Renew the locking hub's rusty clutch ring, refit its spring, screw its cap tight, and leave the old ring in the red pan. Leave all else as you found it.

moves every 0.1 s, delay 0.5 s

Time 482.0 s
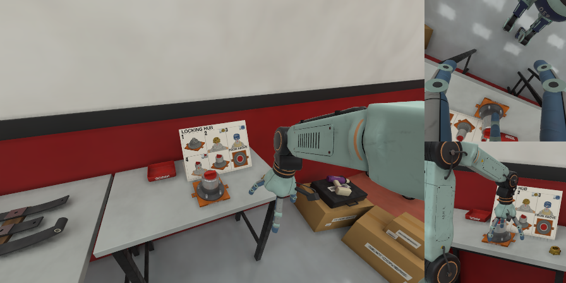C531 R547613338500600500404500472142t500418647i571541647m429541647e543513259 E484531

hold
B503501500
B513505502
B525509504
B537514505
B546517506
B553520507
B557521508
B558522508
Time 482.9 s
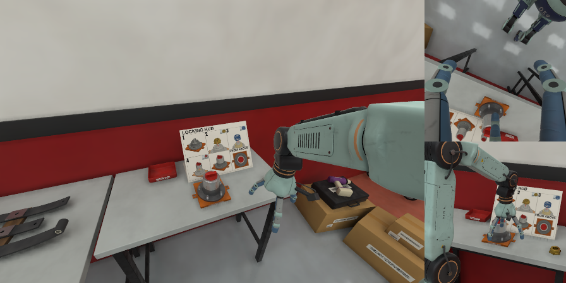C531 R547612339500600500404500472142t500418647i571541647m429541647e543513259 E484531

B556521508
B552519507
B544516506
B535513505
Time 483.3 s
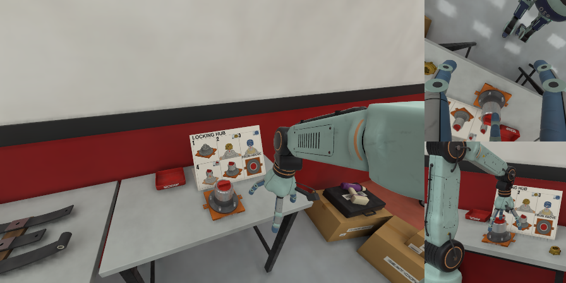C531 R547612338500600500404500472142t500418647i571541647m429541647e543513259 E484531

B524509504
B512505502
hold
hold
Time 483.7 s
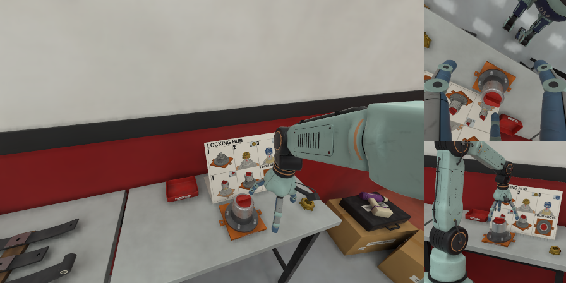C531 R547613338500600500404500472142t500418647i571541647m429541647e545513257 E484531

hold
hold
hold
hold
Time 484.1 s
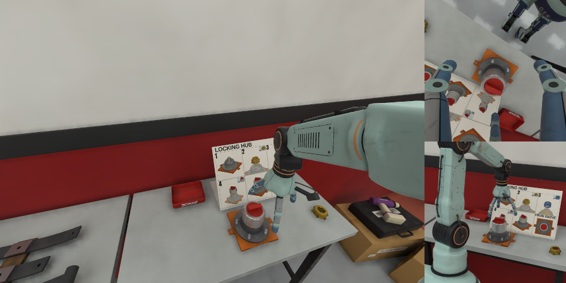C531 R547613338501600499404500472142t500418647i571541647m429541647e543513259 E484531

hold
E497503
E479519
E452545
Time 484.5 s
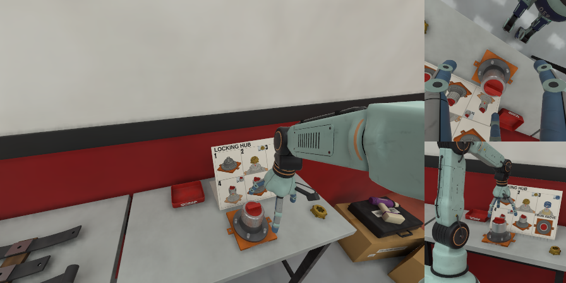C531 R547613338500600500404500472142t500418647i571541647m429541647e543513259 E484531

E427567
E420574
E437559
hold
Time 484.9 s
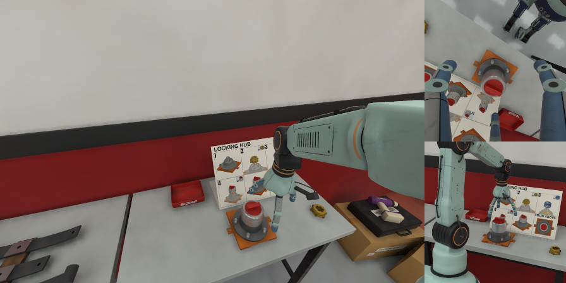C532 R545612339500600500405500470142t500418647i571541647m429541647e542512260 E482532

hold
hold
hold
hold
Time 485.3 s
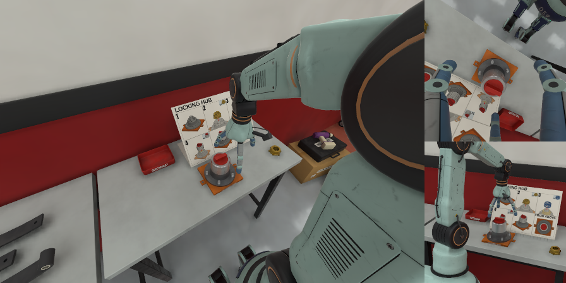C547 R513608351500600500417500445142t500418647i571541647m429541647e532508274 E467547

hold
hold
R498500501500516500500t500512500i490494500m510494500
R496500502500533500500
R491501505500545500500t500510499i491495499m509495499
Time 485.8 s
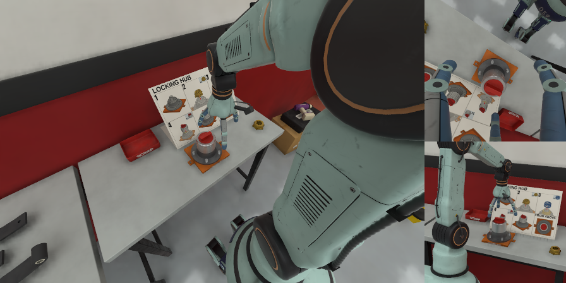C552 R503606353500600500422500438142t500418647i571541647m429541647e529506279 E462552

R485503508500552501500t500501501i498499501m502499501
R481506510500555501500t500510502i485491502m515491502
R480510511500556500500t500504500i495497500m505497500
R481514511500557500500t500507499i495497499m505497499
R483517509500557501500t500504498
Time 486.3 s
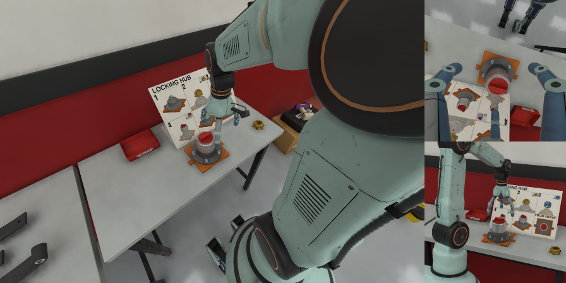C552 R502606354500600500406500467125t500429647i561535647m439535647e528507279 E462552

R489518506500557501500t500503500i492496500m508496500
R494518503500556500500t500513500i478488498m522488498
R498516501500556500500t500502500i496498500m504498500
R500515500500557501500t500497499i508504499m492504499
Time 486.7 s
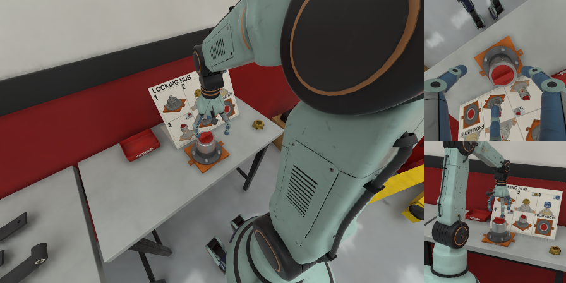C552 R494610358501600500412501548107t500436648i552530648m448530648e526508286 E462552

R501513500500557501500i513507500m487507500
R500512500500557500500t500497500
R500513500500556500500
R500513500500556500500
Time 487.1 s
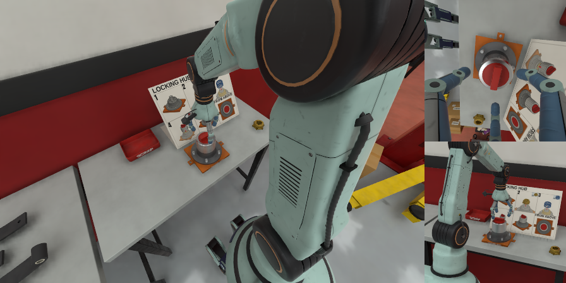C552 R489617361501600500479500598081t500446647i540523647m460523647e522510292 E462552

R500512500500557500500
R500512500500556500500
R500512500500557500500
R500510500500557500500
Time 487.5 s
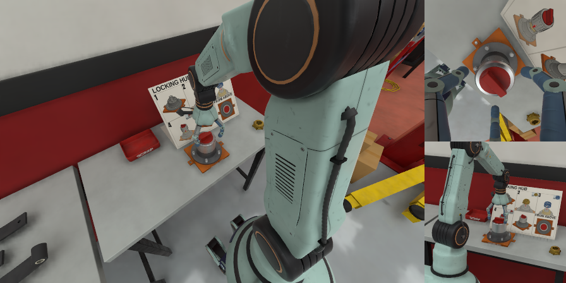C552 R489624361500600500569500573103t500440647i551529647m449529647e520512296 E462552

R500507500500556500500
R500505500500554500500
R500503500500542500500
R500502500500529500500
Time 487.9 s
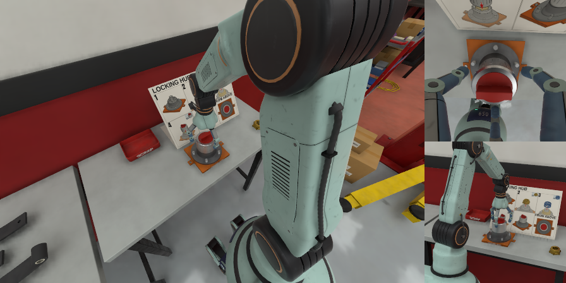C552 R490630361500600500600500495103t500440647i552530647m448530647e519513298 E462552

R500501500500515500500
hold
hold
R500499499t500507500i496498500m504498500
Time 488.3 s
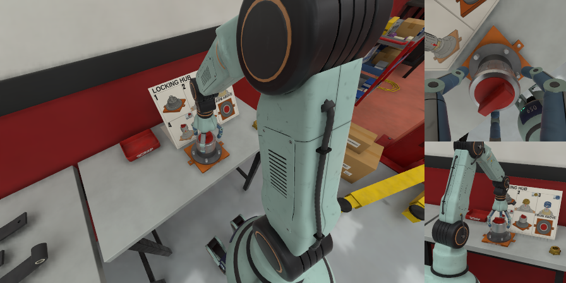C552 R490632361500600500573500431103t500440647i552530647m448530647e518514300 E462552

R500499498
Ri496498500m504498500
Rt500501500i496498500m504498500
Ri496498500m504498500
Rt500501500i496498500m504498500
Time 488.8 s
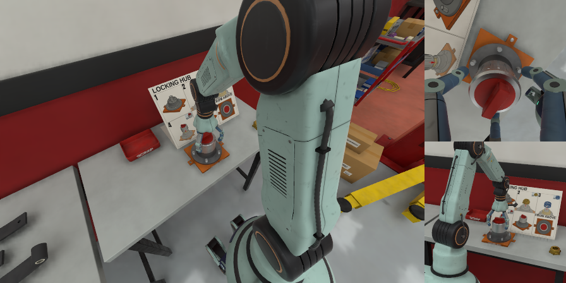C552 R490632361500600500558500419103t500440647i552530647m449530647e518514300 E462552

Rt500502500i496498500m504498500
Rt500504500i496498500m504498500
Ri496497500m504497500
Rt500504500i496497500m500499500
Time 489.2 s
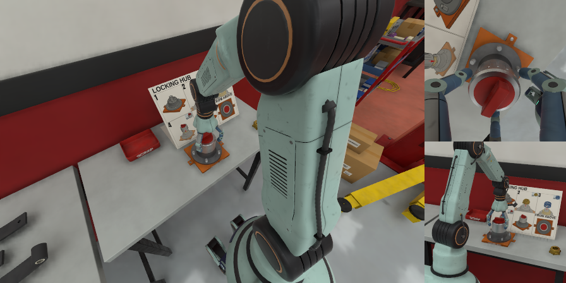C552 R490632360500600500558500419092t500446647i547527647m453527647e518513299 E462552

Rt500501500i499499500m501499500
Rt500512498i485492497m515491497
Rt500524495i471484491m530483491
Rt500532491i462478484m539478484
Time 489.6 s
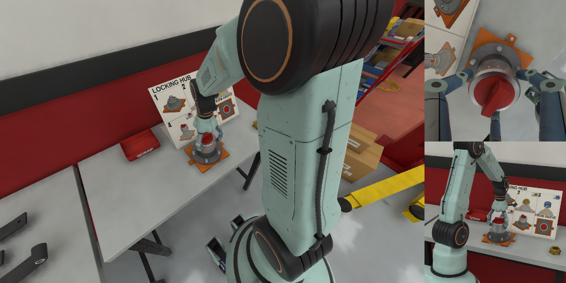C552 R490632360500600500558500419084t500449647i542525647m457525647e518513299 E462552

Rt500531492
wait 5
R500499499
hold
hold
R500496499500492499500
R500494499500482499500
R500494499500466500500
R500495499500452500500i466476485m540481485
R500495499500445500500
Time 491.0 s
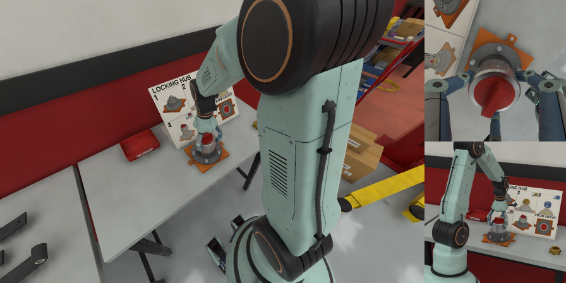C552 R490632360500600500558500419078t500452646i539523646m459523646e518513299 E462552

R500495499500444500500
R500495499501445500500i462479484m537479485
R500495499501444500500
R500495499500445500500
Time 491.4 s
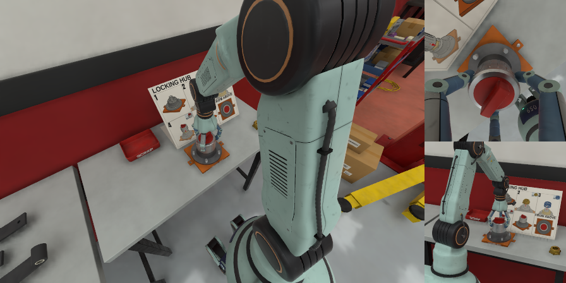C552 R490632360500600500583500444078t500452646i538524646m458522646e518513299 E462552

R500495499500446500500
R500495499500445500500
R501495498500446500500
R501495498500446500500
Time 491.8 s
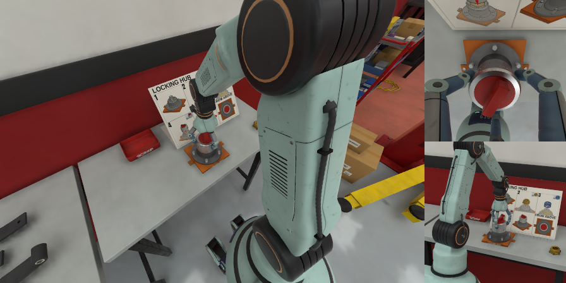C552 R490632360500600500597500524078t500452646i541522647m461524646e519513299 E462552

R501496498500445500500
R501496498500446500500
R501496499500445500500
R501496499500446500500t500529492m536476485
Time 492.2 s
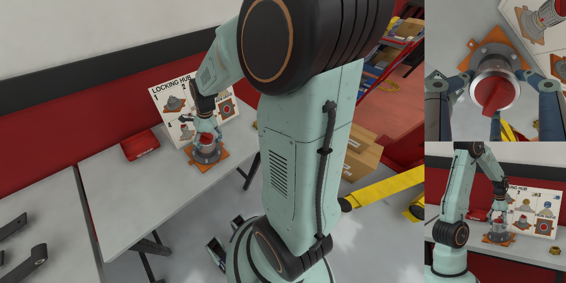C552 R490632360500600500539500592078t500452646i541523647m461524646e519513299 E462552

R501496499500446500500
R501496499500446500500
R501496499500445500500
R502496499501446500500
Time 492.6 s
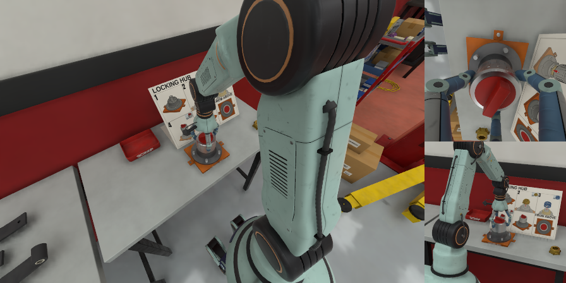C552 R489632360500600500468500595078t500453646i540524647m461525646e519513299 E462552

R502496499501446500500
R501496499500446500500
R501496499500445500500
R501496500500445500500m539478484
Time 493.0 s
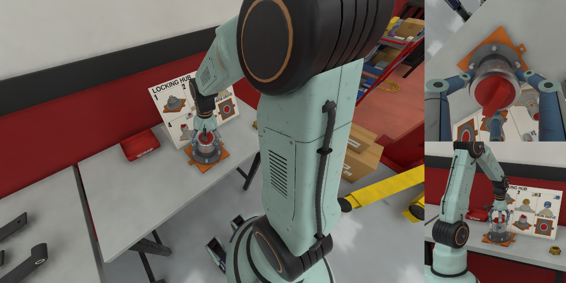C552 R489632360500600500405500531078t500453646i540524647m460524646e519513299 E462552

R501496500500446499500
R501496500501446500500
R501497499501446500500
R501497499500446500500
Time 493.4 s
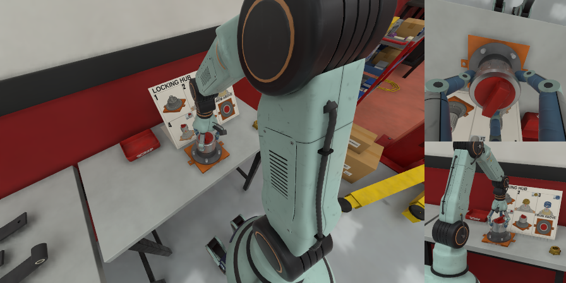C552 R489631360500600500413500451078t500453646i539524647m459524647e519513299 E462552

R501497500500449500500
R501497500500469500500
R501497499501489500500
hold
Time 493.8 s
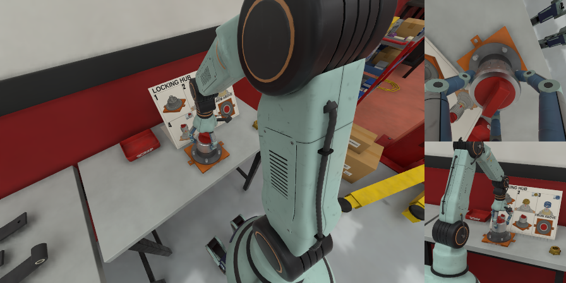C552 R489631360500600500476500403078t500453646i539524647m459524647e519513299 E462552

hold
Rt500523495i471483490m530483490
Rt500508499i489494498m511494498
Rt500499500i501500500m499500500
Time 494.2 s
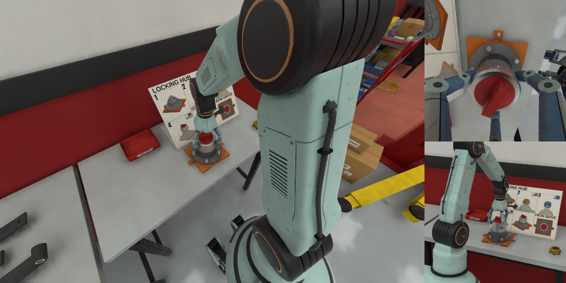C552 R490631360500600500525500403078t500452646i540524647m459524647e519513299 E462552

Rt500497500i503502500m498502500
Rt500496500i504503500m496502500
R500499500t500495500i506503500m496502500
Rt500497500i504502500
Rt500499500
R500500500500501500500t500501500
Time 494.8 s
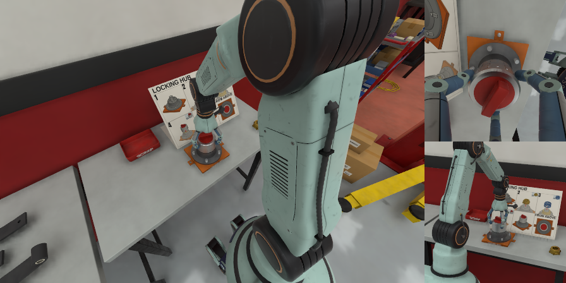C552 R490631360500600500525500403083t500450646i541524647m457525647e519513298 E462552

R500501500500508500500
R500502500499517500500
R500502500499533500500
R500501500500547500500
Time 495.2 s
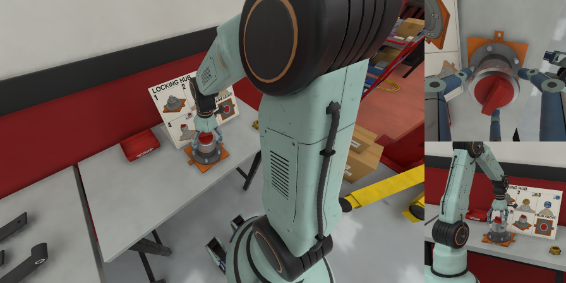C552 R490631360500600501525501403091t500445646i546527647m454527647e519513298 E462552

R500500500500553500500
R500500500500555500500
R500500500500554500500
R500500500500555500500
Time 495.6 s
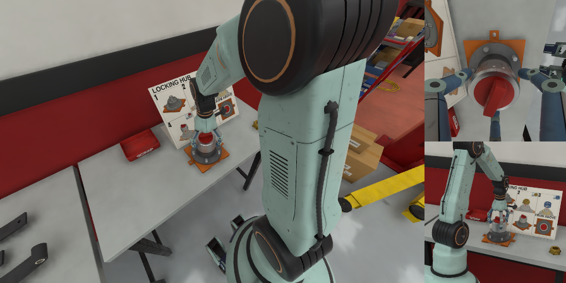C552 R490631360500600500506500400091t500446646i546527647m453527647e519513299 E462552

R500500500500555500500
R500500500499555500500
R500500500499554500500
R500500500500555500500
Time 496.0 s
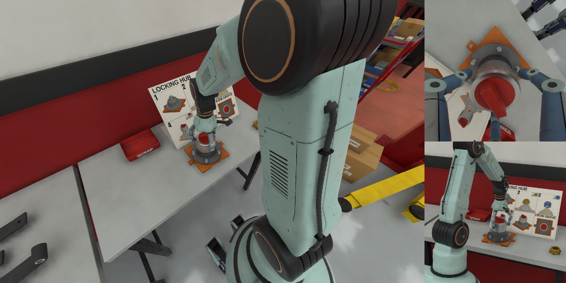C552 R490631360500600500425500434091t500446646i546527647m453527647e519513299 E462552

R500500500500555500500
R500500500500554501500
R500500500500555500500
R500500500500555500500
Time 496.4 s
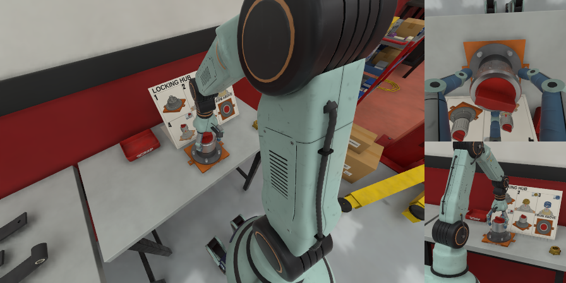C552 R490631360500600500401500511091t500446646i546527647m453527647e518513299 E462552

R500500500500554500500
R500500500500554500500
R500500500500555500500
R500500500500554501500
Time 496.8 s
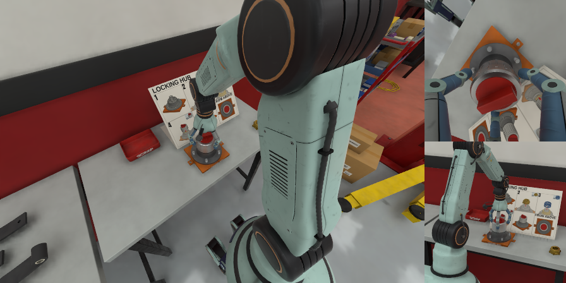C552 R490631360500600500433500574091t500446646i546527647m453527647e519513299 E462552

R500500500500554501500
R500500500500550500500
R500500500500531500500
R500500500500511500500
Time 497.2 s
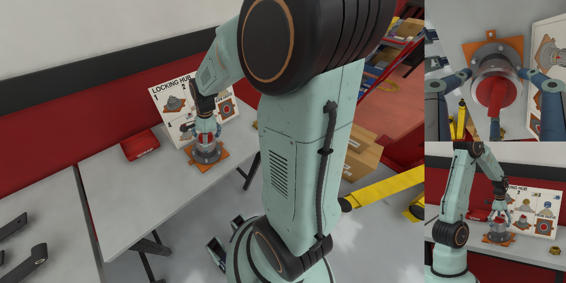C552 R490631360501600500521500598091t500446646i546527647m453527647e518513299 E462552

hold
Rt500505500i496497500m504498500
hold
Rt500505500i496497500m504498500
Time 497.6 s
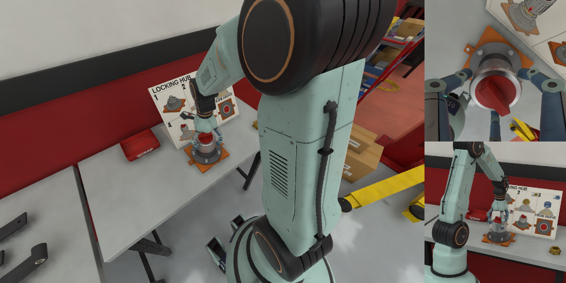C552 R490631360500600500576500565091t500446646i546527647m453527647e519513299 E462552

Rt500505500i500500499m504498500
Rt500499500m504498500
Rt500499500m504497500
Rt500501500i498499501m501499500
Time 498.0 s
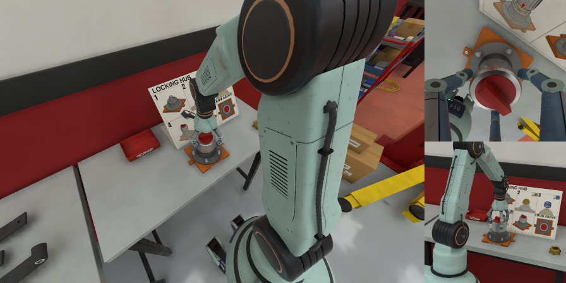C552 R490631360500600500578500562087t500449646i544526647m455526647e519513299 E462552

Rt500514498i484491498m515491497
Rt500526495i469482492m529483491
Rt500533491i461478485m538478484
R500499500500499500500
R500497500500492500500t500531491
R500495500500483500500
R500495500500467500500
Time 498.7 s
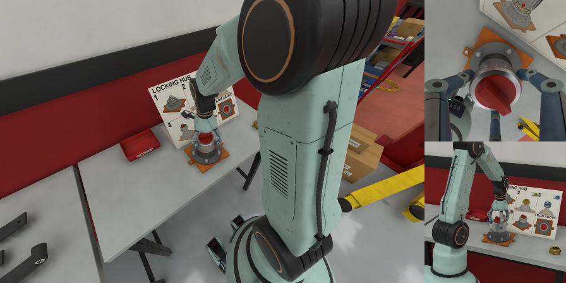C552 R490631360500600500578500562079t500452646i542524646m460523647e519513299 E462552

R500495500500453500500
R500495500500447500500
R500496500501445500500
R500496499501445500500
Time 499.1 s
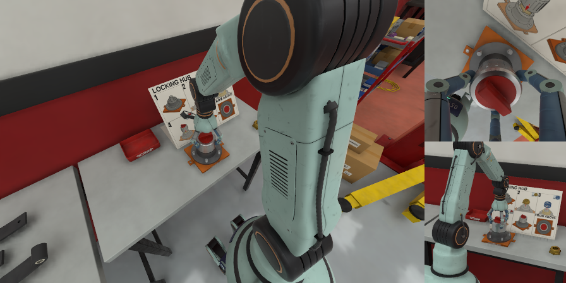C552 R490631360500600500573500569077t500453646i541525646m461523647e519513299 E462552

R500496499500445500500
R500496499500445500500
R500496499500445500500t500530492i464476486m539479484
R500496499500445500500
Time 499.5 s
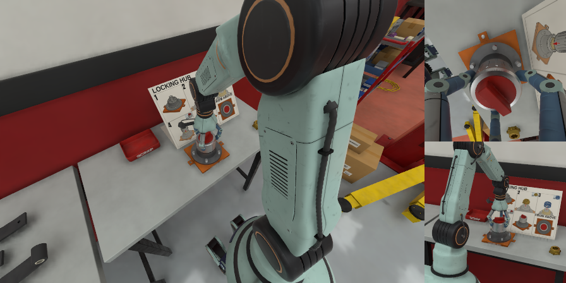C552 R490631360500600500501500600077t500453646i541525646m460523647e519513298 E462552

R500496498500445499500
R500496498500445499500
R500496498500445500500
R501496498500445500500
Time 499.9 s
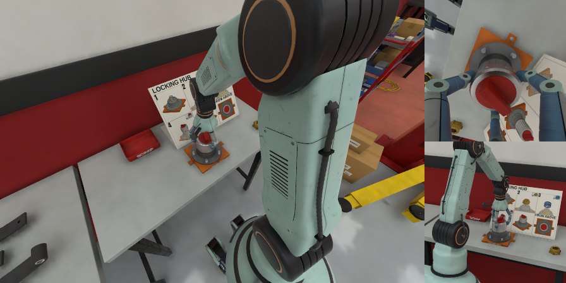C552 R490631360500600500427500568077t500454646i541525646m460523647e519513298 E462552

R501496498500446500500
R501496498500446500500
R501497498500446500500
R501497498501445500500
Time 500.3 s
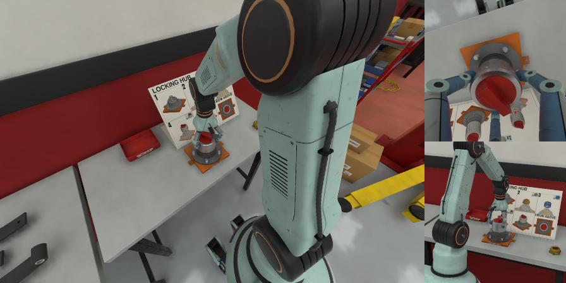C552 R489631360500600500400500491077t500454646i541525646m460523647e519513298 E462552

R502497498501445500500
R502497498500445499500
R502497498500449499500
R502497499500468500500
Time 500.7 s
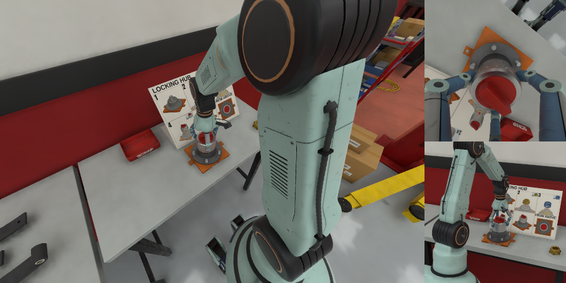C552 R489631360500600500439500421077t500454646i541525646m460523647e519513299 E462552

hold
R502497499500498500500
hold
hold
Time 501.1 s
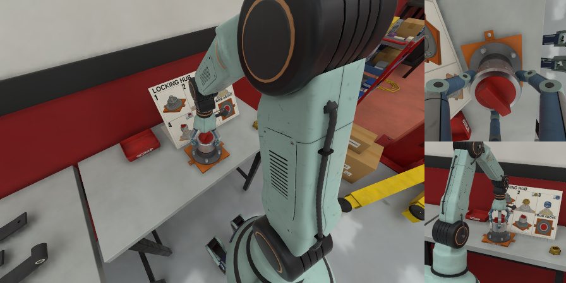C552 R489631360501600500507500400077t500453646i540525646m460522647e519513299 E462552

Rt500523495i472482491m531485490
Rt500508499i490493499m511495498
Rt500499500i501500500m499500500
Rt500497500i503502500m498502500
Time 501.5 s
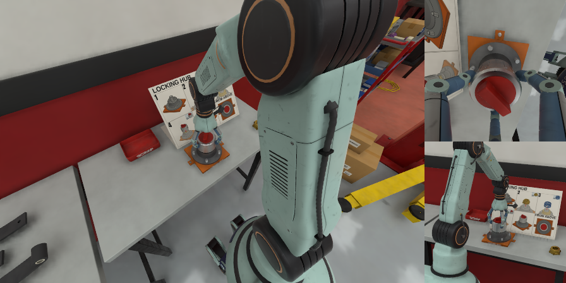C552 R489631360500600500526500403078t500453646i541525646m460522647e519513299 E462552

Rt500496500i504503500m497503500
Rt500495500i505503500m495504500
Ri503501500
Rt500499500m498502500
R500501500500502500500
R500502500500508500500m501500500
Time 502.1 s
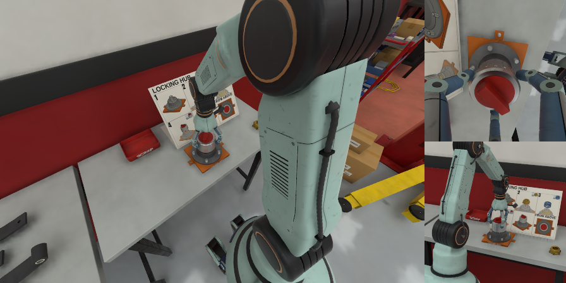C552 R489630360500600500526500403084t500449646i542526647m457524647e519513298 E462552

R500502500500517500500
R500501500500533500500
R500501500500548500500
R500500500500553500500
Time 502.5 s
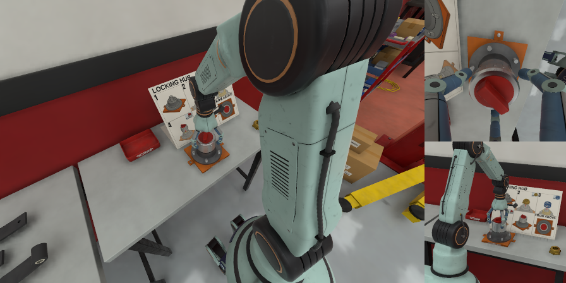C552 R490630360500600500525500403092t500446646i546527647m453527647e519513298 E462552

R500500500500555500500
R500500500500555500500
R500500500500554500500
R500500500500554500500
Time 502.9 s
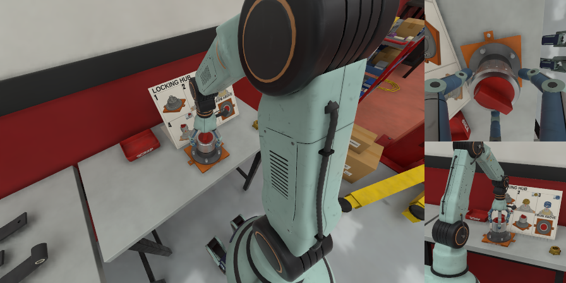C552 R490631360500600500488500401091t500446646i546527647m454527647e519513299 E462552

R500500500500554500500
R500500500500554501500
R500500500500554501500
R500500500499555500500
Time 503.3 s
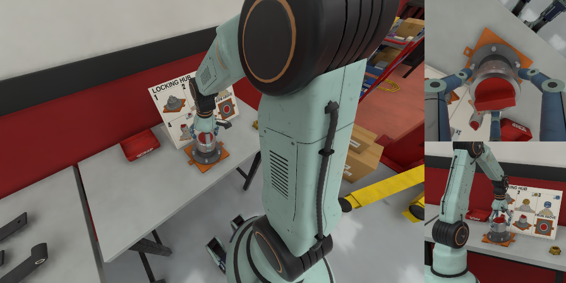C552 R490631360500600500418500443091t500446646i546527647m454527647e519513299 E462552

R500500500499554500500
R500500500500554500500
R500500500500554500500
R500500500500554500500
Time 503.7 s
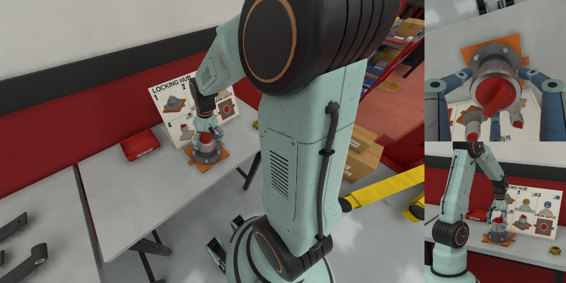C552 R490631360500600501405500532091t500446646i546527647m454527647e519513298 E462552

R500500500500554500500
R500500500500555500500
R500500500500554500500
R500500500500554500500
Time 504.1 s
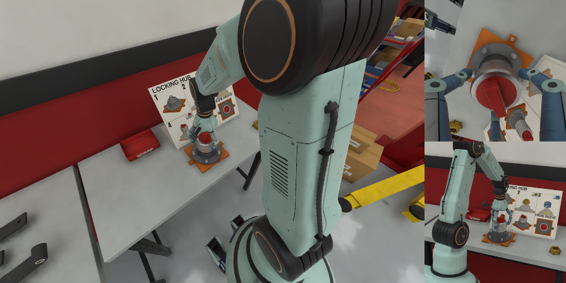C552 R490631360500600500450500587091t500446646i546527647m454527647e519513299 E462552

R500500500500550500500
R500500500501531500500
hold
R500499500500501501500
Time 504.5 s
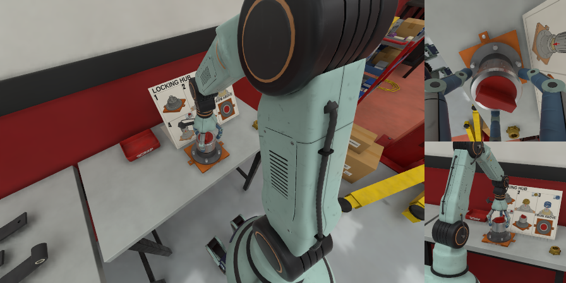C552 R490631360501600500540500592091t500446646i546527647m454527647e519513299 E462552

Rt500505500i496497500m504498500
R500500500500500500500
Rt500505500i496497500m504498500
Rt500505500i500499500m504497500
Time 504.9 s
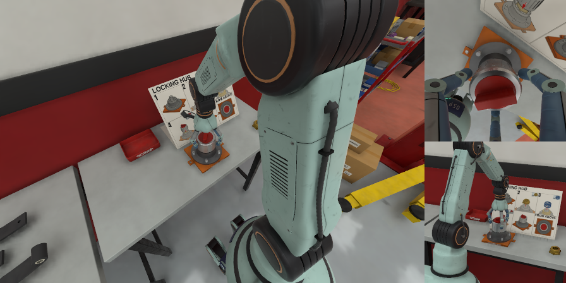C552 R490631360501600500578499562091t500446646i546527647m454527647e519513299 E462552

Rt500499500m504497500
Rt500499500m504497500
Rt500511499i485491498m513492498
Rt500524495i471483492m527484491
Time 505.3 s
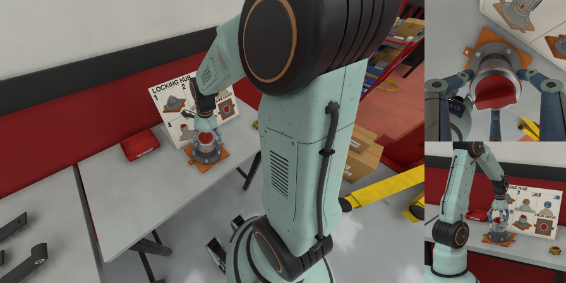C552 R489631360500600500578500562083t500451647i543525647m458525647e519513298 E462552

R500500500500499500500t500533491i461477485m538478484
R500498500500492500500
R500496500500483500500
R500496500500467500500
R500496500500453500500
R500496500500446500500
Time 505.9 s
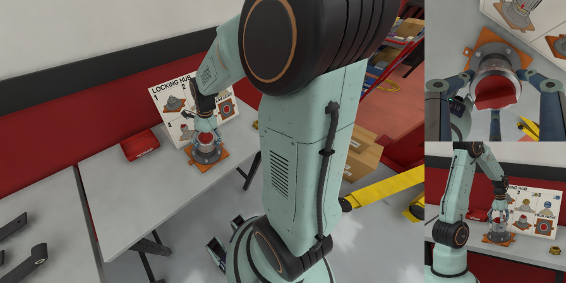C552 R490631360500600500578500562079t500452646i542525646m460523647e519513299 E462552

R500496499500445500500
R500496499501445500500
R500496499501446500500
R500496499500446500500
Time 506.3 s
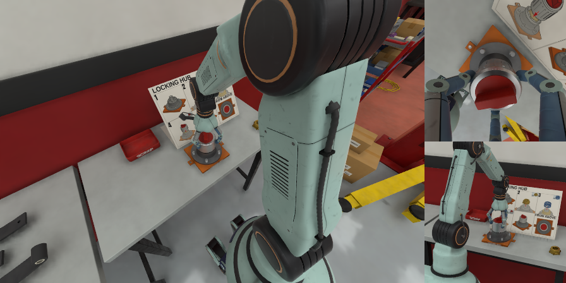C552 R490631360500600500550500587078t500453646i541525646m461523647e519513298 E462552

R500496499500445499500
R500496498500445500500
R500496498500446500500
R500497498501446500500i464474485m538479484
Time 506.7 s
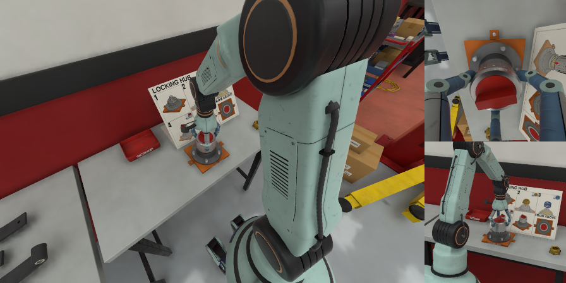C552 R490631360500600500470500595078t500453646i541526646m461523647e519513298 E462552

R501497498501445500500
R501497498500445500500
R501497498500445499500
R501497498500445500500
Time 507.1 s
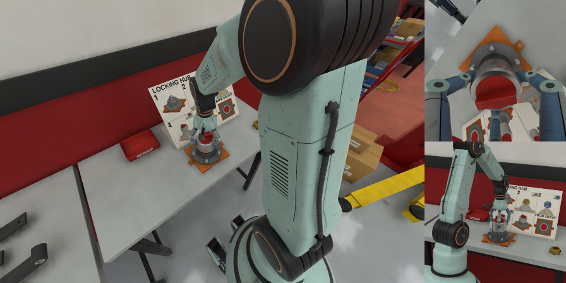C552 R490631360500600500414500551078t500454646i540526646m460523647e519513298 E462552

R501497498500445500500
R502497498501446500500
R502497498501446500500i465474486m539480484
R502497498500446500500
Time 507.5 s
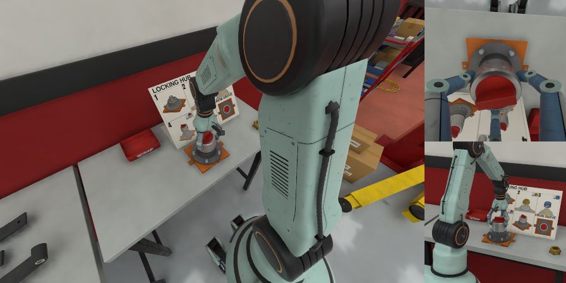C552 R489630360500600500408500461078t500453646i540526646m460523647e519513298 E462552

R502497499500448500500
R502497499500468500500
R502497499500489500500
hold
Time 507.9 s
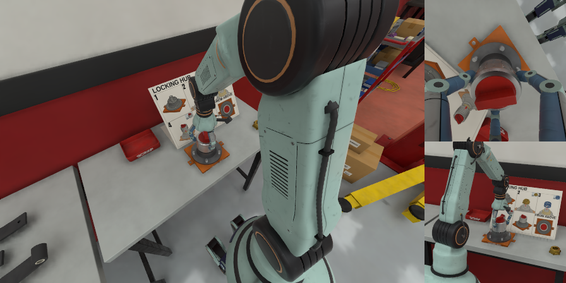C552 R489630360500600500466500406078t500453646i540526646m460523647e519513298 E462552

hold
Rt500524495i472480491m530484490
Rt500508499i490493499m511494498
Rt500499500i501500500m499501500
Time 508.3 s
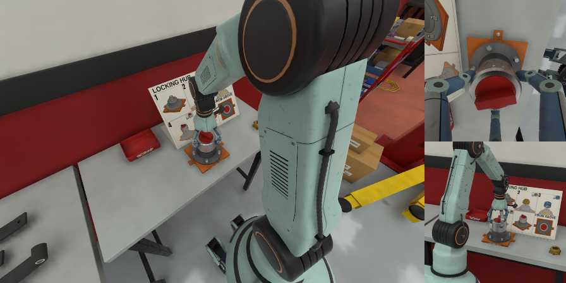C552 R489630360500600500525500403078t500453646i541525646m460523647e519513298 E462552

Rt500497500i503502500m498502500
Rt500496500i504503500m497503500
Rt500496500i505502500m495503500
Rt500497500i503501500
Rt500499500i501500500m498501500
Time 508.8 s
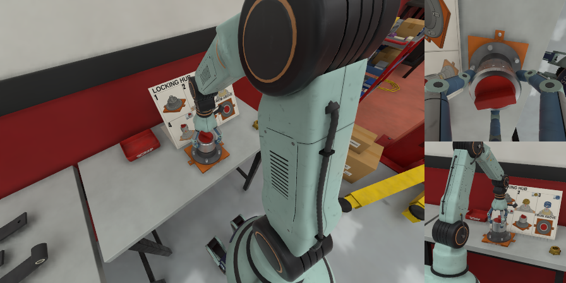C552 R489630360500600500526500403081t500451646i541525647m459523647e519513298 E462552

R500501500500502500500i500499500
R500502500500508500500
R500502500500517500500
R500502500500533500500
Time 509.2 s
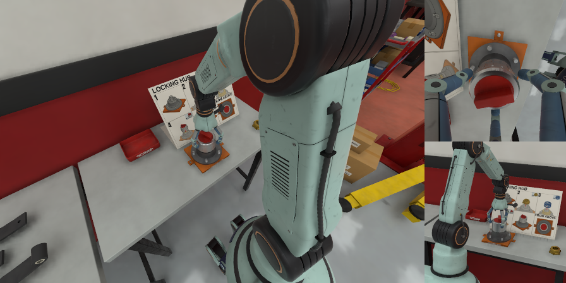C552 R489630360500600500526500403091t500446647i546528647m454527647e519513298 E462552

R500501500500546500500
R500500500500552500500
R500500500500553500500
R500500500500554500500
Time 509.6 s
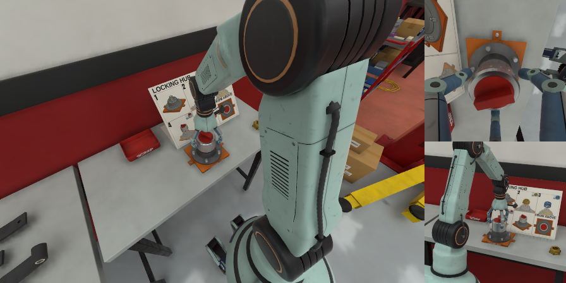C552 R489630360500600500512500401091t500446646i546527647m454527647e519513298 E462552

R500500500500554500500
R500500500500553500500
R500500500500553500500
R500500500500553500500
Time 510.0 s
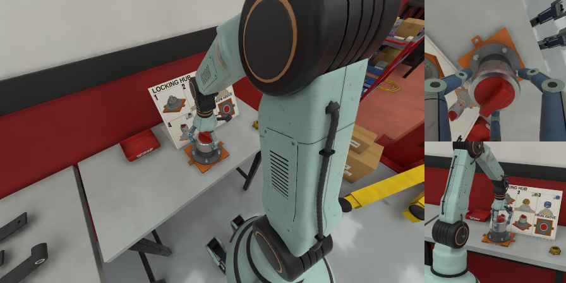C552 R490630360500600500450500413091t500446646i546527647m454527647e519513298 E462552

R500500500499554501500
R500500500499553501500
R500500500500553500500
R500500500500554500500
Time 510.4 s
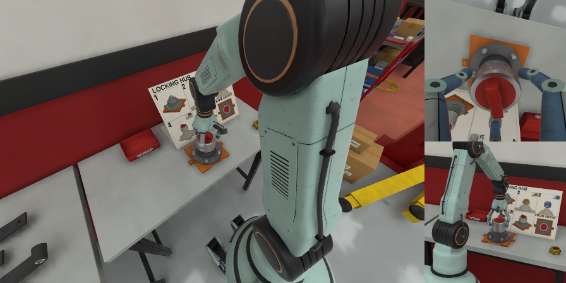C552 R490630360500600501401500487091t500446646i546527647m454527647e519513298 E462552

R500500500500554500500
R500500500500553500500
R500500500500554500500
R500499500500553500500
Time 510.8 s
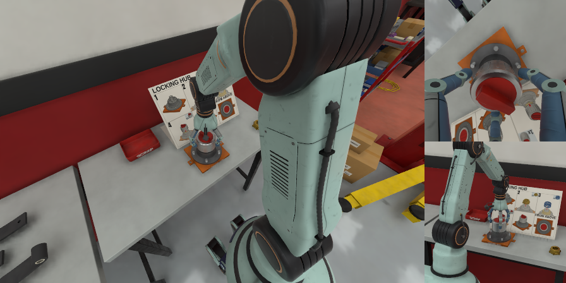C552 R490630360500600500416500555091t500446646i546527647m454527647e519513298 E462552

R500499500500554500500
R500500500500554501500
R500500500500553501500
R500500500500553500500
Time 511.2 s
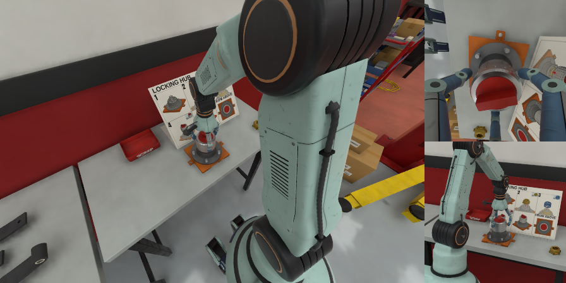C552 R490631360500600500483500599091t500446646i546527647m454527647e519513298 E462552

R500500500500550500500
R500500500500531500500
hold
hold
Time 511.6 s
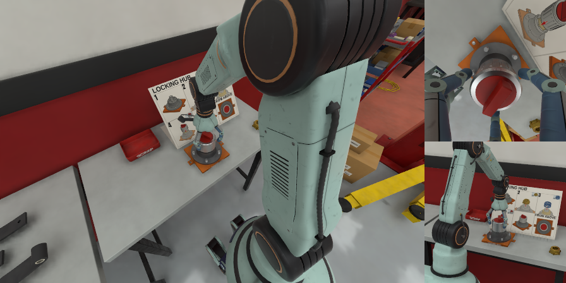C552 R490630360500600500568500574091t500446646i546527647m454527647e519513298 E462552

Rt500505500i496498500m504498500
R500500500500500500500
Rt500505500i496498500m504498500
Rt500501500i496497500m504497500
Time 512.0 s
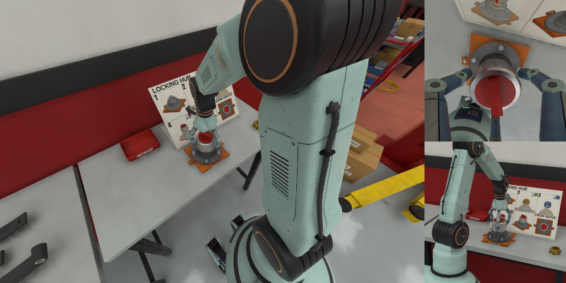C552 R490630360500600500594500534091t500446646i546527647m454527647e519513298 E462552

Ri500499500m504497500
Rm504497500
Rt500506500i493496500m506496499
Rt500518497i477487495m521488495
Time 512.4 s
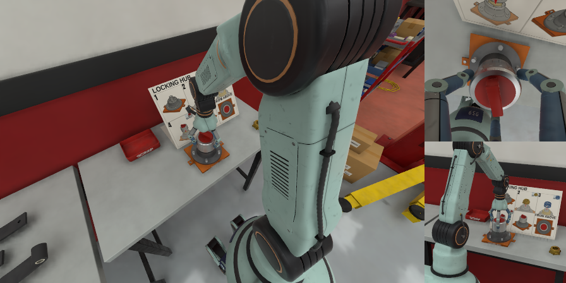C552 R490630360500600500594500533084t500450647i543525647m457525647e519513298 E462552

Rt500529493i464480488m534481487
Rt500532491i461478484m538479484
R500500500500499500500
R500498500500492500500
R500496500500483500500i462477485
R500495500500467500500
R500496500500453500500
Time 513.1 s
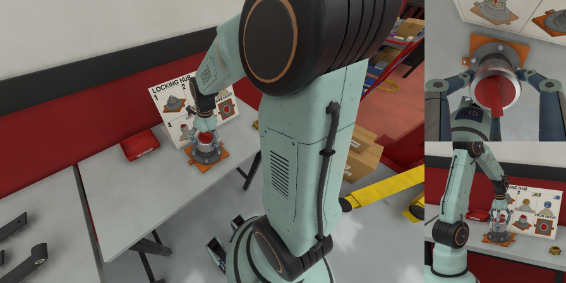C552 R490630360500600500594500534078t500452646i541524647m461523647e519513298 E462552

R500496500500447500500
R500496499500447500500
R500496499500446500500
R500496499500446500500
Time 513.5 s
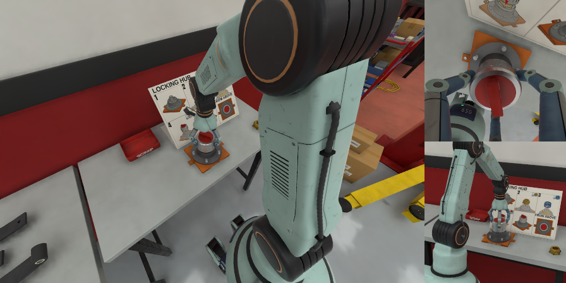C552 R490630360500600500581500558077t500453646i541524646m461523647e519513298 E462552

R500496499500447500500
R500496499500447500500
R500496499500446500500
R500496498500447500500
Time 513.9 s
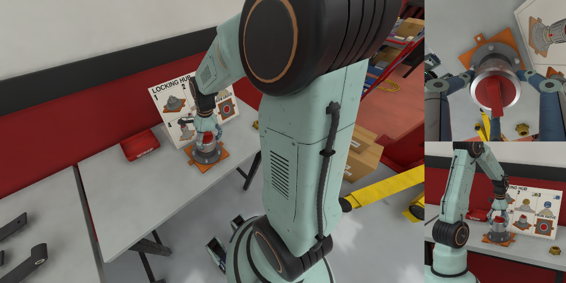C552 R490630360500600500524500597077t500453646i541525646m461523647e519513298 E462552

R500496498500446500500
R501497498500446500500
R501497498500446500500
R501497498500446500500
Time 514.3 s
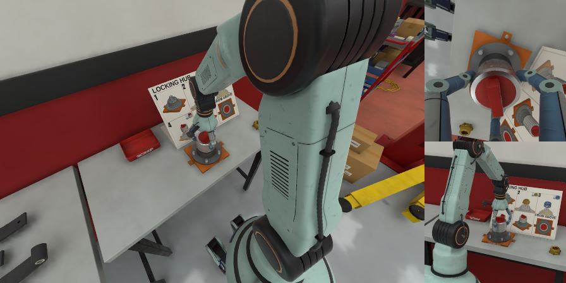C552 R490630360500600500446500584077t500453646i541525646m461523647e519513298 E462552

R501497498500446500500t500529492i464475485
R501497498500446500500
R501497498501447500500
R502497498501447500500
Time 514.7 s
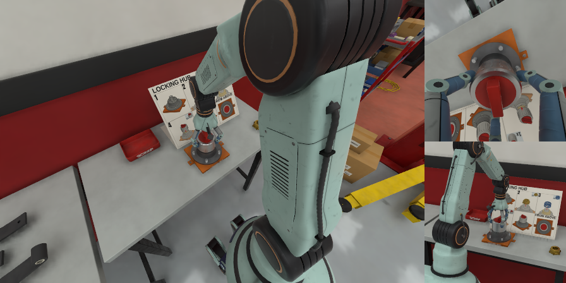C552 R489630360500600500400500508077t500454646i540525646m460523647e519513298 E462552

R502497498500447499500
R502497499500446499500
R502497499500446500500
R502497499500451500500t500530492m539480484
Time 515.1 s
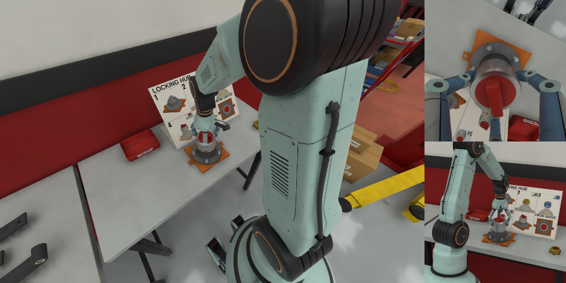C552 R489630360500600500419500441077t500453646i541525646m460523647e519513298 E462552

R502497499500470500500
R501499499500489500500
hold
hold
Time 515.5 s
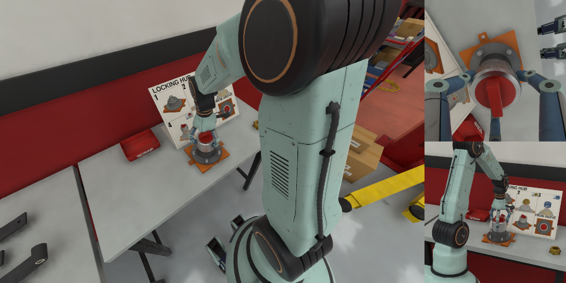C552 R489630360500600500498500400077t500453646i540524646m460523647e519513298 E462552

R501490500
R501480500
R500472499
R498468497
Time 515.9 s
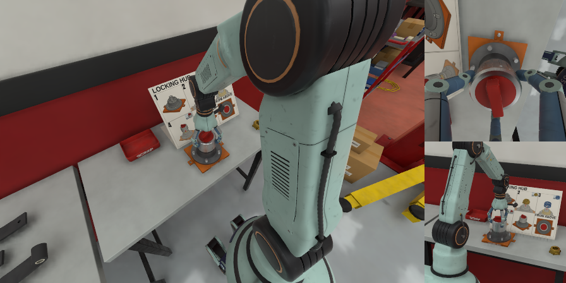C552 R489629360500600500525500403077t500453646i541524646m461523647e519513298 E462552

R492474488
R485485478
R477499468
R472511461
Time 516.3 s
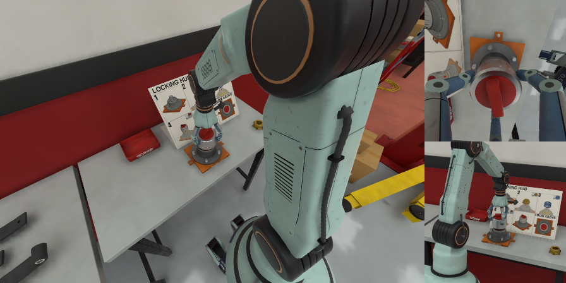C552 R489622360500600500525500403077t500453646i541524646m461524647e521511294 E462552

R472519460
R473525462
R474530463
R476533466
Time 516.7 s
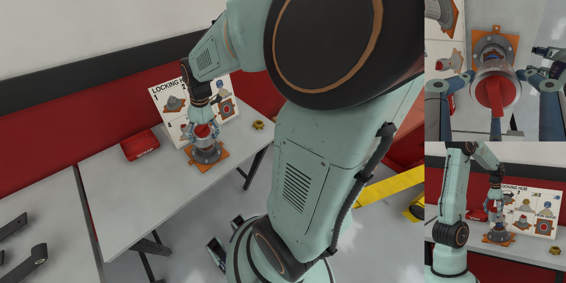C552 R485615353500600500525500403077t500453646i541524646m461524647e523509288 E462552

R479536470
R483536477
R490531486
R496523494
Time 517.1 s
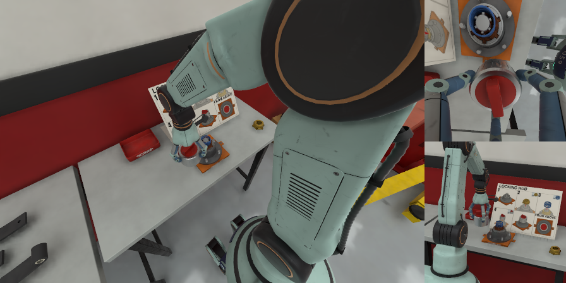C552 R473624336501600500525500403077t500453646i541524646m461524647e522509286 E462552

R499516498i462478485m537478484
R500512500
hold
R501501500
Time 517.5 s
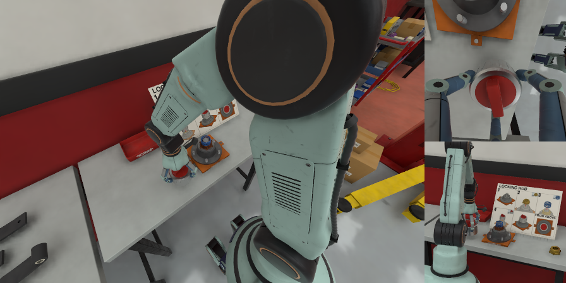C552 R464640324501600500525500403077t500453646i541524646m461524647e513512290 E462552

hold
hold
R500501500t500523495i471482491m530484490
Rt500508499i490493499m511494499
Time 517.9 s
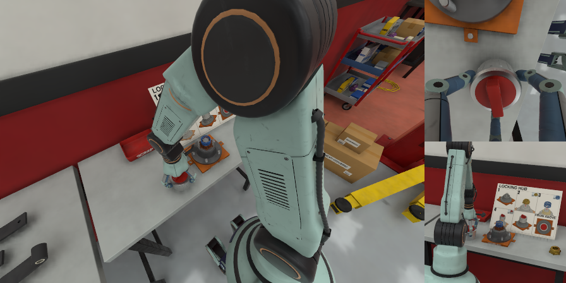C552 R463647323500600500525500403077t500453646i541524646m461523646e508515293 E462552

Rt500499500i501500500m499500500
Rt500497500i502501500m497501500
Rt500496500i504502500m496502500
Rt500494500i505503500m494504500
Rt500496500i504502500m495503500
Ri502500500
Rm499500500
hold
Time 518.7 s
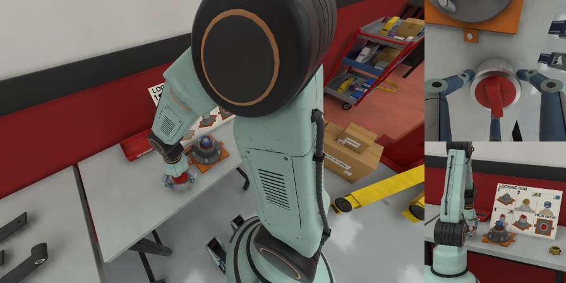C552 R464647323500600500525500403084t500449646i544526646m458525647e508515293 E462552

Ri499500500
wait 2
R500492500
R500482500
R500471499
R501463501t500506500i495497500m505497500
R506461507t500512500i490494500m510494500
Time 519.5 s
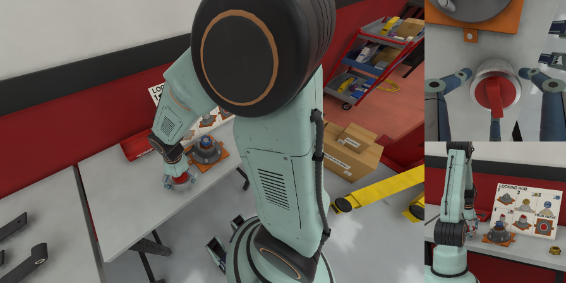C552 R464647323500600500525500403092t500446646i547527646m453527647e508515294 E462552

R511463515t500512500i490494500m510494500
R517469525t500512500i490494500m510494500
R523475533t500503500i495497499m505497499
R527482538t500513497i483490495m517490495
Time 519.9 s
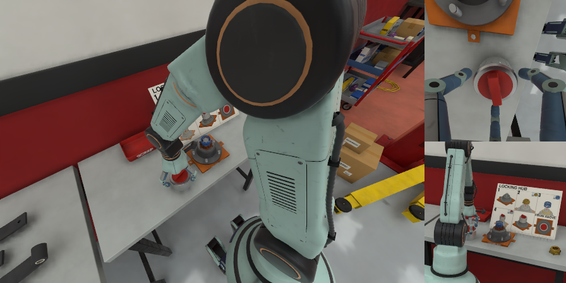C552 R464639323500600500525500403092t500446646i547527646m453527647e512512290 E462552

R528488540t500504499i495497499m506497499
R529494541t500514497i485491496m516491495
R528501541t500496502i506503503m495503503
R526511537
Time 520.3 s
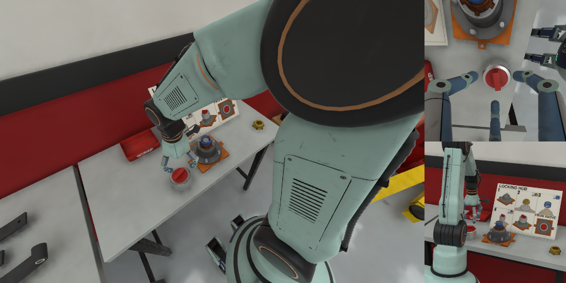C552 R468623330500600500525500403067t500459646i536521647m463521647e522508284 E462552

R521519531
R513524518
R505525508m498501500
R501520502
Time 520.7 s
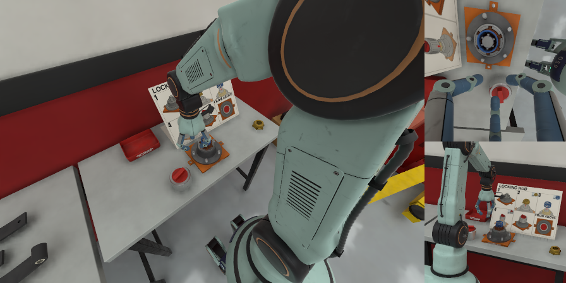C552 R482617349499600499525499403037t500471644i523513644m478513643e522509288 E462552

R500514500
R500507499501500500500
hold
hold
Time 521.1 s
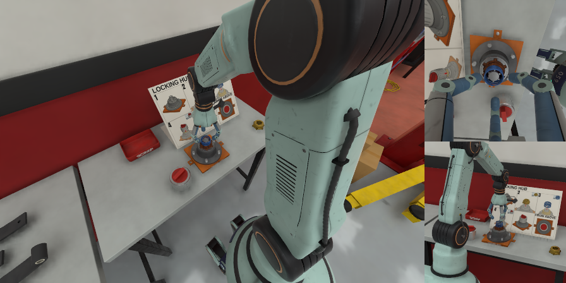C552 R489626360500600499525499403056t500464647i531518647m469518647e520512297 E462552

Rt500505500i495497500m505497500
hold
Rt500505500i495497500m505497500
Rt500505500i495497500m505497500
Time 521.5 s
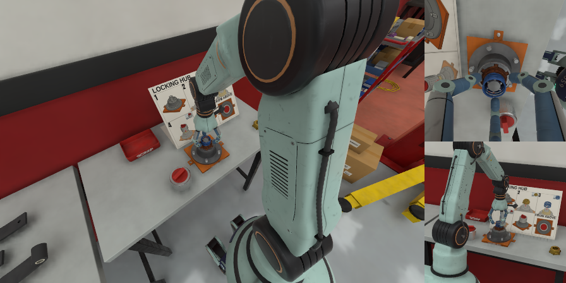C552 R490631360500600500525500403057t500464647i532518647m468518647e519513298 E462552

Rt500505500i495497500m505497500
Rt500505500i495497500m505497500
Rt500501500i499499500m502499500
Rt500505498i493496497m508496497
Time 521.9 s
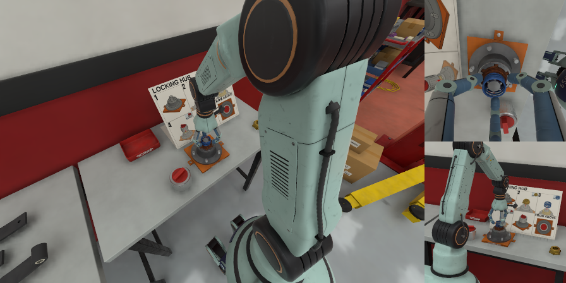C552 R490631360500600500525500403049t500467647i528516647m472516647e519513298 E462552

Rt500510496i486493494m514492494
Rt500514494i482490491m518490491
Rt500513495
Ri484490492
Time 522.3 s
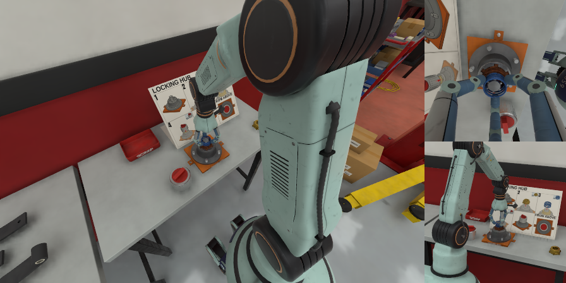C552 R490630360500600500525500403040t500472647i524513647m476514648e519513298 E462552

hold
hold
R500492500
R501482500
R504473501500502500500
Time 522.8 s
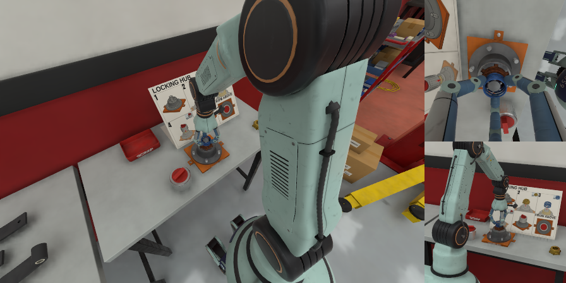C552 R490631360500600500525500403037t500473646i522513646m477513647e519513298 E462552

R508468503500505500500
R517478507500506500500
R525493510500507500500
R532510512499510500500
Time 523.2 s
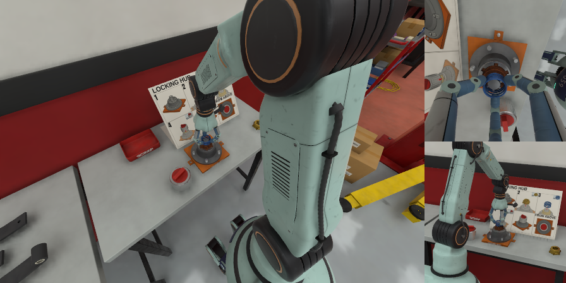C552 R490628360500600500525500403037t500473646i523513646m477513646e519513297 E462552

R535523514500512500500
R536531514500513499500
R535533513500514499500
R532535512500513499500
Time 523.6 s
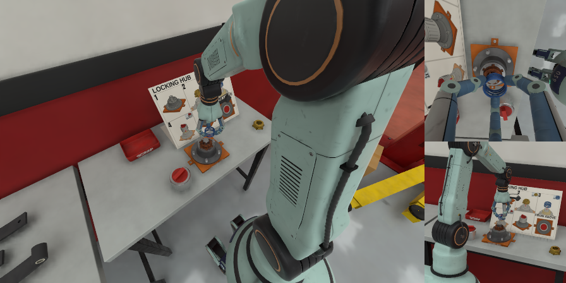C552 R497618363500600500516501401037t500473646i523513646m477513646e523510292 E462552

R530536511501512499500
R527535510501510500500
R522531508501508500500
R514524505
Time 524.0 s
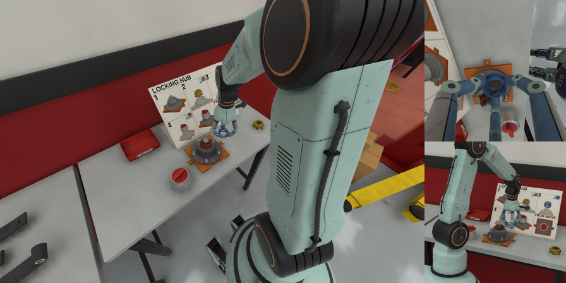C552 R510628368500600499499499400037t500473646i523513646m477513646e524512298 E462552

R507518503500502499500
R502513501
R500510500
R500505500501500500500
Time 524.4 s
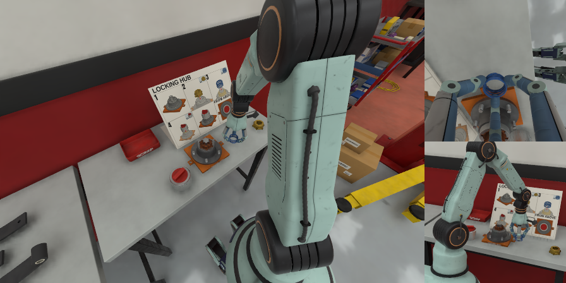C552 R524645373499600500481500402037t500473646i523513646m477513646e526519313 E462552

hold
R500500500
hold
hold
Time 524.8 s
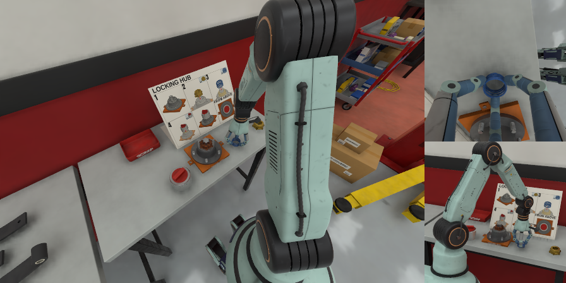C552 R526651374500600500479500402037t500473646i523513646m477513646e526521317 E462552

hold
R500501500
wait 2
Rt500506498i492495497m508495497
Rt500501500i499500500m501500500
Rt500498500i502501500m498501500
Rt500496500i503502500m497502500
Rt500493500i506504500m494504500
Rm494503500
Rt500497500m496502500
Rm499501500
hold
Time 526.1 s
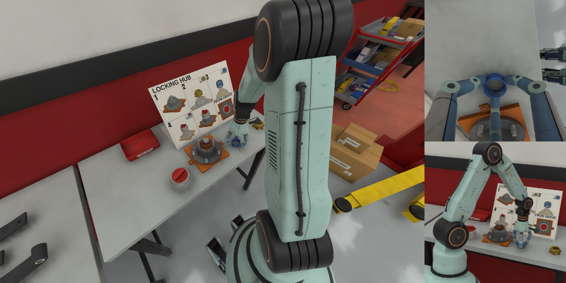C552 R526652374500600500479500402040t500472647i524513647m476514647e526522318 E462552

hold
R500491500
R499480500t500498500i502501500m498501500
R495467498
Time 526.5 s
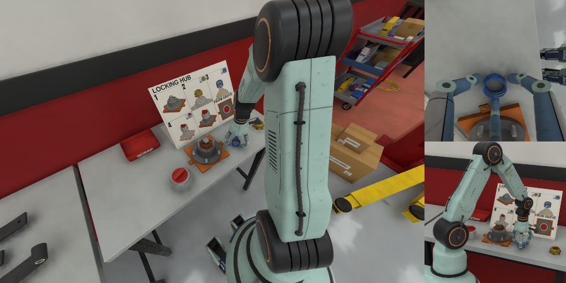C552 R526652374500600500479500402053t500465646i530517647m470517647e526522318 E462552

R490457496
R483454493
R476457491
R470461489
R465465487
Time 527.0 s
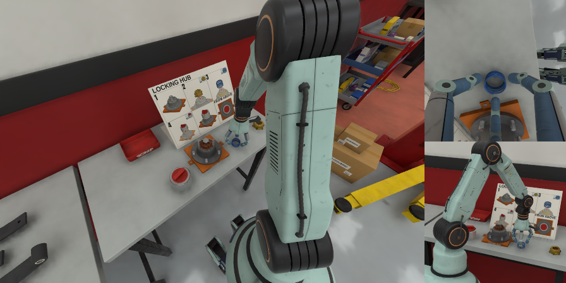C552 R526646374500600500479501402055t500464646i531518647m469518647e526518312 E462552

R460472485
R457480484
R458494485
R464510487
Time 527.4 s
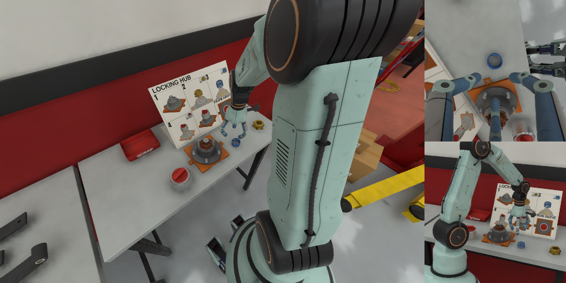C552 R517627371500600501479501402057t500463646i532518647m468519647e525512298 E462552

R475528491499500501500
R485540495
R493537498
R498529499
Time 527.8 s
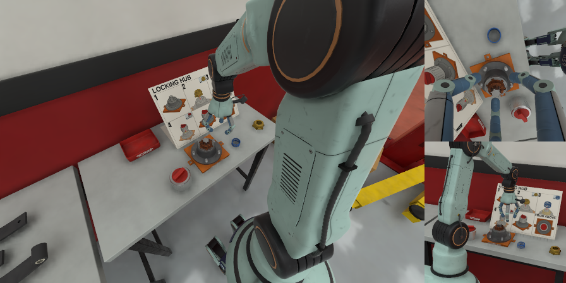C552 R499616364501600501479501402057t500463646i532518647m468519647e523510292 E462552

R500521500
R501514500
R501507500
hold
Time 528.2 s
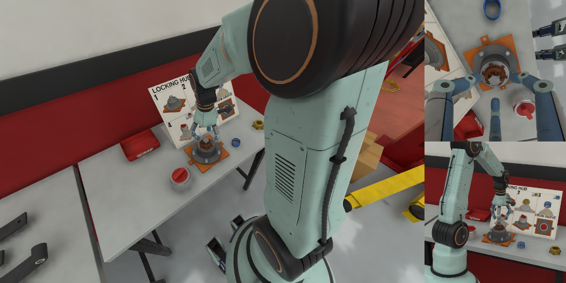C552 R490628360501600500479500402057t500463646i532518647m468519647e519513298 E462552

hold
R500501500t500502500i496498499m503498500
R500499500t500507498i490494497m509495498
Rt500508498i489494497m510494497
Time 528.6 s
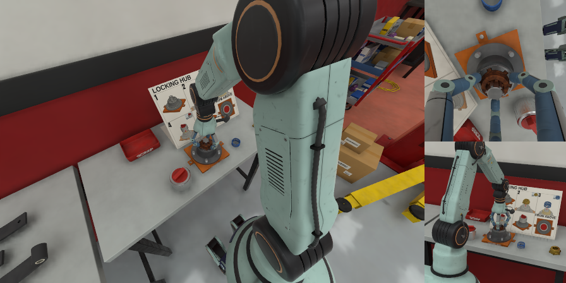C552 R489636360500600500479500402058t500463646i532518647m468519647e517515302 E462552

Rt500503499i493496498m505497499
Rt500505500i495497500m506496499
Rt500506499i494497499m507496498
Rt500507498i492496498m508495497
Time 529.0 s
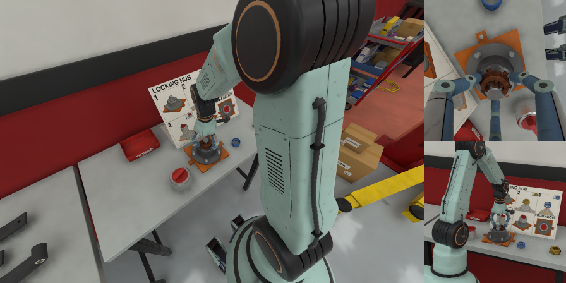C552 R489636360500600500479500402056t500464646i532518647m469518646e517515302 E462552

Rt500508498i491495497m510494497
Rt500508498i490494497m510493497
Rt500509497i489494496m511492496
Rt500510497i488493496m512492495
R500495501t500511497i487493495m514491495
R500487500t500512496i486492494m515490494
R500479500
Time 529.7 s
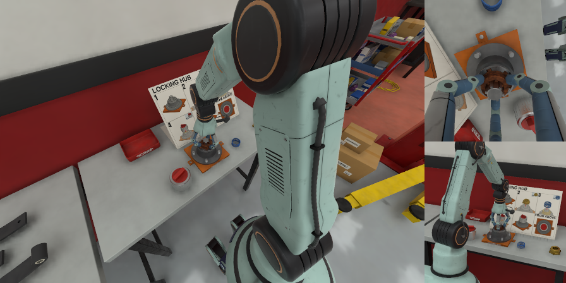C552 R489636360500600500479500402044t500470646i525514646m474515646e517515301 E462552

R500471500t500513495i484491493m517489492
R497465499500502500500t500514495i483490493m518489492
R491460497500507500500t500515494i482490492m519488491
R480462494499511500500t500516494i482489491m520488490
R466470492499513500500t500517494i481488491m521487490
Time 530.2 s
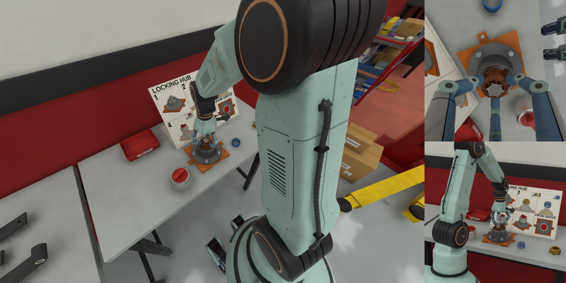C552 R489632360500600500479500402043t500470646i525514646m474515646e518514300 E462552

R456482492500515500500t500518493i480488490m522487489
R453494493500517500500
R454503496499518500500
R456507498499518501500
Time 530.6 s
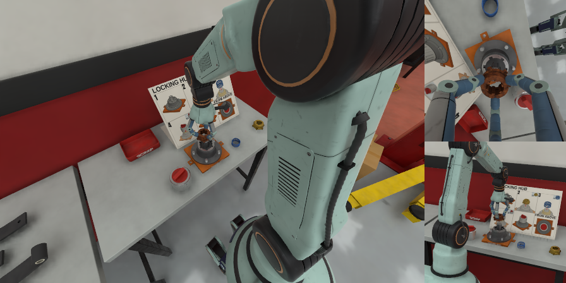C552 R485615359500600500470500405043t500470646i524514645m474515646e521510292 E462552

R458510500500518501500
R460512501500518501500
R460514503500517501500
R460515505500517501500
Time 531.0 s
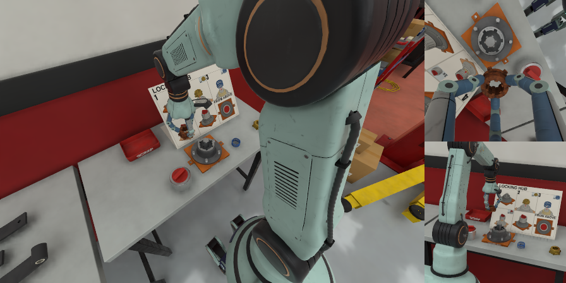C552 R465611356501600500447501415042t500470646i524514645m474515646e515513295 E462552

R461516506500518501500
R461517507500518501500
R460519509500517501500
R458522512500517501500
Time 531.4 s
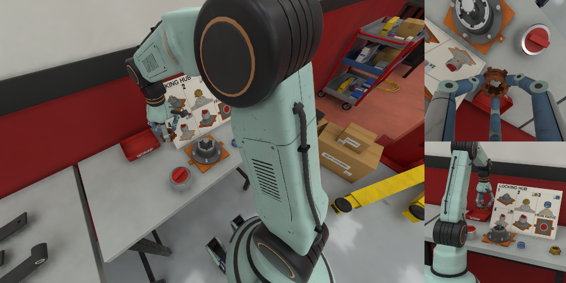C552 R447617357501600500427501432042t500470646i524514645m474515646e504519301 E462552

R458523514500516500500
R460523515501514501500
R468521514501511501500
R479516511500507501500
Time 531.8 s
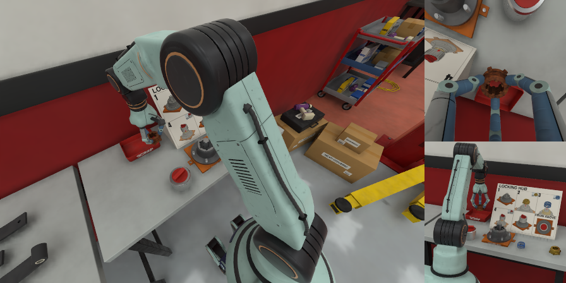C552 R432623359501600500413500451042t500470646i524514645m474515646e495526306 E462552

R488510507
R495504503501501501500
R499500500
hold
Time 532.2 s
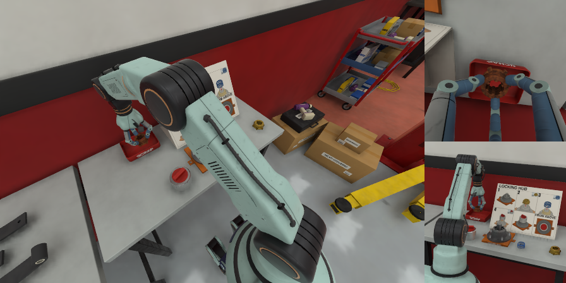C552 R413635366501600500403501474042t500470646i524514645m474515646e479546315 E462552

hold
R500508501
R500517502
R500521502
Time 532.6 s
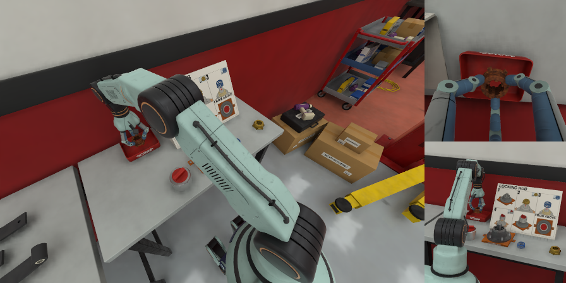C552 R409638367500600500403500477042t500470646i524514645m474515646e476551317 E462552

R500519501
R500516500
R500512499
R500505500
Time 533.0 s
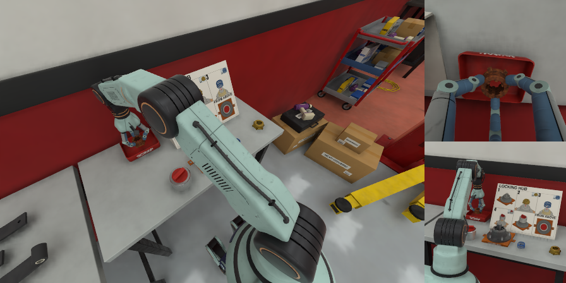C552 R409642368500600500403500477042t500470646i524514645m474515646e475552317 E462552

hold
hold
hold
R500500500t500509497i489493496m511493496
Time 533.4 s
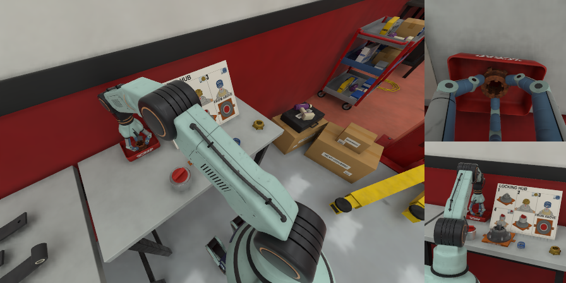C552 R409649368500600500403500477042t500470646i524514645m474515646e474555318 E462552

Rt500499500i499500500m501500500
Rt500498500i502501500m498501500
Rt500496500i503502500m497502500
Rt500495500i505503500m496503500
Rt500495500i506503500m496502500
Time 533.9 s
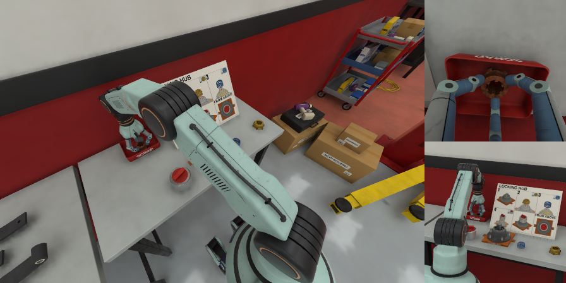C552 R409650368500600500403500477043t500470646i525515645m474515646e474555318 E462552

hold
hold
Ri501500501
Rt500500501
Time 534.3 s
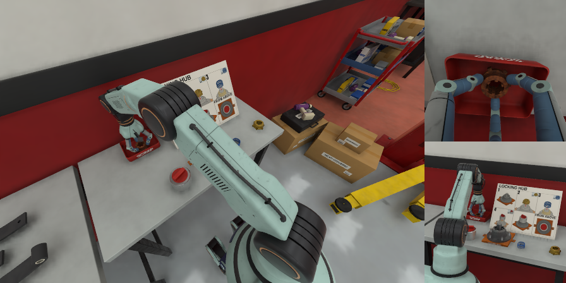C552 R409650368500600500403500477049t500466646i527516646m472517646e474555318 E462552

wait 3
R500491500
R502480499t500498500i502501500m497502501
R508469494
R516463488500499500500
R528465481500498500500
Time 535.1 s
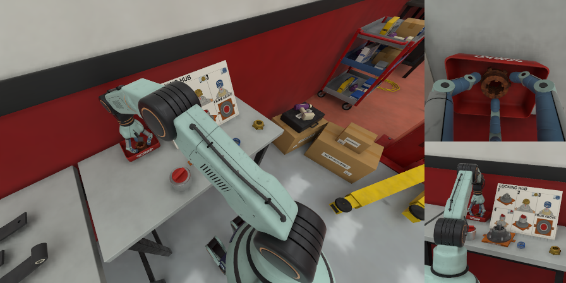C552 R409650368500600500403500477059t500462647i533519647m468518646e474555318 E462552

R538472477499498499500
R544479476499498499500
R546485477499497499500
R549488479500497499500
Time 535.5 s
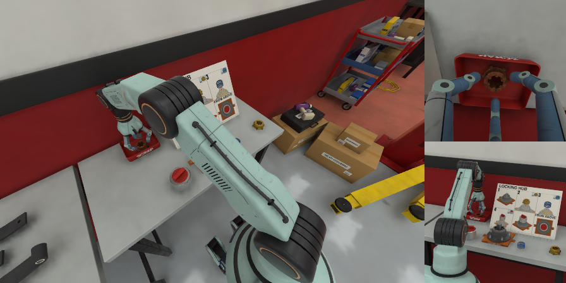C552 R412640366500600501403500477062t500461647i534519647m466520647e479546315 E462552

R550490481500498499500
R552492483499497499500
R553494487499497499500
R553495490499497499500
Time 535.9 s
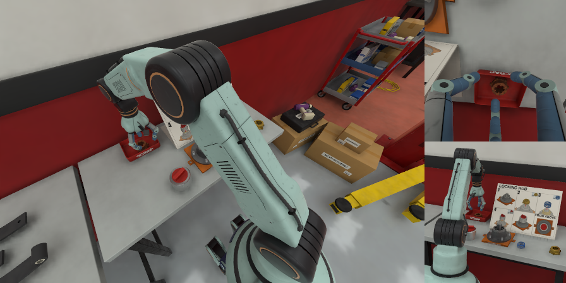C552 R428628356500600500404500473063t500461647i534520647m465520647e493527306 E462552

R555496492500497499500
R555498496500497499500
R555500500499496499500
R554501504499496499500
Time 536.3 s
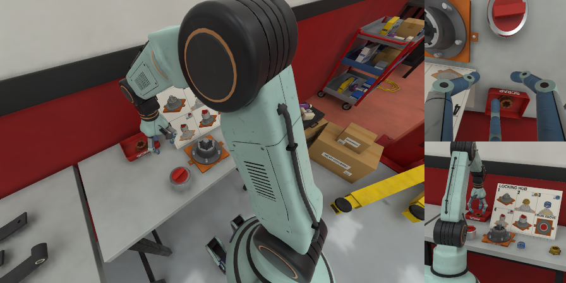C552 R450624349500600500405500469063t500461647i534520647m465520647e508516297 E462552

R554502507500497499500
R554502511500497499500
R553503515500496499500
R553505519500496499500
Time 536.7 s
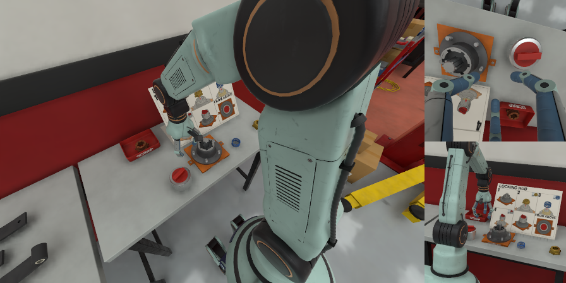C552 R471623346499600501406500465063t500461647i534520647m465520647e518510290 E462552

R551506522501497499500
R549506526501497499500
R548506529500496498500
R545508532500497498500
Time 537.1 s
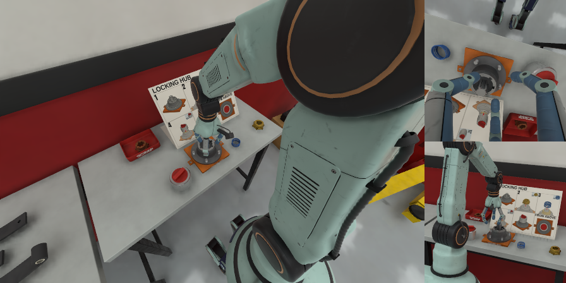C552 R495623348499600500408499460063t500461647i534520647m465520647e525508285 E462552

R544509535501497499500
R541509537501497499500
R540509539501497499500
R538510541501497499500
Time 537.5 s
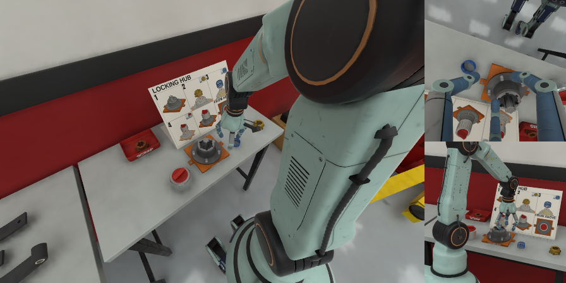C552 R520626359499600500411499455063t500461647i534520647m465520647e527509292 E462552

R536512543501498499500
R533513545500498499500
R530514545500498499500
R526516543501498499500
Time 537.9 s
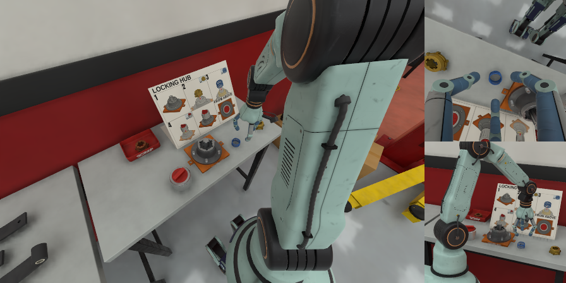C552 R538629374499600500413499451063t500461647i534520647m465520647e531515307 E462552

R522517539501498500500
R514515527
R507512514
R502507506
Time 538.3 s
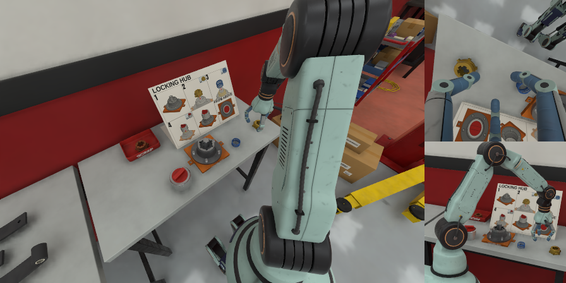C552 R553634392500600499415499447063t500461647i534520647m465520647e538525323 E462552

hold
hold
hold
R499509498501499500500
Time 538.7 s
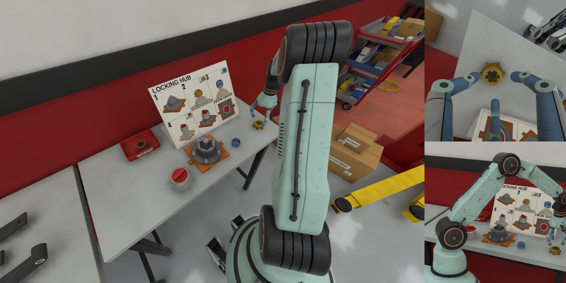C552 R561641405500600499416499445063t500461647i534520647m465520647e542534333 E462552

R498518497501498500500
R499519499
R500516500500499500500
R500510500
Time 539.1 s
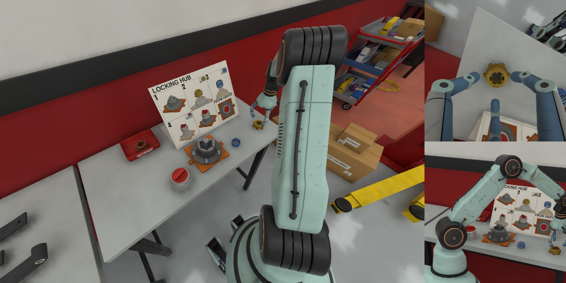C552 R561642406500600500416500446063t500461647i534520647m465520647e542534334 E462552

R500503500
hold
Rt500506500i495498500m505497500
hold
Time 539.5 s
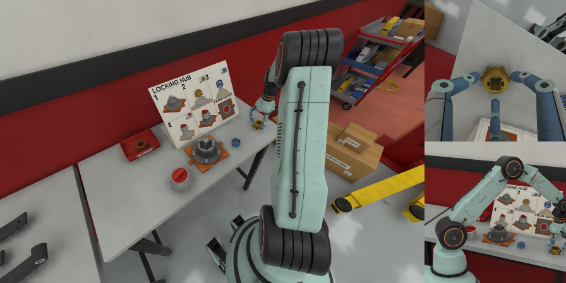C552 R561648406500600500417500444063t500461647i534520647m465520647e543536335 E462552

Rt500506500i495497500m505497500
Rt500506500i495497500m505497500
Rt500506500i495497500m505497500
Rt500506500i495497500m505497500
Rt500505498i495497498m506497498
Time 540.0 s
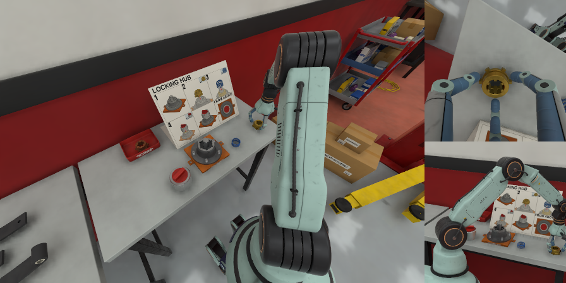C552 R561650406500600500417500444061t500462647i534519647m466520647e543537336 E462552

Rt500512495i486492494m515491494
Rt500519492i477487489m524486488
Rt500521491i475486487m526485486
Rm525485487
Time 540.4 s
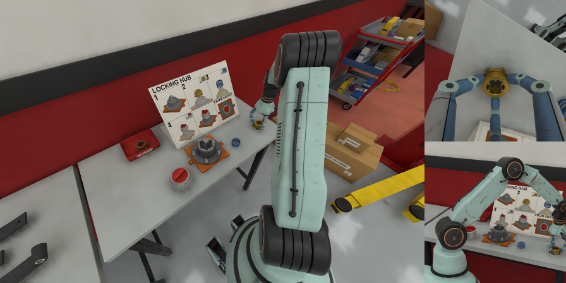C552 R561650406500600500417500444047t500470648i527516647m472516648e543537336 E462552

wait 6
R500491499
R498483498
R488477492500502500500
R476475485500504500500
R467476479500506500500t500519492m526487487
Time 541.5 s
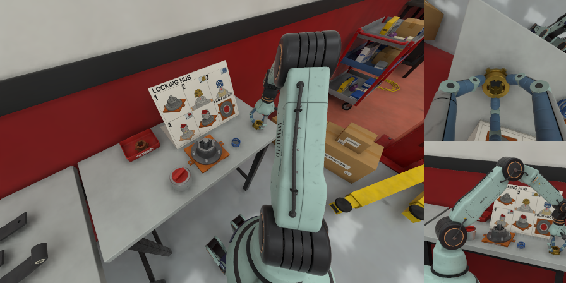C552 R561650406500600500417500444044t500471646i526515646m473515647e543537336 E462552

R462478475499507500500
R460481474499507500500
R459483474500508500500
R459484474500509500500
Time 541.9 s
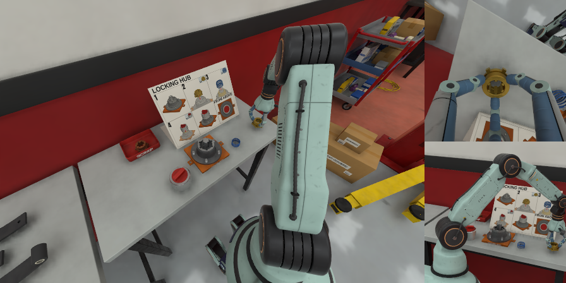C552 R557643403500600501416500445044t500471646i526515646m473515647e541533333 E462552

R458484474499509501500
R458486474499509501500
R458487473499509501500
R458487473499509501500
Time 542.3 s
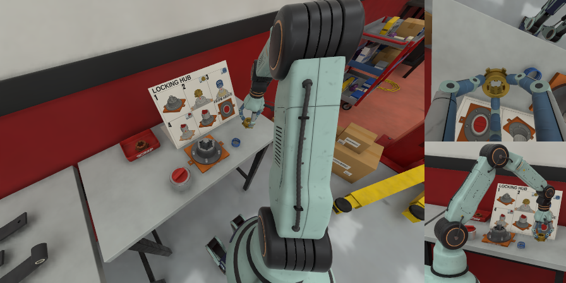C552 R540634393501600501411501454044t500471646i526515646m474516647e533523322 E462552

R457488473499509500500
R457489473499508500500
R458490473500507501500
R462493475500506501500
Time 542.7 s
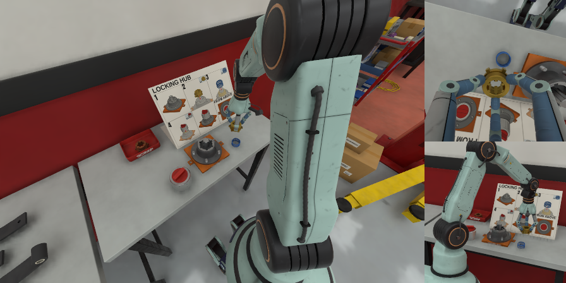C552 R522628381501600501406501467044t500471646i526515646m474516647e527517310 E462552

R468496479499504501500
R476500486499503501500i475488488m525485487
R484503491
R493502496
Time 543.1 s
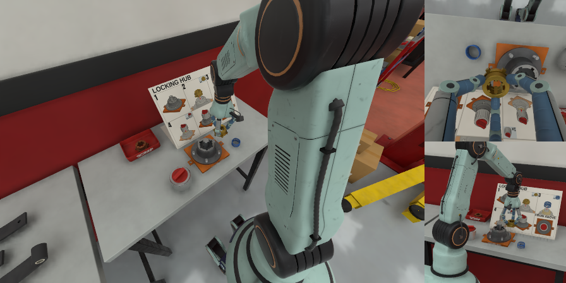C552 R501623368501600501402501481044t500472646i526515646m474516647e523512297 E462552

R498500499
hold
hold
hold
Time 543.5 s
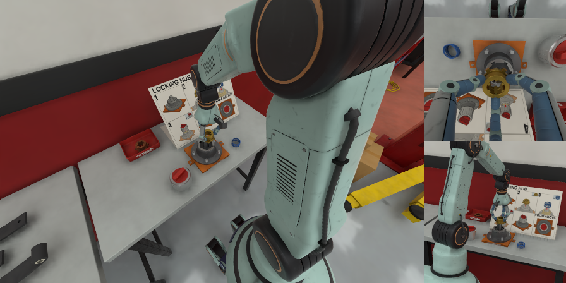C552 R491622361501600501401501486044t500472646i526515646m473515647e521511295 E462552

hold
R500500500
hold
Ri475487488m526487487
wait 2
R501501500
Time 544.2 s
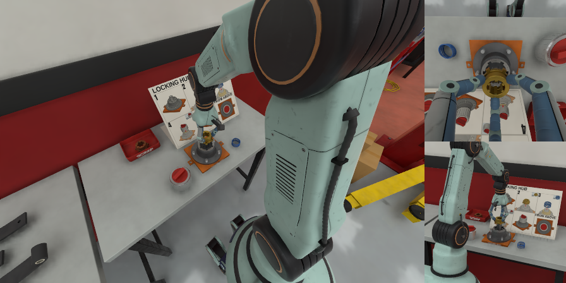C552 R490623360500600500401500486043t500472646i526516646m473515647e521511295 E462552

R501504499500499500500
R501508499
R500511500
R500514500
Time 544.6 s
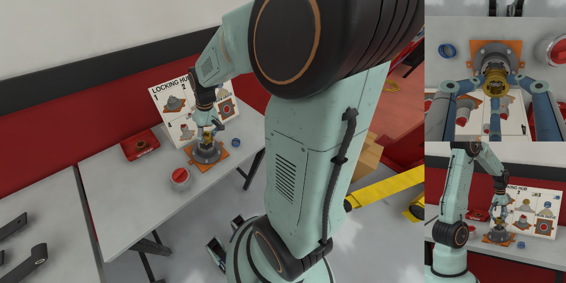C552 R490623360500600500401500485044t500472646i526516646m473515647e521511295 E462552

R500515500
R500514500
R500512500
R501510500
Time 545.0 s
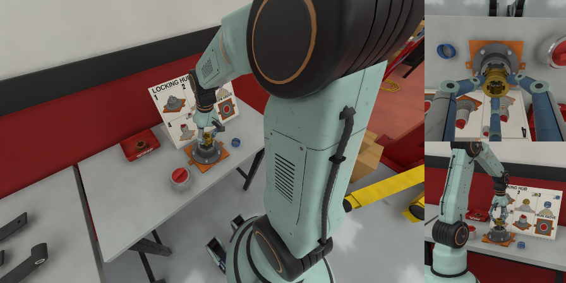C552 R490626360500600500401500485044t500472646i526516646m473515647e520512296 E462552

R501509500
hold
R500501500
hold
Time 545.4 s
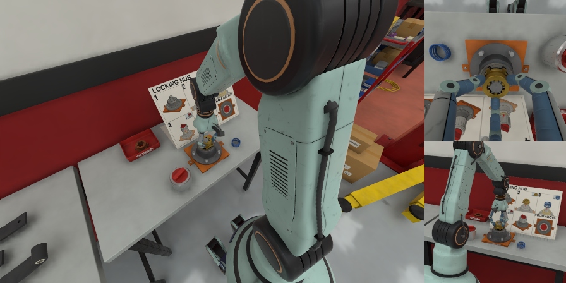C552 R490632360500600500401500485044t500472646i526516646m473515647e518513299 E462552

hold
R500501500t500509497i487493495m514493495
Rt500501500i499500500m501500500
Rt500498500i502501500m498501500
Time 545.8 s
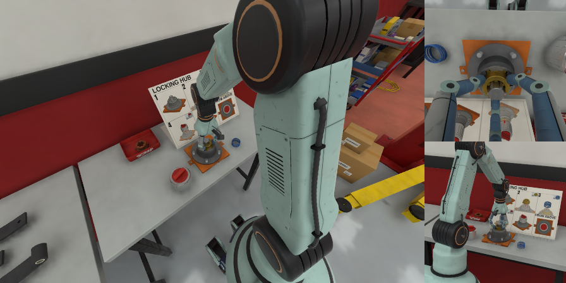C552 R490636360500600500401500485043t500472646i526516646m473516646e517515301 E462552

Rt500496500i503502500m497502500
Rt500493500i505503500m495503500
Rt500493500i505502500
Rt500496500i503501500m498501500
Ri501500500
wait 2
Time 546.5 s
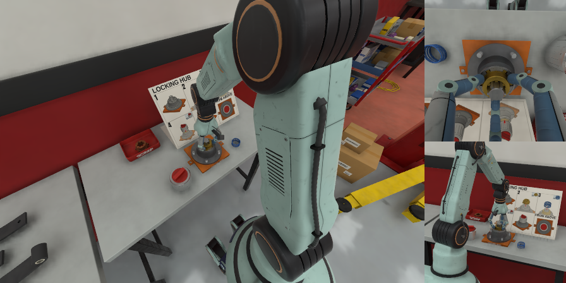C552 R490636360500600500401500485051t500468646i529517646m470518647e517515301 E462552

R500492500
R501482500
R502470500
R504462501i499499500m501499500
R512464504t500504500i495497499m506496499
R521474507t500500501i499500500m501499500
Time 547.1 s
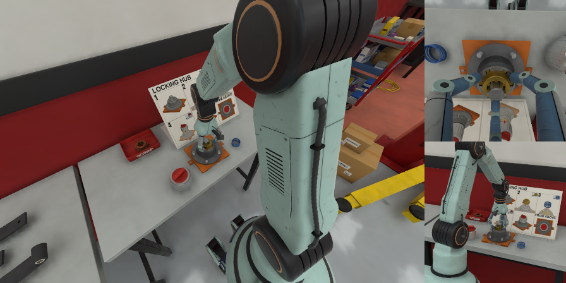C552 R490636360500600500401500485059t500463646i533519647m468519647e518514301 E462552

R531490512
R538506515t500499500
R540518515i501500500
R539526515
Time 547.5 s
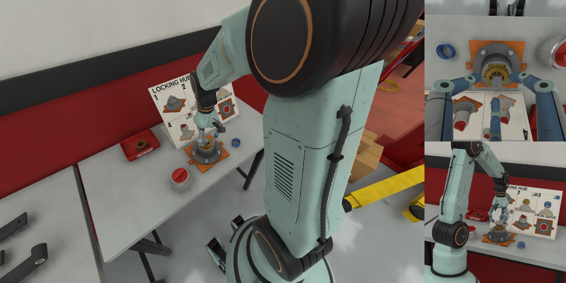C552 R491624361500600501401500485059t500463646i533519647m468519647e521511295 E462552

R535530514
R533533512
R528534510
R522532508
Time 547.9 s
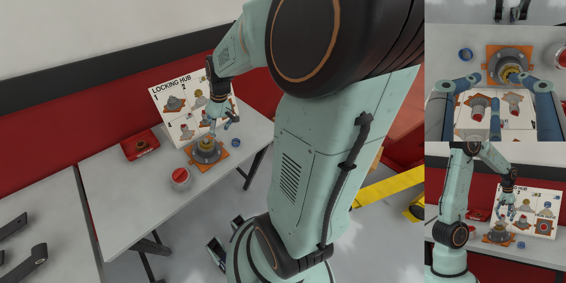C552 R503618365499600500401499485056t500463647i531518646m469518647e524510293 E462552

R513524505
R506516502
R501508500
R500502500
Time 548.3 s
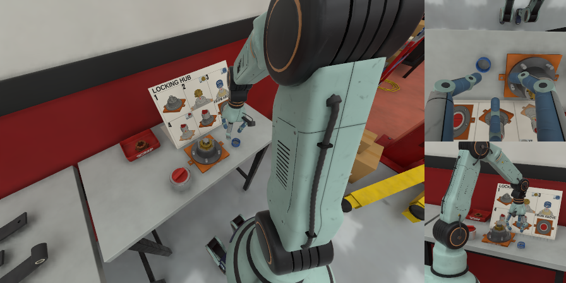C552 R521633372499600500401499485056t500464647i532518646m469518647e526515306 E462552

hold
hold
R500506500
R500513500
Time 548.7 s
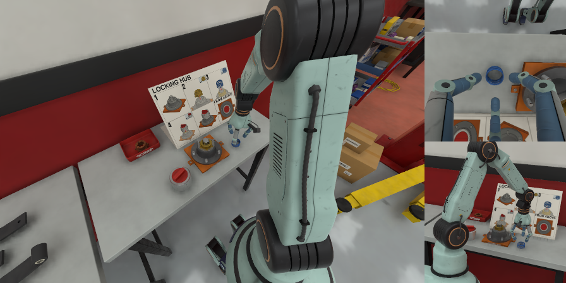C552 R526642374500600500401500485056t500464647i532518646m469518647e527518312 E462552

R500517501
R500518500
R500515500
R500511500
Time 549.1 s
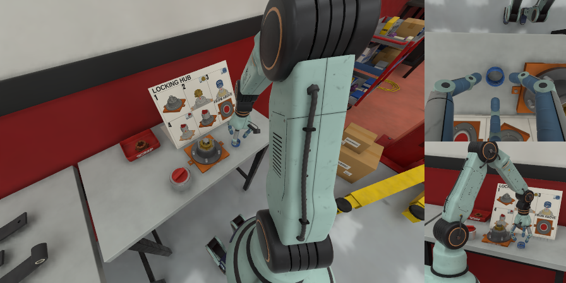C552 R526643374500600500401500485056t500464647i532518646m469518647e527518313 E462552

hold
hold
R500500500t500505500i496498500m505497500
hold
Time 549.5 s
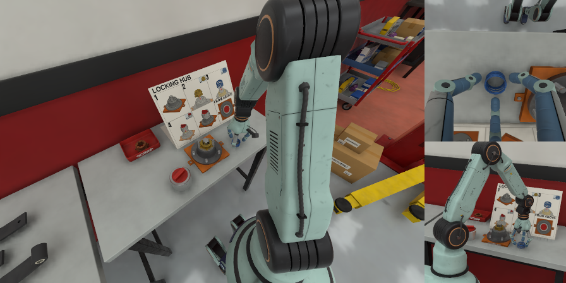C552 R526651374500600500401500485056t500464647i532518646m469518647e526521317 E462552

Rt500505500i496498500
Rt500505500i496498500m505497500
Rt500505500i496498500m505497500
Rt500505500i496498500m505497500
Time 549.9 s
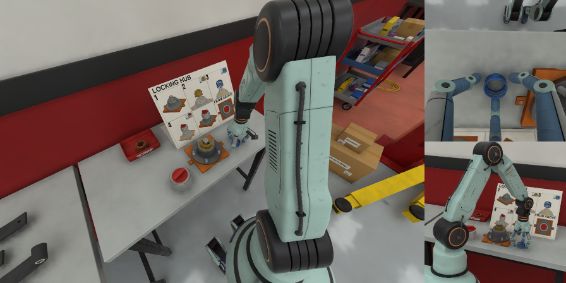C552 R526652374500600500401500485056t500464647i531518646m469518647e526522318 E462552

Rt500501500i500499500m501499500
Rt500505498i494496498m507496497
Rt500510496i487493495m513492494
Rt500514494i483491492m517490491
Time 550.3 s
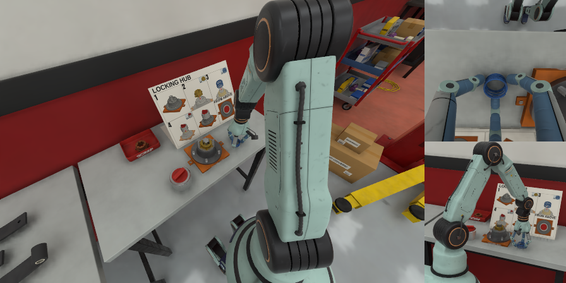C552 R526652374500600500401500485043t500471647i526515646m475514647e526522318 E462552

Rt500513495m516490492
Ri484491493m516491493
hold
hold
R500492500
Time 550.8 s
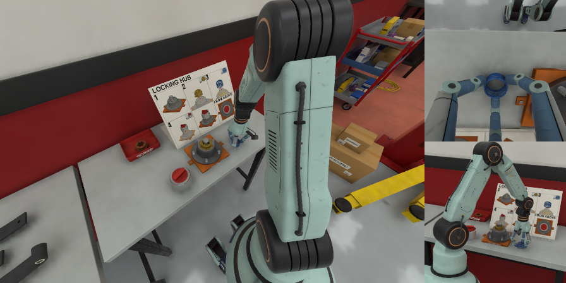C552 R526652374500600500401500485038t500473646i525514646m477513646e526522318 E462552

R498483499
R492473497
R484465494
R475464491
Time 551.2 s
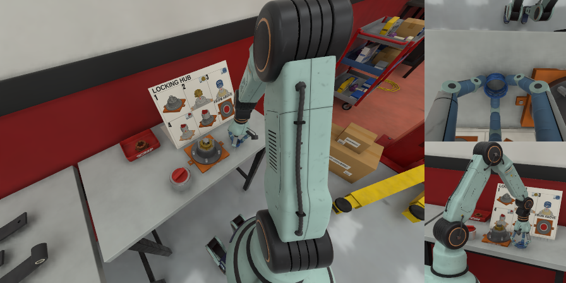C552 R526652374500600500401500485038t500474646i524514646m478513646e526522318 E462552

R468466488
R464471487
R462475486
R460479486
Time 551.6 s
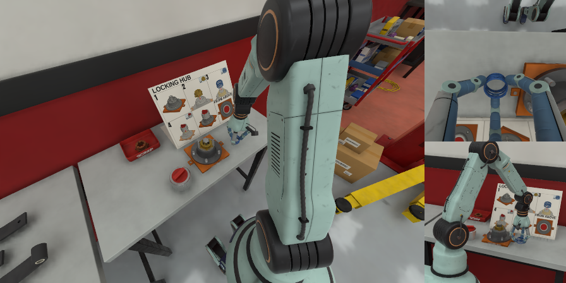C552 R523641373500600500401500485037t500474646i524514646m478513646e526517310 E462552

R460482486
R465490488
R472498490
R482505494
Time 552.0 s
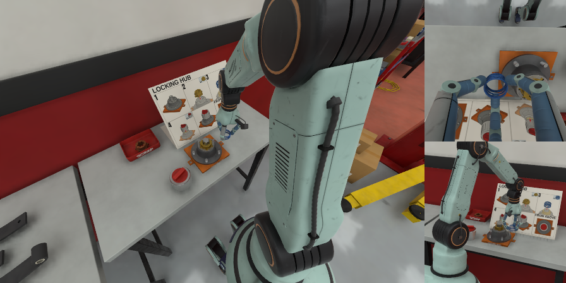C552 R509629368500600501401501485037t500474646i524514646m478513646e524513301 E462552

R491508497
R496506499
hold
Ri485490493m516492493
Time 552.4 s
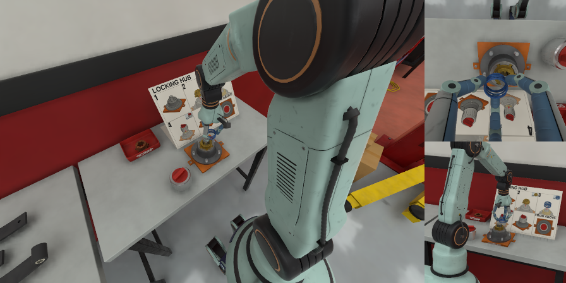C552 R492623362501600501401501485037t500474646i524514646m478513646e521511295 E462552

hold
R500501500
R500507499t500508497i489493496m510494496
R501513499
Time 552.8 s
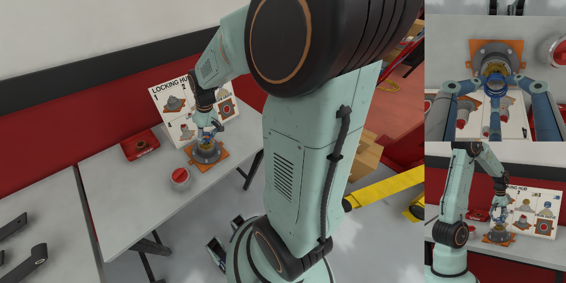C552 R489625361500600500401500485037t500474646i524514646m478513646e520512296 E462552

R501514500
R500512500t500510496i487492494m512493495
R500507500t500512496i485492494m513492495
Rt500513495i484491493m515491493
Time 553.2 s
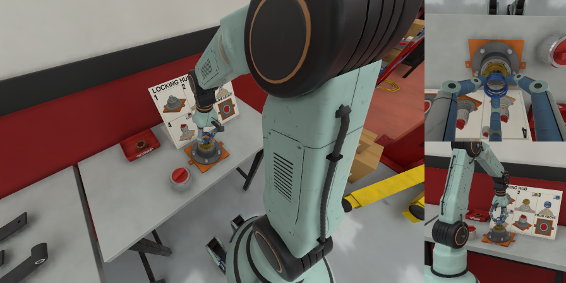C552 R489626361500600500401500485038t500474646i525514646m478513646e520512296 E462552

hold
Rt500510496i487492495m513493495
Rt500508497i489493496m510494496
Rt500503499i496498499m504498499
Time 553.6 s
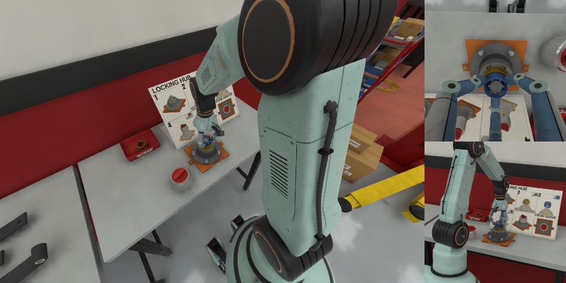C552 R490631361500600500401500485038t500473646i525514646m478513646e519513299 E462552

Rt500499500i501500500m499500500
Rt500497500i503502500m497501500
Rt500495500i504502500m496502500
Rt500494500i505503500m494504500
Ri502501500m495503500
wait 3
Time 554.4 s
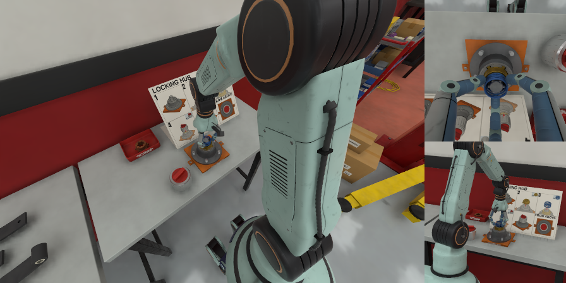C552 R490631361500600500401500485042t500472646i527515646m476514646e519513299 E462552

R500491500t500487500i511506500m489506500
R499480499500499500500t500475500i521512500m479512500
R497468496500495500500t500477500i520512500m480511500
R494462491500490500500t500487500
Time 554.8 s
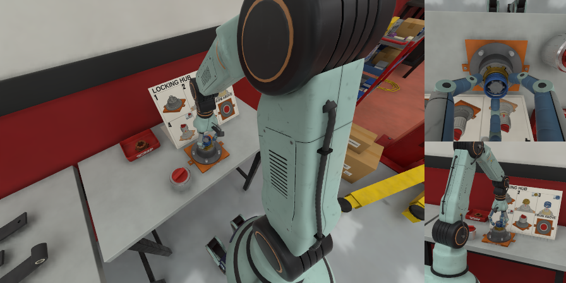C552 R490631361500600500401500485053t500466646i530517646m470517646e518513299 E462552

R487467481500486500500
R481480473500484500500
R479493470499483500500m499501500
R479503471499482500500
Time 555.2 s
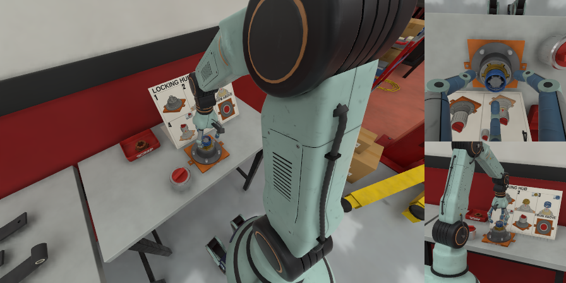C552 R489623360500600500402500482093t500444647i547527647m453527647e521511294 E462552

R480509472499482500500
R481511472500483500500
R481514472500483500500
R480517471499482500500
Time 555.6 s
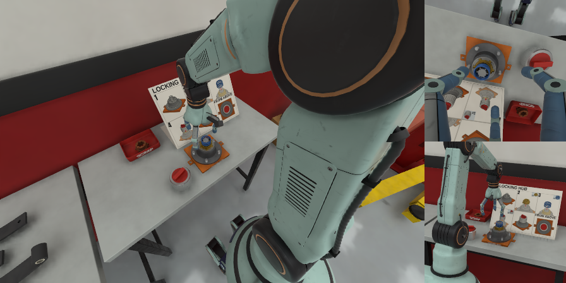C552 R483613351500600501407500462103t500440647i552530646m448529647e524509287 E462552

R480520471499484500500
R480522472499485501500
R485520478500489501500
R491515486500494501500
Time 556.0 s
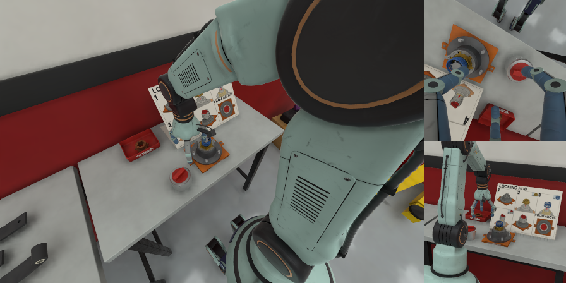C552 R474617339501600501421501439103t500440647i552530646m448530647e524508284 E462552

R496508493
R498502498499499500500
R500500500
hold
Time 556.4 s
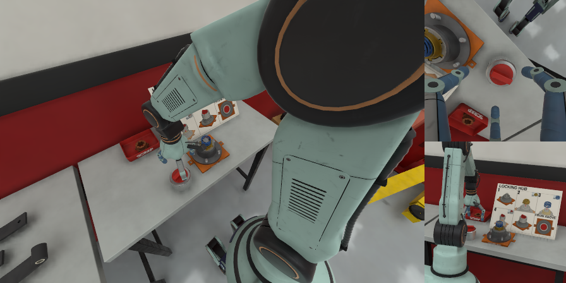C552 R466626326501600500438501422103t500440647i552530646m448530647e520509285 E462552

R500502500
R500511500
R500522501
R500530501
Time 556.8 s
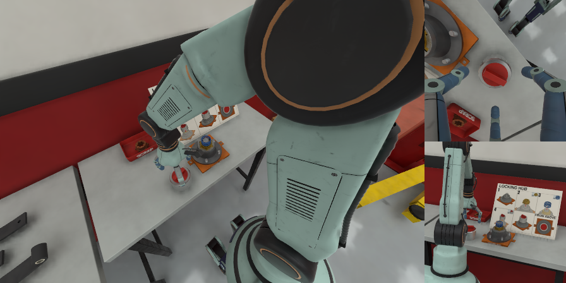C552 R464629323501600500441500419103t500440647i552530646m448530647e518509286 E462552

R500534500
R500528500
R500519500
R500509500
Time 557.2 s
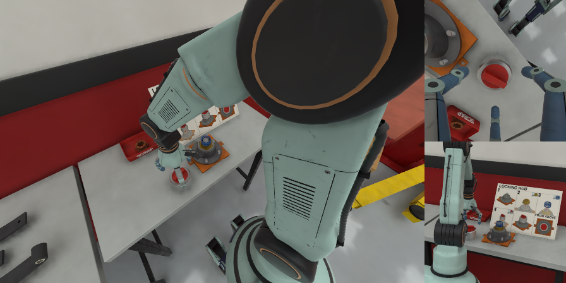C552 R464634324501600500441500419104t500440647i552530646m448530647e515511288 E462552

R500503500
hold
Rt500506500i495497500m504498500
hold
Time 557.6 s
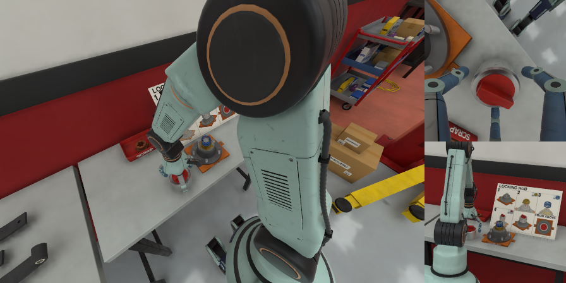C552 R464646324501600500441500419104t500440647i552530646m448530647e508515293 E462552

Rt500504500i495497500m504498500
Ri495497500m504498500
Rt500501500i495497500m504498500
Rt500502500i495497500m504497500
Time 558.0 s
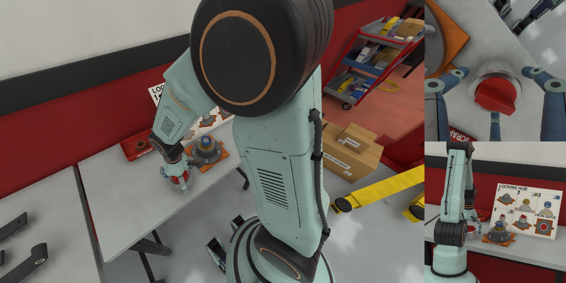C552 R464647324500600500441500419103t500440647i552530646m448530647e507515294 E462552

Rt500503500i495497500m504497500
Rt500504500i500500501m504497500
Rt500505500m504498500
Rt500505500m500501500
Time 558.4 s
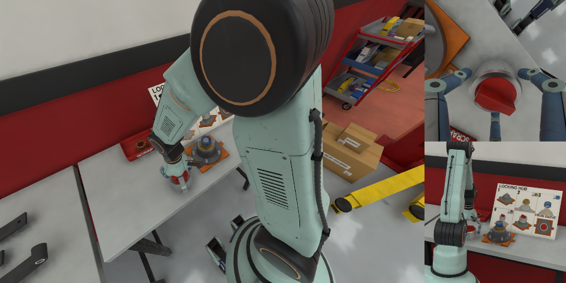C552 R464647324500600500441500419090t500446647i544526646m454527647e507515294 E462552

Rt500505500m500501500
Rt500505499i492496499m508495499
Rt500517497i477487495m524486495
Rt500528493i464479487m537478487
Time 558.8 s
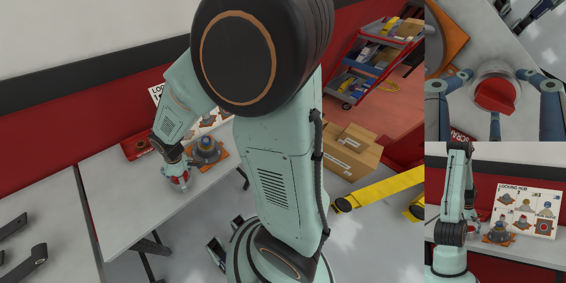C552 R464647324500600500441500419084t500449647i543525647m457525647e507515294 E462552

Rt500531491i462478485m539477484
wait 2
R500490500t500529492
R501479501500498500500
R504466505500494500500
R508457511500490500500
R514456519500486500500
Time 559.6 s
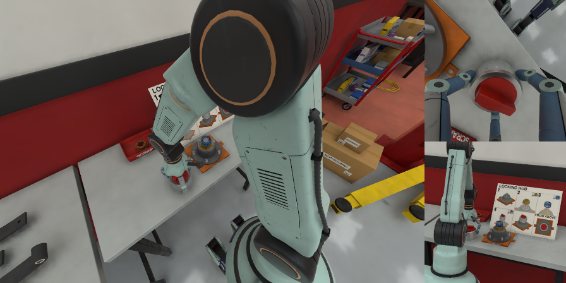C552 R464647324500600500441500419078t500454646i542524647m459523646e507515294 E462552

R520462527500484500500
R522470533500483500500
R524478536500482500500
R526484539501482499500
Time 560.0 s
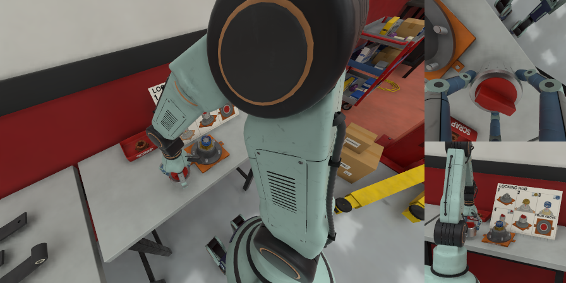C552 R465639325500600500444500417078t500454646i542524647m459523646e513512290 E462552

R527488540501483499500i462480486
R526493538501486499500
R524498534501489499500
R518501526501492500500
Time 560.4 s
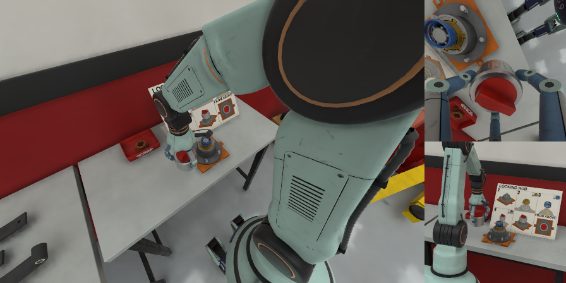C552 R472622336499600500465500406078t500454646i542524647m459523646e522508285 E462552

R512504517500495500500
R506503509
hold
hold
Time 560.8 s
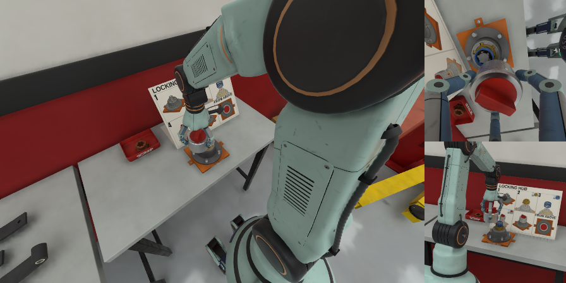C552 R485617354500600500491500400078t500454646i541524647m459523646e522510290 E462552

Rm539479485
R500500500
R500506500
R500513499
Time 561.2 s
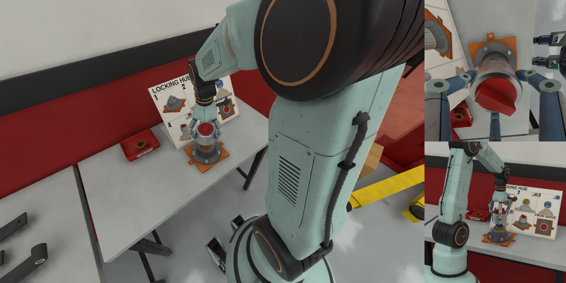C552 R490618361500600499498499400078t500454646i541524647m459523646e522511293 E462552

R499517499
R500519500501500500500
R500517500
R500513500
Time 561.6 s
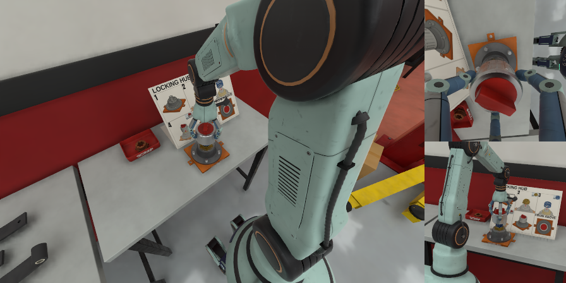C552 R490619361500600500498500400078t500454646i541524647m459524646e521511293 E462552

R500510500
R500508500
R500504500
hold
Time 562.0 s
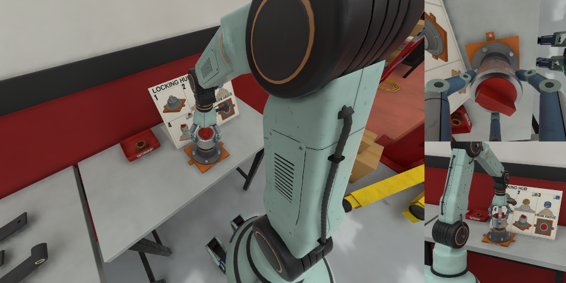C552 R489627361500600500498500400078t500454646i541524647m459524646e520512297 E462552

hold
R501501499500508500500
R501502499500518500500
R501502499500532500500
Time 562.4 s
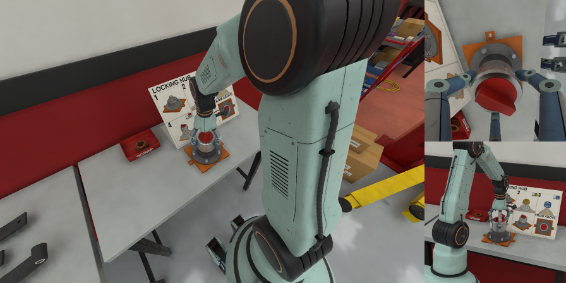C552 R489631361500600501498501400078t500454646i541524646m459524646e519513299 E462552

R501502499500545500500
R501502499500551500500
R500501499500552500500
R500501499500552500500
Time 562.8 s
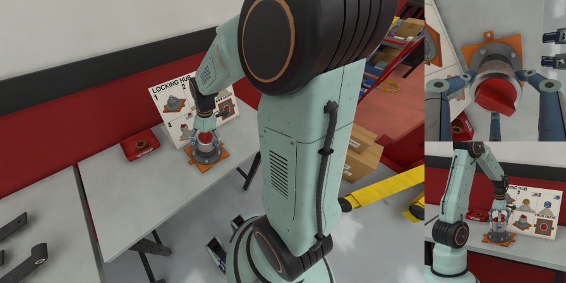C552 R489631361500600500485500401078t500454646i541524646m459524646e519513299 E462552

R500501499500553500500
R500501499500552501500
R500501499500551501500
R500501499500552500500
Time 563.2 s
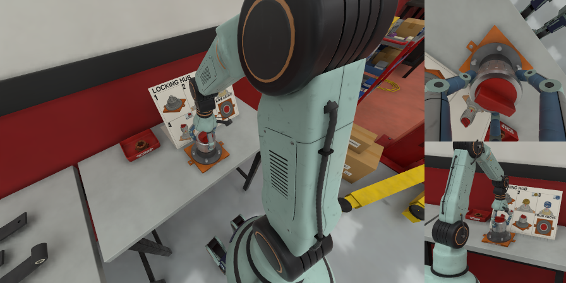C552 R489631361500600501424501436078t500454646i541524646m459524646e519513299 E462552

R500501499500552500500
R500501500500552501500
R500501500500553501500
R500501500500552500500i461481486m539479484
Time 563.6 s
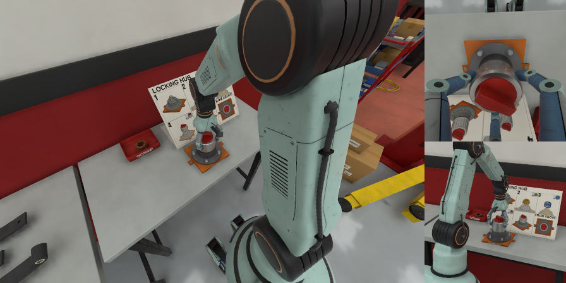C552 R489631360500600501400500509078t500454646i541524646m459524646e519513299 E462552

R500501500500552500500
R500501500500552501500
R500501500500552501500
R500501501500552500500
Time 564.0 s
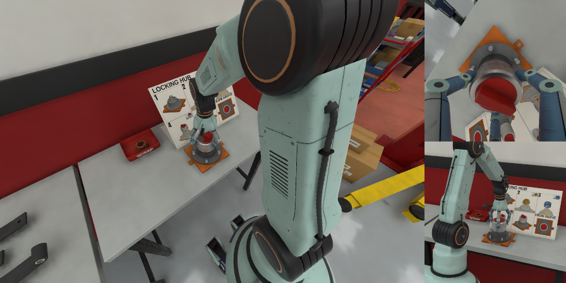C552 R489631360500600501429500570078t500454646i541524646m459524646e519513299 E462552

R500500501500551500500
R501500500500551501500
R501500500500552501500
R501500500500552500500
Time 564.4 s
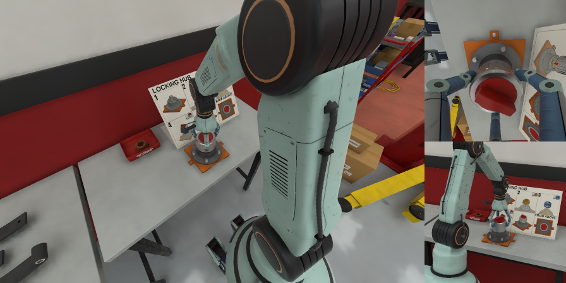C552 R489631360500600500510500600078t500454646i541524646m459524646e519513299 E462552

R501500500500551500500
R501500500500551500500
R501500500500552500500
R501500500500551500500
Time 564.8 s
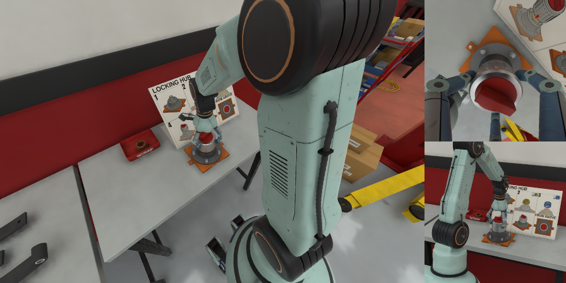C552 R489631360500600500571500571078t500454646i541524646m460524646e519513299 E462552

R501500500500551500500
R502500500500552500500
R502500499500548500500
R501500499500530500500
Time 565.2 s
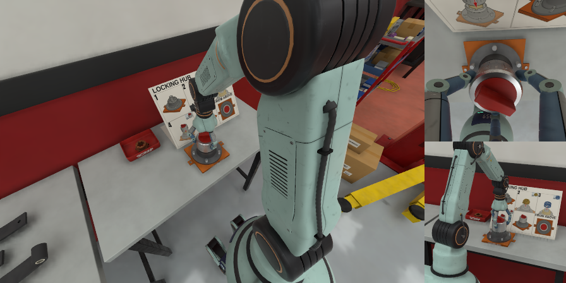C552 R489631360500600500600500500078t500454646i541524646m459524646e519513299 E462552

hold
hold
hold
Rt500515497i479490496m521488495
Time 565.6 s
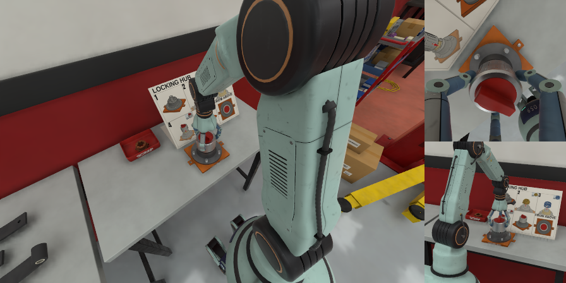C552 R489631360500600500565500424078t500454646i541524646m459524646e519513299 E462552

Rt500499500i500500501m500500501
Rt500498500i502501500m498501500
Rt500497500i503502500m497502500
Rt500495500i505503500m496503500
Rt500495500i504502500
Rt500497501i502501500
hold
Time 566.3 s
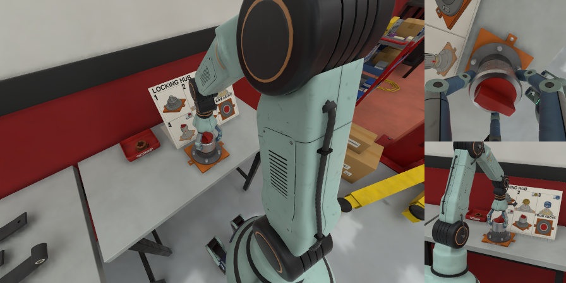C552 R489631360500600500558500418080t500452646i542524647m458524647e518513299 E462552

R500500500500496500500t500501500
R500499500500489500500
R500498500500475500500
R500499500500459500500
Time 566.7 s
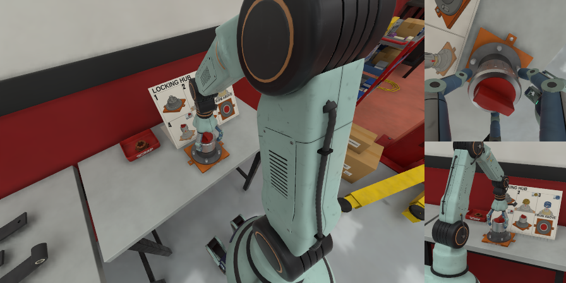C552 R489631360500600500558500419091t500446646i546527647m454526647e518513299 E462552

R500500500500449500500
R500500500500446500500
R500500500500445500500
R500500500500445500500
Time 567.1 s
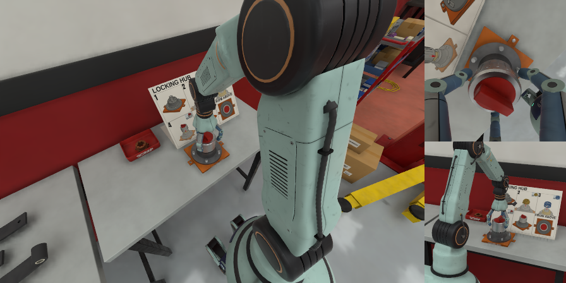C552 R489631360500600500568500427091t500447647i547527647m453527647e518513299 E462552

R500500500500445500500
R500500500500446500500
R500500500500445500500
R500500500500446500500
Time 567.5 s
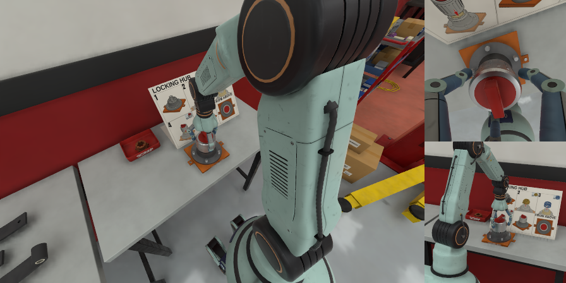C552 R489631360500600500600500494091t500447646i547527647m453527647e519513299 E462552

R500500501500446500500
R500500501500445500500
R500500500500446500500
R500500500500445500500
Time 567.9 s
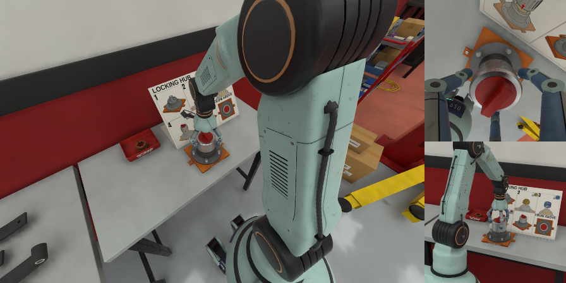C552 R489631360500600500572500570091t500447646i547527647m453527647e519513299 E462552

R500500500500445500500
R500500500500446500500
R500500500500446500500
R500500500501445500500
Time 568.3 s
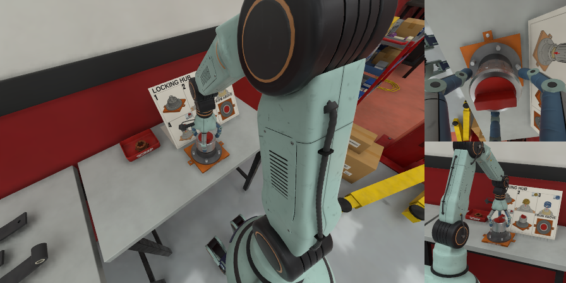C552 R489631360500600500486500599091t500447646i547527647m453527647e519513299 E462552

R500500500501446499500
R500500500500446499500
R500500500500458500500
R500500500500480500500
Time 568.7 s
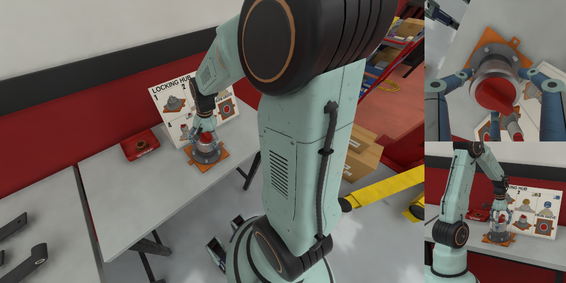C552 R489631360500600500417500556091t500447646i547527647m453527647e519513299 E462552

hold
hold
Rt500505500i496498500m504498500
hold
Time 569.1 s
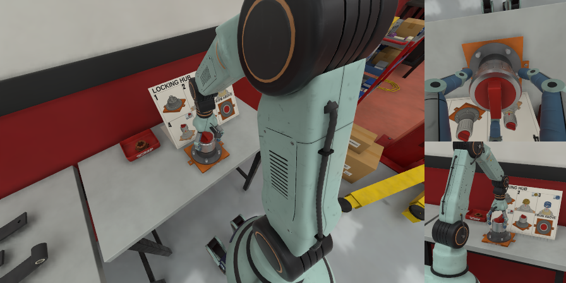C552 R489631360500600500401500490091t500447646i547527647m453527647e519513299 E462552

Rt500505500i496498500m504498500
Rt500505500i496497500m504498500
Rt500500501i496497500m504498500
Rt500501500i499499500m501499500
Rt500512498i485492497m515491497
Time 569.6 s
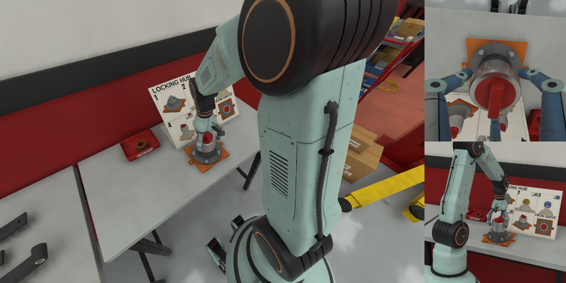C552 R489631360500600500402500480090t500448646i546527647m454526647e519513299 E462552

Rt500525494i471484491m529483491
Rt500533491i462478485m539478485
Rm538478485
R500500500500504500500t500531491
R500500500500511500500
R500500500500525500500
R500501500500541500500
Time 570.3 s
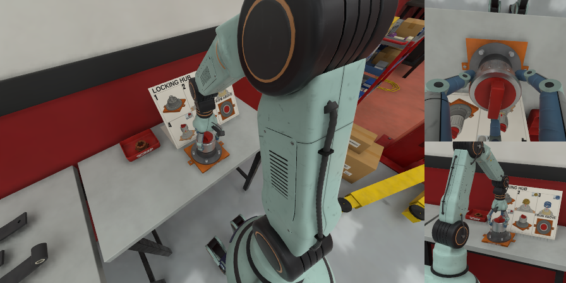C552 R489631360500600500402500481078t500453646i541524646m459524646e519513299 E462552

R500500500500551501500
R500500500500555501500
R500500500500555500500
R500500500500555500500
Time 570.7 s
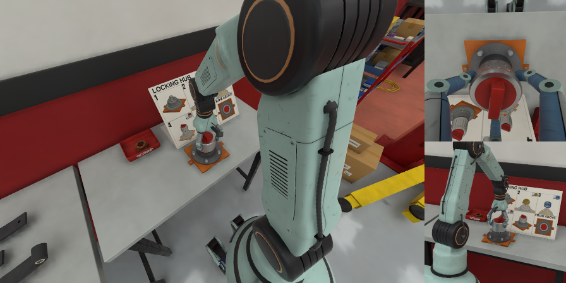C552 R489631360500600500400500500077t500454646i541524646m459524646e518513299 E462552

R500500500500555501500
R500500500500555501500
R500500500500554500500
R501500500500554500500i462479485m536476485
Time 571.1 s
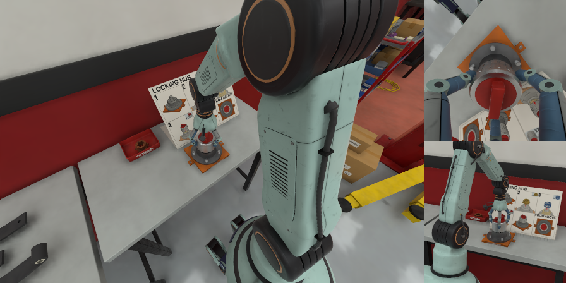C552 R489631360500600500423500564077t500454646i541524646m460524646e519513299 E462552

R501500500500555501500
R501500500500555501500
R501500500500554500500
R501499500500555500500
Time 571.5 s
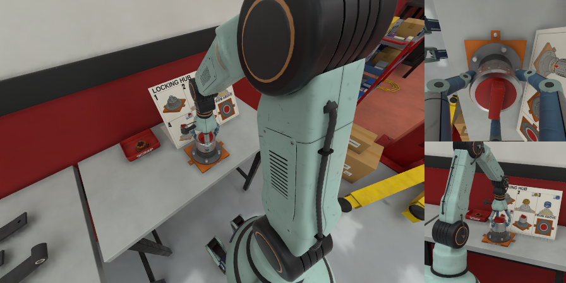C552 R489631360500600500496500600077t500454646i541523646m460524646e518513299 E462552

R501499500500555500500
R501499500500555500500
R501499499500555500500
R501499499500555500500
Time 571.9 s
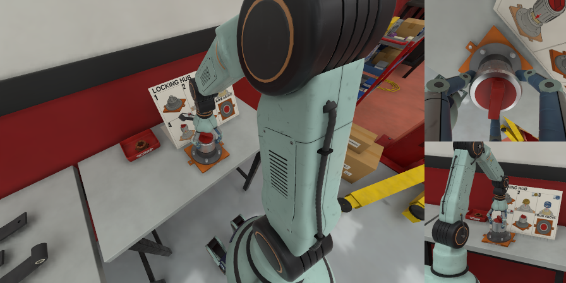C552 R489631360500600500571500571077t500454646i541523646m459524646e519513299 E462552

R501499499500554500500
R501499499500554500500
R501499499500542500500
R501499499500521500500
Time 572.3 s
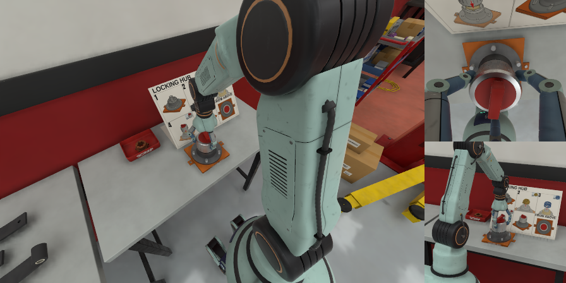C552 R489631360500600500599500485077t500454646i541523646m459524646e518513299 E462552

hold
hold
Rt500523494i471484491m528482491
Rt500508499i490494499m510494499
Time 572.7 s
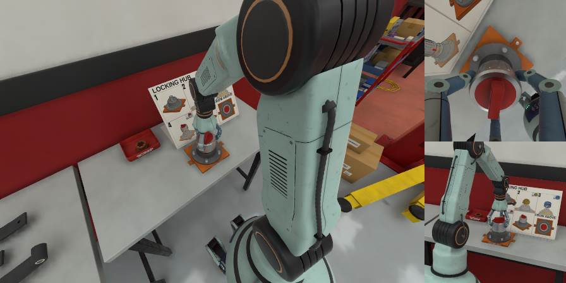C552 R489631360500600500566500425077t500454646i540524646m459524646e518513299 E462552

Rt500499500i501500500m499501500
Rt500497500i503502500m498502500
Rt500496500i504503500m496503500
Rt500495500i505503500m495503500
Ri503502500m497502500
Rt500498500
R500500500500499500500
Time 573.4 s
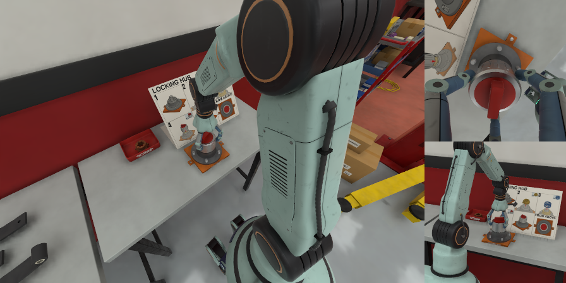C552 R489631360500600500558500418081t500451646i542524647m457524646e518513299 E462552

R500500500500493500500t500501500
R500500500500483500500
R500501500501467500500
R500501500501453500500
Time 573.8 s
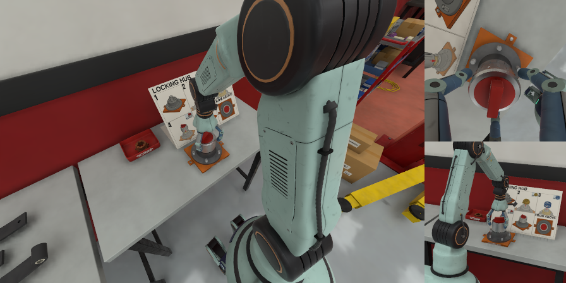C552 R489631360500600500558500419091t500446646i546527647m453527646e518513299 E462552

R500500500500447500500
R500499500500445500500
R500500500500446500500
R500500500500445499500
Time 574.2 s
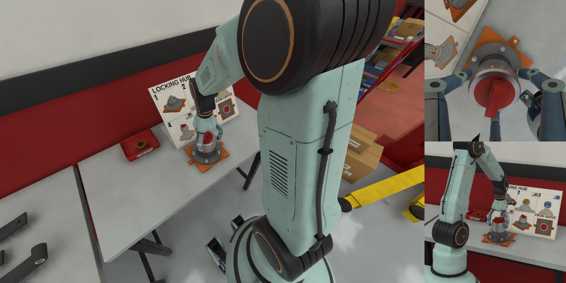C552 R489631360500600500573500431091t500447646i546527647m454527646e518513299 E462552

R500500500500445499500
R500500500500445500500
R500500500500446500500
R500500500500446500500
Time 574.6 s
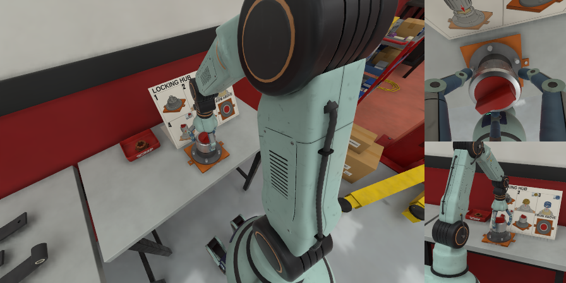C552 R489631360500600500600500504091t500447646i546527647m454527646e519513299 E462552

R500500500500445500500
R500500500500445500500
R500500500500446500500
R500500500500446500500
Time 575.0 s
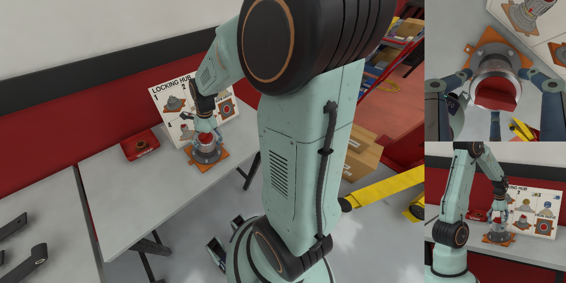C552 R489631360500600500556499583091t500447646i546527647m454527646e518513299 E462552

R500500500500446499500
R500500500500445499500
R500500500500445500500
R500500500500446500500
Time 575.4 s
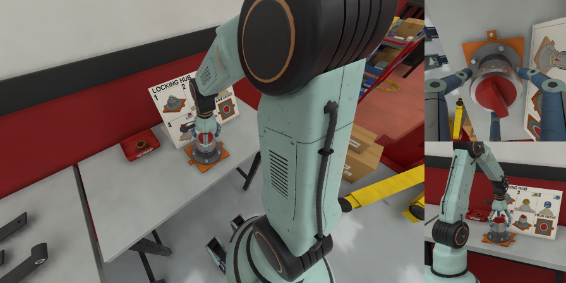C552 R489631360500600500476500597091t500447646i546527647m454527646e519513299 E462552

R500500500500446500500
R500500500500450500500
R500500500500468500500
hold
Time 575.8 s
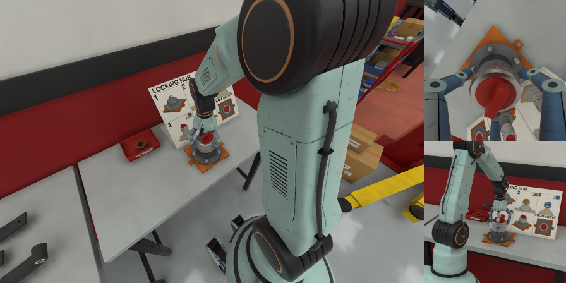C552 R489631360500600500412500548091t500447646i546527647m454527646e519513299 E462552

hold
Rt500505500i496497500m504497500
hold
Rt500505500i496497500m505497500
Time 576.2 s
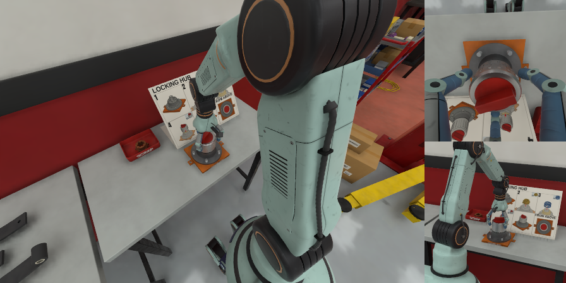C552 R489631360500600500402500482091t500447646i546527647m454527646e519513299 E462552

Rt500505500i495498500m501500500
Rt500500501i495498500
Rt500506499i493496499m508495499
Rt500518497i478487495m524486495
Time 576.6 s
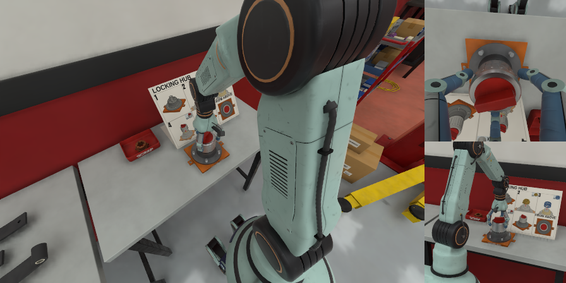C552 R489631360500600500402500481085t500450646i544525647m456525646e518513299 E462552

Rt500529493i466480488m537479488
Rt500531491i462478485m539478485
R500500500500507500500
R500501500500517500500
R500501500500533500500m537477485
R500501500500547500500
R500501500500553500500
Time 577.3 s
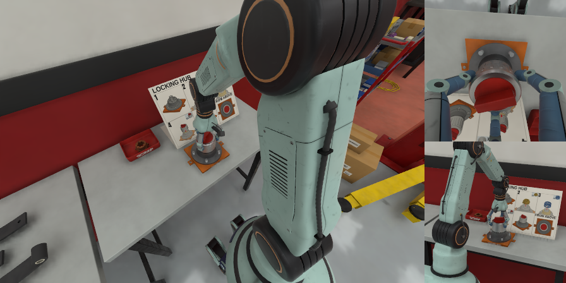C552 R489631360500600500402500481078t500453647i540523646m458524646e518513299 E462552

R500501500500555500500
R500500500500555500500
R500500500500555500500
R501500500500554500500
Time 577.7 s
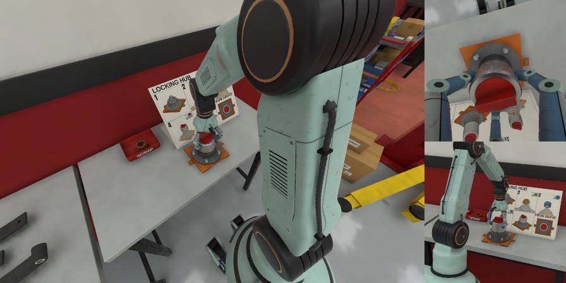C552 R489631360500600500404500527078t500454646i541523646m459525646e518513299 E462552

R501500500500555500500
R501500500500555500500
R501500500500554501500
R501500500500555501500i462480485m536476486
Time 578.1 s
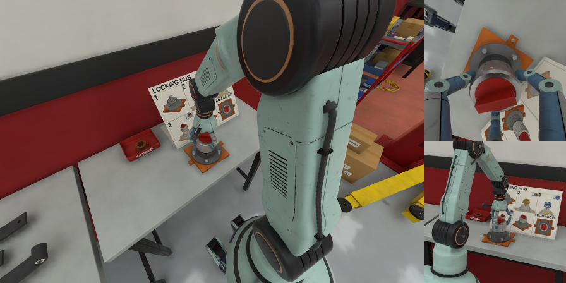C552 R489632360500600500447500585078t500454646i541523646m459525646e518513299 E462552

R501500500500555500500
R501500500500555500500
R501500500500555500500
R501500499500555501500
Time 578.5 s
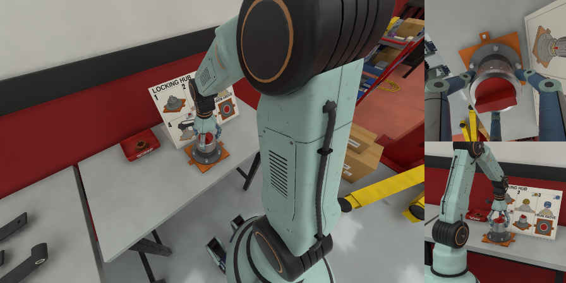C552 R489632360500600500526500596078t500454646i541523646m459525646e518513299 E462552

R501500499500555501500
R501500499500555500500
R501499499500554500500
R501499499500555501500
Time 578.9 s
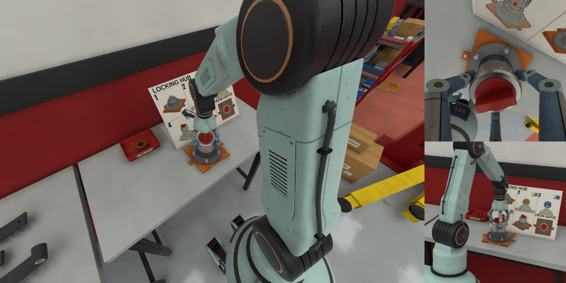C552 R489632360500600501593499536078t500454646i541523646m459524646e518513299 E462552

R501499499500551501500
R500499499500531500500
R500499499500511500500
hold
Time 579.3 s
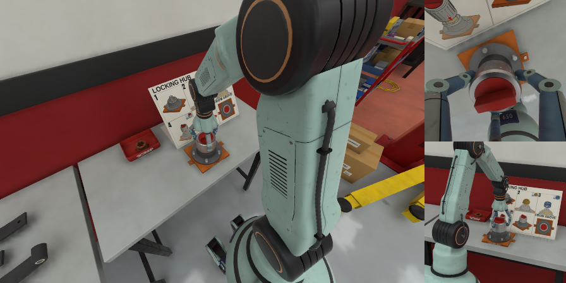C552 R489632360501600500589500455078t500453646i541523646m459524646e518513299 E462552

hold
Rt500523495i470485491m528481492
Rt500508499i489495499m510493499
Rt500499500i501500500m499500500
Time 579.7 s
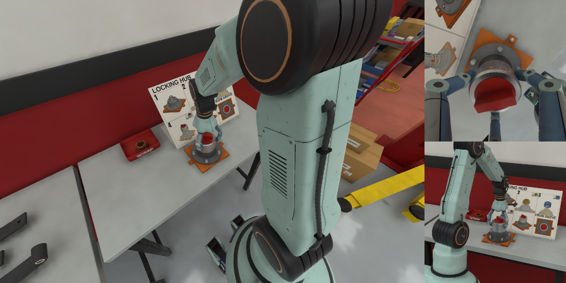C552 R489632360501600500558500419078t500453646i541523646m459524646e518514299 E462552

Rt500497500i503502500m498502500
Rt500496500i504503500m496503500
Rt500495500i504504500m495503500
Rm497502500
Rt500499500i501501500
R500500500500499500500
R500500500500492500500
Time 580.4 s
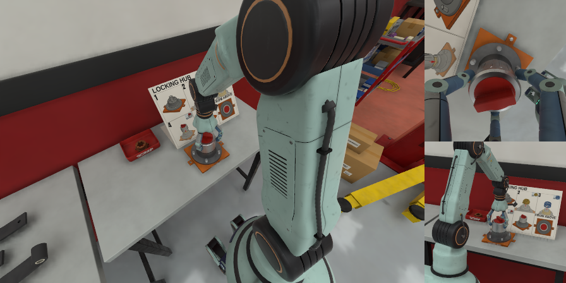C552 R489632360500600500558500418083t500450646i543523646m457524646e518513299 E462552

R500501500500483500500
R500501500500467500500
R500500500500454500500
R500500500500449500500
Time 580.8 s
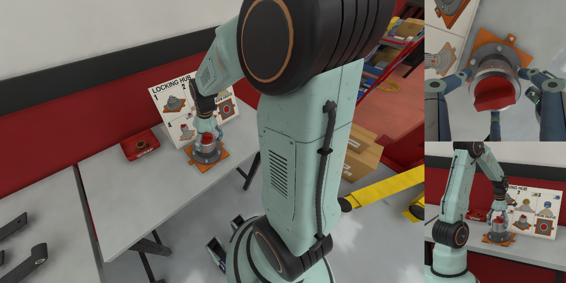C552 R489632360500600500558500418092t500446646i546527647m453527646e518513299 E462552

R500500500500448500500
R500500500500448500500
R500500500500447500500
R500500500500447500500
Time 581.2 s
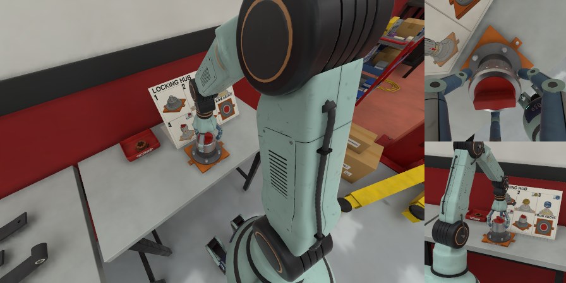C552 R489632360500600500578500438091t500446646i546527647m453527646e518513299 E462552

R500500500500447500500
R500500500500448500500
R500500500500448500500
R500500500500447500500
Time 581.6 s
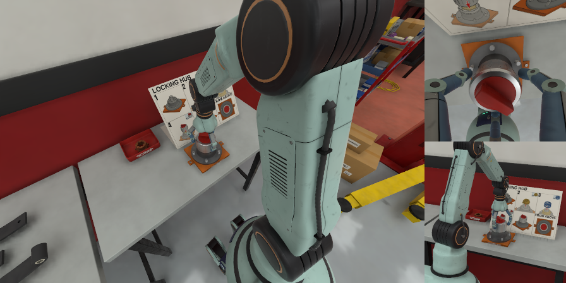C552 R489632360500600500599500512091t500446646i546527647m453527646e518513299 E462552

R500500500500447500500
R500500500500446500500
R501500500500447500500
R501500500500447500500
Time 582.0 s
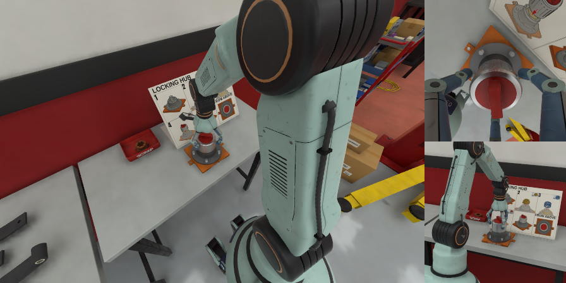C552 R489632360500600500552500585091t500446646i546527647m453527646e518513299 E462552

R500500500501447500500
R499500500501447500500
R500500500500448499500
R500500501500448499500
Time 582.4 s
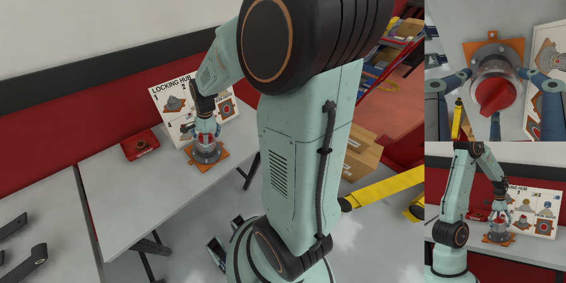C552 R489632360500600500474500597091t500446646i546527647m453527646e518513299 E462552

R500500501500447500500
R500500500500447500500
R500500499500448500500
R500500500500447500500
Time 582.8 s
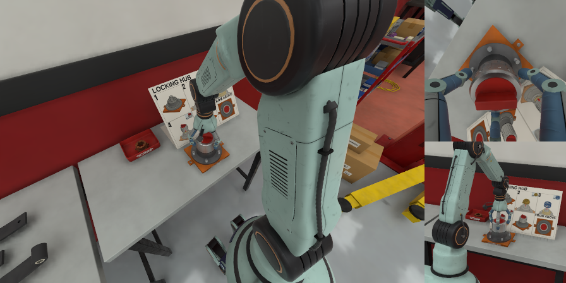C552 R489632360500600500413500548091t500446646i546527647m453527646e518513299 E462552

R500500500501451500500
R500500500501469500500
R500500500500490499500
hold
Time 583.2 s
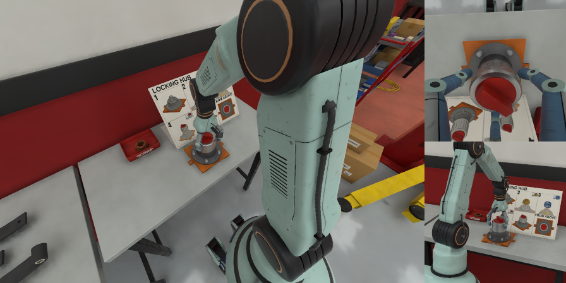C552 R489632360500600500405500470091t500446646i546527647m453527646e518513299 E462552

R500500500500500500500t500505500i496497500m505497500
hold
Rt500505500i496497500
Rt500505500i495498500m500499500
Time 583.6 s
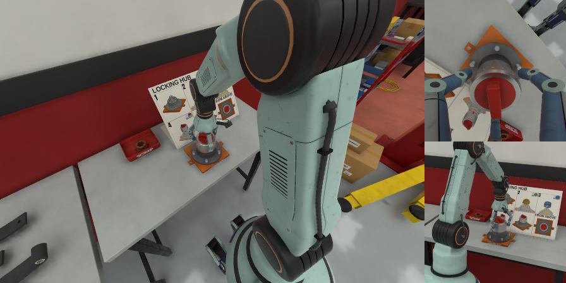C552 R489632360500600500436500423091t500446646i546527647m453527646e518513299 E462552

Rt500500501i495498500
Rt500505499i492496499m508495499
Rt500518497i478487495m524487495
Rt500529492i466480488m537479488
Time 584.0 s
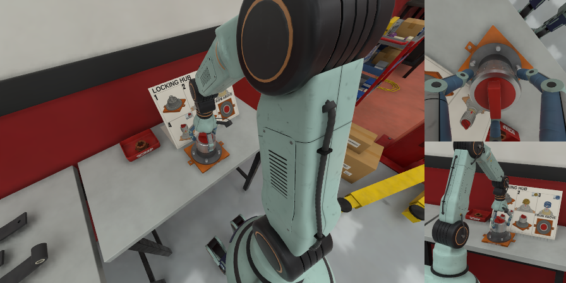C552 R489632360500600500436500423085t500450646i544525647m456525646e518513299 E462552

R500500500500501500500t500532491i463478485m539478485
R500500500500508500500t500531491
R500501500500517500500
R500501500500532500500i462479485m537477486
R500501500500545500500
R500501500500550500500
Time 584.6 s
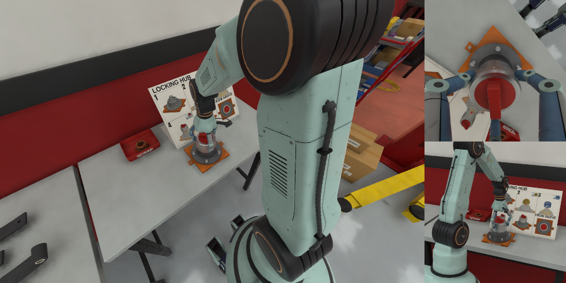C552 R489632360500600500436500424078t500453646i540523646m459524646e518513299 E462552

R500501500500552500500
R500501500500552500500
R500500500500552500500
R500500500500552501500
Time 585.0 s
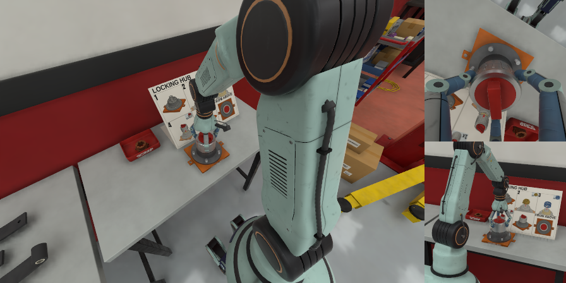C552 R489632360500600500408500460078t500454646i541523646m459525646e518514299 E462552

R500500500500552501500
R501500500500552500500
R501500500500552500500
R501500500500552500500
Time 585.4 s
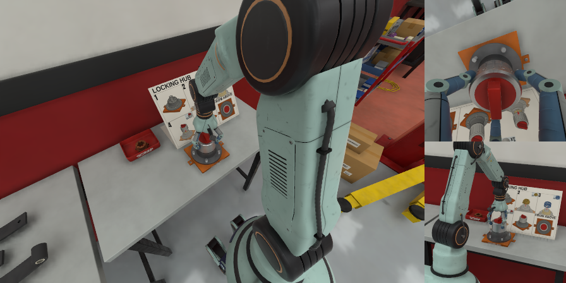C552 R489632360500600500404500528078t500454646i541523646m459525646e518514299 E462552

R501500500500551500500
R501500500500552501500
R501500500500552501500
R501500500500552500500i461480485m536476486
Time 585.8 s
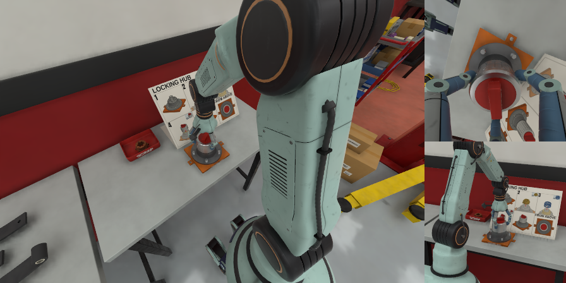C552 R489632360500600500452500588078t500454646i541523646m459525646e518513299 E462552

R501500500500552500500
R501500500500552501500
R501500500500552501500
R501500499500552500500
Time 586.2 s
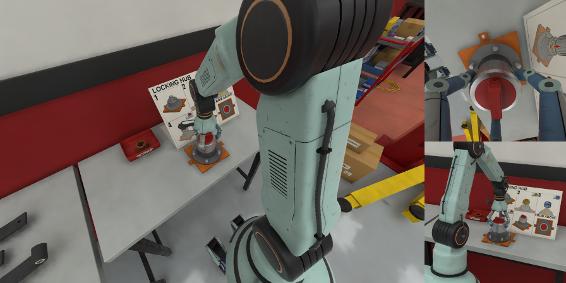C552 R489632360500600500528500596078t500454646i541523646m460525646e518514299 E462552

R501500499500552500500
R501499499500552500500
R501499499500550501500
R501499499500544501500
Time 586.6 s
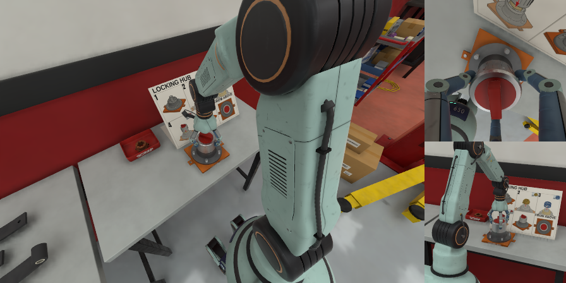C552 R489632360500600500588500547078t500454646i541523646m459524646e518514299 E462552

R501499499500537500500m535475486
R501499499500533500500i460482485
R501499500500530500500
R501499500500520500500i457487485m531470486
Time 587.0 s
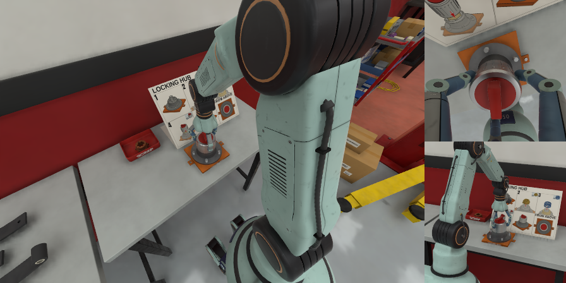C552 R489632360500600500596500472078t500454646i541523646m460525646e518514299 E462552

R501499499500509500500i454493485m527464486
Ri455496485m526461486
Ri455498485m525460485
Rt500523495i463496490m523468490
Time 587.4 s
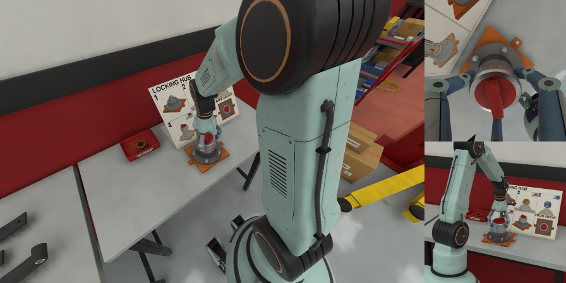C552 R489632360500600500564500423078t500453646i545515646m465531646e518514299 E462552

Rt500508499i489497499m509491499
R500499499500504500500t500499500i501500500m499501500
Rt500497500i502502500m497502500
Rt500496500i503504500m495502500
Rt500492500i506511500m490502500
Ri504512500m490497500
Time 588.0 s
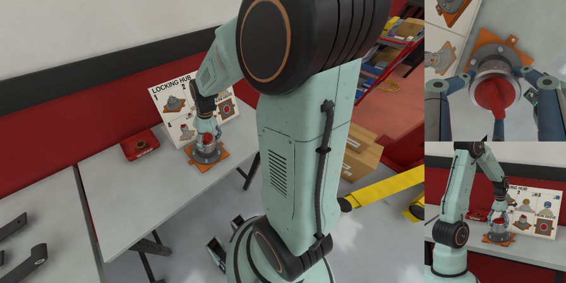C552 R489632360500600500561500420077t500453646i544514646m465532646e518514299 E462552

Rt500497500i501509500m492495500
Ri499505500m496495500
Ri498502500
R500499500t500496500i502503500m496500500
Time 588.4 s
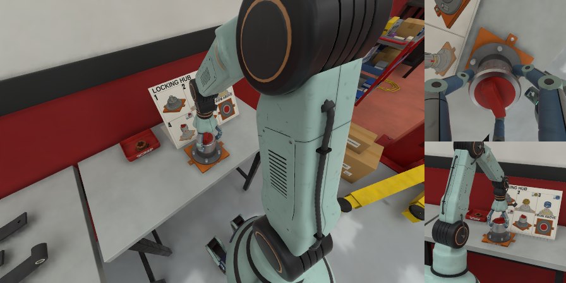C552 R489632360500600500558500419084t500449646i547515646m463534646e518514299 E462552

R500494500i503503500
R500486500
R500476500
R500468499
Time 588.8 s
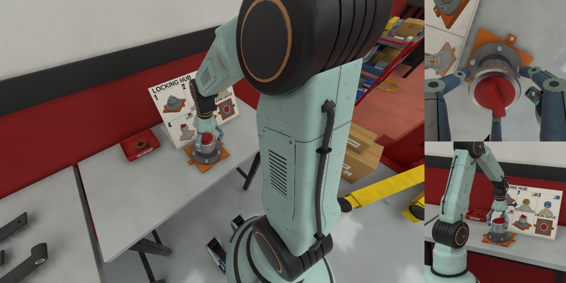C552 R489632360500600500558500418097t500444646i550526646m452530646e518514299 E462552

R502467497
R505471493
R511476486
R515480481500499500500
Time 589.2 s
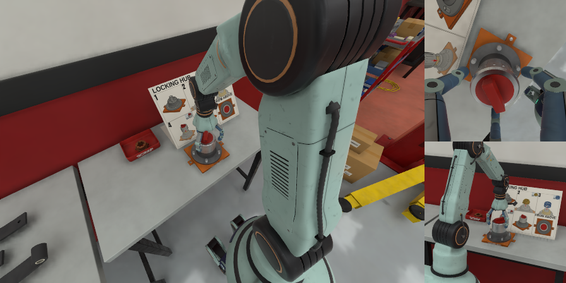C552 R489629360500600500558500418103t500440646i552530646m449530646e519513298 E462552

R514485482
R510491487
R504496494
R501499499
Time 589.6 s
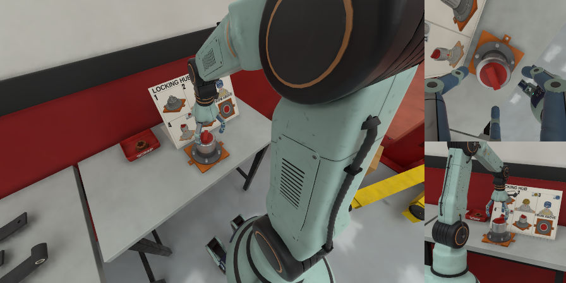C552 R491614358500600500558500418104t500440646i552530646m449530646e525509287 E462552

hold
hold
hold
hold
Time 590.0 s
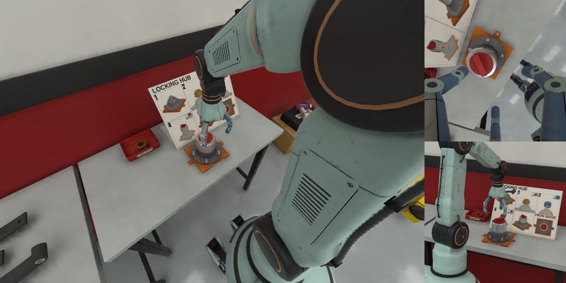C552 R496608351500600501558501419104t500440646i552530646m449530646e528507279 E462552

hold
hold
hold
hold
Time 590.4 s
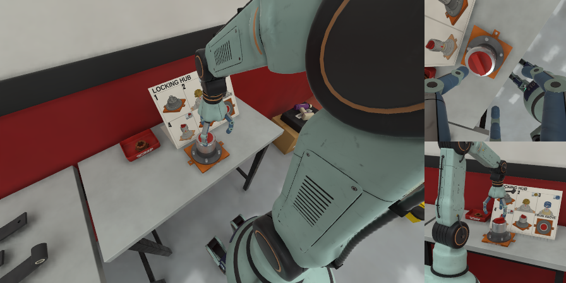C552 R496608351500600501558501419104t500440646i552530646m449530646e528507279 E462552

hold
hold
hold
hold
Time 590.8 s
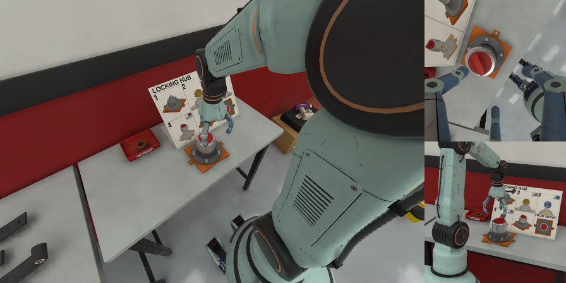C552 R496608351500600500558500419104t500440646i552530646m449530646e528507280 E462552

hold
hold
hold
hold
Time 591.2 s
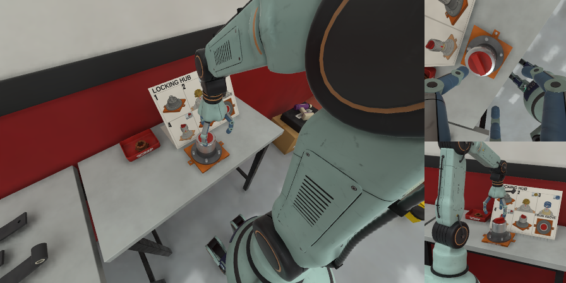C552 R496608351500600500558500419104t500440646i552530646m449530646e528507280 E462552

done
